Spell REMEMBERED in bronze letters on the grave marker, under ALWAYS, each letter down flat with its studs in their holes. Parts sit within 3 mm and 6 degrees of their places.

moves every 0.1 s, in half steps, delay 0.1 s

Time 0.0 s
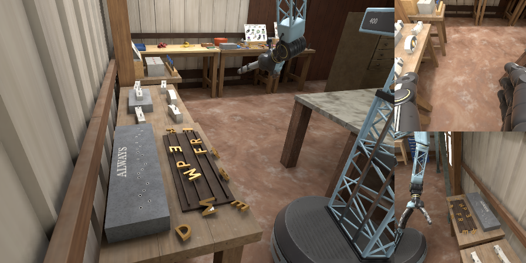C529 R577571532484553583598501518152t500408676i530590678m500590678r470590678e565425444

hold
B504500500
B516500500
B532500500
B545500500
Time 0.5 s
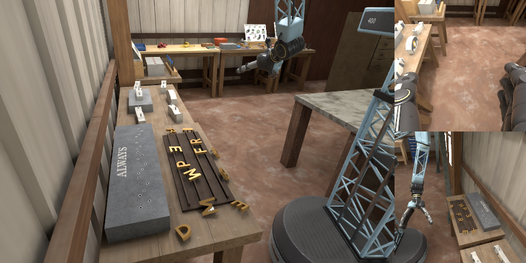C529 R574571532484553583598501518152t500408676i530590678m500590678r470590678e563425444

B554500500
B559500500
B559500500
B553500499
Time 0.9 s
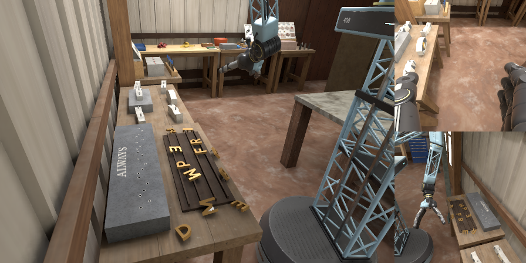C529 R551571531484553583598501518152t500408676i530590678m500590678r470590678e542425444

B543500499
B529500500
hold
hold
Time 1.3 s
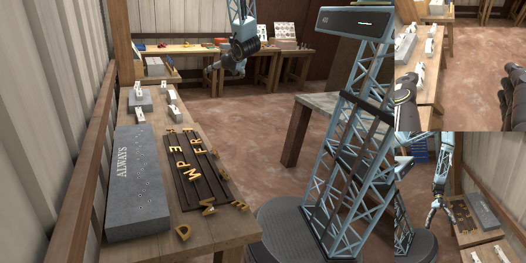C529 R534571531485553583598500518152t500408676i530590678m500590678r470590678e524424444

hold
hold
hold
hold
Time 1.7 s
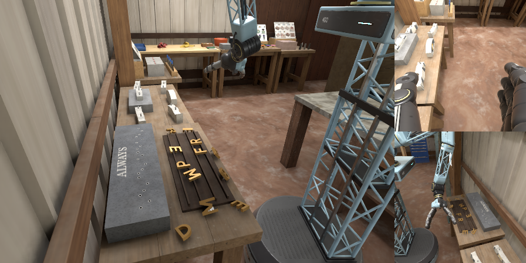C529 R535571531484553583598501518152t500408676i530590678m500590678r470590678e523424444

hold
hold
hold
hold
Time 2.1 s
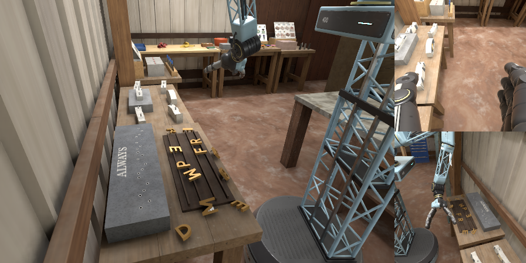C529 R535571531484553583598501518152t500408676i530590678m500590678r470590678e523425444

hold
Ri500502499r500502499
Ri500511495r500511495
Ri500517491r500517491
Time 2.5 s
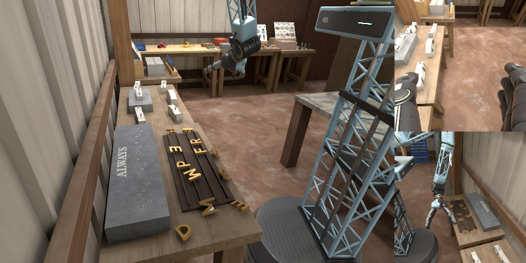C529 R535571531484553583598501518152t500408676i530591678m500590678r470591678e523425444

Ri500523487r500523487
Ri500521487r500521487
Ri500518487r500518487
hold
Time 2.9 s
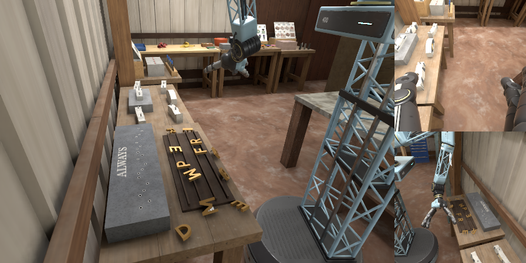C529 R535571531484553583598501518152t500407676i530618663m500590678r470618663e523425444

hold
Ri500503497r500503497
R496496492500508500500t500504500m500497500
R491490478498524502500t500507500i500502498m500493500r500502498
R485484465496536504500t500509500m500491500e520456493
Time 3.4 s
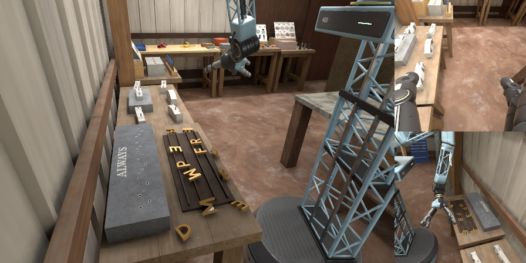C529 R535571530488554584599501514152t500410676i530622659m500588678r470622659e523424443

R484484457494540504500t500510499m500490499e525446531
R482484457492544504500t500510499i500503497m500490499r500503497e525446565
R480484455490546506500m500496500e527450583
R478484449490548506500t500499500m500497500e525462585
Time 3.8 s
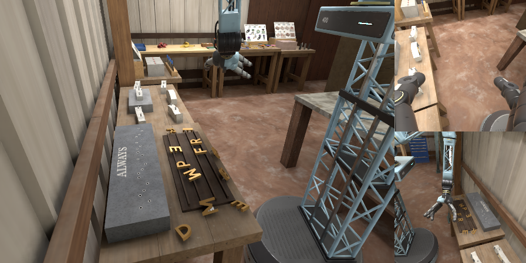C529 R532567521510557581599504485130t500422676i530621660m500575678r470621660e528414447

R478484443488552506500t500499500e521472571
R476482439486556507500t500502500e518478557
R473480435484560509500t500502501m500496501e518482553
R473482431484564509500t500507501i500501499m500488501r500501499e516488557
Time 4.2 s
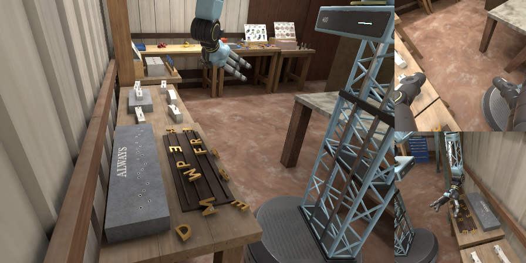C529 R527564508535565568586507449127t500423676i530621661m500573678r470621661e532408461

R473482431482564509500t500501500i500504496m500499500r500504496
R473482431480564509500t500501499m500504499
R475482431480566511500
R475484429482566511500
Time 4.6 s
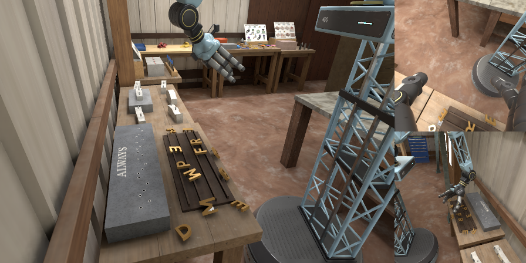C529 R522561493554575539555504416123t500425676i530620661m500571678r470620661e535405472

R475484429482566511500m500501500
R477484429480566509500
R479484431480566509500
R479486431482566509500
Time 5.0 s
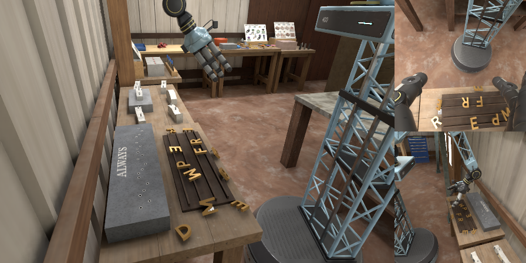C529 R517558477557582503511495401125t500425676i530620661m500573678r470620661e539404482

R477488429484566509500
R479488427484566509500
R479488427486566509500
R481488427488568508500
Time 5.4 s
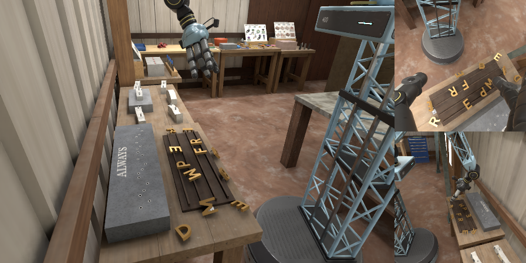C529 R512555461545584470466485407125t500425676i530620661m500573678r470620661e544401491

R481488425490568506500
R479490423490568506500
R479490423492568504500
R481492421494568504500
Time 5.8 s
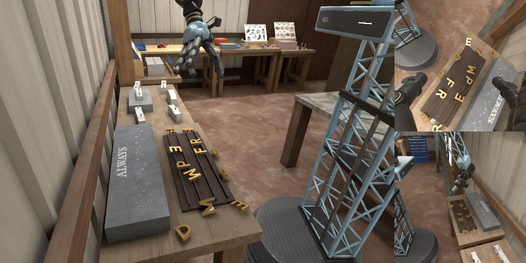C529 R507553445522583449428478434125t500425676i530620661m500573678r470620661e550398496

R481494421498568502500
R483496425500566500500
R485498435502562498500
R488502449502556498500
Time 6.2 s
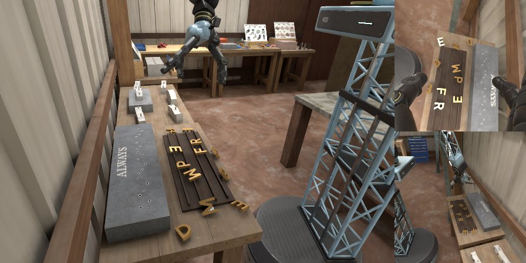C529 R503552429496583444406479474125t500425676i530620661m500573678r470620661e554394498

R493502468502540500500
R497502482502522500500
hold
hold
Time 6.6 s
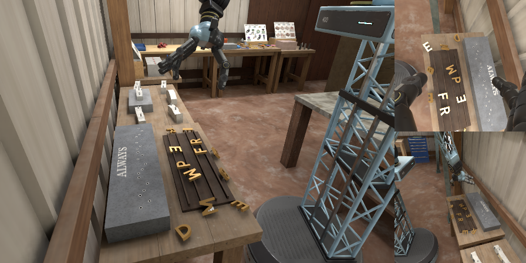C529 R501553423484584448402480498125t500425676i530620661m500573678r470620661e554395499

hold
hold
R518536493514484507500t500502500m500498500
R533574483528466513500t500506500m500494500
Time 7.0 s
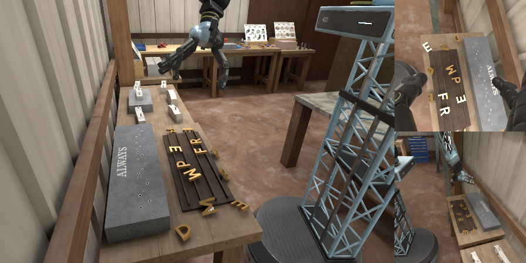C529 R501553424484584449402479497125t500425676i530620661m500573678r470620661e554395500

R539598478535456517500t500509500m500491500
R539604482535456519500t500511500m500490500
R541606486533458523500m500489500
R541606486533458525500t500506500m500489500e430580453
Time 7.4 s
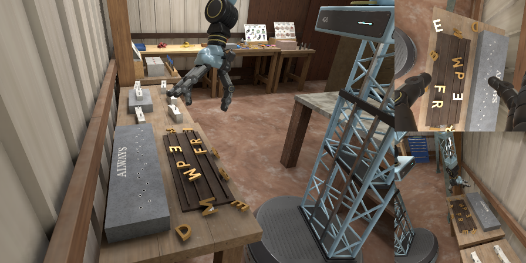C529 R509574420486592465412472462105t500434676i530620661m500563678r470620661e542403489

R541608484531456529500t500505500m500489500e430594455
R539608484529456531500t500507500m500489500e430606451
R539606486525458531500t500508500m500488500e432608435
R539600488523460531500t500509500m500488500e439614428
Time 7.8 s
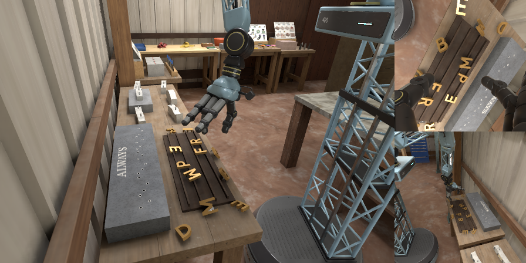C529 R517596418475594478435467432086t500440676i530620661m500550678r470620661e528422482

R537598487519462533500t500509500m500488500e443614414
R534594489515464533500t500509500m500488500e452618410
R534590489513464533500t500510500m500495500e463630426
R532586491511462534500t500511500m500495500
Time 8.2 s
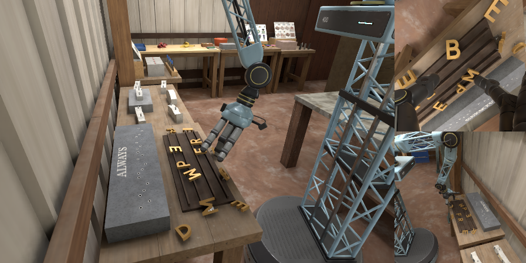C529 R524616415461590480464465413062t500450676i530620661m500535678r470620661e517446466

R528574493509466532500t500512500m500497500
R518542497505480520500t500512500m500497500
R508514498t500503500i500504496m500493499r500504496
Ri500505496m500500501r500505496
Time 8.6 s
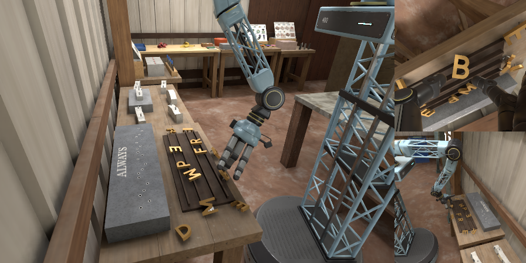C529 R528628414450583475488465407045t500463676i530620661m500532678r470620661e513469457

Rt500502500m500501500
R500506498t500505499i500504496m500495499r500504496
R498520490498502502500t500501500i500503497m500501500r500503497
R497530484498504504500t500502500
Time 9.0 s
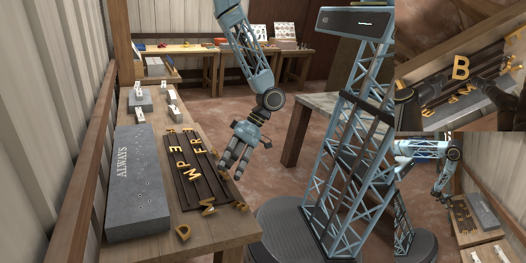C529 R528629414449583475488465407040t500465676i530621660m500528678r470621660e513470457

R499530484i500503497r500503497
R498522488
R500518494500500502500t500501500
R498514496i500503497r500503497e500516502
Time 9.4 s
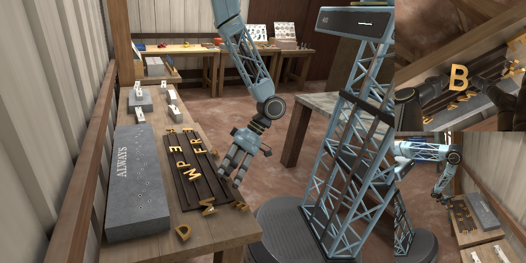C529 R528634411448582475487464408042t500466676i530620661m500531678r470620661e513477454

hold
R502504498i500503497r500503497
Ri500503497r500503497
Rt500501501i500507494m500497500r500506494
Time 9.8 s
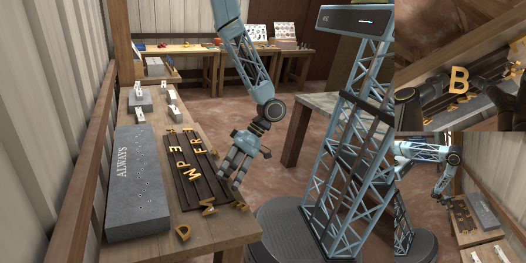C529 R527635411447581476487464408041t500467675i530618663m500531678r470618663e513479454

Rt500504501m500495500
Rm500495500
Rt500504500i500503497m500495500
Rt500505500m500495500
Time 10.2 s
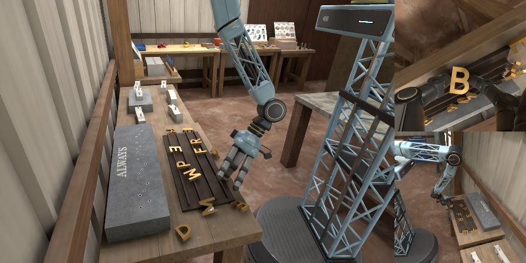C529 R528636411447581476487464407033t500471676i530624657m500527678r470619662e513479454

Rt500505500m500495500
Rt500501500m500498499
Rt500506498i500496503m500489496r500504497
Rt500512495i500493506m500480492r500499500
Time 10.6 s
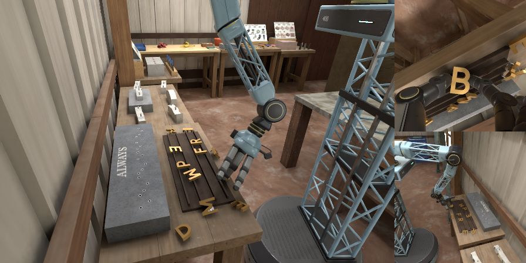C529 R528636411447581476487464408029t500473676i530624657m500525678r470619662e513479454

Rt500515495i500492506m500478492r500495504
R498500500t500510497i500492506m500486496r500492506
Rt500506498i500492506m500492497r500492506
Ri500492505m500491497r500492505
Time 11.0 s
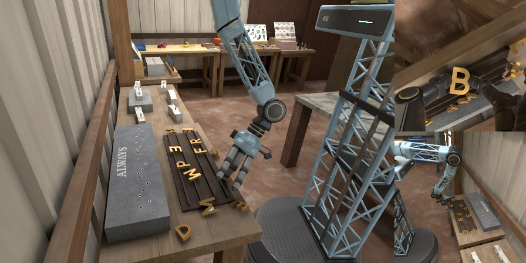C529 R528636410447581476487464408026t500473675i530615664m500523678r470614666e513479454

Rt500508498i500492505m500488496r500492505
Rt500509497i500492505m500485495r500492505
R498494500500502500500t500512496i500492505m500482493r500492504
R494480500500506498500t500514495i500492505m500480492
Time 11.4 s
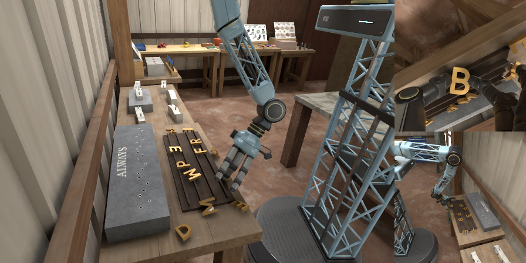C529 R528636410447581476487464408026t500473675i530605671m500523678r470604672e513479454

R486468501500514494500t500515495i500491504m500479492r500496502
R470462505500532490500r500495502
R454462508499548484500t500513496i500495502m500482494r500495502e501434514
R439466512497556480500t500514495m500480492e503426516
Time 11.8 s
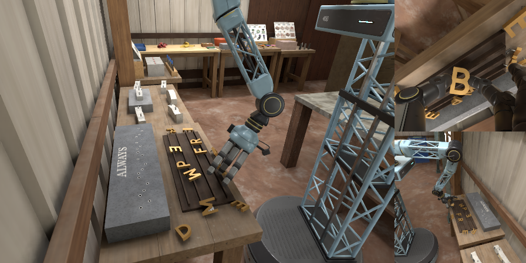C529 R524630411448584484470465411025t500474675i530595675m500522677r470597675e513472455

R429468513497560478500m500479492e508430512
R425472513495560478500
R423478513491562480500
R423480517489562482500e508452510
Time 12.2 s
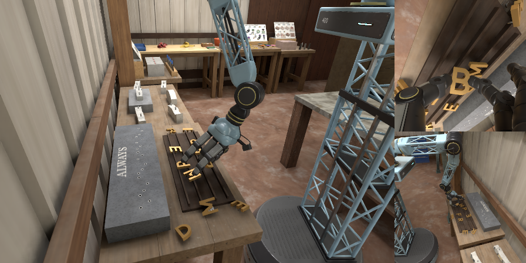C529 R509624414459591501431470434025t500474675i530594676m500523677r470595676e514458458

R423482517487560481500e508460512
R421482517485560483500e508466512
R421484517485560485500e506476512
R423486519482560487500
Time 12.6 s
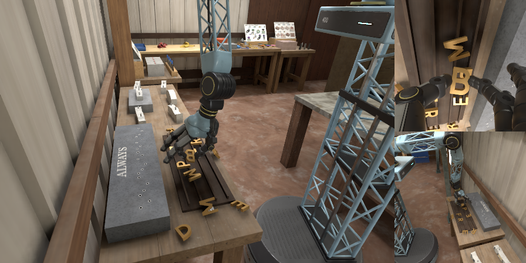C529 R493621418473596508407475474025t500474675i530594676m500523677r470595676e516450460

R423488521480560489500
R423490521478560493500e504506540
R423492519478560495500e504520552
R423494521478560497500e506524560
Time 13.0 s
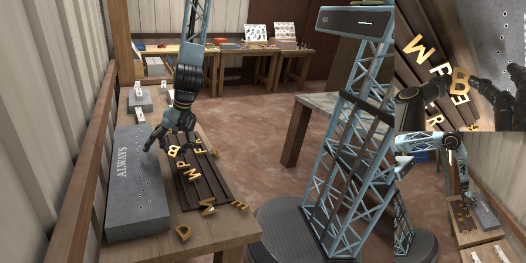C529 R478619422482598504404482520025t500474675i530594676m500523677r470595676e516448465

R423494523478560499500
R427498523478560501500
R427500521478560505500
R429504519480560507500
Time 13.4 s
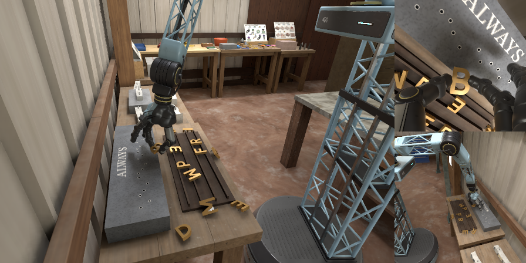C529 R462618426483599496422489562025t500474675i530594676m500523677r470595676e517454477

R431506517480558509500
R445512514482554511500
R459514512486544509500
R476508505492530508500
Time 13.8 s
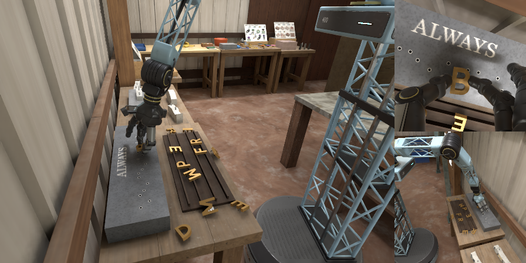C529 R449620429475596491454496589025t500474675i530594676m500523677r470595676e517459480

R486504503496516506500
R496500500498506504500
hold
R500498500
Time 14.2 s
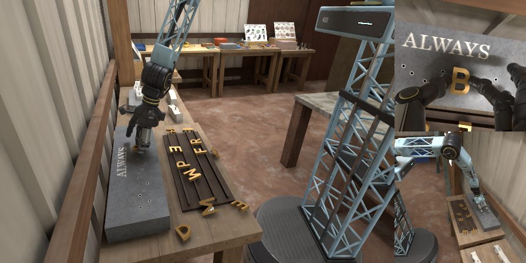C529 R446621430471595491465498593025t500474675i530594676m500523677r470595676e516460477

hold
hold
R500500500
R502502498
R504506496502500498500
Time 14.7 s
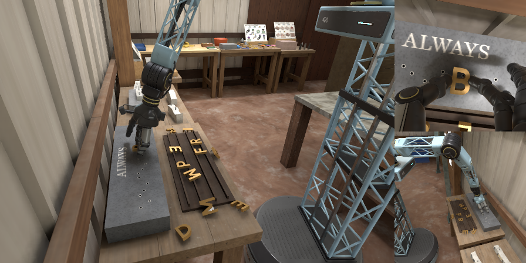C529 R446621430471595491464498593025t500474675i530594676m500523677r470595676e516460477

R506506496
R506506496502500498500
R506508498502498498500
R504510498
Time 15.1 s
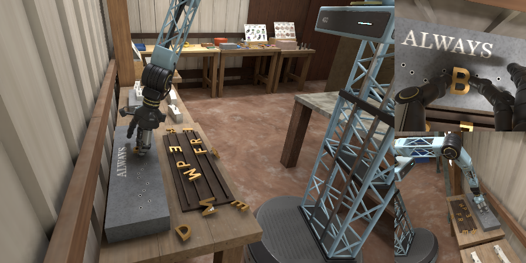C529 R447623429472596493464497593025t500474675i530594676m500523677r470595676e516460476

R502508500
R500500500
hold
hold
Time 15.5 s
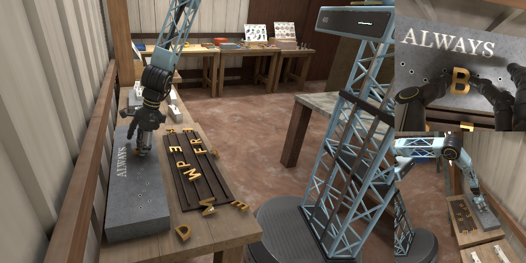C529 R447624429473596493463497593025t500474675i530594676m500523677r470595676e516461476

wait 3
Rm500480493
Rt500506498m500490497
Rt500499500m500499500
Rm500500499
Rt500499500m500500499
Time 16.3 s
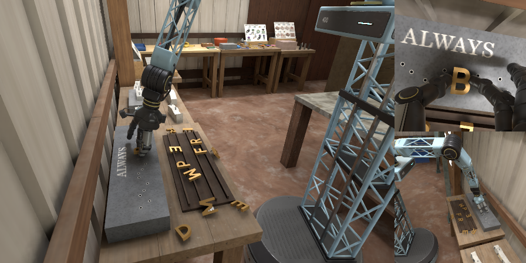C529 R447624429473596493463497593028t500473675i530594676m500525678r470595676e516461476

Rt500499500m500500499
Rt500498500
hold
hold
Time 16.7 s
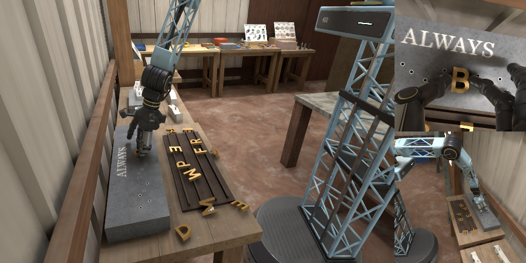C529 R447624429473596493463497593030t500473675i530594676m500525677r470595676e516461476

R502496502500502500500t500498500
R510482506500512502500t500496500m500502500
R520470511500520502500t500497500i500510495m500503500r500510495
R529472513498528504500t500498501i500517491m500503501r500517491e508466512
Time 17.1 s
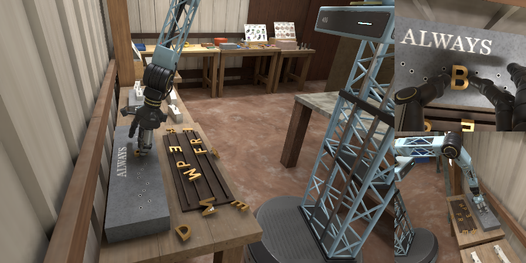C529 R448621430471596494469496595033t500470675i530594676m500526677r470595676e516459475

R539488520498532504500i500517491m500503501r500517490e512494549
R539496524498534504500i500516489r500516489e515516571
R543496526500538504500t500496500i500514490m500504500r500513490e521534587
R555498530500546506500t500493500i500511491m500507500r500510493e523534583
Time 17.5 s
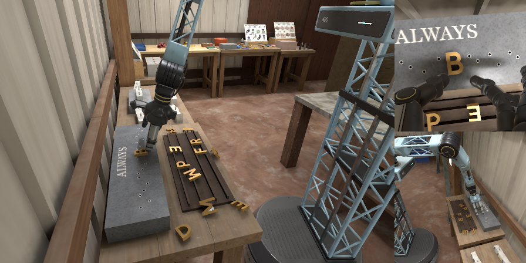C529 R456618434468595500492497600037t500468676i530615665m500529678r470616664e518456482

R567502537500554508500t500490500m500510500r500506495e521532569
R570504541500560510500t500492500i500502498m500509500r500503497
R574508539502562510500t500494500i500503497
R574510539502562508500i500503497
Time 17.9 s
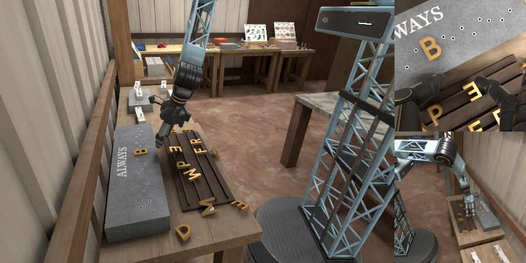C529 R469618442465593513531498595056t500460676i530620661m500539678r470623658e523463497

R576512541504562508500i500505496
R576514543506562506500
R574516541506562506500i500505496
R573518539508564504500i500504496
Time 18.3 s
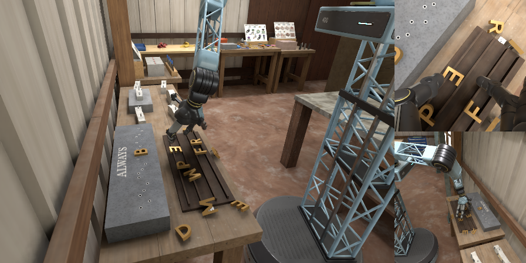C529 R485620451469590530569499572060t500457676i530622659m500541678r470624657e525470503

R569520539508564504500i500502498e506550510
R563524537510562504500e506556508
R551524530508554502500
R527516515506532500500
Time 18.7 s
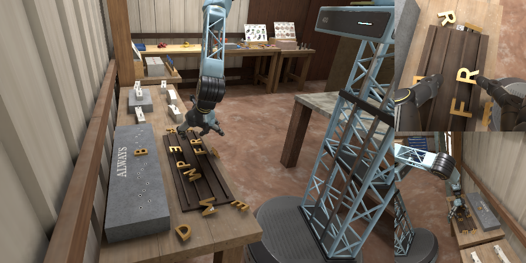C529 R499624459483587546594500535060t500457676i530625657m500541678r470624657e526479506

R510506504
hold
hold
R500516500
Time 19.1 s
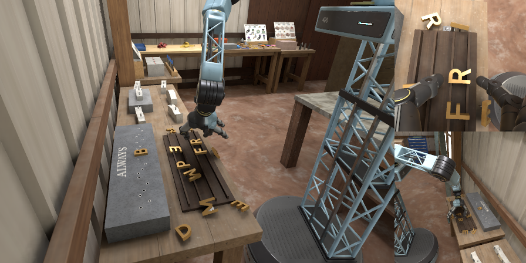C529 R501625460487586548596500526060t500457676i530625657m500541678r470624657e526483506

R502532500
R502534498
R500524498
R500518500
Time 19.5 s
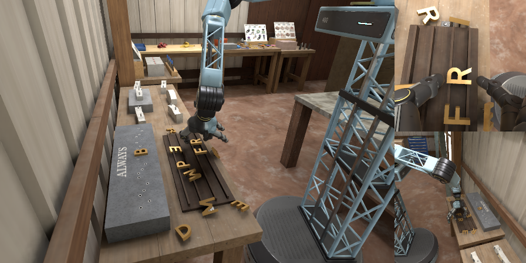C529 R501631460487586549596500526060t500457676i530625657m500541678r470624657e526487505

R500516500
R500510500
hold
hold
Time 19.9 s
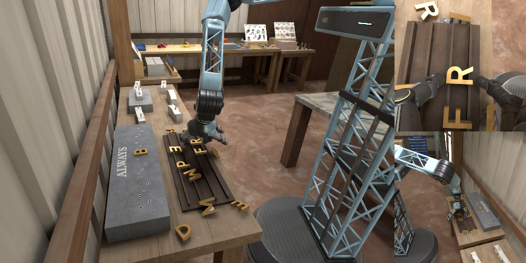C529 R501634460487586549596500526060t500457676i530625657m500541678r470624657e526489504

Rt500503500m500497500
Rt500505500m500495500
Rm500495500
Rt500505500m500495500
Rt500505500m500495500
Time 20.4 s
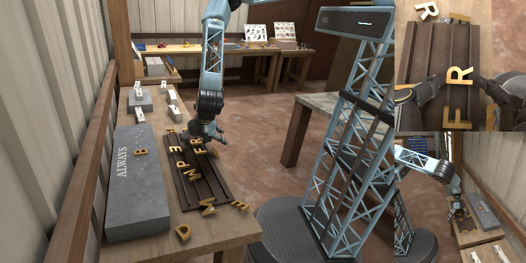C529 R501634460487586549596500526053t500461676i530625657m500537678r470624657e526489504

Rt500505500m500495500
Rt500499500m500499500
Rt500505499i500498502m500491498r500499502
Rt500511497i500493506m500482495r500496504
Rt500517495m500476492r500493506
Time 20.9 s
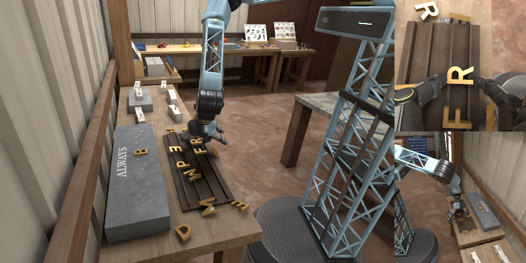C529 R501634460487586549596500526047t500463676i530625657m500534678r470625657e526489504

Ri500492506r500493506
Rt500517496i500492506m500477493r500492506
Rt500516496i500492506r500492506
Ri500492505r500492506
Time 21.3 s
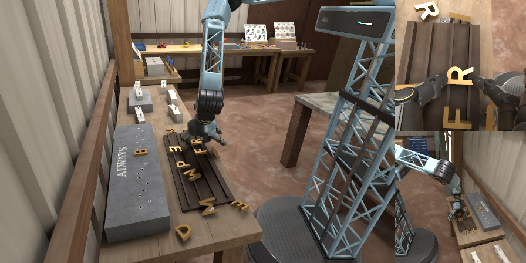C529 R501634460487586549596500526044t500465675i530615665m500532678r470617664e526489504

Ri500492505m500476493r500492505
R500492500i500492505r500492505
R496476500i500492505r500492505
R478460495i500493504r500492504
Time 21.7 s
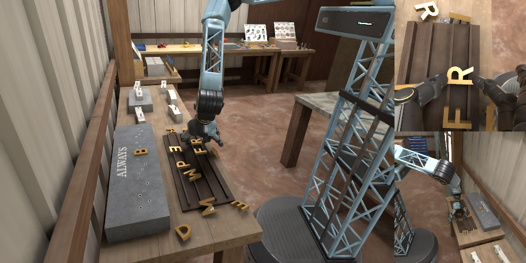C529 R501633460487586549596500526044t500465675i530606671m500532678r470607670e526489504

R452452490502502500500e492472490
R426454487504502500500e489474482
R411462484504502500500i500498501r500496502e483480467
R401468482504502502500e482492459
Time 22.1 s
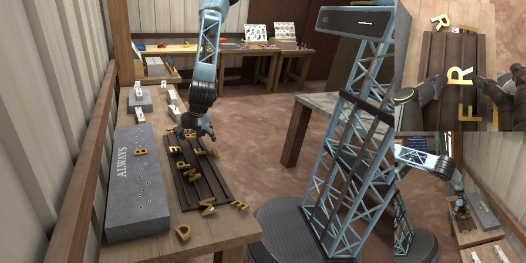C529 R492624458487586550597499526044t500465675i530599675m500532678r470599675e525483502

R397474482504500502500
R397482482504500502500
R395488482504500504500
R395492480504500504500
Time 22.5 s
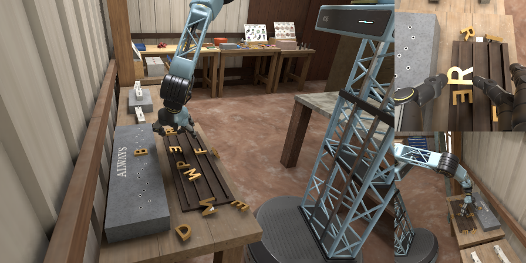C529 R471619455488584552597499525044t500465675i530598675m500532678r470595676e521482493

R395498482504500502500e484528441
R405506484504500502500e486540441
R420514487504500504500
R444516490504500504500
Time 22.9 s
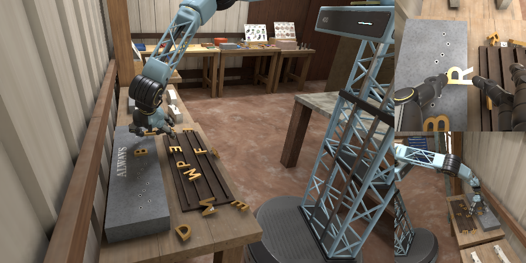C529 R450619451488583555597499524044t500465675i530598675m500532678r470595676e517488480

R466512493
R484506497
hold
hold
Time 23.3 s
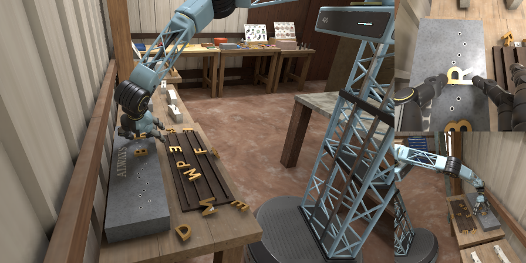C529 R441621449487582556597499523044t500465675i530598675m500532678r470595676e516493473

hold
R500500500
R500502498498500502500
R502504496496498504500
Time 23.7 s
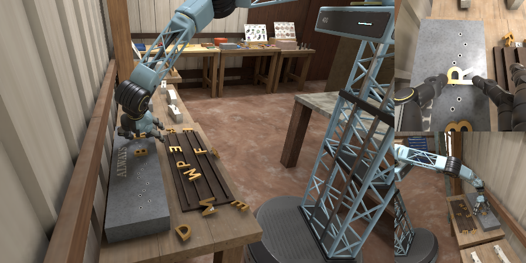C529 R441621449486582556597500524044t500465675i530598675m500532678r470595676e516493473

R502504496496498504500
R500506496496498504500
R500508496
R500510498
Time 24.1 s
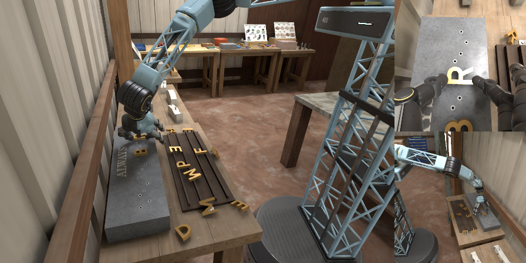C529 R441623449484583553597503525044t500465675i530598675m500532678r470595676e517493475

R500506500
hold
R500500500
hold
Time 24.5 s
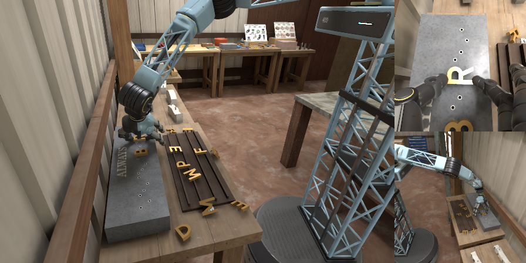C529 R441624448483583553597503525044t500465675i530598675m500532678r470595676e517493475

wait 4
Rt500509498m500486496
Rt500501500m500499500
Rt500499500m500501500
hold
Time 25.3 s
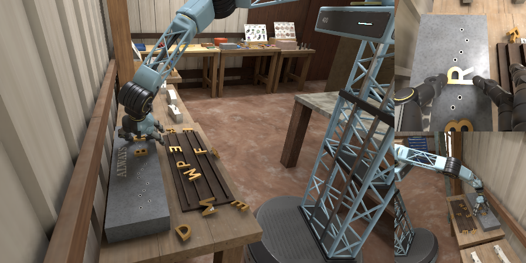C529 R441624448483583553597503525046t500464676i530598675m500533678r470595676e517493475

Rt500499500
Rm500501500
Rt500498500m500502500
Rt500499500
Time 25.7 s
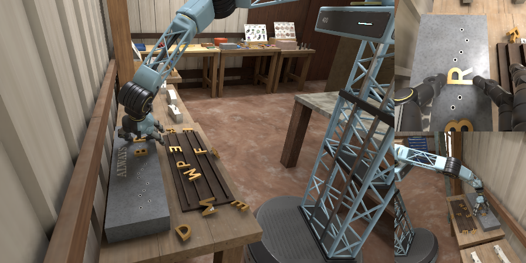C529 R441624448483583553597503525048t500463676i530598675m500534678r470595676e517493475

hold
Rm500502500
hold
R506490504496500498500t500498500m500505501
R513470515490502498500
R529458533480504495500i500509495m500503500r500510495e513438577
R550464558470506493500i500516490r500517491e522410599
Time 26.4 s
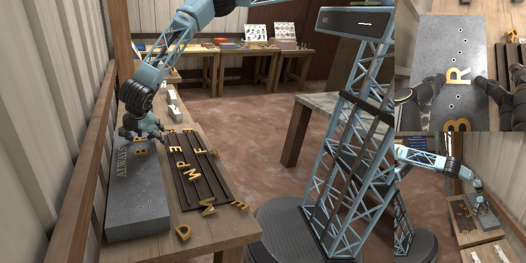C529 R442621449484585551597503524054t500461676i530598675m500538678r470595676e517491479

R567478577462506490500t500497500i500520487m500502500r500518489e530398607
R577490583458506488500i500515489r500514490
R581498585458508488500i500511491m500501500r500511492
R581506589458508490500i500507494r500510492e547414582
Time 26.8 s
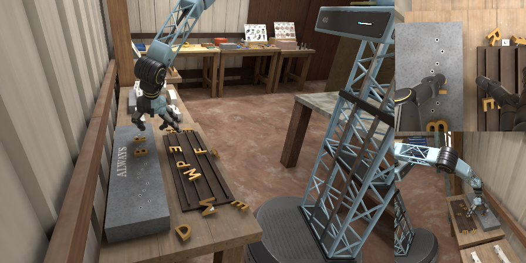C529 R455616462491595530598503520058t500459676i530617663m500540678r470614666e523473501

R578512589456508490500t500499500r500507494e540410558
R577512587456508490500e555436574
R583520593456508490500i500501499e578490609
R578524589458506492500i500501499r500501499e589522618
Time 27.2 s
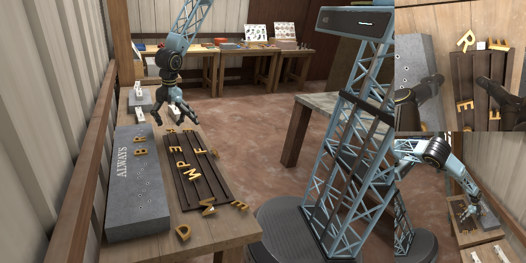C529 R472619478498600502599502513059t500458676i530624658m500540678r470623658e534459518

R569528579460506494500e593548616
R558532562462506495500e598572608
R550534554466506497500e602590600
R533526537476504497500
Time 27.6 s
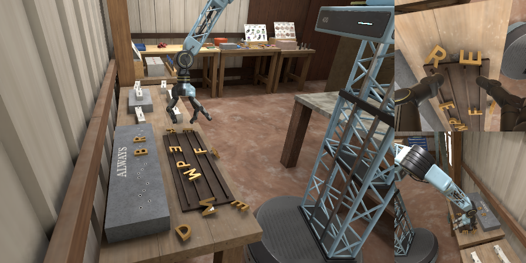C529 R486624494502597475600500508059t500458676i530624657m500540678r470624657e551467540

R513510517488502500500
hold
hold
hold
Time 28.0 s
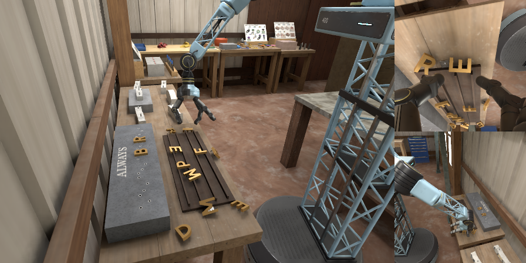C529 R490627498502593464600500506059t500458676i530624657m500540678r470624657e562477549

hold
R500520500496498496500
R500536500494496494500
R500540500494496494500
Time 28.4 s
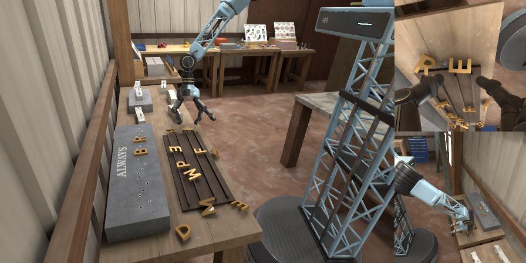C529 R490628498503593463600500507059t500458676i530624657m500540678r470624657e562479549

R498528500
R502522498
R500518500500500500500
R500512500
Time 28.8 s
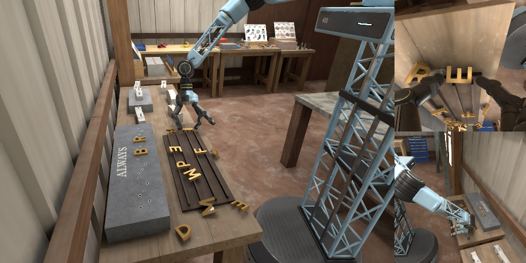C529 R490635498506592461600497509059t500458676i530624657m500540678r470624657e562487548

hold
hold
Rt500501500m500498500
Rt500505500m500495500
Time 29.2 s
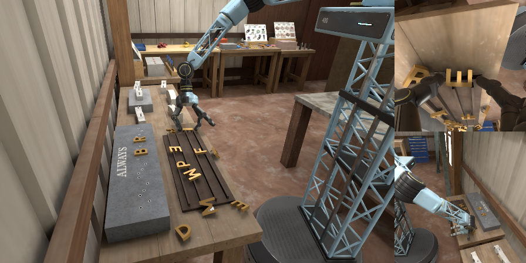C529 R490636498506592460600497509059t500458676i530624657m500540678r470624657e561489548

hold
Rt500505500m500495500
Rt500505500m500495500
Rt500505500m500495500
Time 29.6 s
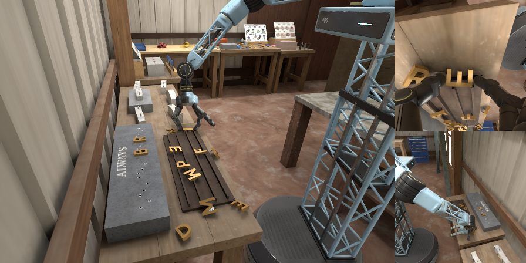C529 R490636498506592460600497509051t500462676i530624657m500536678r470624657e561489548

Rt500500501m500499500
Rt500505499i500498502m500491498r500498502
Rt500511497i500494505m500482495r500493506
Rt500516495i500493506m500476492r500493506
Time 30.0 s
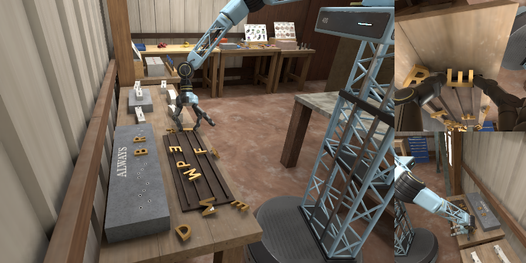C529 R490636498506592460600497509047t500463676i530624657m500533678r470624657e561489548

Ri500492506r500492506
Rt500516496i500492506m500476493r500492506
Ri500492506r500492506
Ri500492505r500492505
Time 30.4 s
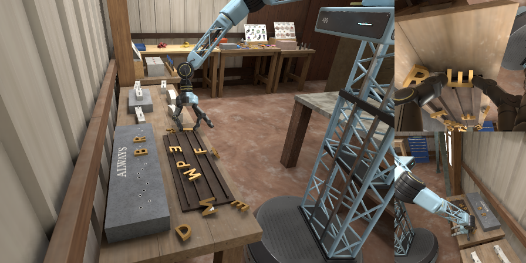C529 R490636498506592460600497509044t500465675i530615664m500532678r470615665e561489548

Ri500492505r500492505
R500496500i500492505r500492505
R498480498502498500500i500492505r500492505
R492462490508498500500i500492504r500492504
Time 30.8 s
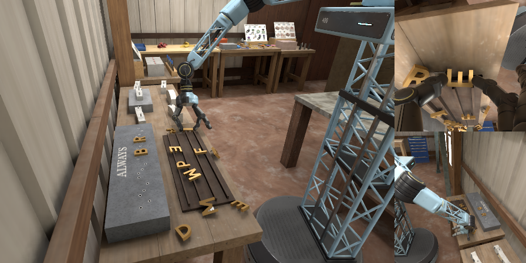C529 R490636498506592460600497509044t500465675i530606671m500532678r470605671e561489548

R477446469518496503500i500493503r500495502
R462438446526494503500
R447440428532494503500i500496502r500497501e406406410
R437448417534494501500e414438406
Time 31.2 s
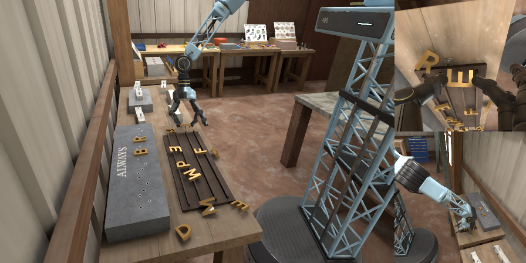C529 R486627493506596471599497511044t500465675i530597675m500532678r470598675e552473541

R434460411536494503500e422470407
R432470409536492503500e428494407
R430478405536492505500e434518409
R430484405536494505500e438538407
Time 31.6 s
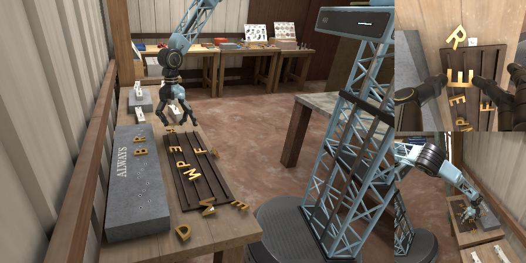C529 R473618476504600496599496515044t500465675i530594677m500532678r470595676e536465523

R430492405536494507500e442556408
R430498405538494508500
R430504407538494509500
R432510407536494509500
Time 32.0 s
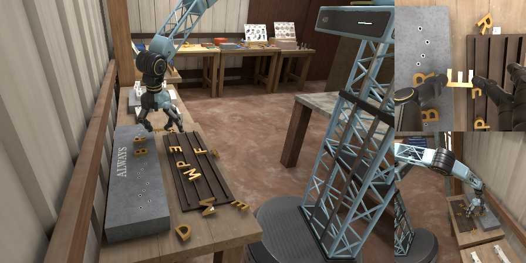C529 R458616457500598521598496519044t500465675i530594677m500532678r470595676e524474502

R445520422534494507500e479622413
R458526442530494507500
R471526469524496507500
R481514475516498507500e489522437
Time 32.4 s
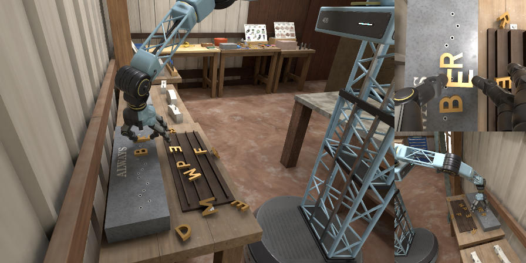C529 R446619442494591541597496523044t500465675i530594677m500532678r470595676e517489479

R494506490
hold
hold
hold
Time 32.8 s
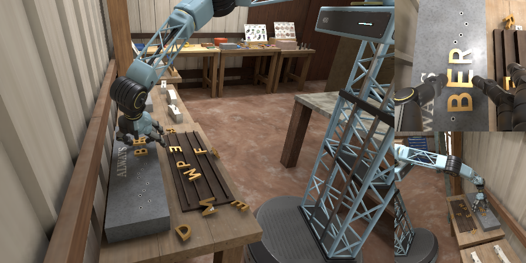C529 R444621438491588548597497524044t500465675i530594677m500532678r470595676e516492471

R500500498500498500500
R502502498498498498500
R502506498498496498500
R502508498
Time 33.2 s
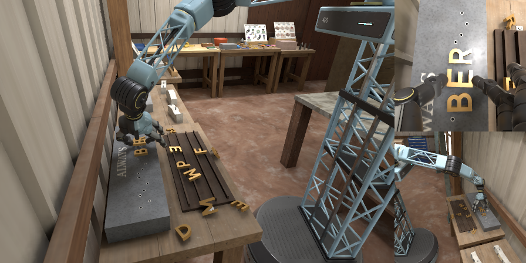C529 R444621438491588547597497525044t500465675i530594677m500532678r470595676e516492472

R502508498
R500508500498500500500
R500508500
hold
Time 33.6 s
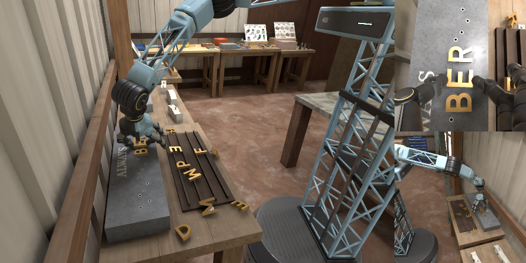C529 R444623438491588546597496526044t500465675i530594677m500532678r470595676e516493472

R502502500
hold
hold
Rt500508498m500488497
Rt500501500m500499500
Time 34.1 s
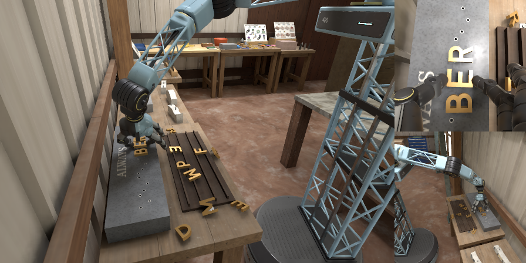C529 R444623438491588546597497526044t500465675i530594677m500532678r470595676e516493472

Rt500499500m500501500
Rt500499500
Rt500498500
R500502500t500498500m500500499
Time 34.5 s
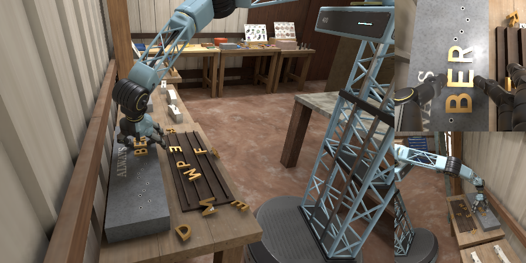C529 R444623438491588546597497526047t500464675i530594677m500535678r470595676e516493472

Rt500496500m500502500
Rm500502500
Rt500496500
Rt500496501
hold
Rt500496501
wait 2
R504484502498490498500t500495500m500502500
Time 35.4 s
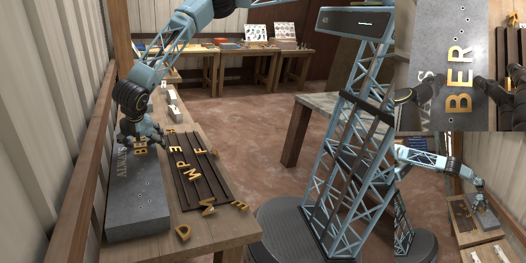C529 R444623438491588546597497526051t500461675i530594677m500536678r470595676e516493472

R510466502496478496500t500494500
R524458509494462494500t500498500i500510495m500503500r500510495
R540470510492450492500t500501500i500531480m500498500r500529481
R549480514492444490500t500506500m500495500
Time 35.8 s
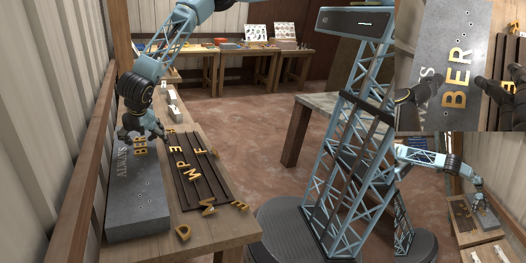C529 R446618438486590542591495540057t500457675i530596676m500537678r470597675e517486479

R555490516492442488500t500509500r500518487
R557498516493440486500t500509500i500506495m500495500
R557504516493440486500t500504500m500496500e525472569
R555506516495442486500t500501500m500500501
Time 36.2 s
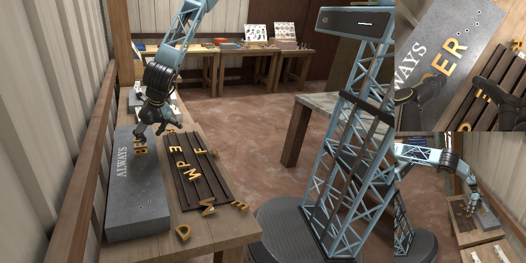C529 R457616441478593529566492575045t500464676i530625657m500532678r470624657e521475494

R557512516497442486500t500504500i500499501m500494499r500498501
R555514514499442486500t500501500i500499500m500499500r500500499
R554520512501442486500t500502500m500496499r500501500e517484533
R549522514501442486500i500501499m500502500r500502499e513488525
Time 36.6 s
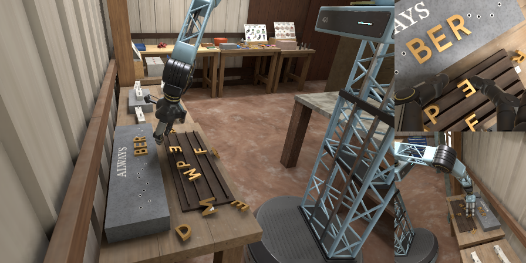C529 R469618444477596518527489596038t500467676i530624658m500528678r470623658e525470504

R547524514503442486500i500503497e507492514
R540526510505442486500i500503497e500490500
R532530507505446486500i500505496e498496496
R516518503502466492500e496498492
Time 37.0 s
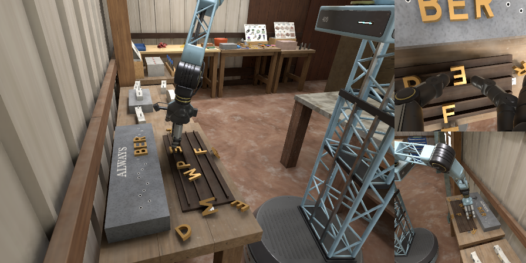C529 R479623447481598511484486598039t500468676i530620661m500530678r470625656e526468507

Ri500505496e498500496
R500498500500498500500
hold
R500504502
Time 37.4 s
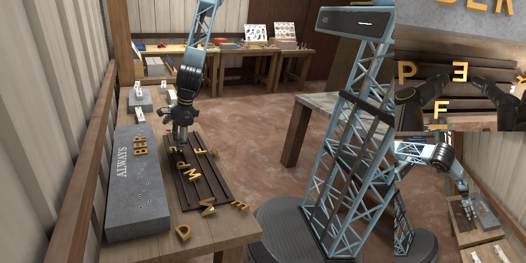C529 R481625447482598509468486594039t500468676i530624658m500530678r470625657e526468506

R500518506500500498500
R498532508
R498534508
R498526506502498500500
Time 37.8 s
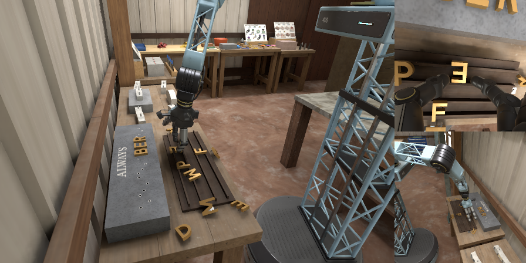C529 R481629448483598509468486594039t500468676i530625657m500530678r470625657e526470505

R498518504
R500516502
R500512502
hold
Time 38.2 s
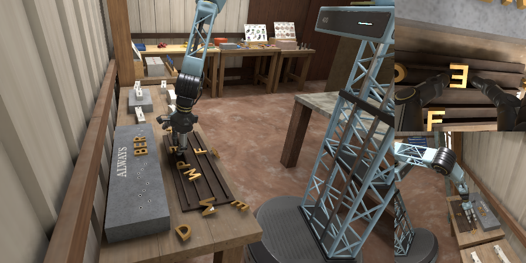C529 R480634449483598509467486593039t500468676i530625657m500530678r470625657e525474504

hold
Rt500501500m500499500
Rt500504500m500496500
hold
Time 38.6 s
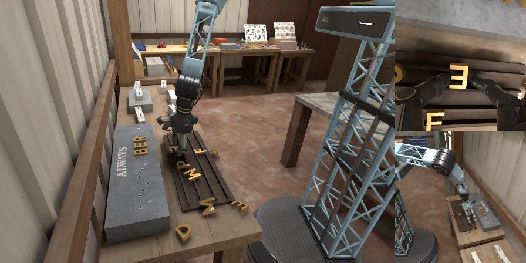C529 R480634449483598509467485593038t500468675i530625657m500530678r470625657e525474504

Rt500504500m500496500
Rt500504500m500496500
Rt500504500m500496500
Rt500504500m500496500
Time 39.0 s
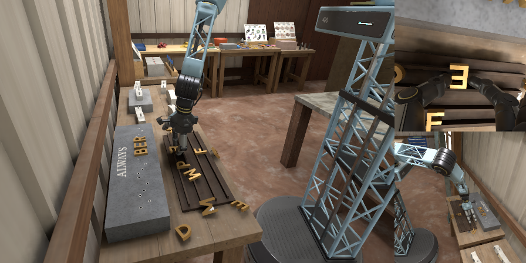C529 R480634449483598509467485593029t500473675i530625657m500525678r470625657e525474504

Rt500501500m500496500
Rt500502499i500499501m500497499
Rt500507498i500496503m500490497r500497503
Rt500512496i500493506m500482493r500493506
Rt500513496i500493506m500481493r500491508
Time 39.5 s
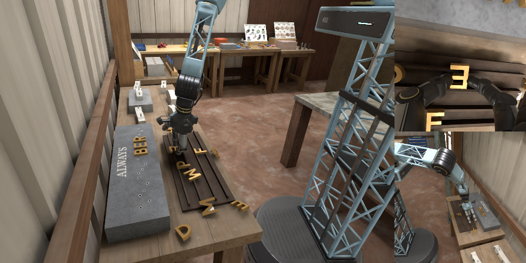C529 R480634449483598509467485593024t500475675i530622659m500522678r470623658e525474504

Rt500513496i500492506m500481493r500492506
Ri500492506r500492506
Ri500492506m500481493r500493505
Ri500492505r500497502
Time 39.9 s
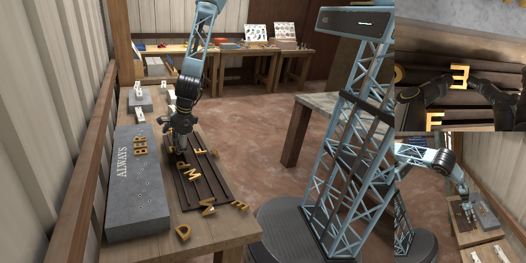C529 R480634449483598509467485593023t500475675i530613666m500522677r470610669e525474504

Ri500492505
R500496500500502500500
R500484500500506500500i500493504
R498472498498512500500
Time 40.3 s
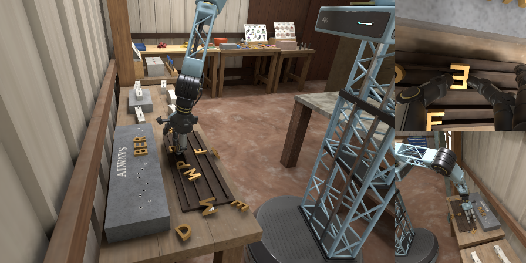C529 R480634449483598510468485594023t500475675i530605672m500522677r470605672e525474504

R496466494498528498500e502488510
R494466488498546498500i500497501
R489468482498556498500
R483466475498560498500i500498501
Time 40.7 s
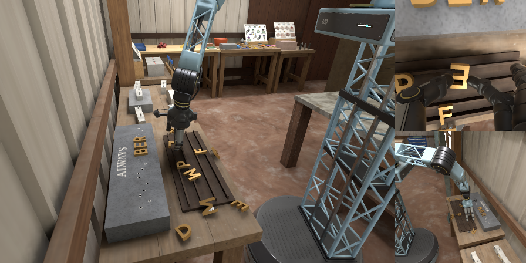C529 R479627447487598512492487599023t500475675i530599675m500522677r470605672e526472506

R483472471498562496500i500496501
R479474469496562496500
R477476467496562498500e493516486
R477478467496562498500e493518486
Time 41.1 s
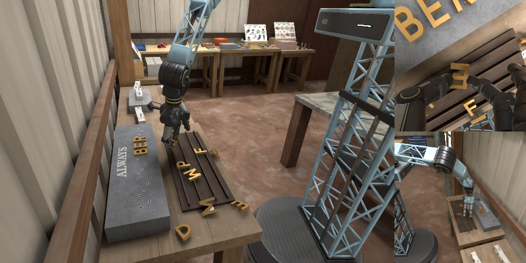C529 R476621442495599514536489593023t500476675i530594676m500522677r470605672e524472502

R479482465496562500500
R477486465496562500500
R477486465496560500500
R475488465496560500500
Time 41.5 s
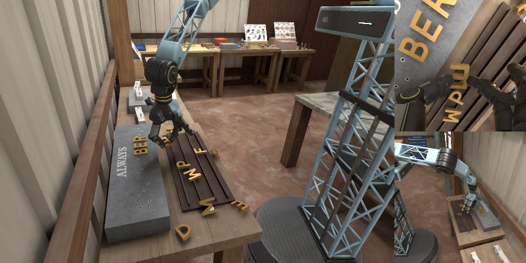C529 R471617434502599513573490567023t500476675i530594676m500522677r470605672e522475498

R477490465496562502500
R477492463496562502500
R477492463496560502500
R475494463496560502500
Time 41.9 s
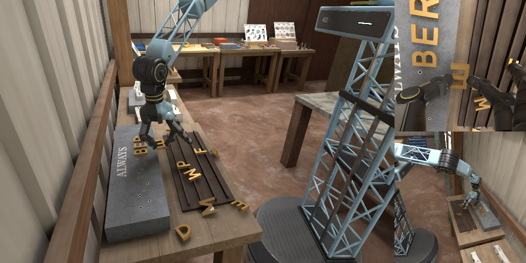C529 R467616426506599508595492529023t500476675i530594676m500522677r470605672e521477494

R475496463496562502500
R477496463498562502500
R477498463498562504500
R477500463498560504500e495510480
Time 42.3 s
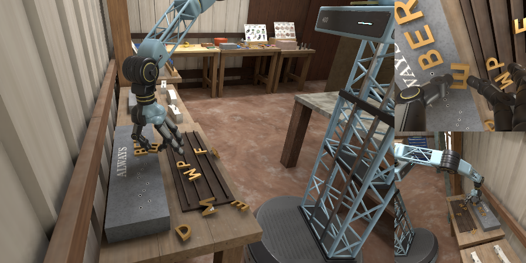C529 R462615418507600504598493484023t500476675i530594676m500522677r470605672e519479488

R479502463498560504500
R477504465498562504500
R477506465498562504500
R479508465498562504500
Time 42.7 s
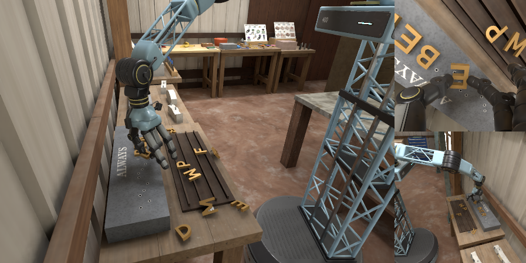C529 R457616411505600500582495442023t500475675i530594676m500522677r470605672e517481483

R483512467500562506500
R483514471500560506500
R487514475500556504500
R491514484500550502500
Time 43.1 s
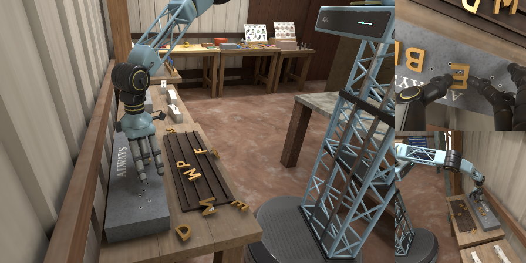C529 R453618404501600498549498413023t500476675i530594676m500522677r470605672e516482476

R494512490500534502500
R498506494500518502500
R500502498500508502500
hold
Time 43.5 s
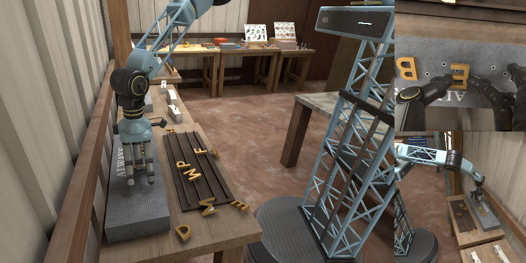C529 R452621402500600498528499404023t500476675i530594676m500522677r470605672e515483472

hold
hold
R502500500
R504504498498498502500
R504508496
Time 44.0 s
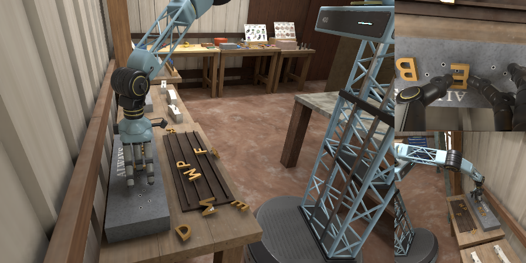C529 R452621402499600498528499404023t500476675i530594676m500522677r470605672e515483472

R502510498498498502500
R500510500
R500510502
R500506502
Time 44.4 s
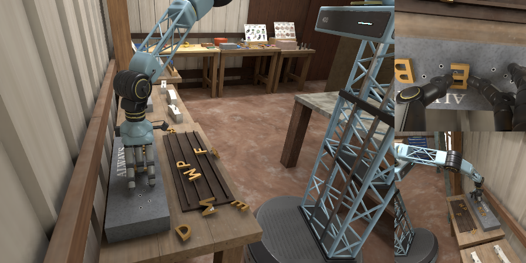C529 R452623401498600497529498404023t500476675i530594676m500522677r470605672e515484473

R500502500
hold
hold
Rt500506498m500490497r500501499
Rt500499500m500499500r500501500
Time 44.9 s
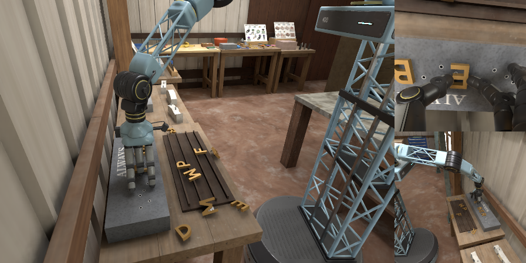C529 R452624402498600497529498404023t500476675i530594676m500522677r470605672e515485472

Rm500501500
Rt500499500r500502499
Rt500499500m500500499
Rt500498500i500502499m500500499r500501500
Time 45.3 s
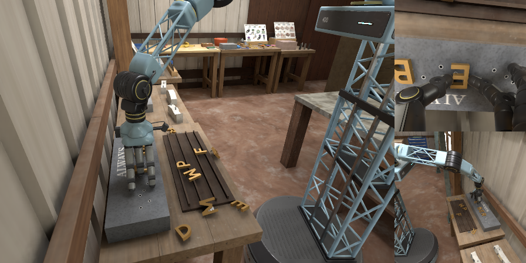C529 R452624401498600497529498404026t500474675i530594676m500524678r470606672e515484472

Rr500501500
Rm500501500
hold
hold
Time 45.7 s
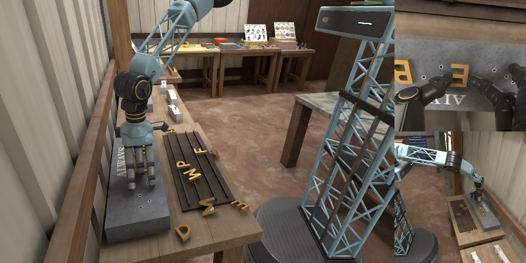C529 R452624401498600497529498404028t500473675i530596675m500524677r470606672e515485472

R514480497500490502500t500496500m500502500r500499501
R532462491502476504500
R561460482502458508500t500498500i500511495m500502500r500507495
R585476473500444510500t500498501i500519490m500503501r500513491e503452526
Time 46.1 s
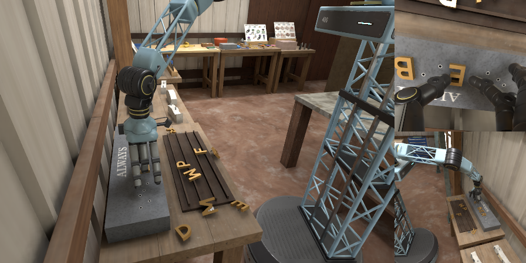C529 R457619400496600497540499408032t500470675i530596675m500526677r470606672e515480474

R599488468498436510500t500498501i500517490m500504501r500510492
R603494468498434510500i500516489
R605500470498436510500t500499500i500512491r500511490
R607504468496436508500r500512490
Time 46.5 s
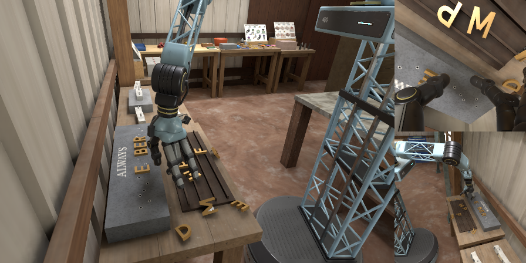C529 R477616394490599493577503436037t500469676i530618662m500529678r470612667e516470478

R605506470496436508500i500504496r500512490
R605510470494436506500e502496506
R603512470492436506500i500502498
R603514470492436506500i500505496
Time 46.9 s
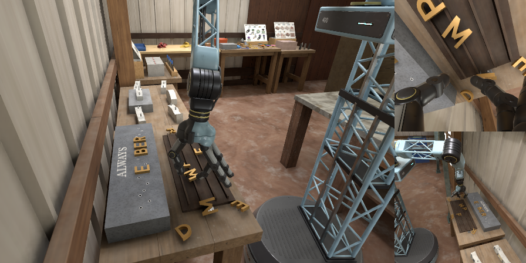C529 R499618388489598484597507477038t500468676i530621660m500530678r470622659e516466478

R601514470490436506500r500503497
R601518470490436504500i500502498
R599522472490436502500
R597524472490436500500
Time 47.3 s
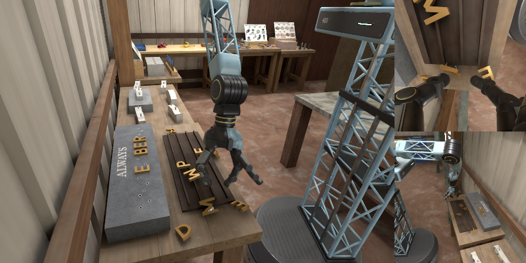C529 R520621381495596474597511523038t500468676i530625657m500530678r470622659e516468477

R589528474488436500500
R575530479488440500500
R545520488494462498500
R516508495498486498500
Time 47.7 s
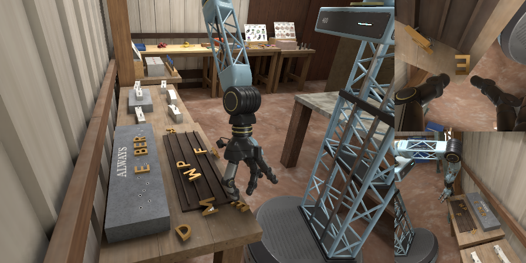C529 R538627376508594467578515561038t500468676i530625657m500530678r470622659e514469467

hold
hold
R498498502
hold
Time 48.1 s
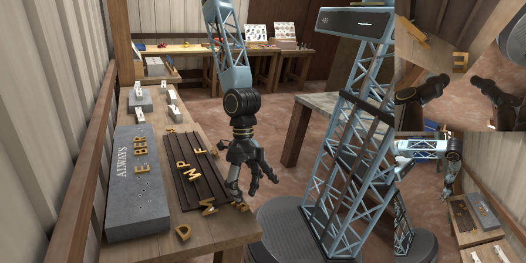C529 R539627376510594467576514563038t500468676i530625657m500530678r470622659e514468463

R498510502
R496528504
R496538504
R496534502
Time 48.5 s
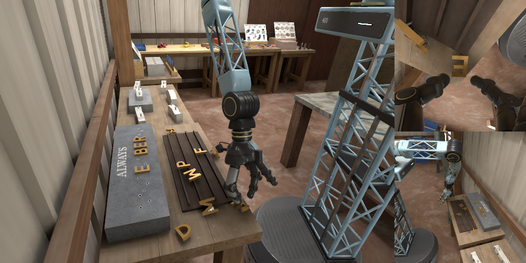C529 R538631376510594467576514563038t500468676i530625657m500530678r470622659e513470462

R498524500
R498520498
R500516498
hold
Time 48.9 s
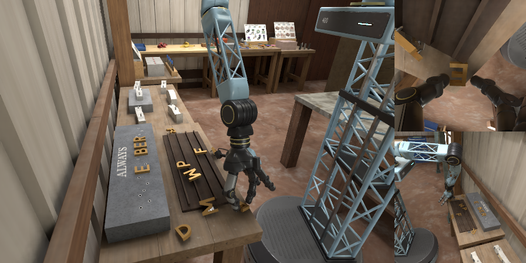C529 R538636376510594467576514563038t500468676i530625657m500530678r470622659e513475462

hold
Rt500502500m500498500r500503497
Rt500505500m500495500
Rm500495500
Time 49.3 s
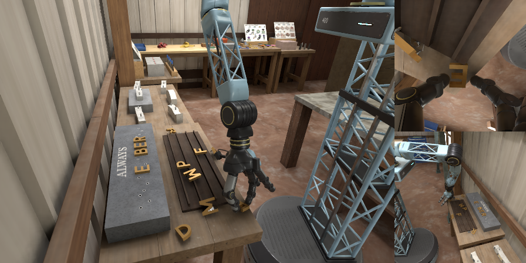C529 R537637376510594467576514563037t500469676i530625657m500529678r470622660e513476462

Rt500505500m500495500r500503497
Rt500505500m500495500
Rt500505500m500495500
Rt500501500m500499500
Rt500505498i500497502m500491497r500502498
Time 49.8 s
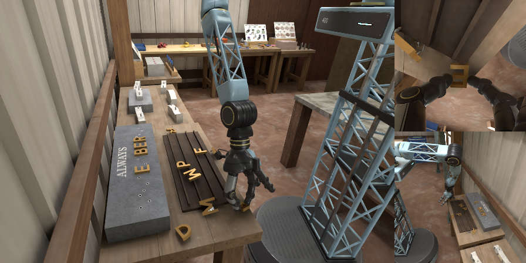C529 R537637376510594467576514563026t500474676i530625657m500523679r470621660e513476462

Rt500510496i500493506m500484493r500498501
Rt500514495i500493506m500479492r500495504
Ri500492506r500493505
Ri500492506r500495504
Ri500492506r500497502
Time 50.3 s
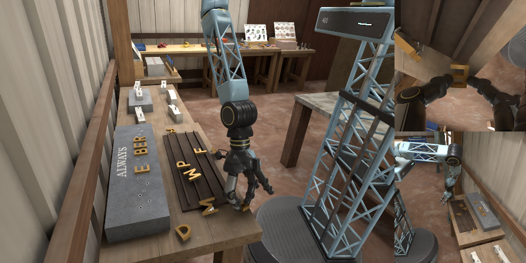C529 R538637376510594467576514563023t500475676i530617663m500521678r470612667e513476462

Ri500492505
Ri500492505r500500499
R498496500502502500500i500492505r500501499
R496484500502506500500i500492505
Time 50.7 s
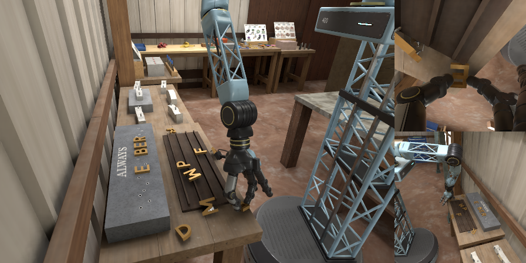C529 R538637376510594467576514563023t500475676i530607670m500521678r470606672e513476462

R492468500502510498500
R476454501506526494500
R458448500512542488500
R442450498517552487500
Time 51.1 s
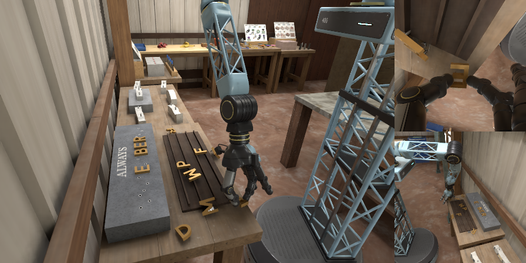C529 R535631376508595469582511556023t500475676i530599675m500521678r470603673e513471463

R430456495517554487500
R422462499518554489500e503450464
R416468501520556489500
R414474501520558489500
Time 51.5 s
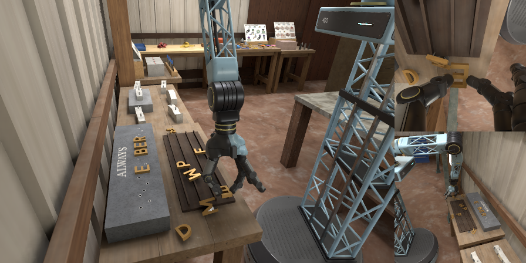C529 R521622376506597477598499521023t500475676i530599675m500521678r470603673e514458455

R412478498518558491500
R408480498518558493500
R408484498518558495500
R408488500518558497500
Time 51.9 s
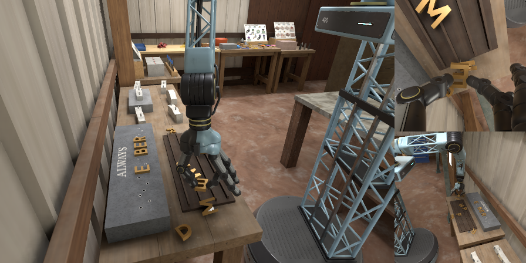C529 R503617376506599489597491478023t500475676i530599675m500521678r470603673e514457453

R406492500516558499500
R406494500512560500500
R406498500510560502500
R406504502508560504500
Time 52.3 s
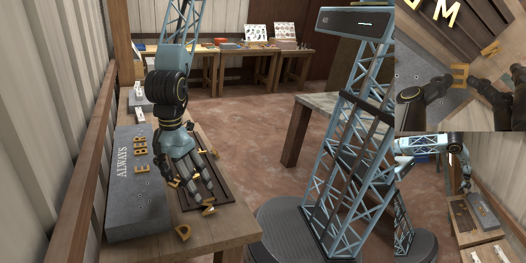C529 R483615376506600497578494438023t500475676i530599675m500521678r470603673e514460447

R410510500504560504500
R424516501500556506500
R442520504500550506500
R464516503500536506500
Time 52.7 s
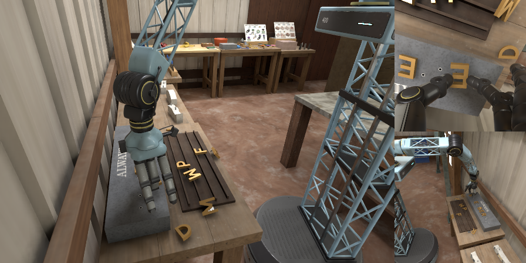C529 R465617376503600499545498411023t500475676i530599675m500521678r470603673e513466442

R478510499498520504500
R492504500498508502500
R498500502500502502500
hold
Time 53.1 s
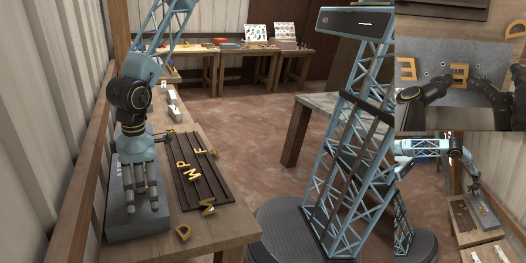C529 R459620376501600498528498404023t500475676i530599675m500521678r470603673e513470440

hold
hold
R500504500500500502500
R502508498500500504500
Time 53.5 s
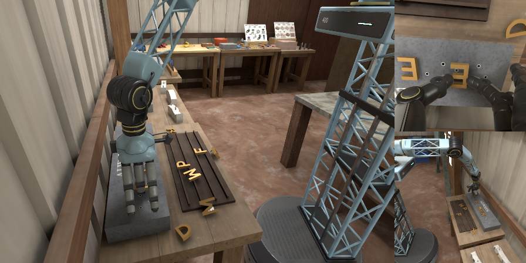C529 R459620376500600498528498404023t500475676i530599675m500521678r470603673e513469439

R504510496
R502508498502500502500
R500510500
R500510500
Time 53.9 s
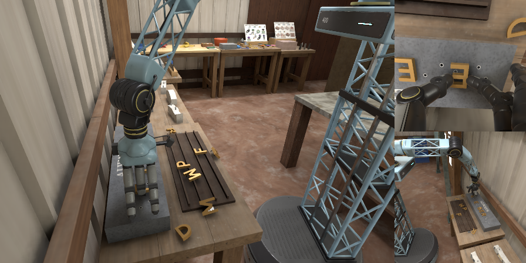C529 R459622376498600499528499404023t500475676i530599675m500521678r470603673e513469438

R500510500
R500508500
hold
R500500500
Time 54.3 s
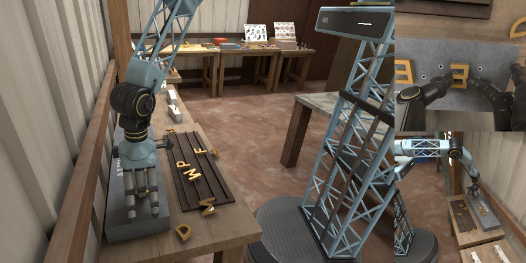C529 R459624376498600499528500404023t500476676i530599675m500521678r470603673e513471437

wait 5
Rt500511496m500483494
R502500500t500505499m500493498r500502499
Rt500499500m500500501r500501500
Rm500501500
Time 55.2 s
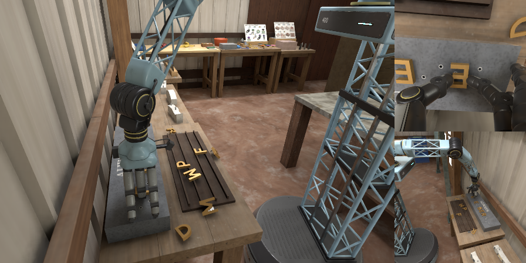C529 R459624376498600499528500404023t500475676i530599675m500522678r470603674e513471437

R500500500t500499500
Rt500499500m500501499r500499501
Rt500498500i500503498m500502500r500502499
Rt500497500r500502499
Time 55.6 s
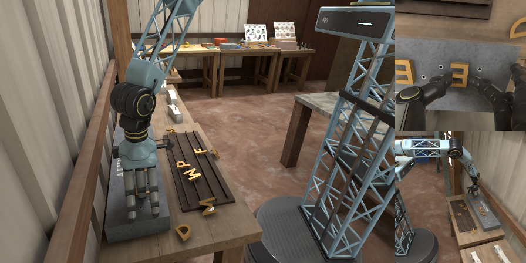C529 R459624376498600499528500404026t500474676i530599675m500523678r470604673e513471437

Rm500502500
hold
Rt500498500
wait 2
R504480500500490494500t500498500m500501500
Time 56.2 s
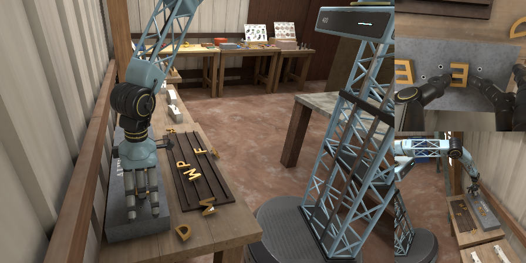C529 R459624376498600499528500404031t500471676i530602673m500526678r470605672e513471437

R512462500501478486500t500497500m500502500
R524460501503464476500t500499500i500510494r500508494
R538472498505454466500t500499500i500516490m500502500r500512491
R548486494510448462500t500496500i500516489m500505500r500510493
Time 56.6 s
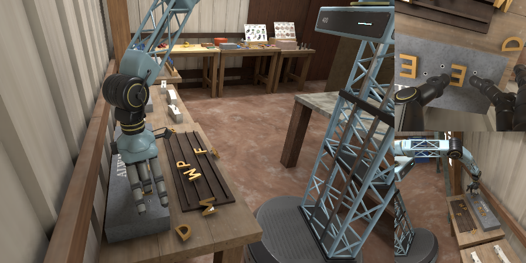C529 R463617376510599501546496411035t500469676i530607670m500527678r470607671e513471441

R556494492512446460500t500493500i500512491m500509500r500516488
R560500492518446463500t500491500m500510500r500512490
R562504492521446465500i500505496r500509493
R562508491525446467500i500504496
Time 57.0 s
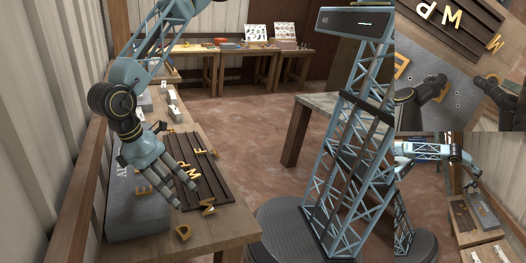C529 R475615375532593518574487434051t500462676i530621660m500536678r470620661e514481434

R563510488527446469500i500503497r500504496
R565514489531446473500
R566518491533446475500
R564520491535446479500
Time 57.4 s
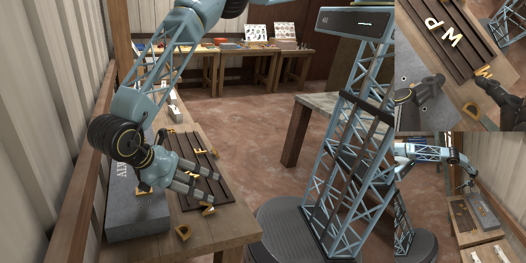C529 R488617374537579548591479463056t500460676i530624657m500538678r470624657e519491415

R564522491537446483500
R564524491541444488500
R562528490540444490500
R554532492540446494500
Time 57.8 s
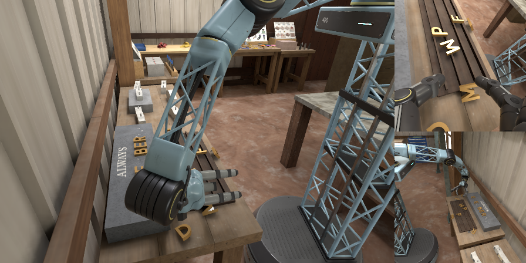C529 R501621373521559578596473494056t500460676i530624657m500539678r470625657e529500394

R542532494538448498500
R526520497526466499500
R510506498512486500500
hold
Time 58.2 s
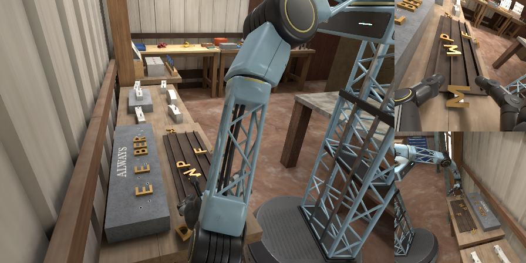C529 R507626372498541591594470516056t500460676i530624657m500539678r470625657e541510379

hold
R504506498490504500500t500502500m500498500
R504510496478508499500t500505500m500495500
R502510498472510497500
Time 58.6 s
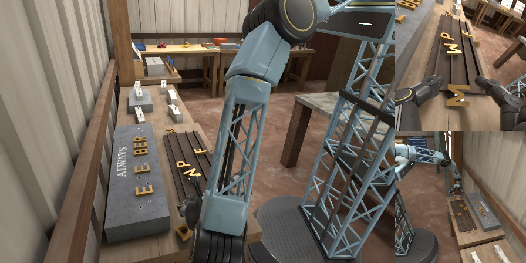C529 R508627372499545589594470516054t500460676i530624657m500538678r470625657e541510379

R502512498470510497500t500505500m500495500
R504512494470510497500t500505500m500495500
R502512496472510497500t500502500m500497500
R502510498472510497500t500506499i500496503m500491498r500496504
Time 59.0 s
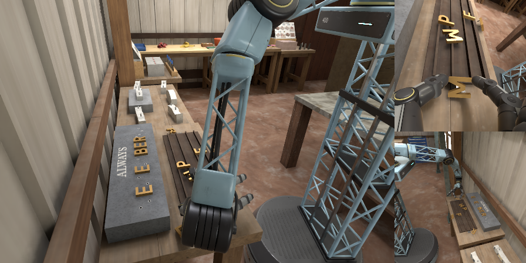C529 R509630371505562579595472515042t500466676i530624657m500532678r470625657e533502387

R504512498472510497500t500502500i500501500m500499500r500500501
R504512496478508497500t500505499i500499501m500494499r500498501
R504516500486504497500t500500501i500502498m500503501r500501499
R506518500i500501499r500503497
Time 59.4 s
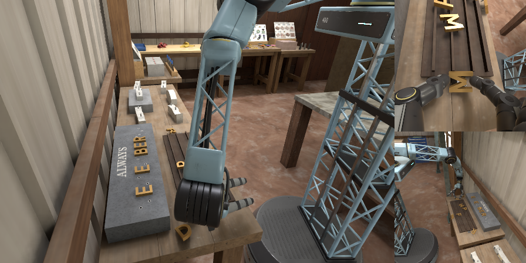C529 R509633370511573567595473514034t500469675i530623658m500527677r470621660e527496396

R506518500
R504512500t500499500
hold
Rt500498500
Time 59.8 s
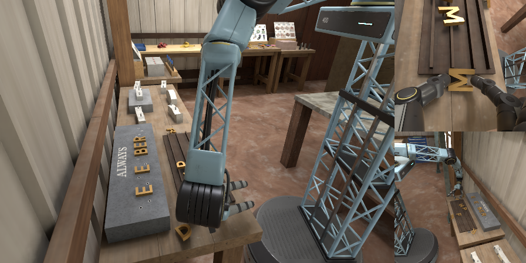C529 R510635370511574566595473515037t500470676i530624657m500530678r470622659e527498397

Rt500501500m500498500r500502498
Rt500504500m500495500
hold
Rm500495500r500503497
Rt500503501m500495500
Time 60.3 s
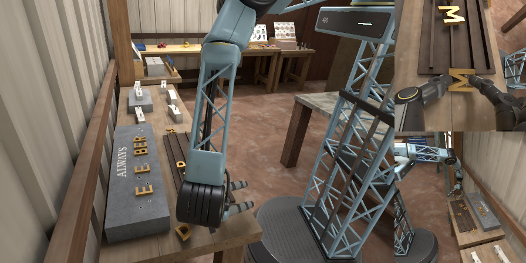C529 R510636370511575566595473515029t500473675i530624657m500526678r470621660e527498398

Rt500503501m500495500
Rt500503501m500501500
Rt500504500
Rt500505500m500501500
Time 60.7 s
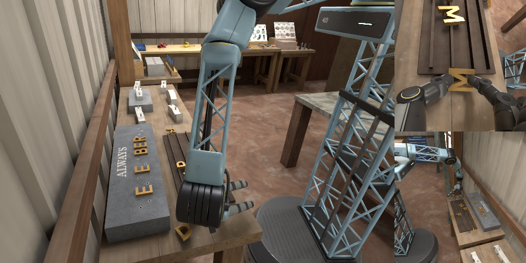C529 R510636370511575566595473515025t500476676i530624657m500524678r470621661e527498398

Rt500505500
Rt500505500
Rt500505500
Rt500506499m500498499
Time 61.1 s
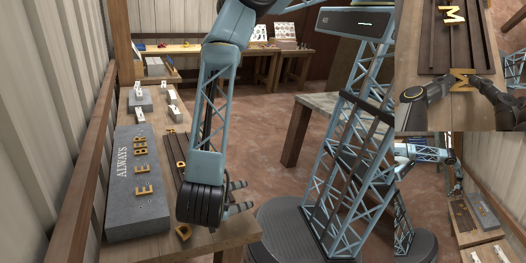C529 R510636370511574566595473515024t500479676i530624657m500526679r470621661e527498398

Rt500506499
Rt500506499
Rm500498499
Rt500506500
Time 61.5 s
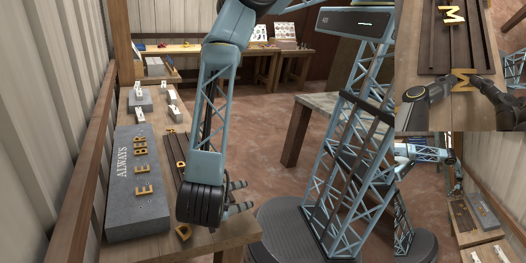C529 R510636370511574566595473515022t500483676i530624657m500528679r470621661e527498398

hold
Rt500506499m500498499
Rt500503499m500496499
Rt500507497i500497503m500488497r500502498
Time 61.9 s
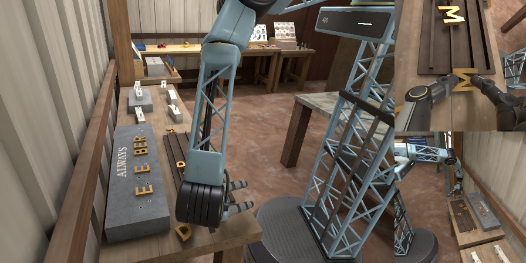C529 R510636370511574566595473515021t500486677i530624657m500530679r470621661e527498398

Rt500511495i500494505m500480494r500498501
Rt500512494i500493506m500480493r500495504
Rt500506497i500492506m500488496r500494505
Rt500504498i500492506m500493498r500498501
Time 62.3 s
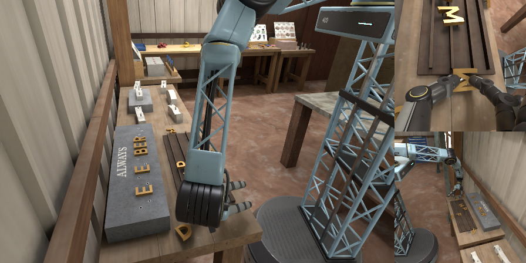C529 R510636370511574566595472515013t500488675i530618662m500525677r470614666e527498398

Ri500492506m500494499r500501499
Rt500504499i500492505m500492499
R500500500500500500500t500505498m500491498r500498501
Rt500506498i500496502m500490498
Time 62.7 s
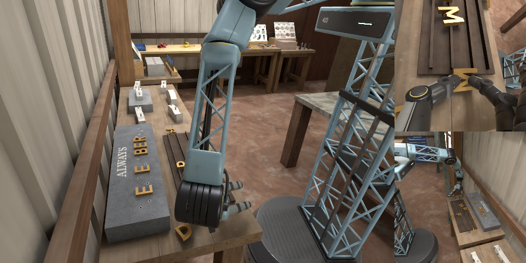C529 R510635370512574566595472515013t500488675i530608669m500524677r470613666e527498398

Rt500507497i500498501m500489497r500496503
Ri500497502m500488497r500495503
R500500500500500500500t500508497i500497502m500487496r500495503
Rt500508496i500496503m500485495
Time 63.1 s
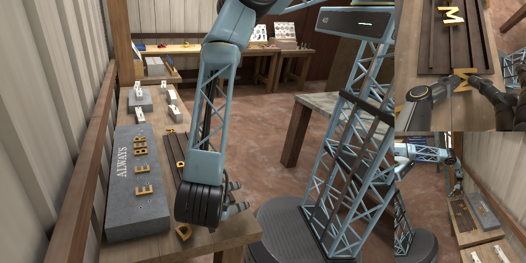C529 R510635370512574566595472514012t500489675i530605671m500524677r470608670e527498398

Rt500509496i500496502m500484495r500495502
Ri500495503m500483494r500495503
Rt500510496i500496502m500482494r500494503
Rt500506497i500501500m500485495r500499501
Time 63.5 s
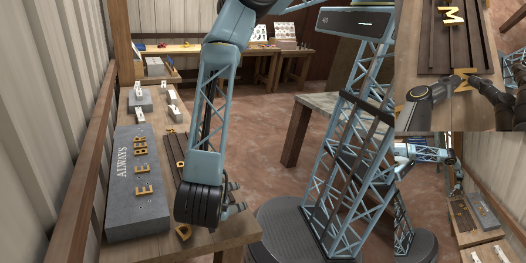C529 R510635370512574566595471514011t500490675i530600674m500524677r470602673e527498397

Rt500494500i500513493m500494498r500511493
Rt500484501i500521486m500503500r500522485
Rt500480501i500519486m500506501r500522485
Rt500480501m500508502r500513490
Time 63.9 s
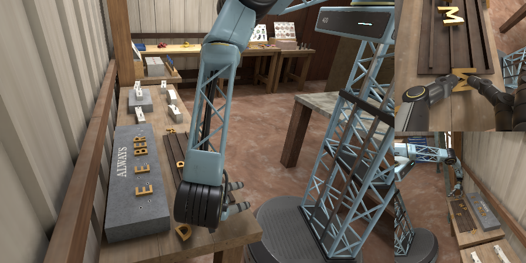C529 R510635370512574566595471514019t500481675i530615666m500524677r470616664e527498397

Rt500488500i500509492m500507501r500505495
Rt500496500i500508493m500502500
Rt500498500i500505496
R498492502i500505496m500499500r500503497
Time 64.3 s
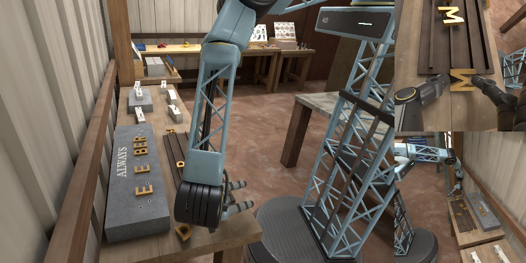C529 R510635370512574566595472514040t500468676i530622660m500531678r470620661e527498397

R492478502500500502500i500502498r500503497
R488464502m500499500r500503497
R488460500t500501500r500503497
R492468500r500503497
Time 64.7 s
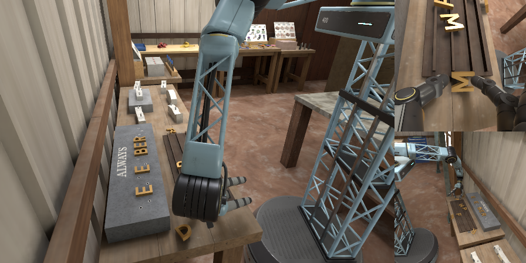C529 R508630370511574566595473515040t500467676i530623659m500530678r470618663e526494398

Rr500503497
Rr500504496
hold
Rt500499500r500506495
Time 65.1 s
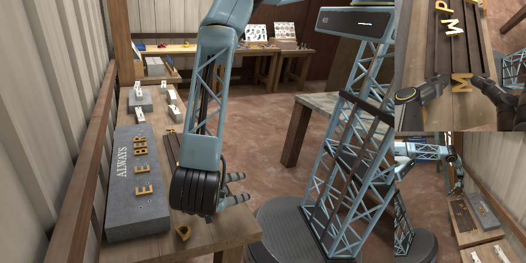C529 R508627370511574566595472515039t500468676i530623659m500530678r470615665e525491399

R502502502508496502500t500496500m500504500
R506508504520492505500t500492500m500507500
R510512502528488507500t500490500m500510500r500505496
R510512504530486509500r500505496
R508510506532486511500r500505496
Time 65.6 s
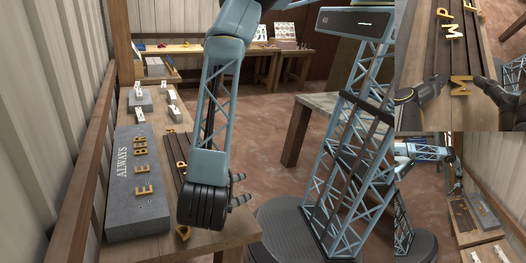C529 R509628371506566574595473516051t500462676i530623659m500536678r470618663e529496392

R510512506532486511500r500504496
R510512504532486509500r500503497
R510512506532486509500
R508514506528488509500
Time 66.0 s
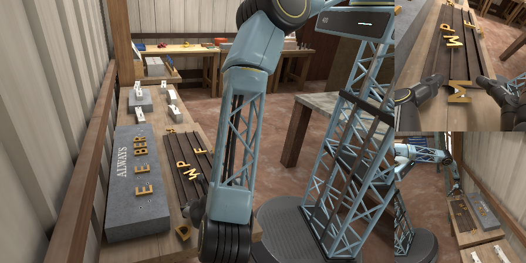C529 R510630372495549587595476520059t500458676i530623659m500540678r470623658e539507380

R508516504518492507500
R506512502510494504500
hold
hold
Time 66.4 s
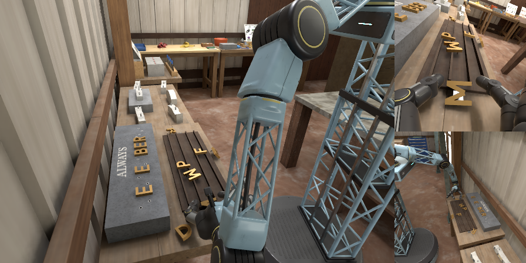C529 R511633373487536592595477522059t500458676i530623659m500540678r470624657e547516375

hold
R500502502498500500500i500502498m500499500
R500504502492502498500t500503500m500496500
R500504502484506497500t500505500m500495500
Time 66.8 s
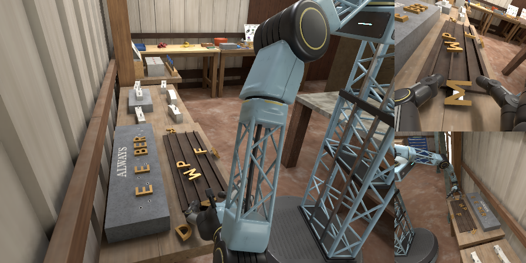C529 R511633373486536592595478523059t500458676i530623659m500540678r470624657e547517375

R500506502478506495500m500495500
R500506502478506495500t500505500m500495500
Rt500505500m500495500
Rm500495500
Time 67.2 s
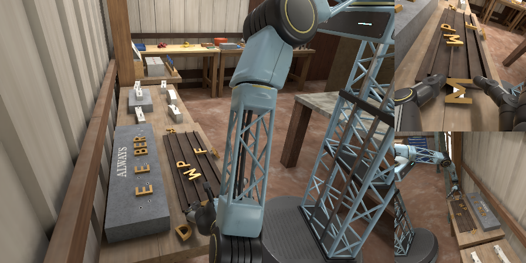C529 R511635373490547588595478522050t500462676i530622660m500535678r470624657e541510379

R502502500t500502500m500494499
Rt500509498i500499500m500484495r500495505
Rt500516496i500496503m500474491r500493506
Rt500518495i500493506m500472490r500493506
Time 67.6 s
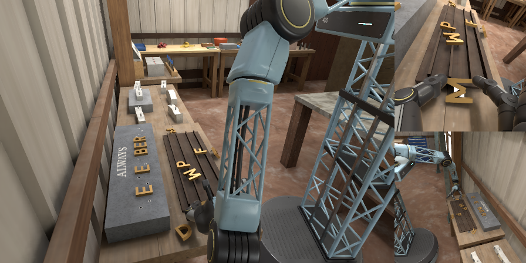C529 R511635373491549587595478522046t500464676i530621660m500533678r470624658e540509380

R500500500498500500500t500519495i500494504m500472491r500492506
R498486502i500495503r500492506
R492470506494500500500i500496503r500492506
R469454513486502499500i500492505r500492505
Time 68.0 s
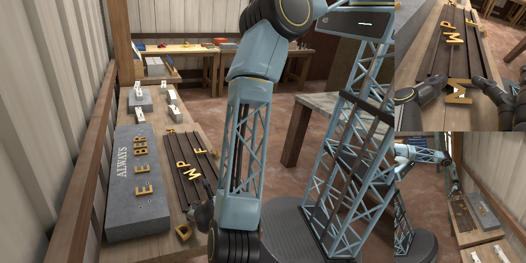C529 R511634374491550586595479522044t500464676i530611668m500531677r470614666e539507381

R447446520476502501500i500493504r500492505
R425448529470502501500i500497502r500493504
R415456535466502501500i500497501r500493504
R406464538466502501500
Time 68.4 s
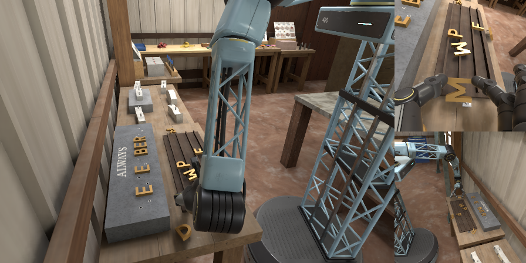C529 R501624377491562578595483525044t500464676i530604672m500531678r470605672e529490391

R404470538466502501500
R402478540466502501500i500495502r500497501
R402484540464502503500
R402490540464502503500i500494503r500498501
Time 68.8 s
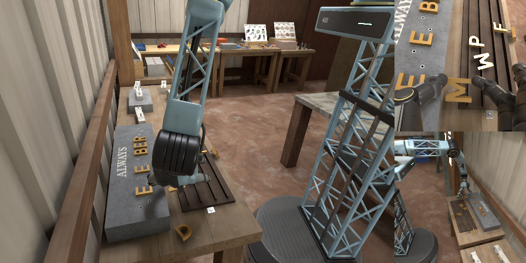C529 R481619384491579561596490527044t500464676i530600674m500531678r470599675e519477411

R404494540466502503500r500497501
R419506535468502503500
R437514528472500503500
R459514518480500503500
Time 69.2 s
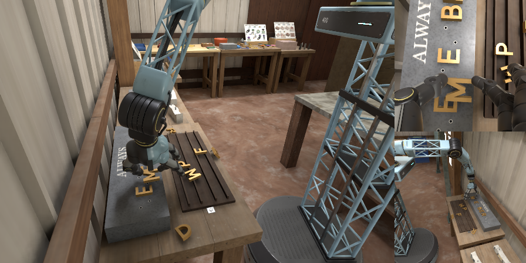C529 R462618392491591541596497526044t500464676i530595676m500531678r470595676e514473431

R478508509488500502500
R492504502494500502500
hold
hold
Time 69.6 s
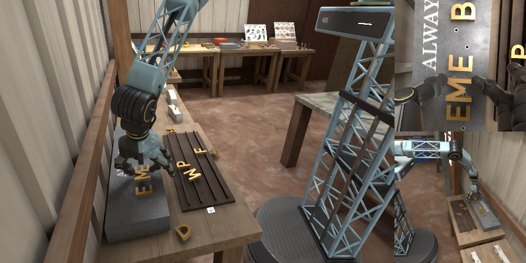C529 R456621394491594532597501526044t500464676i530594677m500531678r470595676e513475438

hold
R502502500
R502506502502498500500
R502508502504498500500
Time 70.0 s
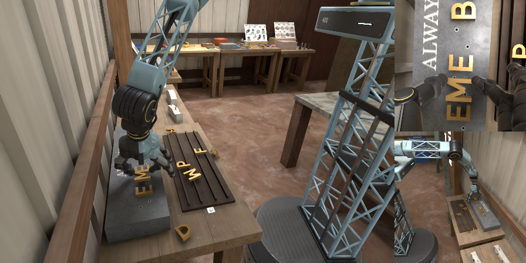C529 R456621394490594531597501526044t500464676i530594677m500531678r470595676e513475438

R502508500
R502510498
R500510500
R500508500
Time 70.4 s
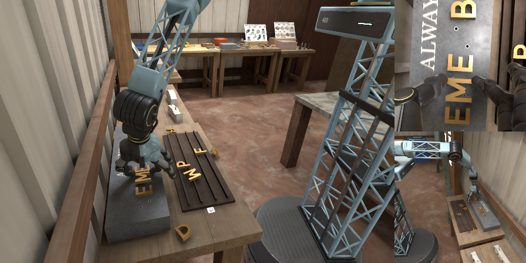C529 R457623394490594533596501527044t500464676i530594677m500531678r470595676e513476437

hold
hold
Rt500510498m500486497
Rt500501500m500500501
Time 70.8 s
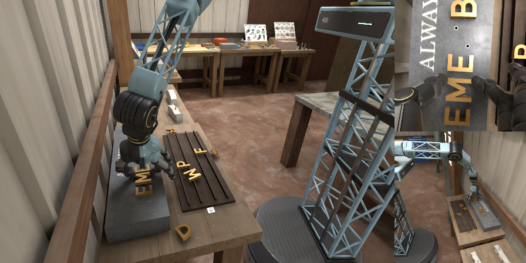C529 R457624394490594533596501527044t500464676i530594677m500531677r470595676e513477436

Rt500499500m500501500
hold
Rt500500499m500501500
Rt500499500m500502500
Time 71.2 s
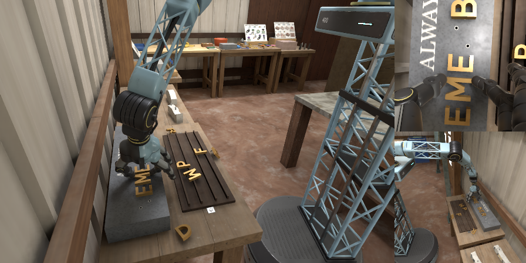C529 R457624394490594533596501527046t500462676i530594677m500532677r470595676e513477436

Rt500497500m500504500
Rm500505500
Rt500498500
Rt500501500m500505501
Rt500501500
hold
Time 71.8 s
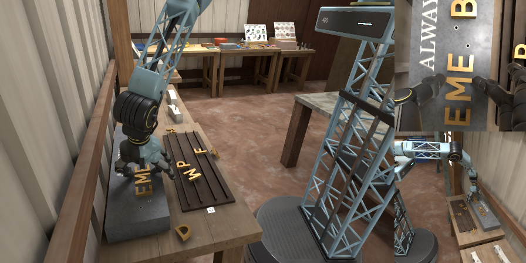C529 R457624394490594533596501527050t500461676i530594677m500535677r470595676e513477436

hold
R504470498498496500500t500498500i500507497m500508501r500507497
R510438490494492498500i500517491m500509502r500516491
R523416475490488494500i500518489m500504501r500517490
R540420456488486492500t500502500i500523483m500498500r500523484
R553440436488484490500t500504500m500494499
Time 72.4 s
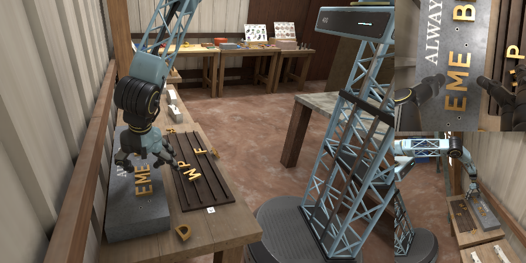C529 R459613391490595529595500532059t500460676i530608669m500542679r470608669e513467440

R563464422488484490500
R569492415488482490500i500504497m500495500
R572514413488482488500t500504499i500500501m500493499r500499500
R569534417490484488500t500501500i500500501m500499500r500501499
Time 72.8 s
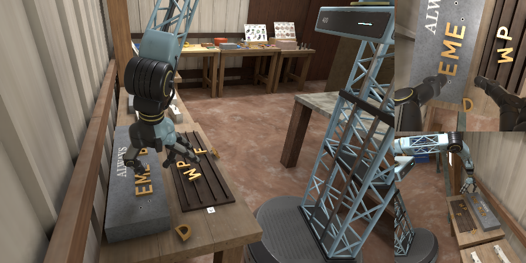C529 R471605376493598520590498543050t500463676i530625657m500536678r470624657e514460440

R565548423488484488500t500502500m500497500r500501499
R559562428488482488500t500499501m500501501
R553574438488482488500i500501499
R540580450488484490500t500499500m500501500
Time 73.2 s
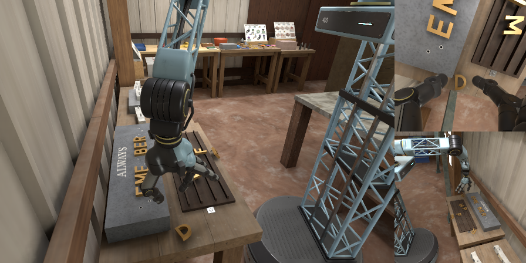C529 R485614360500599512584493554045t500464676i530624658m500533678r470625657e514469433

R529576463490484490500
R517548483494490494500
R506518494
R500500500
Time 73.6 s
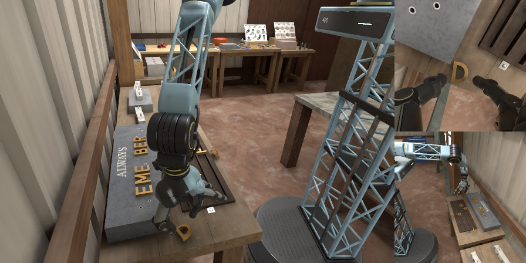C529 R492629351507600507577490563047t500464676i530624657m500534678r470625657e515484429

hold
R500502502
R502516502500500498500
R506532502
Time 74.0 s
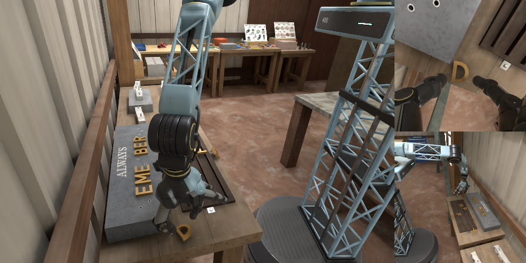C529 R492629351506600507577491563047t500464676i530624657m500534678r470625657e515484429

R506534502500500498500
R504526502
R502520502
R502518502
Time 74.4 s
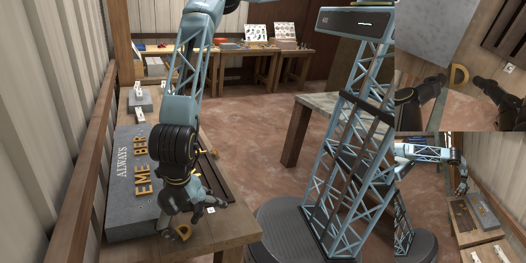C529 R493635352508599507577490563047t500464676i530624657m500534678r470625657e515489429

hold
hold
hold
Rt500501500m500498500
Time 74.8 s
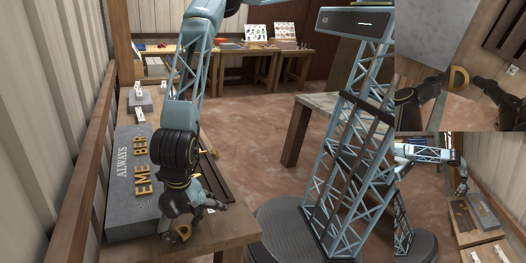C529 R494638352508599507577490563047t500464676i530624657m500534678r470625657e516491428

Rt500505500m500495500
hold
Rm500495500
Rt500504500m500495500
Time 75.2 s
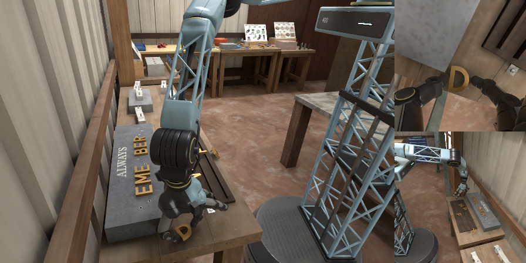C529 R494638352508599507577490563039t500467676i530624657m500530678r470625657e516491428

Rt500504500m500495500
Rt500501500m500495500
Rt500504499i500498502m500492498r500498502
Rt500510497i500493506m500484494r500493506
Rt500516495m500477491r500493506
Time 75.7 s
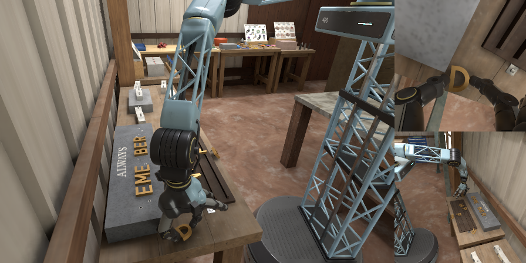C529 R494638352508599507577490563033t500469676i530624658m500526678r470624658e516491428

Ri500492506r500492506
Rt500516495i500492506m500478492r500492506
Ri500492506r500492506
Ri500492505r500492505
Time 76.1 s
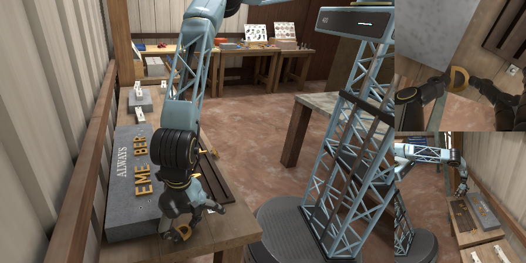C529 R494638352508599507577490563031t500470675i530614666m500525678r470614666e516491428

Ri500492505r500492505
R500496502i500492505r500492505
R500480504500498500500i500492505r500492505
R498460508498496502500i500493504r500492504
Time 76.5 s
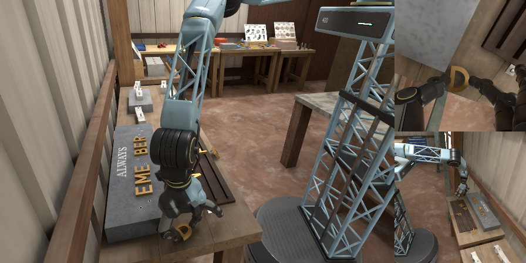C529 R494637352508599507577490563031t500470675i530604672m500525678r470604672e516491428

R491436520496490504500
R485422535496482506500
R476416553494478508500r500496501
R471420567494478508500
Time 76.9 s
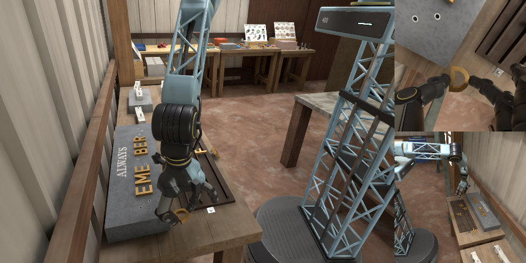C529 R491624357503600505571495571031t500470675i530599675m500525678r470597675e514480435

R465428579494478508500
R463438585494476510500
R460448588494476510500
R460456592496478510500
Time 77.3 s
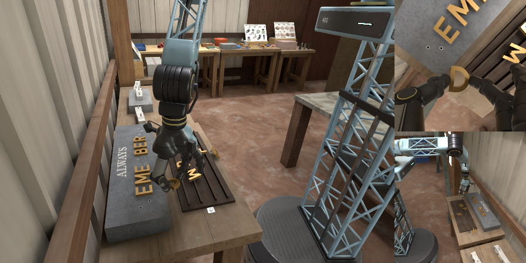C529 R484610373495600499558503582031t500470675i530599675m500525678r470594676e513464452

R458462594498478510500
R458468596498478510500
R456472598498478510500
R454478600498478510500
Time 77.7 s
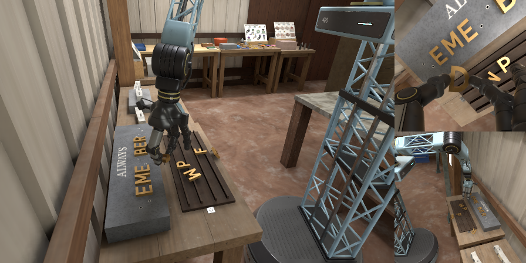C529 R475602393489599495543509590031t500470675i530599675m500525678r470594676e516454470

R456484600498478510500
R456488600500478510500
R454490600502478510500
R454494600502478510500
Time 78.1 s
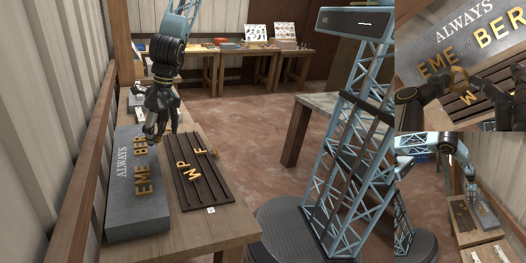C529 R465599414483598492527513596031t500471675i530599675m500525678r470594676e521450487

R454500602502478510500
R454504602502478510500e527516571
R454508600504478508500
R454512600504478508500
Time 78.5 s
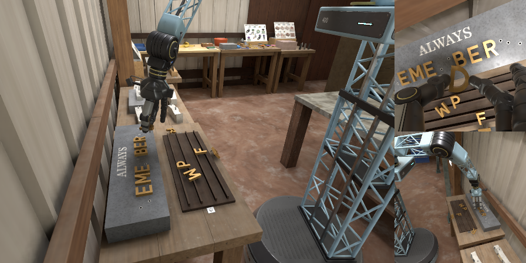C529 R455599435478597490510513599031t500471675i530599675m500525678r470594676e526451501

R456518598506478508500
R456526598506478508500
R456530596506478508500
R458538594508478506500
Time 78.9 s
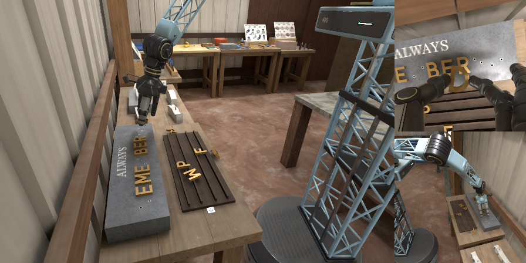C529 R445604455475596489492509599031t500470675i530599675m500525678r470594676e531457512

R461548586508478506500
R463556577508476504500
R472558561506478504500
R480552543506482504500
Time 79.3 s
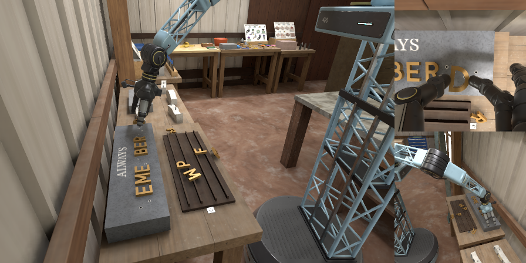C529 R437614472474596489475504597031t500471675i530599675m500525678r470594676e534471520

R491536526504488504500
R494520512504494502500
R498508504502498502500
hold
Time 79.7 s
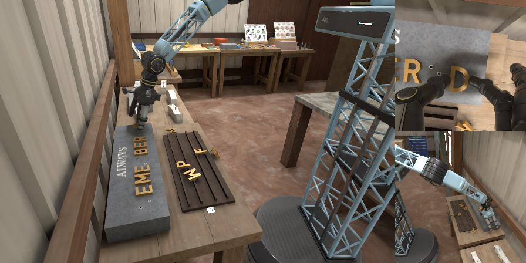C529 R435621477473596489467502595031t500470675i530599675m500525678r470594676e535481521

hold
hold
hold
R500502498
R500504496
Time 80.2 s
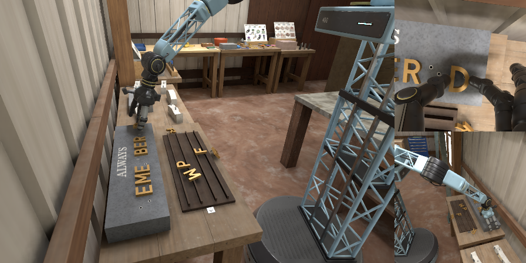C529 R435621477473596489467501594031t500470675i530599675m500525678r470594676e535481521

R500508496
R500510498500498500500
R500510500
R500508500
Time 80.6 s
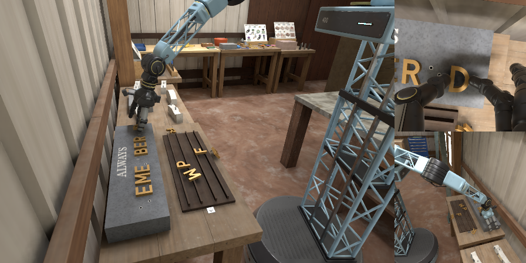C529 R435623476473596489467502594031t500470675i530599675m500525678r470594676e535482520

hold
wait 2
Rt500512497i500499500m500483495
Rt500504499m500494499
Rt500499500i500501500m500501500
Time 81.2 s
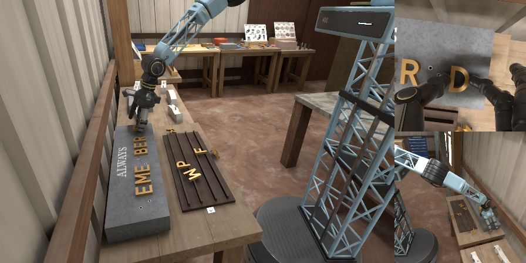C529 R435624476473596489467502594031t500470675i530598675m500525678r470594676e535483520

Ri500501500
Rt500499500
Rm500501500
Rt500498500i500503498m500503500r500504498
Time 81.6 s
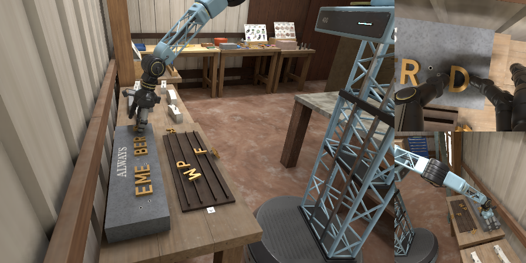C529 R435624476473596489466501594035t500468676i530599675m500527678r470594676e535483520

Rm500503500
Rm500503500
Rm500503500
hold
hold
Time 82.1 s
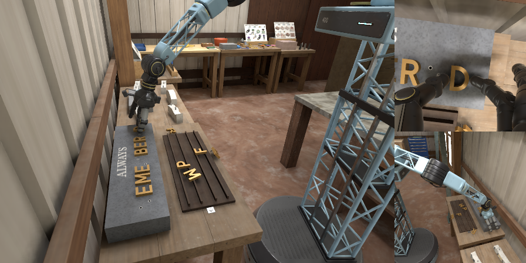C529 R435624476473596489467502594040t500467676i530602673m500530678r470598674e535483520

hold
R506482498502490498500t500498500m500502500
R516466495504476494500m500503500
R532464489506460490500i500509495m500502500r500510495
R549476484506446488500t500498500i500515490m500502500r500514492
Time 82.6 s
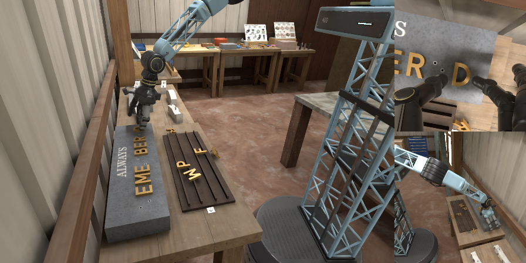C529 R437619476476596488456501590044t500465676i530602673m500532678r470598674e535481522

R557486480509440486500t500495500i500515490m500505500r500519488
R563490478511438486500t500492500i500513490m500507500r500516489
R563494475513438486500i500509493r500512492
R565498475514438489500i500506495r500507495
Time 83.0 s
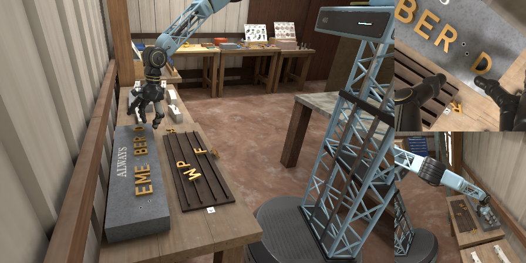C529 R450616472490599487422500563054t500460676i530620661m500538678r470619661e538479525

R565500475514438491500r500503497
R565500477516438491500i500501499r500501499
R565502477518438493500r500503497
R567504475518438495500
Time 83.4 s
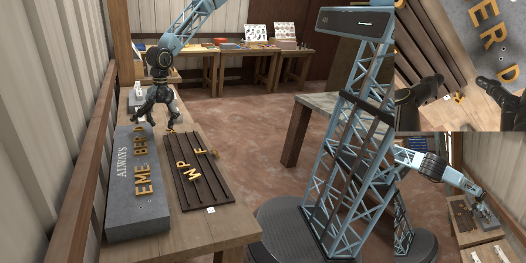C529 R463616467500600496403500523059t500457676i530624658m500540678r470621660e536475523

R567504475516438499500i500502498
R567504475516438501500r500504496
R567506477518438501500
R569508475518440503500
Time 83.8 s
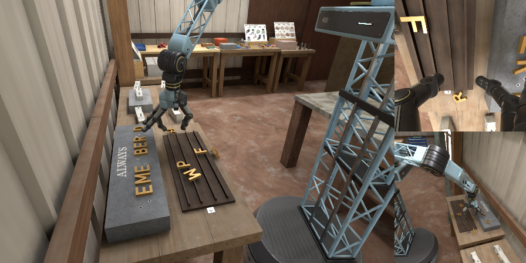C529 R477617463498600508403500477059t500457676i530623659m500540678r470622660e534468519

R569508475516440505500r500503497e485472471
R569508475514438507500e489478478
R569508479514438509500e489484478
R569510479514440511500e491488484
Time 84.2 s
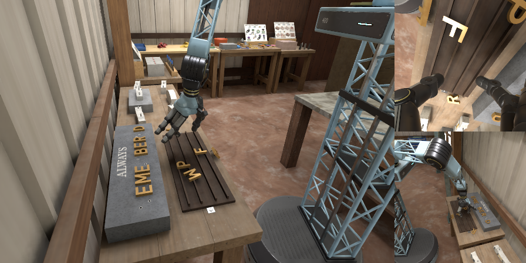C529 R491619458488598516422501437059t500457676i530623659m500540678r470621660e531461513

R571512477512440512500r500503497e494502492
R571514479510440512500e498510500
R569516481507438514500e502524506
R569516481507438514500r500503497e504530510
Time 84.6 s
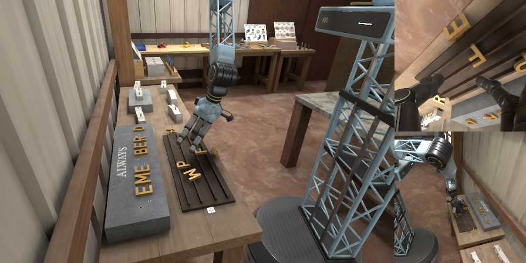C529 R506621454472595515457501410059t500457676i530623659m500540678r470620661e529461511

R567518483505438516500e509538520
R563518484501438516500r500503497e513536525
R557522486499440518500r500503497e519542535
R547522488499444516500r500503497e521538537
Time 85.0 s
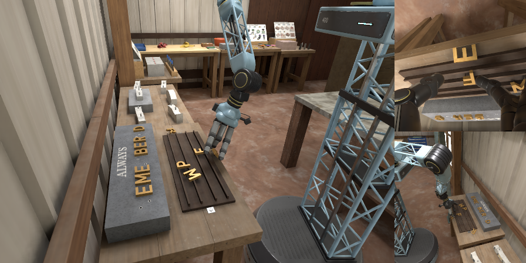C529 R519625450458591501501501400059t500457676i530623659m500540678r470618663e531468515

R528514493498464510500r500503497e515524523
R510504498498486504500e506506512
Re504502504
R498500500500500500500
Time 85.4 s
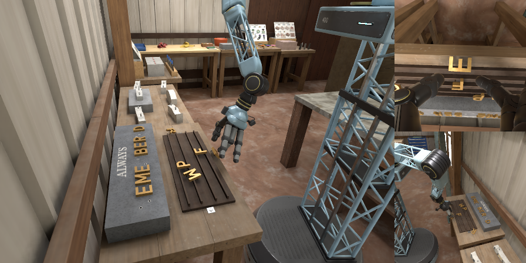C529 R524627448453588490523501403059t500457676i530623659m500540678r470616664e533473519

hold
hold
hold
R496520500
R494536500500502500500
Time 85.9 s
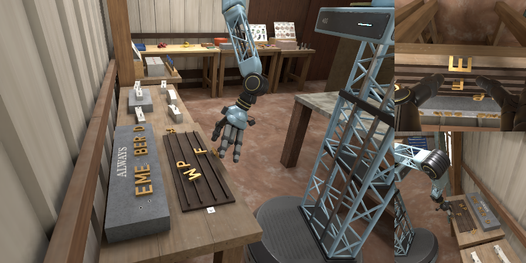C529 R523627448453588490523501403059t500457676i530623659m500540678r470616665e534473519

R496538498e502540502
R498528498e504532504
R500522500e502522502
R500520500e498514498
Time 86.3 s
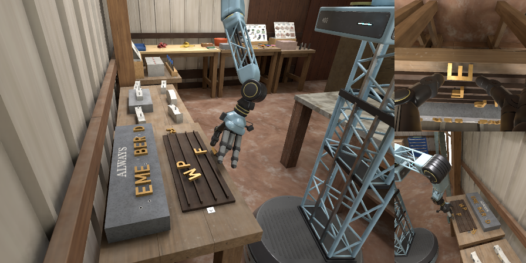C529 R522634448453588491522501402059t500457676i530623659m500540678r470616665e534479519

hold
R502504500
hold
Rt500503500i500502498m500497500r500509492
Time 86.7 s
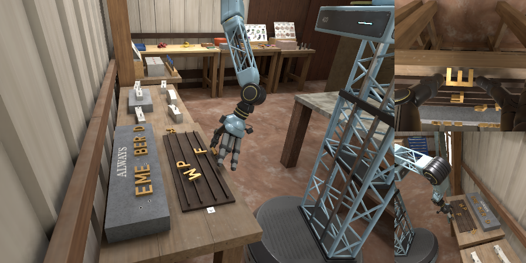C529 R522637448453588491522501402059t500457676i530623659m500540678r470616665e533482518

Rt500505500m500496500
Rm500496500
Rt500505500m500496500
Rt500505500m500496500
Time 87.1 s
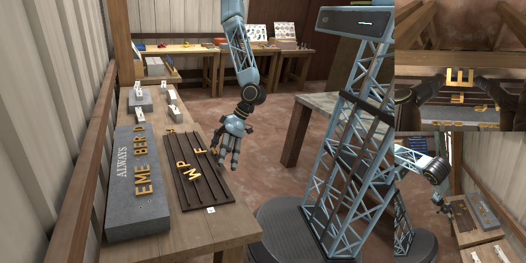C529 R522637448453588491522501402053t500461676i530622659m500537678r470620661e533482518

Rt500505500m500496500
Rt500499500m500500501
Rt500505499i500501499m500492498r500503497
Rt500511497i500498502m500482495r500499500
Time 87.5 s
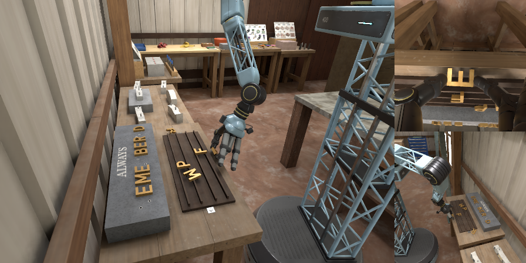C529 R522637448453588491522501402048t500464676i530622659m500535678r470620661e533482518

Rt500516496i500494505m500476493r500496503
R500500500i500492506r500494504
Rt500516496i500492506m500477493r500496503
Ri500494504r500498502
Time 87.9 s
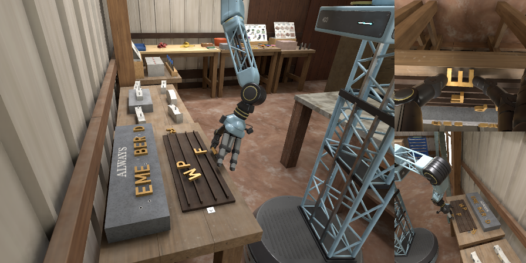C529 R522637448453588491522501402044t500465676i530615665m500532677r470612668e533482518

Ri500498501
Rr500500499
R500492500498502498500
R498478500500508498500i500504497r500496502
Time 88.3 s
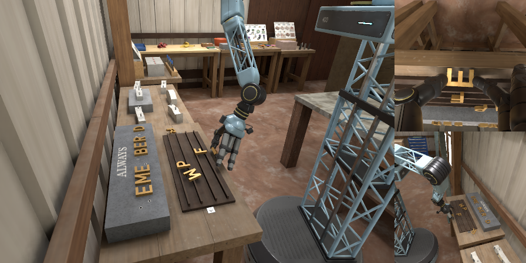C529 R522637448453588491522501402044t500465676i530604673m500532677r470608670e533482518

R494466500500522494500i500504497r500492505e490468488
R488462498502540488500e483462477
R478462499503554482500
R472462499503560482500e477454463
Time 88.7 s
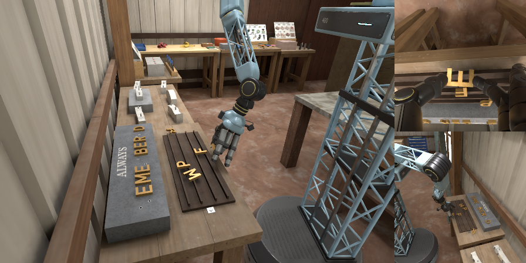C529 R521631448456590498506501400044t500465676i530602674m500532677r470602674e532476516

R468464499503562482500e481458467
R464466503503564482500e483460467
R458470504501564482500e487466471
R456472502501564482500e493474484
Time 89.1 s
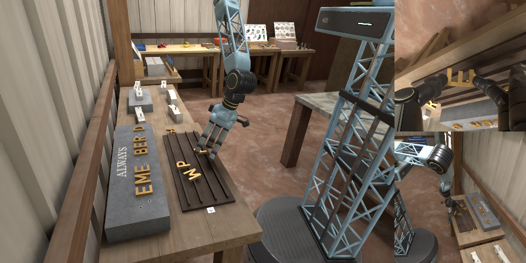C529 R516624449471595516463504407044t500465676i530602674m500532677r470600675e528468510

R456474504499564484500e496484490
R454478506499566486500e498490496
R452480508498566488500e502500504
R452482508498564490500e504512508
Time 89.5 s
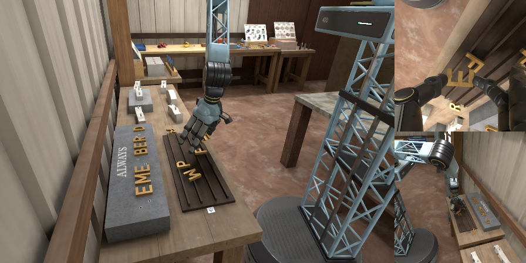C529 R507619450492597524426510434044t500465676i530601674m500532677r470600675e527464507

R452484510498564492500e506514512
R454486510498564494500e507518516
R452486508496564496500
R452488510496564498500
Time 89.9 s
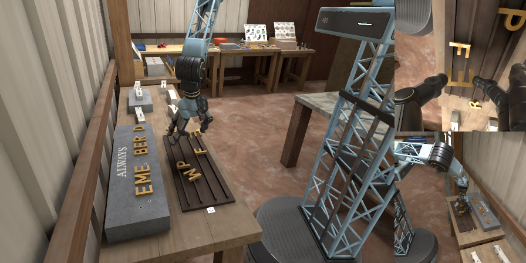C529 R498615452509597523404515474044t500465676i530601674m500532677r470600675e528467510

R454490510498566500500
R454490510498566502500
R454492510498564506500
R454492510498564508500
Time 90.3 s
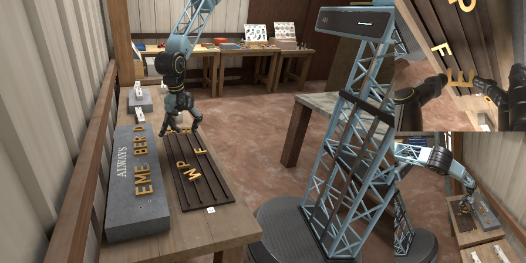C529 R488613453519597514404516521044t500465676i530601674m500532677r470600675e529470512

R454494510498564510500
R454494510500564510500
R456496510500562512500
R456496508501562514500
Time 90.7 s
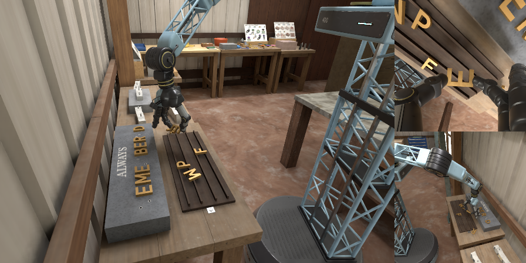C529 R478612455517598505423510563044t500465676i530601674m500532677r470600675e531471515

R456496508501562516500
R458498508501562518500
R458500508503562518500e500486498
R458500508505562518500e492488488
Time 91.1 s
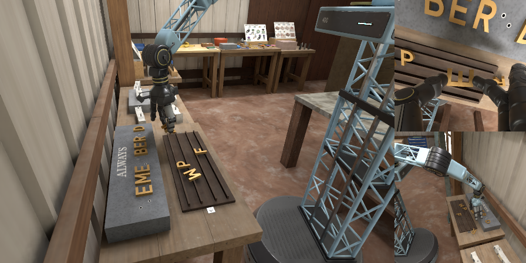C529 R469612457508600500458503591044t500465676i530601674m500532677r470600675e531470515

R456500506505562520500e491484484
R456502506505562522500
R458506506507562520500
R458506504507562520500
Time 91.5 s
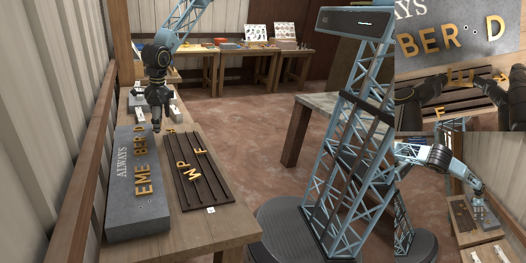C529 R459612459495600504503496600044t500465676i530601674m500532677r470600675e529467512

R458508504509562520500
R458508504509560520500
R456510504511560518500
R458514504511562518500
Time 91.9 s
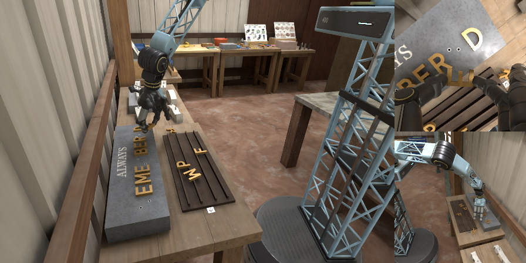C529 R450614460485598514547494588044t500465676i530601674m500532677r470600675e525466502

R460518502511564518500
R466520503511562516500
R472520503511560514500
R476520501512556512500
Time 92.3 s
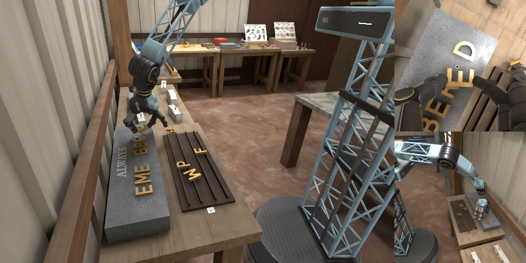C529 R441618461483594529581497558044t500465676i530601674m500532677r470600675e519471490

R484518499510544508500
R492510500506526506500
R498504502504512504500
hold
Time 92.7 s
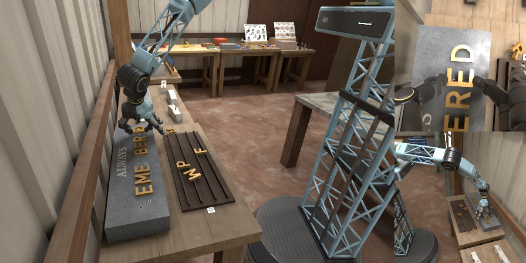C529 R438621461488591539596500529044t500465676i530601674m500532677r470600675e517478480

hold
hold
R500502500498500498500
R502504500496502496500
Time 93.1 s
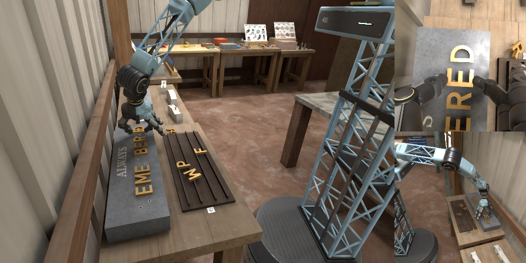C529 R437621461488591540596501528044t500465676i530601674m500532677r470600675e516479479

R502508500494502496500
R502508500
R502508500
R500510500498500500500
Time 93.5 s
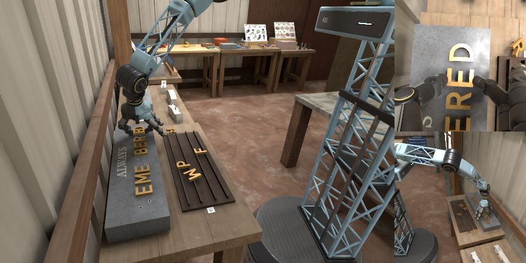C529 R438623461490592538596499527044t500465676i530601674m500532677r470600675e517480481

R500508500
hold
R500500500
hold
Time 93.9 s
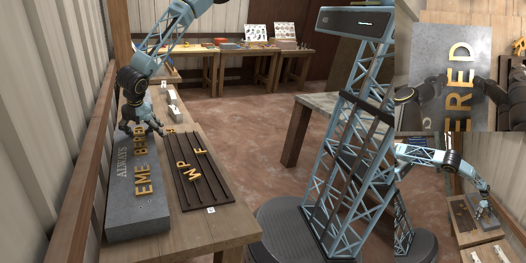C529 R438624461490593537596500527044t500465675i530601674m500532677r470600675e517481481

hold
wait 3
Rt500509498i500504498m500487497
Rt500501500i500501500m500499500
Rt500499500m500501500
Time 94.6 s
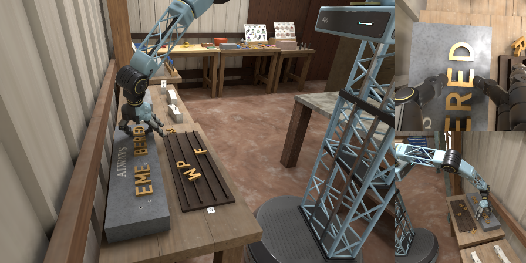C529 R438624461490593537596499527045t500465675i530603674m500533678r470600675e517481481

hold
Rt500499500
Rt500498500m500500499
Rt500497500i500506497m500501500r500505497
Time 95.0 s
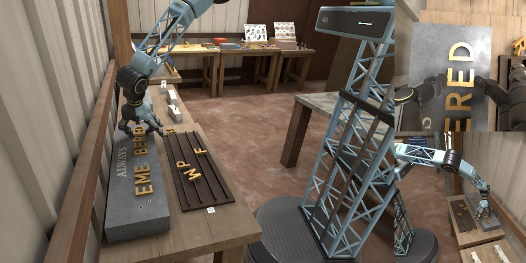C529 R438624461490593537596499527048t500464676i530600675m500535678r470600675e517481481

Rm500501500
Rr500504498
Ri500501499
Ri500501500
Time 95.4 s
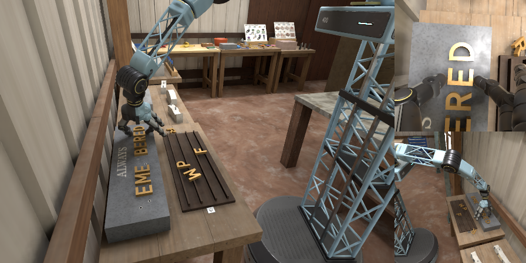C529 R438624461490593537596499527051t500462675i530605672m500536678r470605672e517481481

R504490504500498500500t500497500m500502500
R510472510496492500500t500496500
R521462527490484502500t500498500i500507495r500507495
R538468552484474501500i500511492m500501500r500513490
R553482568480466501500t500498500m500503500r500515489
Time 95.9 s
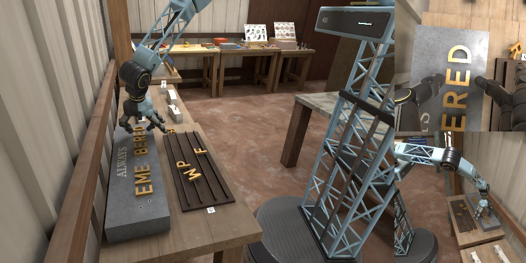C529 R440619463488593534595501533055t500459675i530607671m500537678r470606672e518475487

R563496577476464501500i500511491r500513490
R565508581476464499500i500509492r500508493
R565516583476462497500i500507494r500504496
R559520578476464495500r500503498
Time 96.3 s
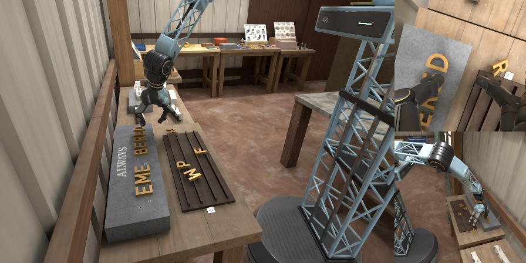C529 R451618478481597516584508554059t500458675i530620661m500540678r470622659e529466512

R555524570478466495500
R549528564480468495500
R544534556482470493500
R536538551482470493500e596608590
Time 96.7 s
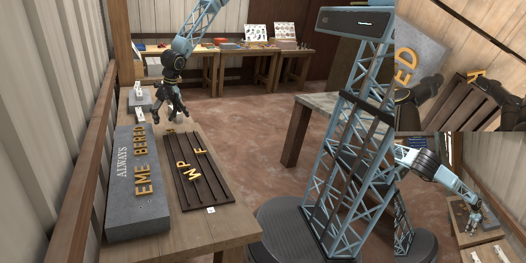C529 R463623492483598496568514572059t500458675i530624657m500540678r470625657e544470533

R525528535484478495500e585602571
R515514521e547558536
R502502502498496500500e512518508
Re500502500
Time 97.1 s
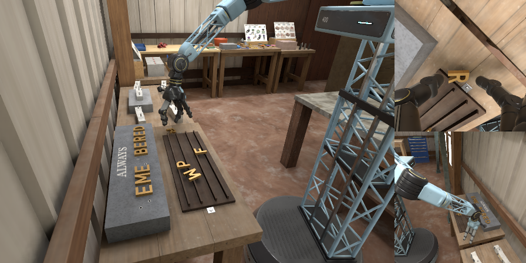C529 R469628500488598484557520580059t500458675i530624657m500540678r470625657e558486546

hold
hold
R500504500
R498518494500502500500
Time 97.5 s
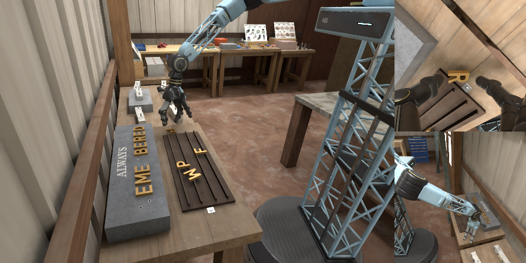C529 R468628499488598484556520580059t500458675i530624657m500540678r470625657e558486546

R498534492
R498536492500502500500
R498526494
R498520496
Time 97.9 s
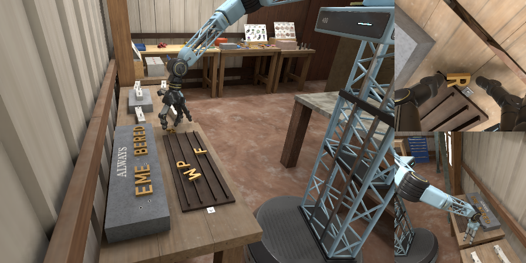C529 R468633498488598484557520580059t500458675i530624657m500540678r470625657e557491544

R498518496
hold
hold
R500500500
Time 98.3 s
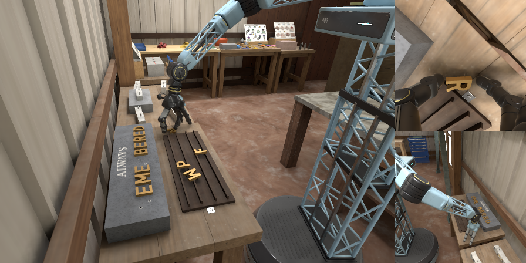C529 R468637497488598484557520580059t500458675i530624657m500540678r470625657e556493543

Rt500501500m500499500
Rt500504500m500496500
hold
Rt500504500m500496500
Rt500504500m500496500
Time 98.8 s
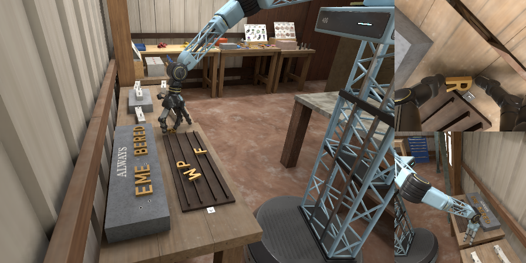C529 R468637497488598484557520580054t500460675i530624657m500537678r470625657e556493543

Rt500504500m500496500
Rt500504500m500496500
Rt500499500m500500501
Rt500505499i500498502m500492498r500498502
Rt500511497i500493506m500483495r500494505
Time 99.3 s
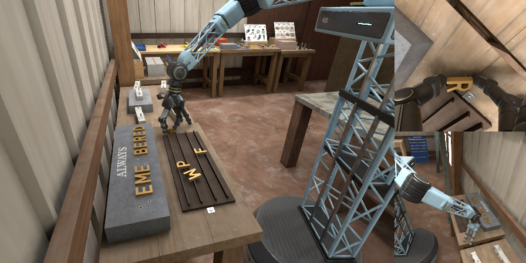C529 R468637497488598484557520580048t500463676i530624657m500534678r470625657e556493543

Rt500516496m500476492r500493506
Ri500492506m500478493r500492506
Rt500516497i500492506m500478494r500492506
Rt500516496i500492506r500492506
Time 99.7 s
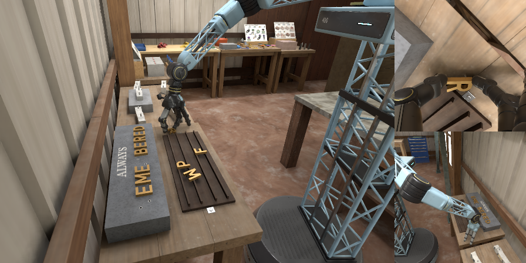C529 R468637497488598484557520580044t500464675i530616664m500532677r470617664e556493543

Ri500492505r500492505
R500498500t500515496i500492505m500477493r500492505
R502482496500504498500i500493504r500492505
R508466490498510494500i500492504r500492505
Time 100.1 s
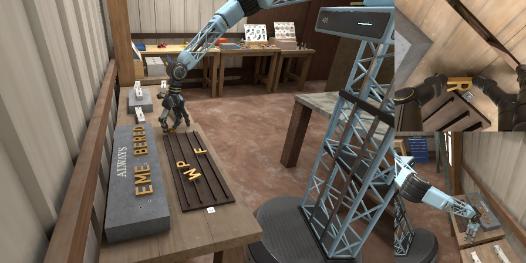C529 R468636497488598485557519580044t500465675i530606671m500532677r470610668e556493543

R525452475497520484500r500492505
R546450458495532474500i500494503r500492505
R563458438493538468500i500494503r500493503
R575474429489542464500
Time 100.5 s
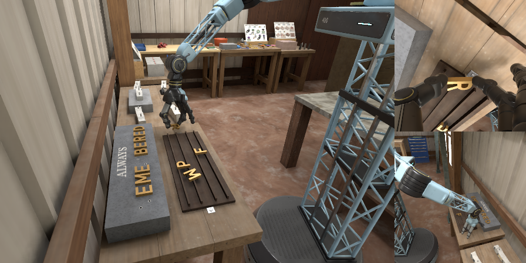C529 R474627491498599484573512568044t500465675i530598675m500532677r470600674e555485543

R581490425485542463500
R581504429483542465500r500497501
R571518439483538469500
R556526452483534473500
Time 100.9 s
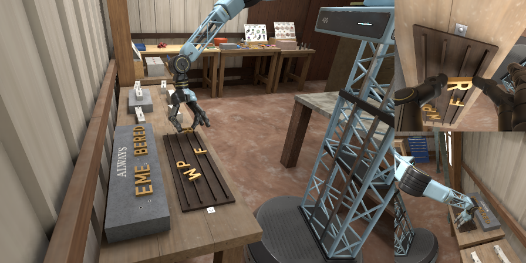C529 R491625476515595473591497542044t500465675i530595676m500532677r470596675e554484543

R535524469487524481500
R521516483492514490500
R508506492
R504502496498500498500
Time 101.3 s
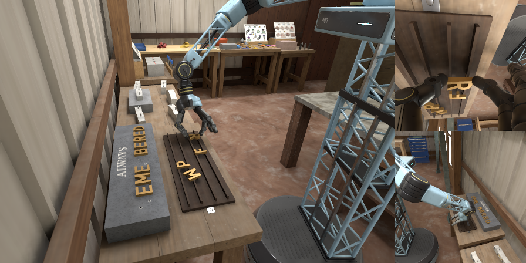C529 R498629470520591463596490528044t500465675i530595676m500532677r470595676e557491544

hold
hold
hold
R500504500
R500508502498502500500
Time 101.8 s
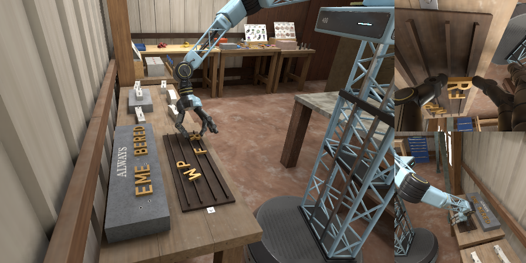C529 R498629470521590463595489528044t500465675i530595676m500532677r470595676e557492544

R500510502
R500508502498502502500
R500508500
R500510500
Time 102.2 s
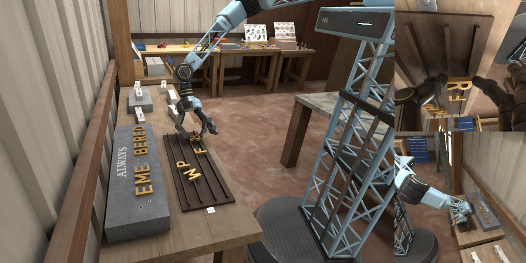C529 R498631470520590462596490527044t500465675i530595676m500532677r470595676e558494544

R500510500
R502510498
R502510500
R500510500
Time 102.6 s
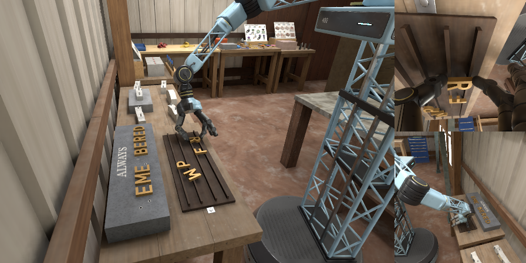C529 R498633470520590461596490527044t500465675i530595676m500532677r470595676e558496544

hold
R500500500
hold
hold
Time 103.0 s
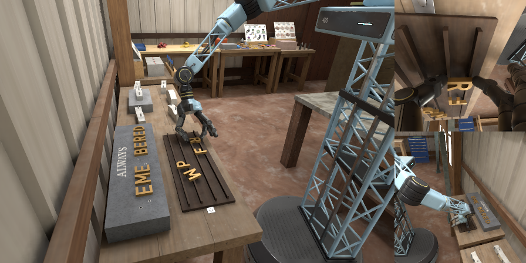C529 R498634470520590461596490527044t500465675i530595676m500532677r470595676e558496544

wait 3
Rt500510498m500484496
R498500500t500503499m500495499
Rt500499500m500501500
hold
Rt500499500
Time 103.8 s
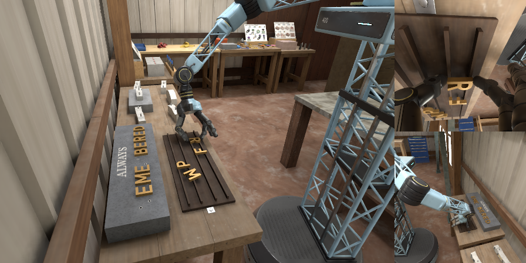C529 R498634470520590461596490527048t500464675i530595676m500535678r470595676e558496544

Rt500499500m500500499
Rt500499500m500501500
Rt500499500
hold
Rm500499500
Ri500509496m500500501r500509496
R500496500500496500500t500497500i500517491m500502500r500518490
R500484500502486500500i500516491r500515491
R500474498504474502500i500513492m500502500r500514491
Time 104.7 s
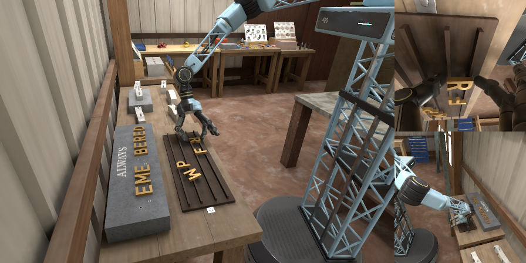C529 R498634470521590462595490529052t500461675i530606671m500536678r470606670e558496544

R498476496506458504500i500511492r500511493
R498486496508444504500t500498500i500510492m500503500r500509494
R498492496510436506500t500497500i500507494m500503500r500507494
R498494494508436508500i500505495r500505496
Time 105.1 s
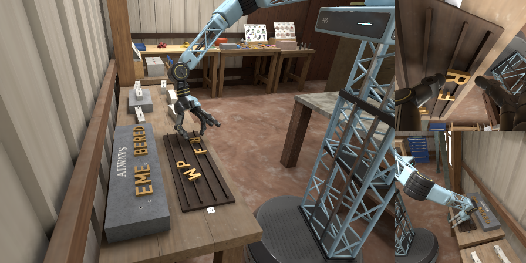C529 R498630470528592474581492558056t500459675i530620661m500539678r470620661e552492540

R500492494508436508500i500504497
R502492496508436508500r500502498
R500492496506436510500
R500492496504436510500
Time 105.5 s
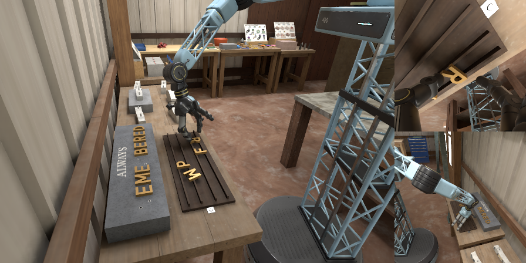C529 R498628470530595492546493588060t500457675i530625657m500540678r470624658e544487532

R502490496502436510500r500501499
R502490496502436510500
R504492496500436510500
R502490496500436510500
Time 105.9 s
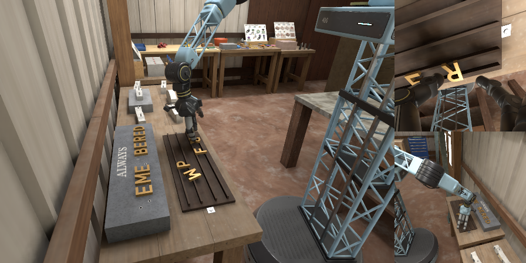C529 R498627470523597505501494600060t500457675i530624657m500540678r470624657e540481528

R502490498498436510500e496478502
R502490498496436510500
R502492498494438510500
R502492498494438508500
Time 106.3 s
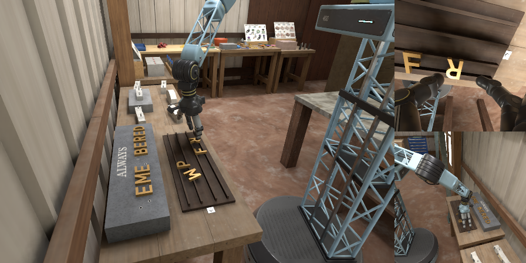C529 R498625469512599511456495589060t500457675i530624657m500540678r470624657e539476527

R502490498494438508500e510480510
R504492500492436506500
R506494500490436506500
R502494498490436504500
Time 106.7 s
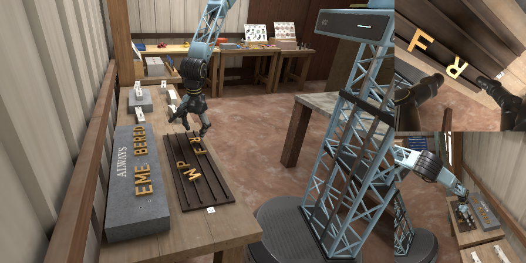C529 R499623469503600509420497560060t500457675i530624657m500540678r470624657e541471529

R502502498490438502500e513492517
R500504498490438502500
R500506502488438502500
R502508500490436500500e510500510
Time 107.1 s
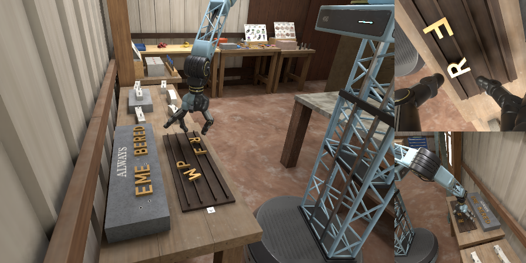C529 R499623468499600501402498518060t500457675i530624657m500540678r470624657e543468532

R500504500490438498500e496488494
R500504500490444498500e487476481
R496502502494464500500
hold
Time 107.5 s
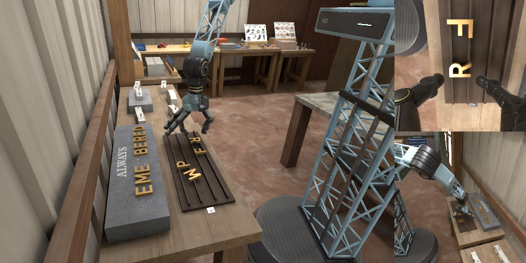C529 R499625468501600494403499476060t500457675i530624657m500540678r470624657e542466531

hold
hold
R498516502500502498500
R498532504
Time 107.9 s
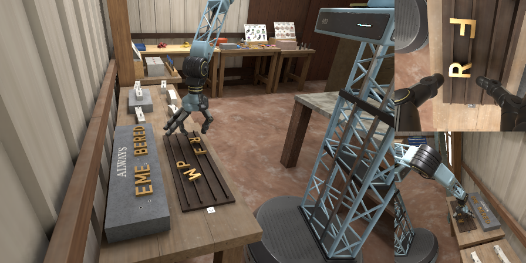C529 R499625469501600493404499474060t500457675i530624657m500540678r470624657e542465530

R498536504
R498526502
R500520498
R500518500
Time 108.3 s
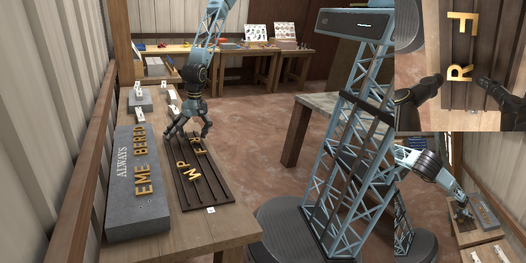C529 R498632469502600493403500474060t500457675i530624657m500540678r470624657e541471529

hold
R500504500
hold
Rt500503500m500497500
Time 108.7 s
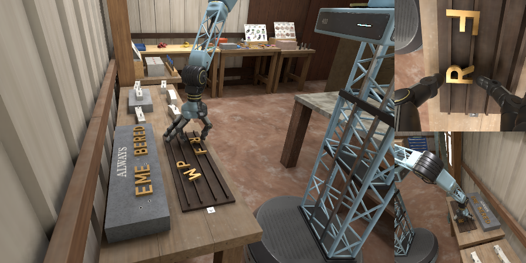C529 R498634469502600493403500474060t500457675i530624657m500540678r470624657e541473529

Rt500504500m500495500
hold
Rt500504500m500495500
Rt500504500m500495500
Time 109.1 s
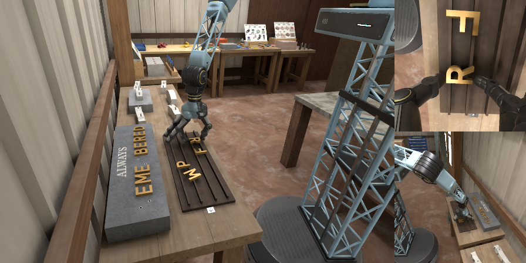C529 R498634469502600493403500474052t500460675i530624657m500536678r470624657e541473529

Rt500504500m500495500
Rt500499500m500495500
Rt500503500m500495499r500499501
Rt500509498i500495504m500487496r500495505
Rt500515496i500493506m500479493r500493506
Rt500516496i500493506m500478493r500493506
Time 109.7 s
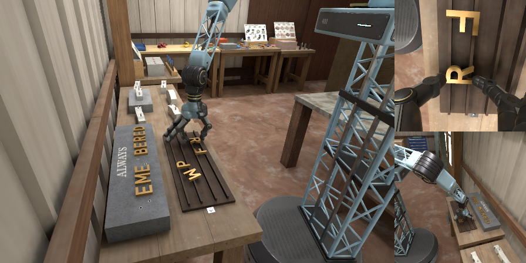C529 R498634469502600493403500474046t500462676i530623658m500532678r470624658e541473529

Rt500516496i500492506m500477493r500492506
Ri500492506r500492506
Ri500492506r500492506
Ri500492505r500492505
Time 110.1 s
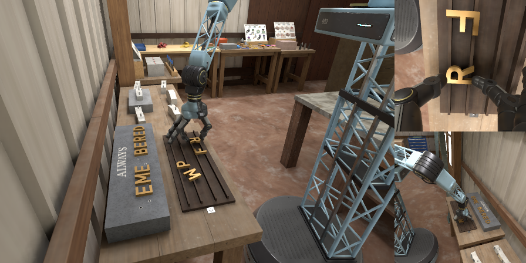C529 R498634469502600494403500474044t500464675i530614666m500531677r470614666e541473529

R498490498500504500500i500492505r500492505
R498472496500508500500
R495456486498522500500i500494503r500494503
R489446468498542500500e500466498
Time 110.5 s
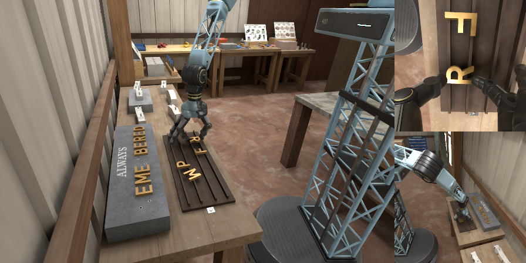C529 R498631469502600493403500477044t500464675i530605672m500531677r470605672e541471529

R486446449498556498500i500496502r500496502e491466486
R481448435498562500500i500495502r500496502e483470475
R479458425498564500500e475480465
R477464421498566500500e473488463
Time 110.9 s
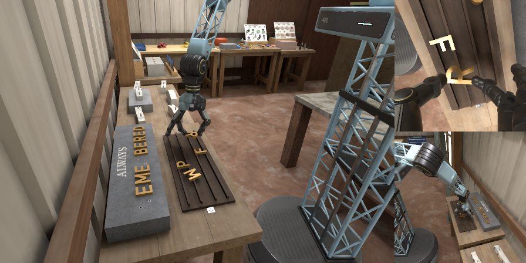C529 R495620459499600492401500513044t500464675i530599674m500531677r470599674e539464526

R473470419498564500500i500498501r500497501e470496457
R475476417498564500500e468502453
R475480415498564500500e466508449
R475484415498566500500e466512447
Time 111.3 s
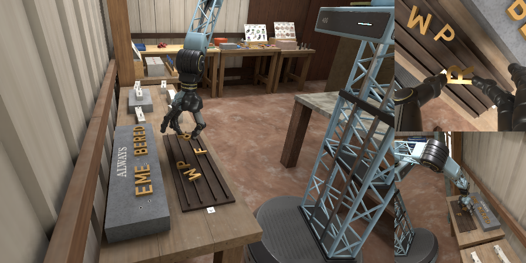C529 R490614443495600493418500557044t500464675i530595676m500531677r470595676e533462517

R473486415500566502500e466512443
R473490415500564502500
R473492413498564502500
R473494413498564502500
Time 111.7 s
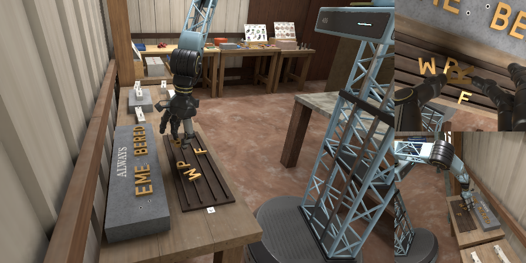C529 R484611425492600496453500588044t500464675i530595676m500531677r470595676e526465505

R473496413500566502500
R473498413500566502500e469528423
R473500413500564502500e473534425
R473502415500564502500e475532421
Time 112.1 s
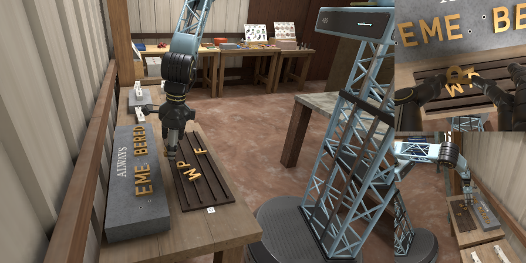C529 R479610407491600500500500600044t500464675i530595676m500531677r470595676e519469490

R473504415500566502500
R473506413500566502500
R473510413500564502500
R473514415500564502500
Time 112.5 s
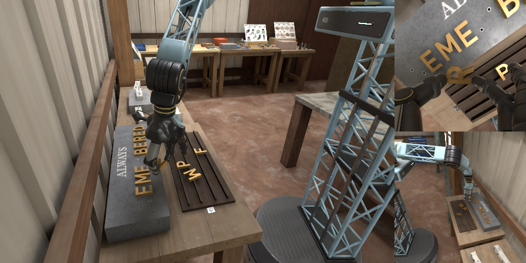C529 R473612389491599506546499589044t500464675i530595676m500531677r470595676e515476473

R473518419502564502500
R475524421502564502500
R479526427500562502500
R482528443500558502500
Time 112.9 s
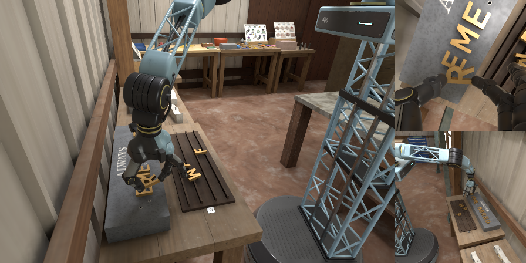C529 R468615372495599510581498558044t500464675i530595676m500531677r470595676e513484453

R487524463500544502500
R493516480500526502500
R496508490500512502500
hold
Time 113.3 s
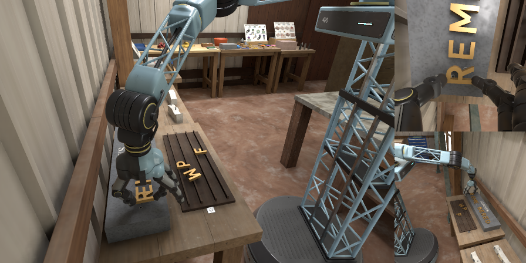C529 R465621363498599512596498528044t500464675i530595676m500531677r470595676e514492441

hold
R500498502500500500500
hold
R502500500
R504504498502502502500
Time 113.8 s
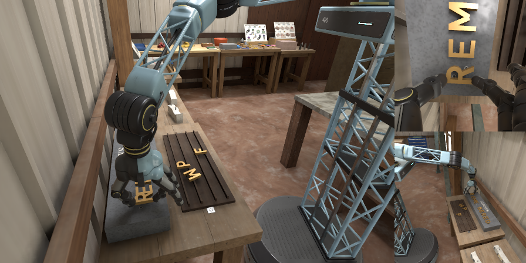C529 R465621362498599512596499526044t500464675i530595676m500531677r470595676e514492440

R502508500504502502500
R502510500
R500510500
R500508500
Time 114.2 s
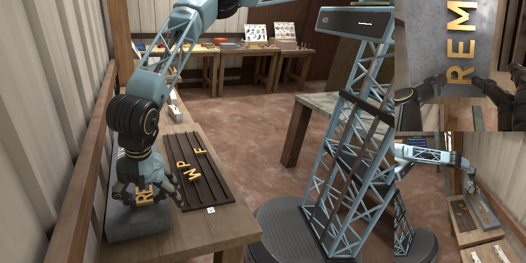C529 R465622362497599514597499525044t500464675i530595676m500531677r470595676e515492438

R500506500
hold
hold
Rt500512497m500483495
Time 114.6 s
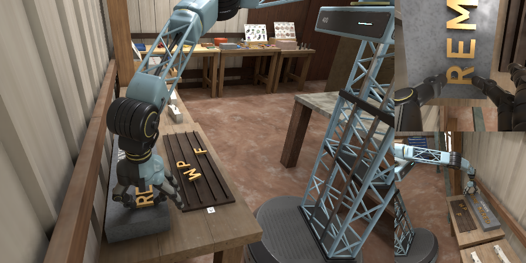C529 R465624362497599514597499525044t500464675i530595676m500531677r470595676e515493438

Rt500504499m500494499
Rt500499500m500501500
hold
Rt500499500m500501500
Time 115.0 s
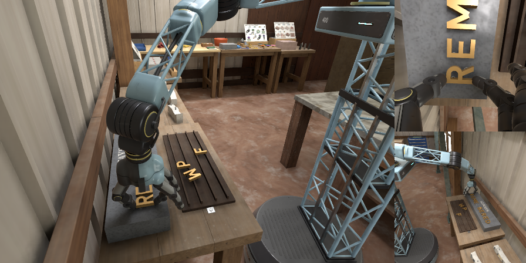C529 R465624362497599514597499525047t500462675i530595676m500532678r470595676e515493438

Rm500501500
Rt500498500m500502500
hold
Rt500498500m500502500
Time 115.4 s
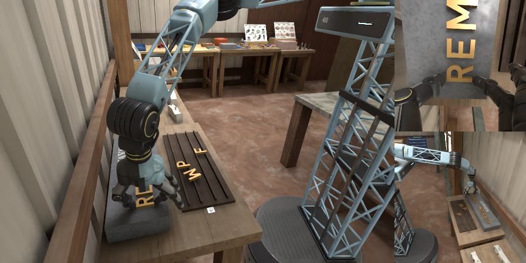C529 R465624362497599514597499525049t500461675i530595676m500533677r470595676e515493438

Rm500502500
hold
Rt500499500
hold
R502498502500498500500t500497500m500503501
R506480506500490500500
R510462512502476500500t500499500m500502500
R519458525502458500500i500513493m500502500r500513493
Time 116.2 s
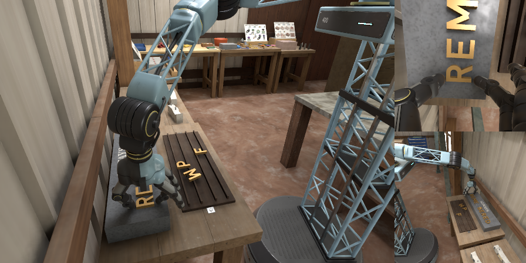C529 R466623363497599514596499528055t500458675i530595676m500537678r470595676e514492439

R530470539502444500500t500501501i500530481m500501500r500530481e494462562
R538480552502436500500i500527482m500497500r500527482e495460570
R542488556502436498500t500504500i500512491m500492499r500513491e499464572
R544494556502436498500t500501500i500505496m500499500r500505495e501460566
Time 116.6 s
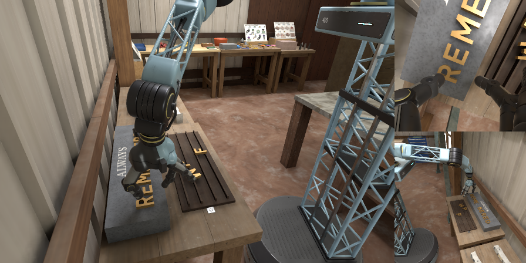C529 R471616370491599513579499561055t500459676i530620661m500537678r470619662e513483450

R544500556502436500500t500501500i500505496m500503500e503466564
R542502558502436500500i500505496r500502498
R544506558502436500500i500503497r500503497
R544508558500436500500r500503497
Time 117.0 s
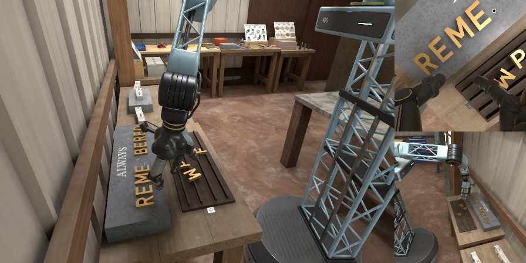C529 R480615382485599508542498591053t500460676i530624658m500537678r470620661e513475464

R544510556500436500500i500502498r500505496
R542514558502436500500e512480557
R542518556502436500500r500505496
R540520554502438500500r500504497
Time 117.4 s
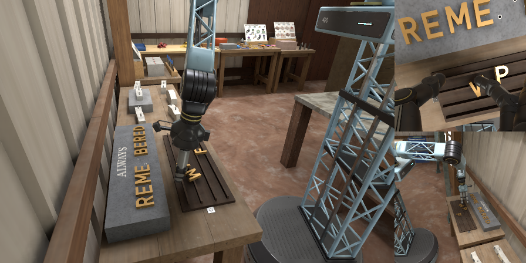C529 R489618394482598501496498600054t500460676i530623659m500538678r470622660e515470475

R538520552500438500500r500502498
R534526545500436500500
R524526539500440500500e505488518
R515518523500462500500
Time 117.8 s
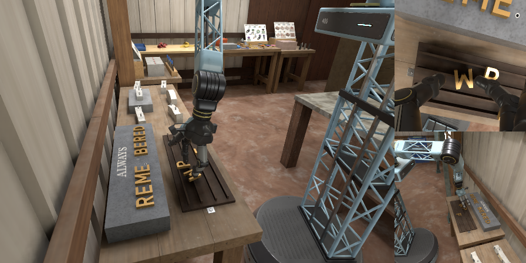C529 R497622404483598493451497587054t500460676i530623658m500538678r470624658e517466483

hold
hold
hold
hold
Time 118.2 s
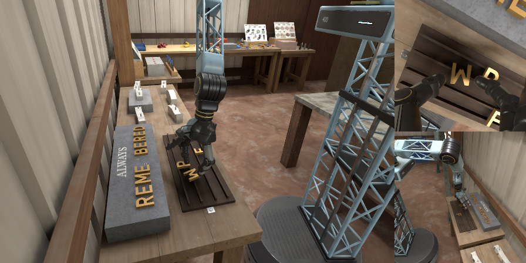C529 R498624407484598491437497577054t500460676i530623658m500538678r470623659e518465484

hold
R500518502502500502500
R498534506504500502500
R500536506504500502500
R498526504
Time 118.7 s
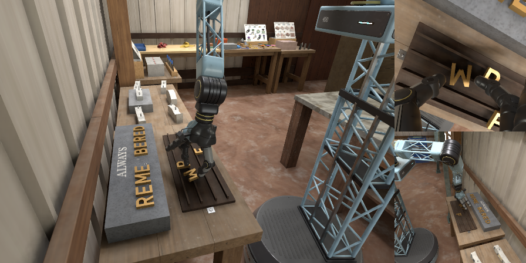C529 R498628407484598492437496578054t500460676i530623658m500538678r470623659e517468483

R500520502
R500518502
hold
R500504500
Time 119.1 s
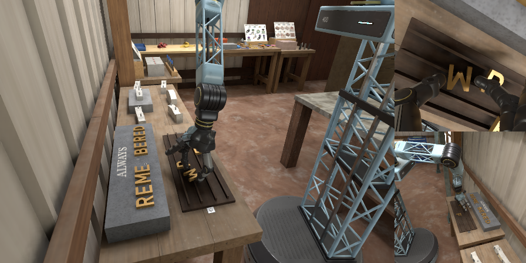C529 R498633408483598493437495578054t500460676i530623658m500538678r470623659e517472482

hold
Rt500502500i500502498m500499500r500502498
Rt500505500m500496500
hold
Rt500505500i500502498m500496500
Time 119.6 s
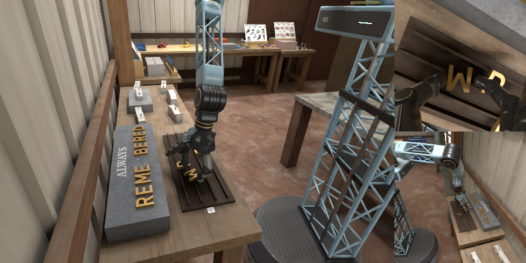C529 R498633408483598493437495578052t500462676i530623659m500537678r470622659e517473482

Rt500505500m500496500
Rt500505500m500496500
Rt500505500m500496500
Rt500503499m500496499
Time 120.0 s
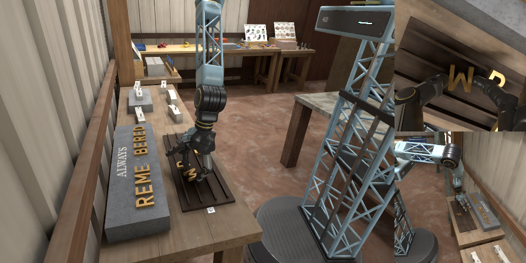C529 R498633408483598493437495578041t500468676i530622660m500532678r470622659e517473482

Rt500509497i500499500m500485496r500499500
Rt500516495i500496503m500475492r500496504
Rt500518494i500493506m500473490r500493506
Rt500518494i500494504m500472490r500493505
Ri500495503r500493505
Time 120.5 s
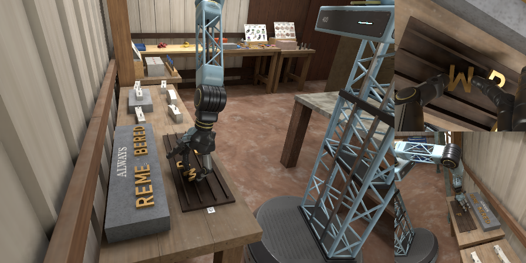C529 R498633408483598493437495578038t500469675i530614666m500530677r470616664e517473482

Ri500496503m500473491r500493505
Ri500492505r500493505
R502496500
R504482498500504500500i500497502r500499501
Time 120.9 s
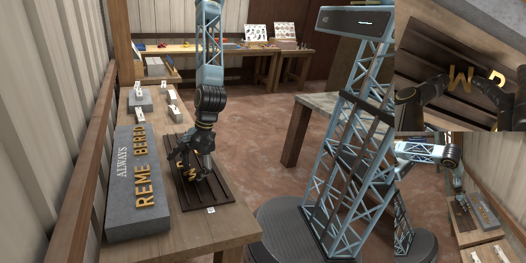C529 R498633408483598493437495578038t500469675i530606671m500530677r470608671e517473482

R510468490500512500500i500497501r500501499e504486512
R533464471500526500500
R556468454500540502500
R573478437500550502500i500496502
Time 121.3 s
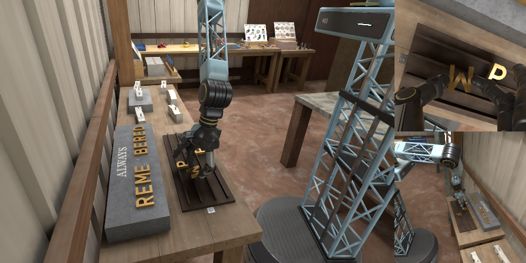C529 R503627404482598495448495585038t500469675i530602673m500530677r470604673e517472484

R581494429500552502500i500495503
R575510437500550500500e494572462
R560518450500544500500e497572466
R537516467500530500500e501556476
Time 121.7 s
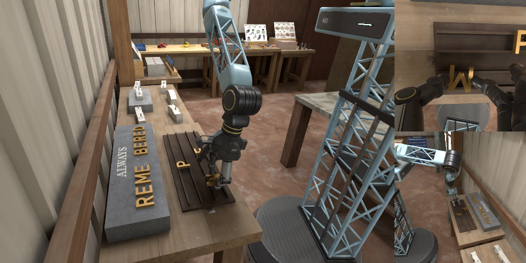C529 R518627391480598502482494598038t500469675i530597676m500530677r470603673e516482478

R521510481500516502500e501532484
R510504492e500514492
R504502498500502500500e500506498
Re500500500
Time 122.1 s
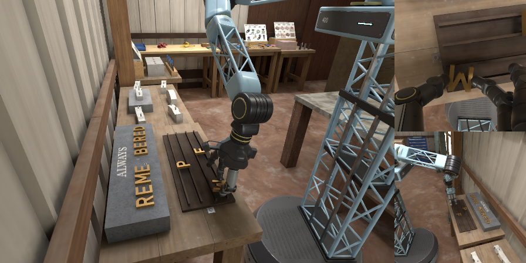C529 R522629388480598505493494600038t500469675i530597676m500530677r470603673e516490474

hold
hold
R500504502
R500506504498500498500
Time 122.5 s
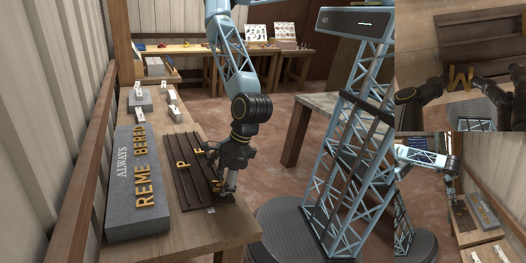C529 R522629388480598505493494600038t500469675i530597676m500530677r470603673e516491474

R498510504
R498510504498502498500
R500510502
R500510502
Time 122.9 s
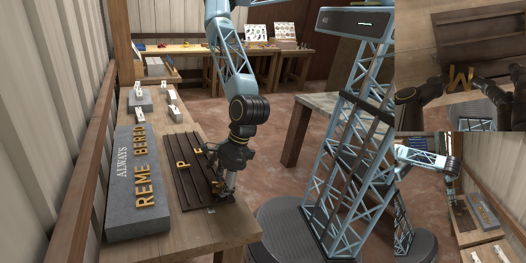C529 R522631389481598504494495600038t500469675i530597676m500530677r470603673e517492475

R500510500
R500510500
R500510500
R500508500
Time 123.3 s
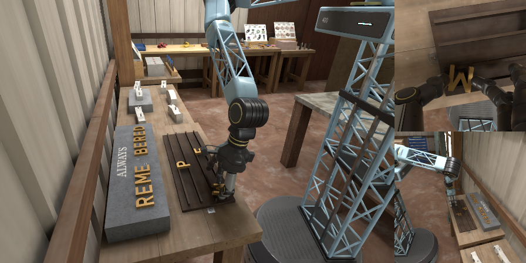C529 R522633389481598504494495600038t500469675i530597676m500530677r470603673e517493475

R500498500
hold
R500500500
hold
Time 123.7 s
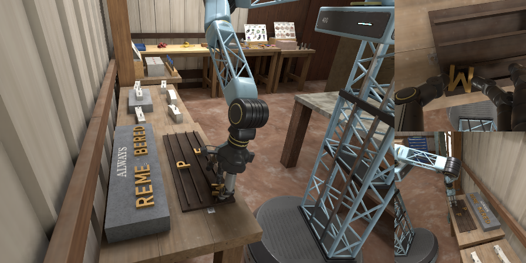C529 R522633389481598504494495600038t500469675i530597676m500530677r470603673e517493475

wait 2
Rt500516496i500501499m500475492r500505497
Rt500507498i500500499m500488497r500502499
Rt500499500i500500501m500500501r500499500
Ri500500501m500501500r500498501
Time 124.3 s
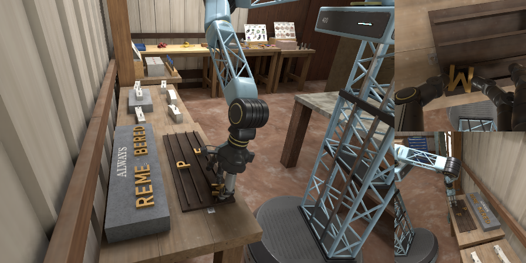C529 R522633389481598504494495600038t500469675i530597676m500530677r470605672e517493475

hold
Rt500500499i500499500m500500499
Rt500498500i500503498m500501500r500503498
Rm500501500
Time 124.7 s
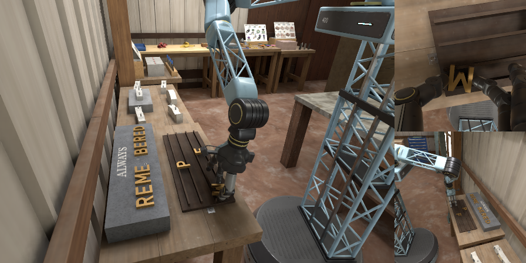C529 R522633389481598504494495600042t500467675i530596677m500532678r470603673e517493475

R500500500t500498500m500501500
Rt500499500
Ri500508495r500506496
Rt500499500i500514491r500512492
Ri500515490r500514490
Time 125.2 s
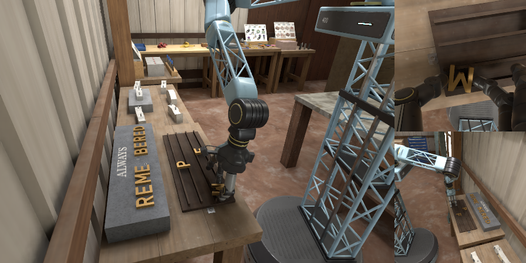C529 R522633389481598504494495600045t500465675i530601674m500533678r470607671e517493475

Rt500498500i500515489m500501500r500512491
R500488500500492502500t500497500i500512491m500503500r500508493
R500474502500480504500i500508493
R502470502498462506500i500504496r500504496
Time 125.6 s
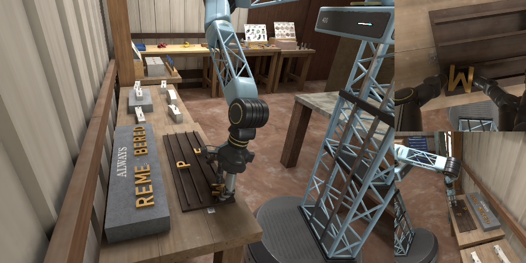C529 R522633389481598503492495600048t500463675i530620661m500534678r470621661e517493475

R502476504498446506500t500498500i500501499r500504496e496450506
R500482506496438508500t500495500i500503497m500504500r500505496e498448510
R500482506496436508500i500503497r500503497e500448512
R502482508494436508500i500505496r500504497e499446516
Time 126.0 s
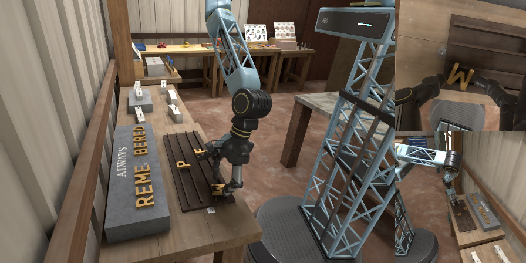C529 R521628389477597494459496591053t500461675i530621661m500537678r470622660e516482476

R502484510494436506500i500503497r500501499e503448518
R497486514492436506500
R495486514492436504500i500505496
R497492516492436504500i500503497r500502498
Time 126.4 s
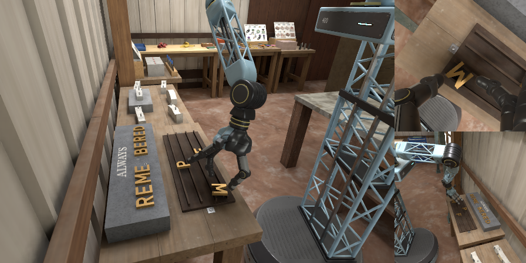C529 R521624390478595479422496562059t500458675i530620662m500540678r470623658e516471479

R497498514492436502500
R498506512490436500500i500505496
R496510510490436500500i500505496
R496510506494454500500
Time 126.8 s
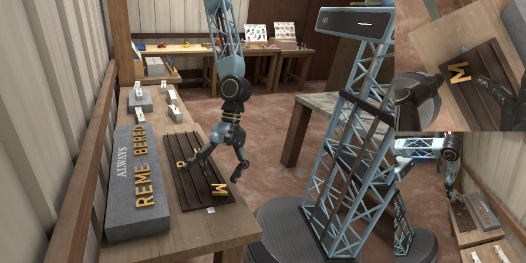C529 R521623393490593465402497520059t500457675i530619662m500540678r470622659e516461478

R498504502498480498500i500503497
hold
hold
R494518502500502500500
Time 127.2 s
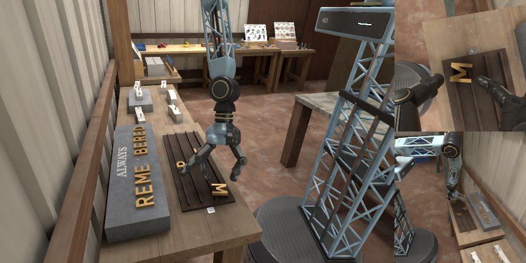C529 R521625393498592461400498499059t500457675i530624658m500540678r470622659e516458474

R492534502500504500500
R494536502
R496526500
R498520500
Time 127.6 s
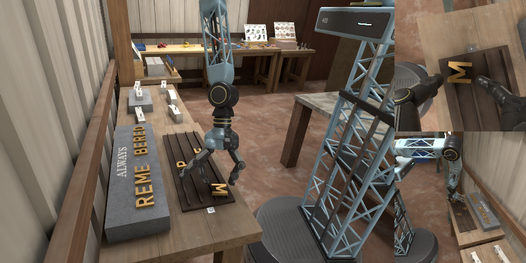C529 R520630393498592461400498501059t500457675i530624657m500540678r470622659e516464474

R500516500
R500510500
R500504500
hold
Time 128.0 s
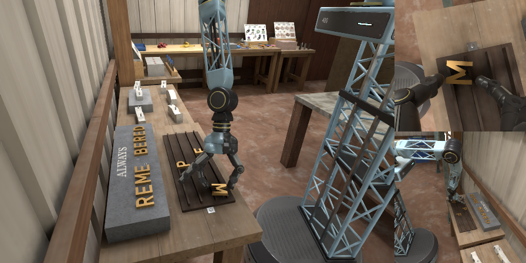C529 R520633393498592461400498501059t500457675i530624657m500540678r470622659e515467474

Rt500501500m500499500r500502498
Rt500504500m500496500
hold
Rt500504500m500496500r500503497
Rt500504500m500496500
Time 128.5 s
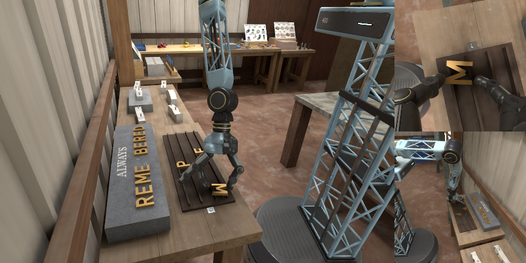C529 R520633393498592461400498501053t500460675i530624657m500537678r470621660e515467474

Rt500504500m500496500
Rt500504500m500496500
Rt500499500m500500501
Rt500505499i500498502m500491498r500502498
Rt500513497i500493506m500480494r500499501
Rt500519495i500493506m500472490r500495504
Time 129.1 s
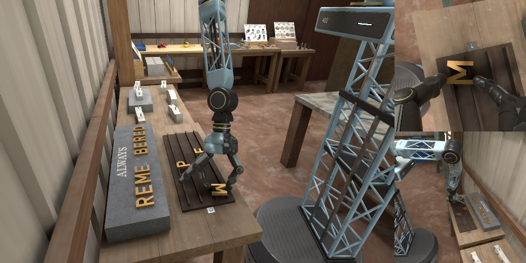C529 R520633393498592461400498501047t500463675i530624657m500533678r470621660e515467474

Ri500492506m500474491r500493506
Rt500519495i500492506m500473491r500492506
Ri500492506r500493505
Ri500492505r500495503
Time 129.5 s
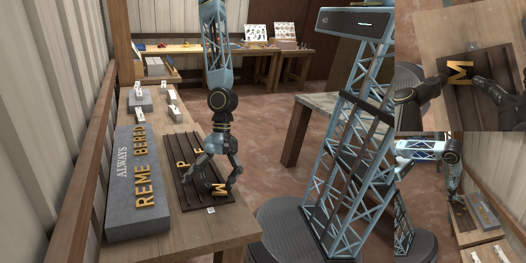C529 R520634393498592461400498501044t500464675i530615665m500531677r470613666e515467474

R500496500i500492505
R498484500500506500500i500492505r500501499
R496468502500514498500i500492505
R488460504500532496500
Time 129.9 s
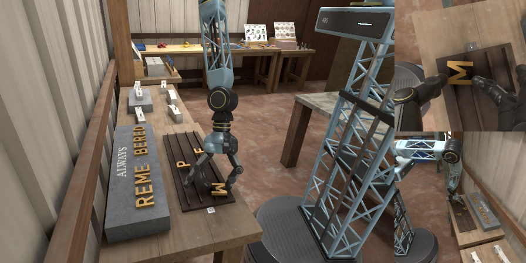C529 R519632393497592461400498503044t500464675i530605671m500531677r470603673e515466475

R476458507500548492500e510480538
R464460511500560490500e512486543
R455464512502564492500e511488534
R451470512504564494500e507492522
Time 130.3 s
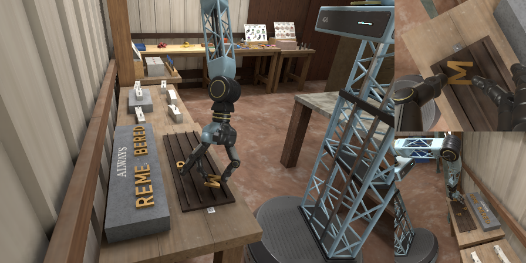C529 R514624395490593464406503533044t500464675i530600675m500531677r470603674e517462481

R447472512506564494500e505494516
R443478514506564496500e502498506
R443482514508564498500e500508502
R439484512508564500500e496510492
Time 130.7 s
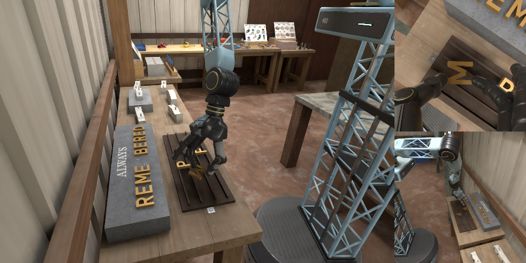C529 R503618398479595475432504573044t500465675i530600675m500531677r470603674e518460484

R441488512510566500500e495516486
R439490512510566502500e491518474
R441494512510564504500e489518468
R437492514512564508500e489522466
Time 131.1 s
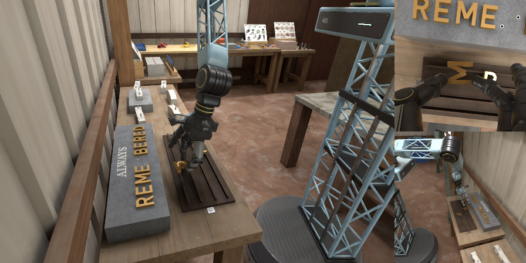C529 R491616401472596494473499596044t500465675i530600675m500531677r470603674e517463482

R439496514512564508500
R439498512512564510500
R437500514512564510500
R437502512510564512500
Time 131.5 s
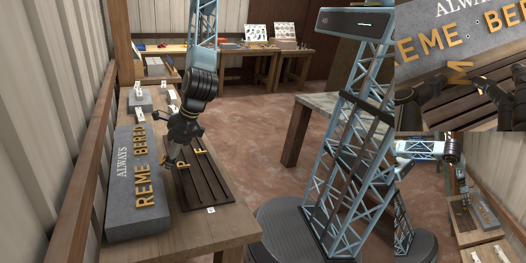C529 R478615405469594515520491598044t500465675i530600675m500531677r470603674e515468474

R437504512509562514500
R437508514509562514500
R439510514507564514500e496552454
R439512514505564514500
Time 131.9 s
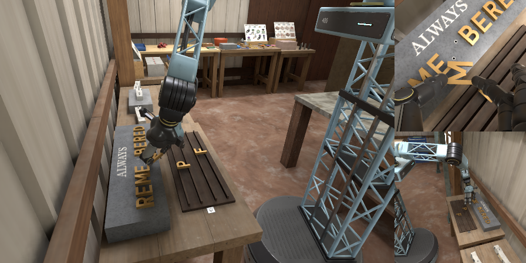C529 R465616408473590535562489578044t500465675i530600675m500532677r470603674e513475464

R445516514505562514500
R456520508503558514500
R466520505504550512500
R478514505502534508500
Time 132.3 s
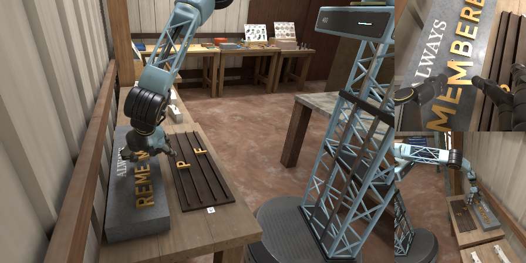C529 R454619410484586548591494541044t500465675i530600675m500531677r470603674e513487454

R488508506502520506500
hold
hold
hold
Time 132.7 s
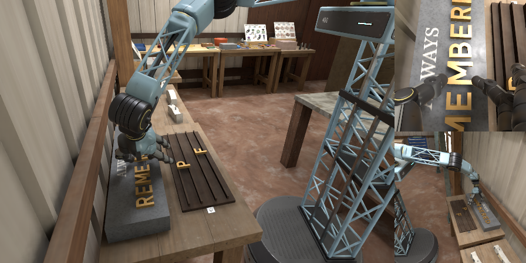C529 R452621411490585551597497524044t500465675i530600675m500531677r470603674e514492449

hold
hold
R500502500502500502500
R502506498502502504500
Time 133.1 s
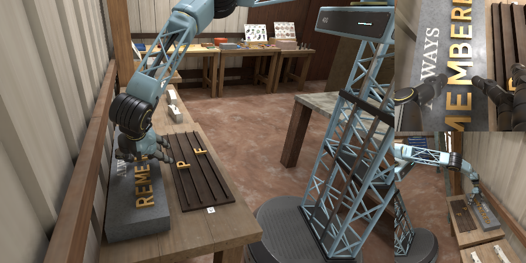C529 R451621411489585552597498525044t500465675i530600675m500531677r470603674e514492450

R502510498
R500508500
R500508500
R502508500
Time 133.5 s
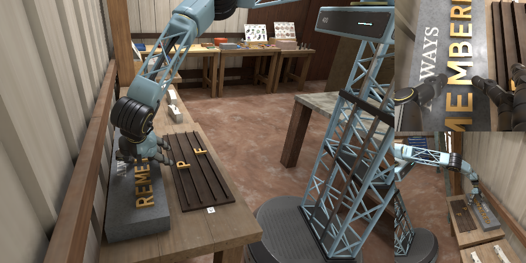C529 R451623411488584552597499524044t500465675i530600675m500531677r470603674e514493448

hold
hold
R500500500
hold
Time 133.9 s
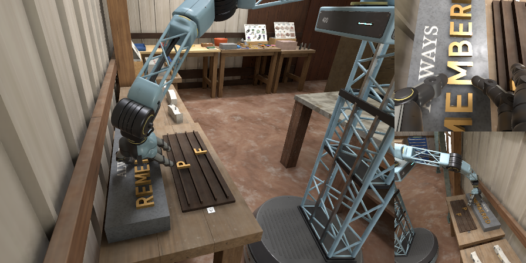C529 R452624411488584552597499524044t500465675i530600675m500531677r470603674e514494448

Rt500514496i500499500m500480494r500504497
Rt500505499i500499500m500493499r500502499
Rt500499500i500501500m500500501r500501500
Ri500501500m500500499
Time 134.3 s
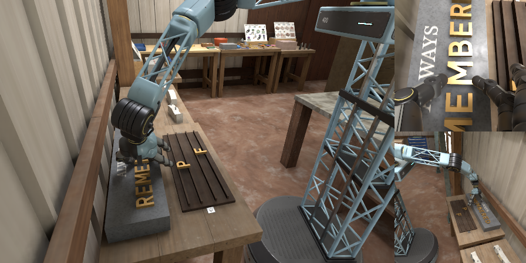C529 R452624411488584552597499524045t500464675i530598675m500533678r470602674e514494448

Rt500499500m500500499
R500502500t500499500r500499500
Rt500497500i500504497m500502500r500504498
Rr500505497
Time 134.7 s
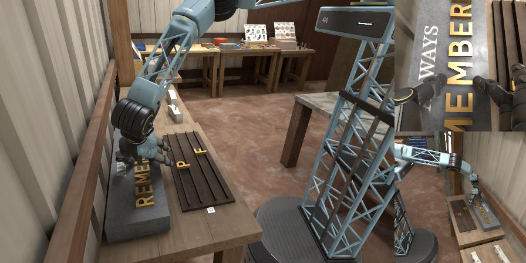C529 R452624411488584552597499524047t500463675i530600675m500534677r470602674e514494448

hold
Rt500497500i500502499r500501499
Rt500497500
Rt500497501r500499501
R500500500t500497501r500498502
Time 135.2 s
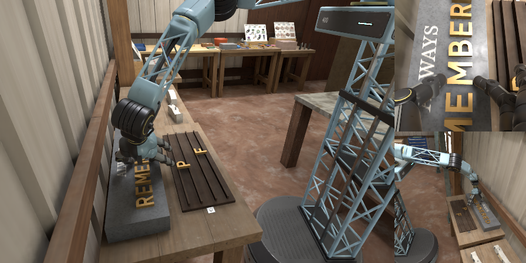C529 R452624411488584552597499524051t500461675i530604672m500536678r470606671e514494448

R500496500502498500500t500495501m500502500r500498501
R506480502502490500500r500501499
R514458507502480500500t500498500i500506497m500502500r500508495
R527444515502466502500t500501500i500513491r500514490
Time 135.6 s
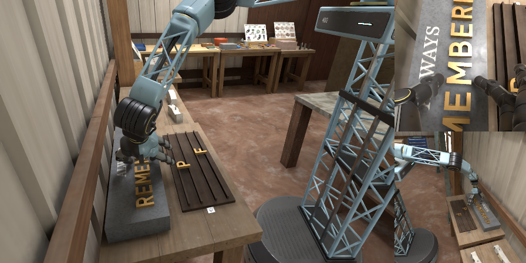C529 R452621411485584552596499529056t500457676i530604672m500537678r470605672e514492449

R539446524504454502500t500501500i500513491m500503500r500513491
R549446528504446502500t500497500i500511491m500506501r500510492
R553444528504444502500t500493500i500510492m500509501r500507494e505412564
R557444530504444502500t500489500i500508493m500511500r500505496e511414567
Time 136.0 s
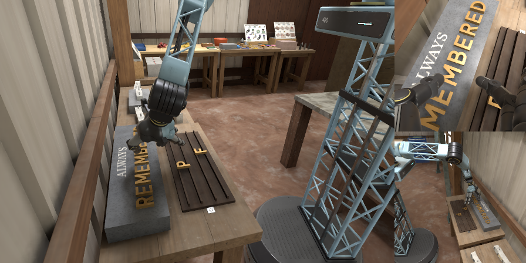C529 R460610416466582546580500560061t500457676i530618663m500541678r470619662e513474460

R559444534504444504500t500488500i500505496m500511500
R559444534504442504500t500488500i500503497m500512500r500504496
R561446534504442504500t500489500m500511500
R561450536504442504500t500492500
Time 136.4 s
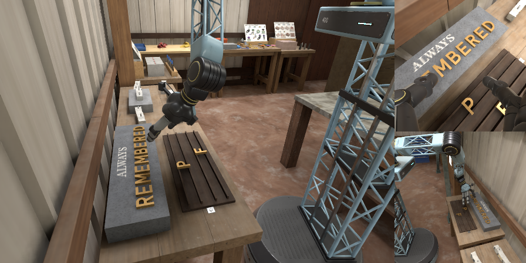C529 R472598422447580529548500587088t500444676i530623658m500555678r470623658e516455473

R561454538502442504500i500501499e537432578
R557464536500444504500e541448586
R549478532500450504500
R535490523500462504500
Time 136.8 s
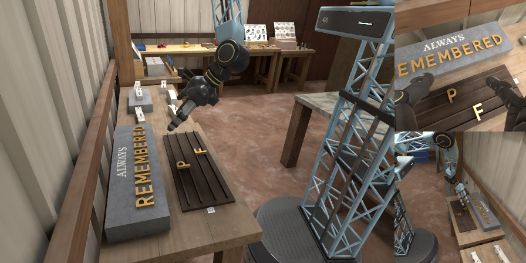C529 R484589429437577506509500600099t500438676i530624657m500560678r470624657e523441489

R520494511500478502500
R510498504498490500500
hold
hold
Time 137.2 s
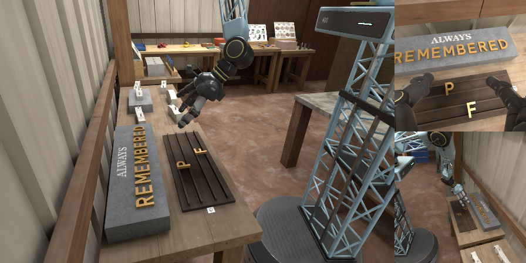C529 R488588431436576496494500600099t500438676i530624657m500560678r470624657e528438497

hold
hold
hold
hold
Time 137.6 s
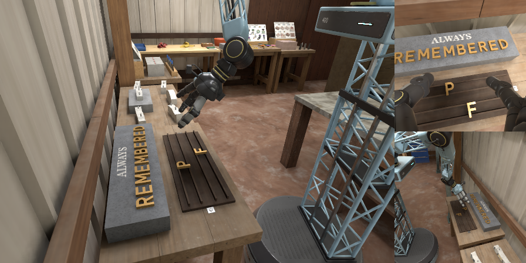C529 R488588431436577496494501600099t500438676i530624657m500560678r470624657e528438497

hold
hold
hold
hold
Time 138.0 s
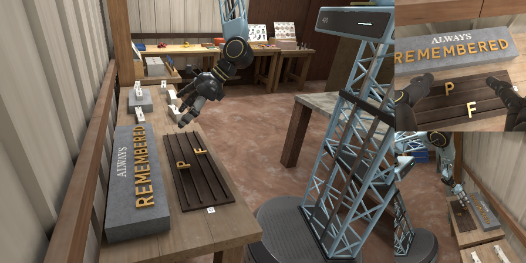C529 R488588431436577496494501600099t500438676i530624657m500560678r470624657e528438497

hold
hold
hold
hold
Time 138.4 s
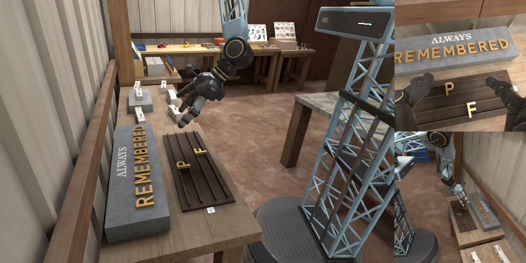C529 R488588431436577496494501600099t500438676i530624657m500560678r470624657e528438497

done
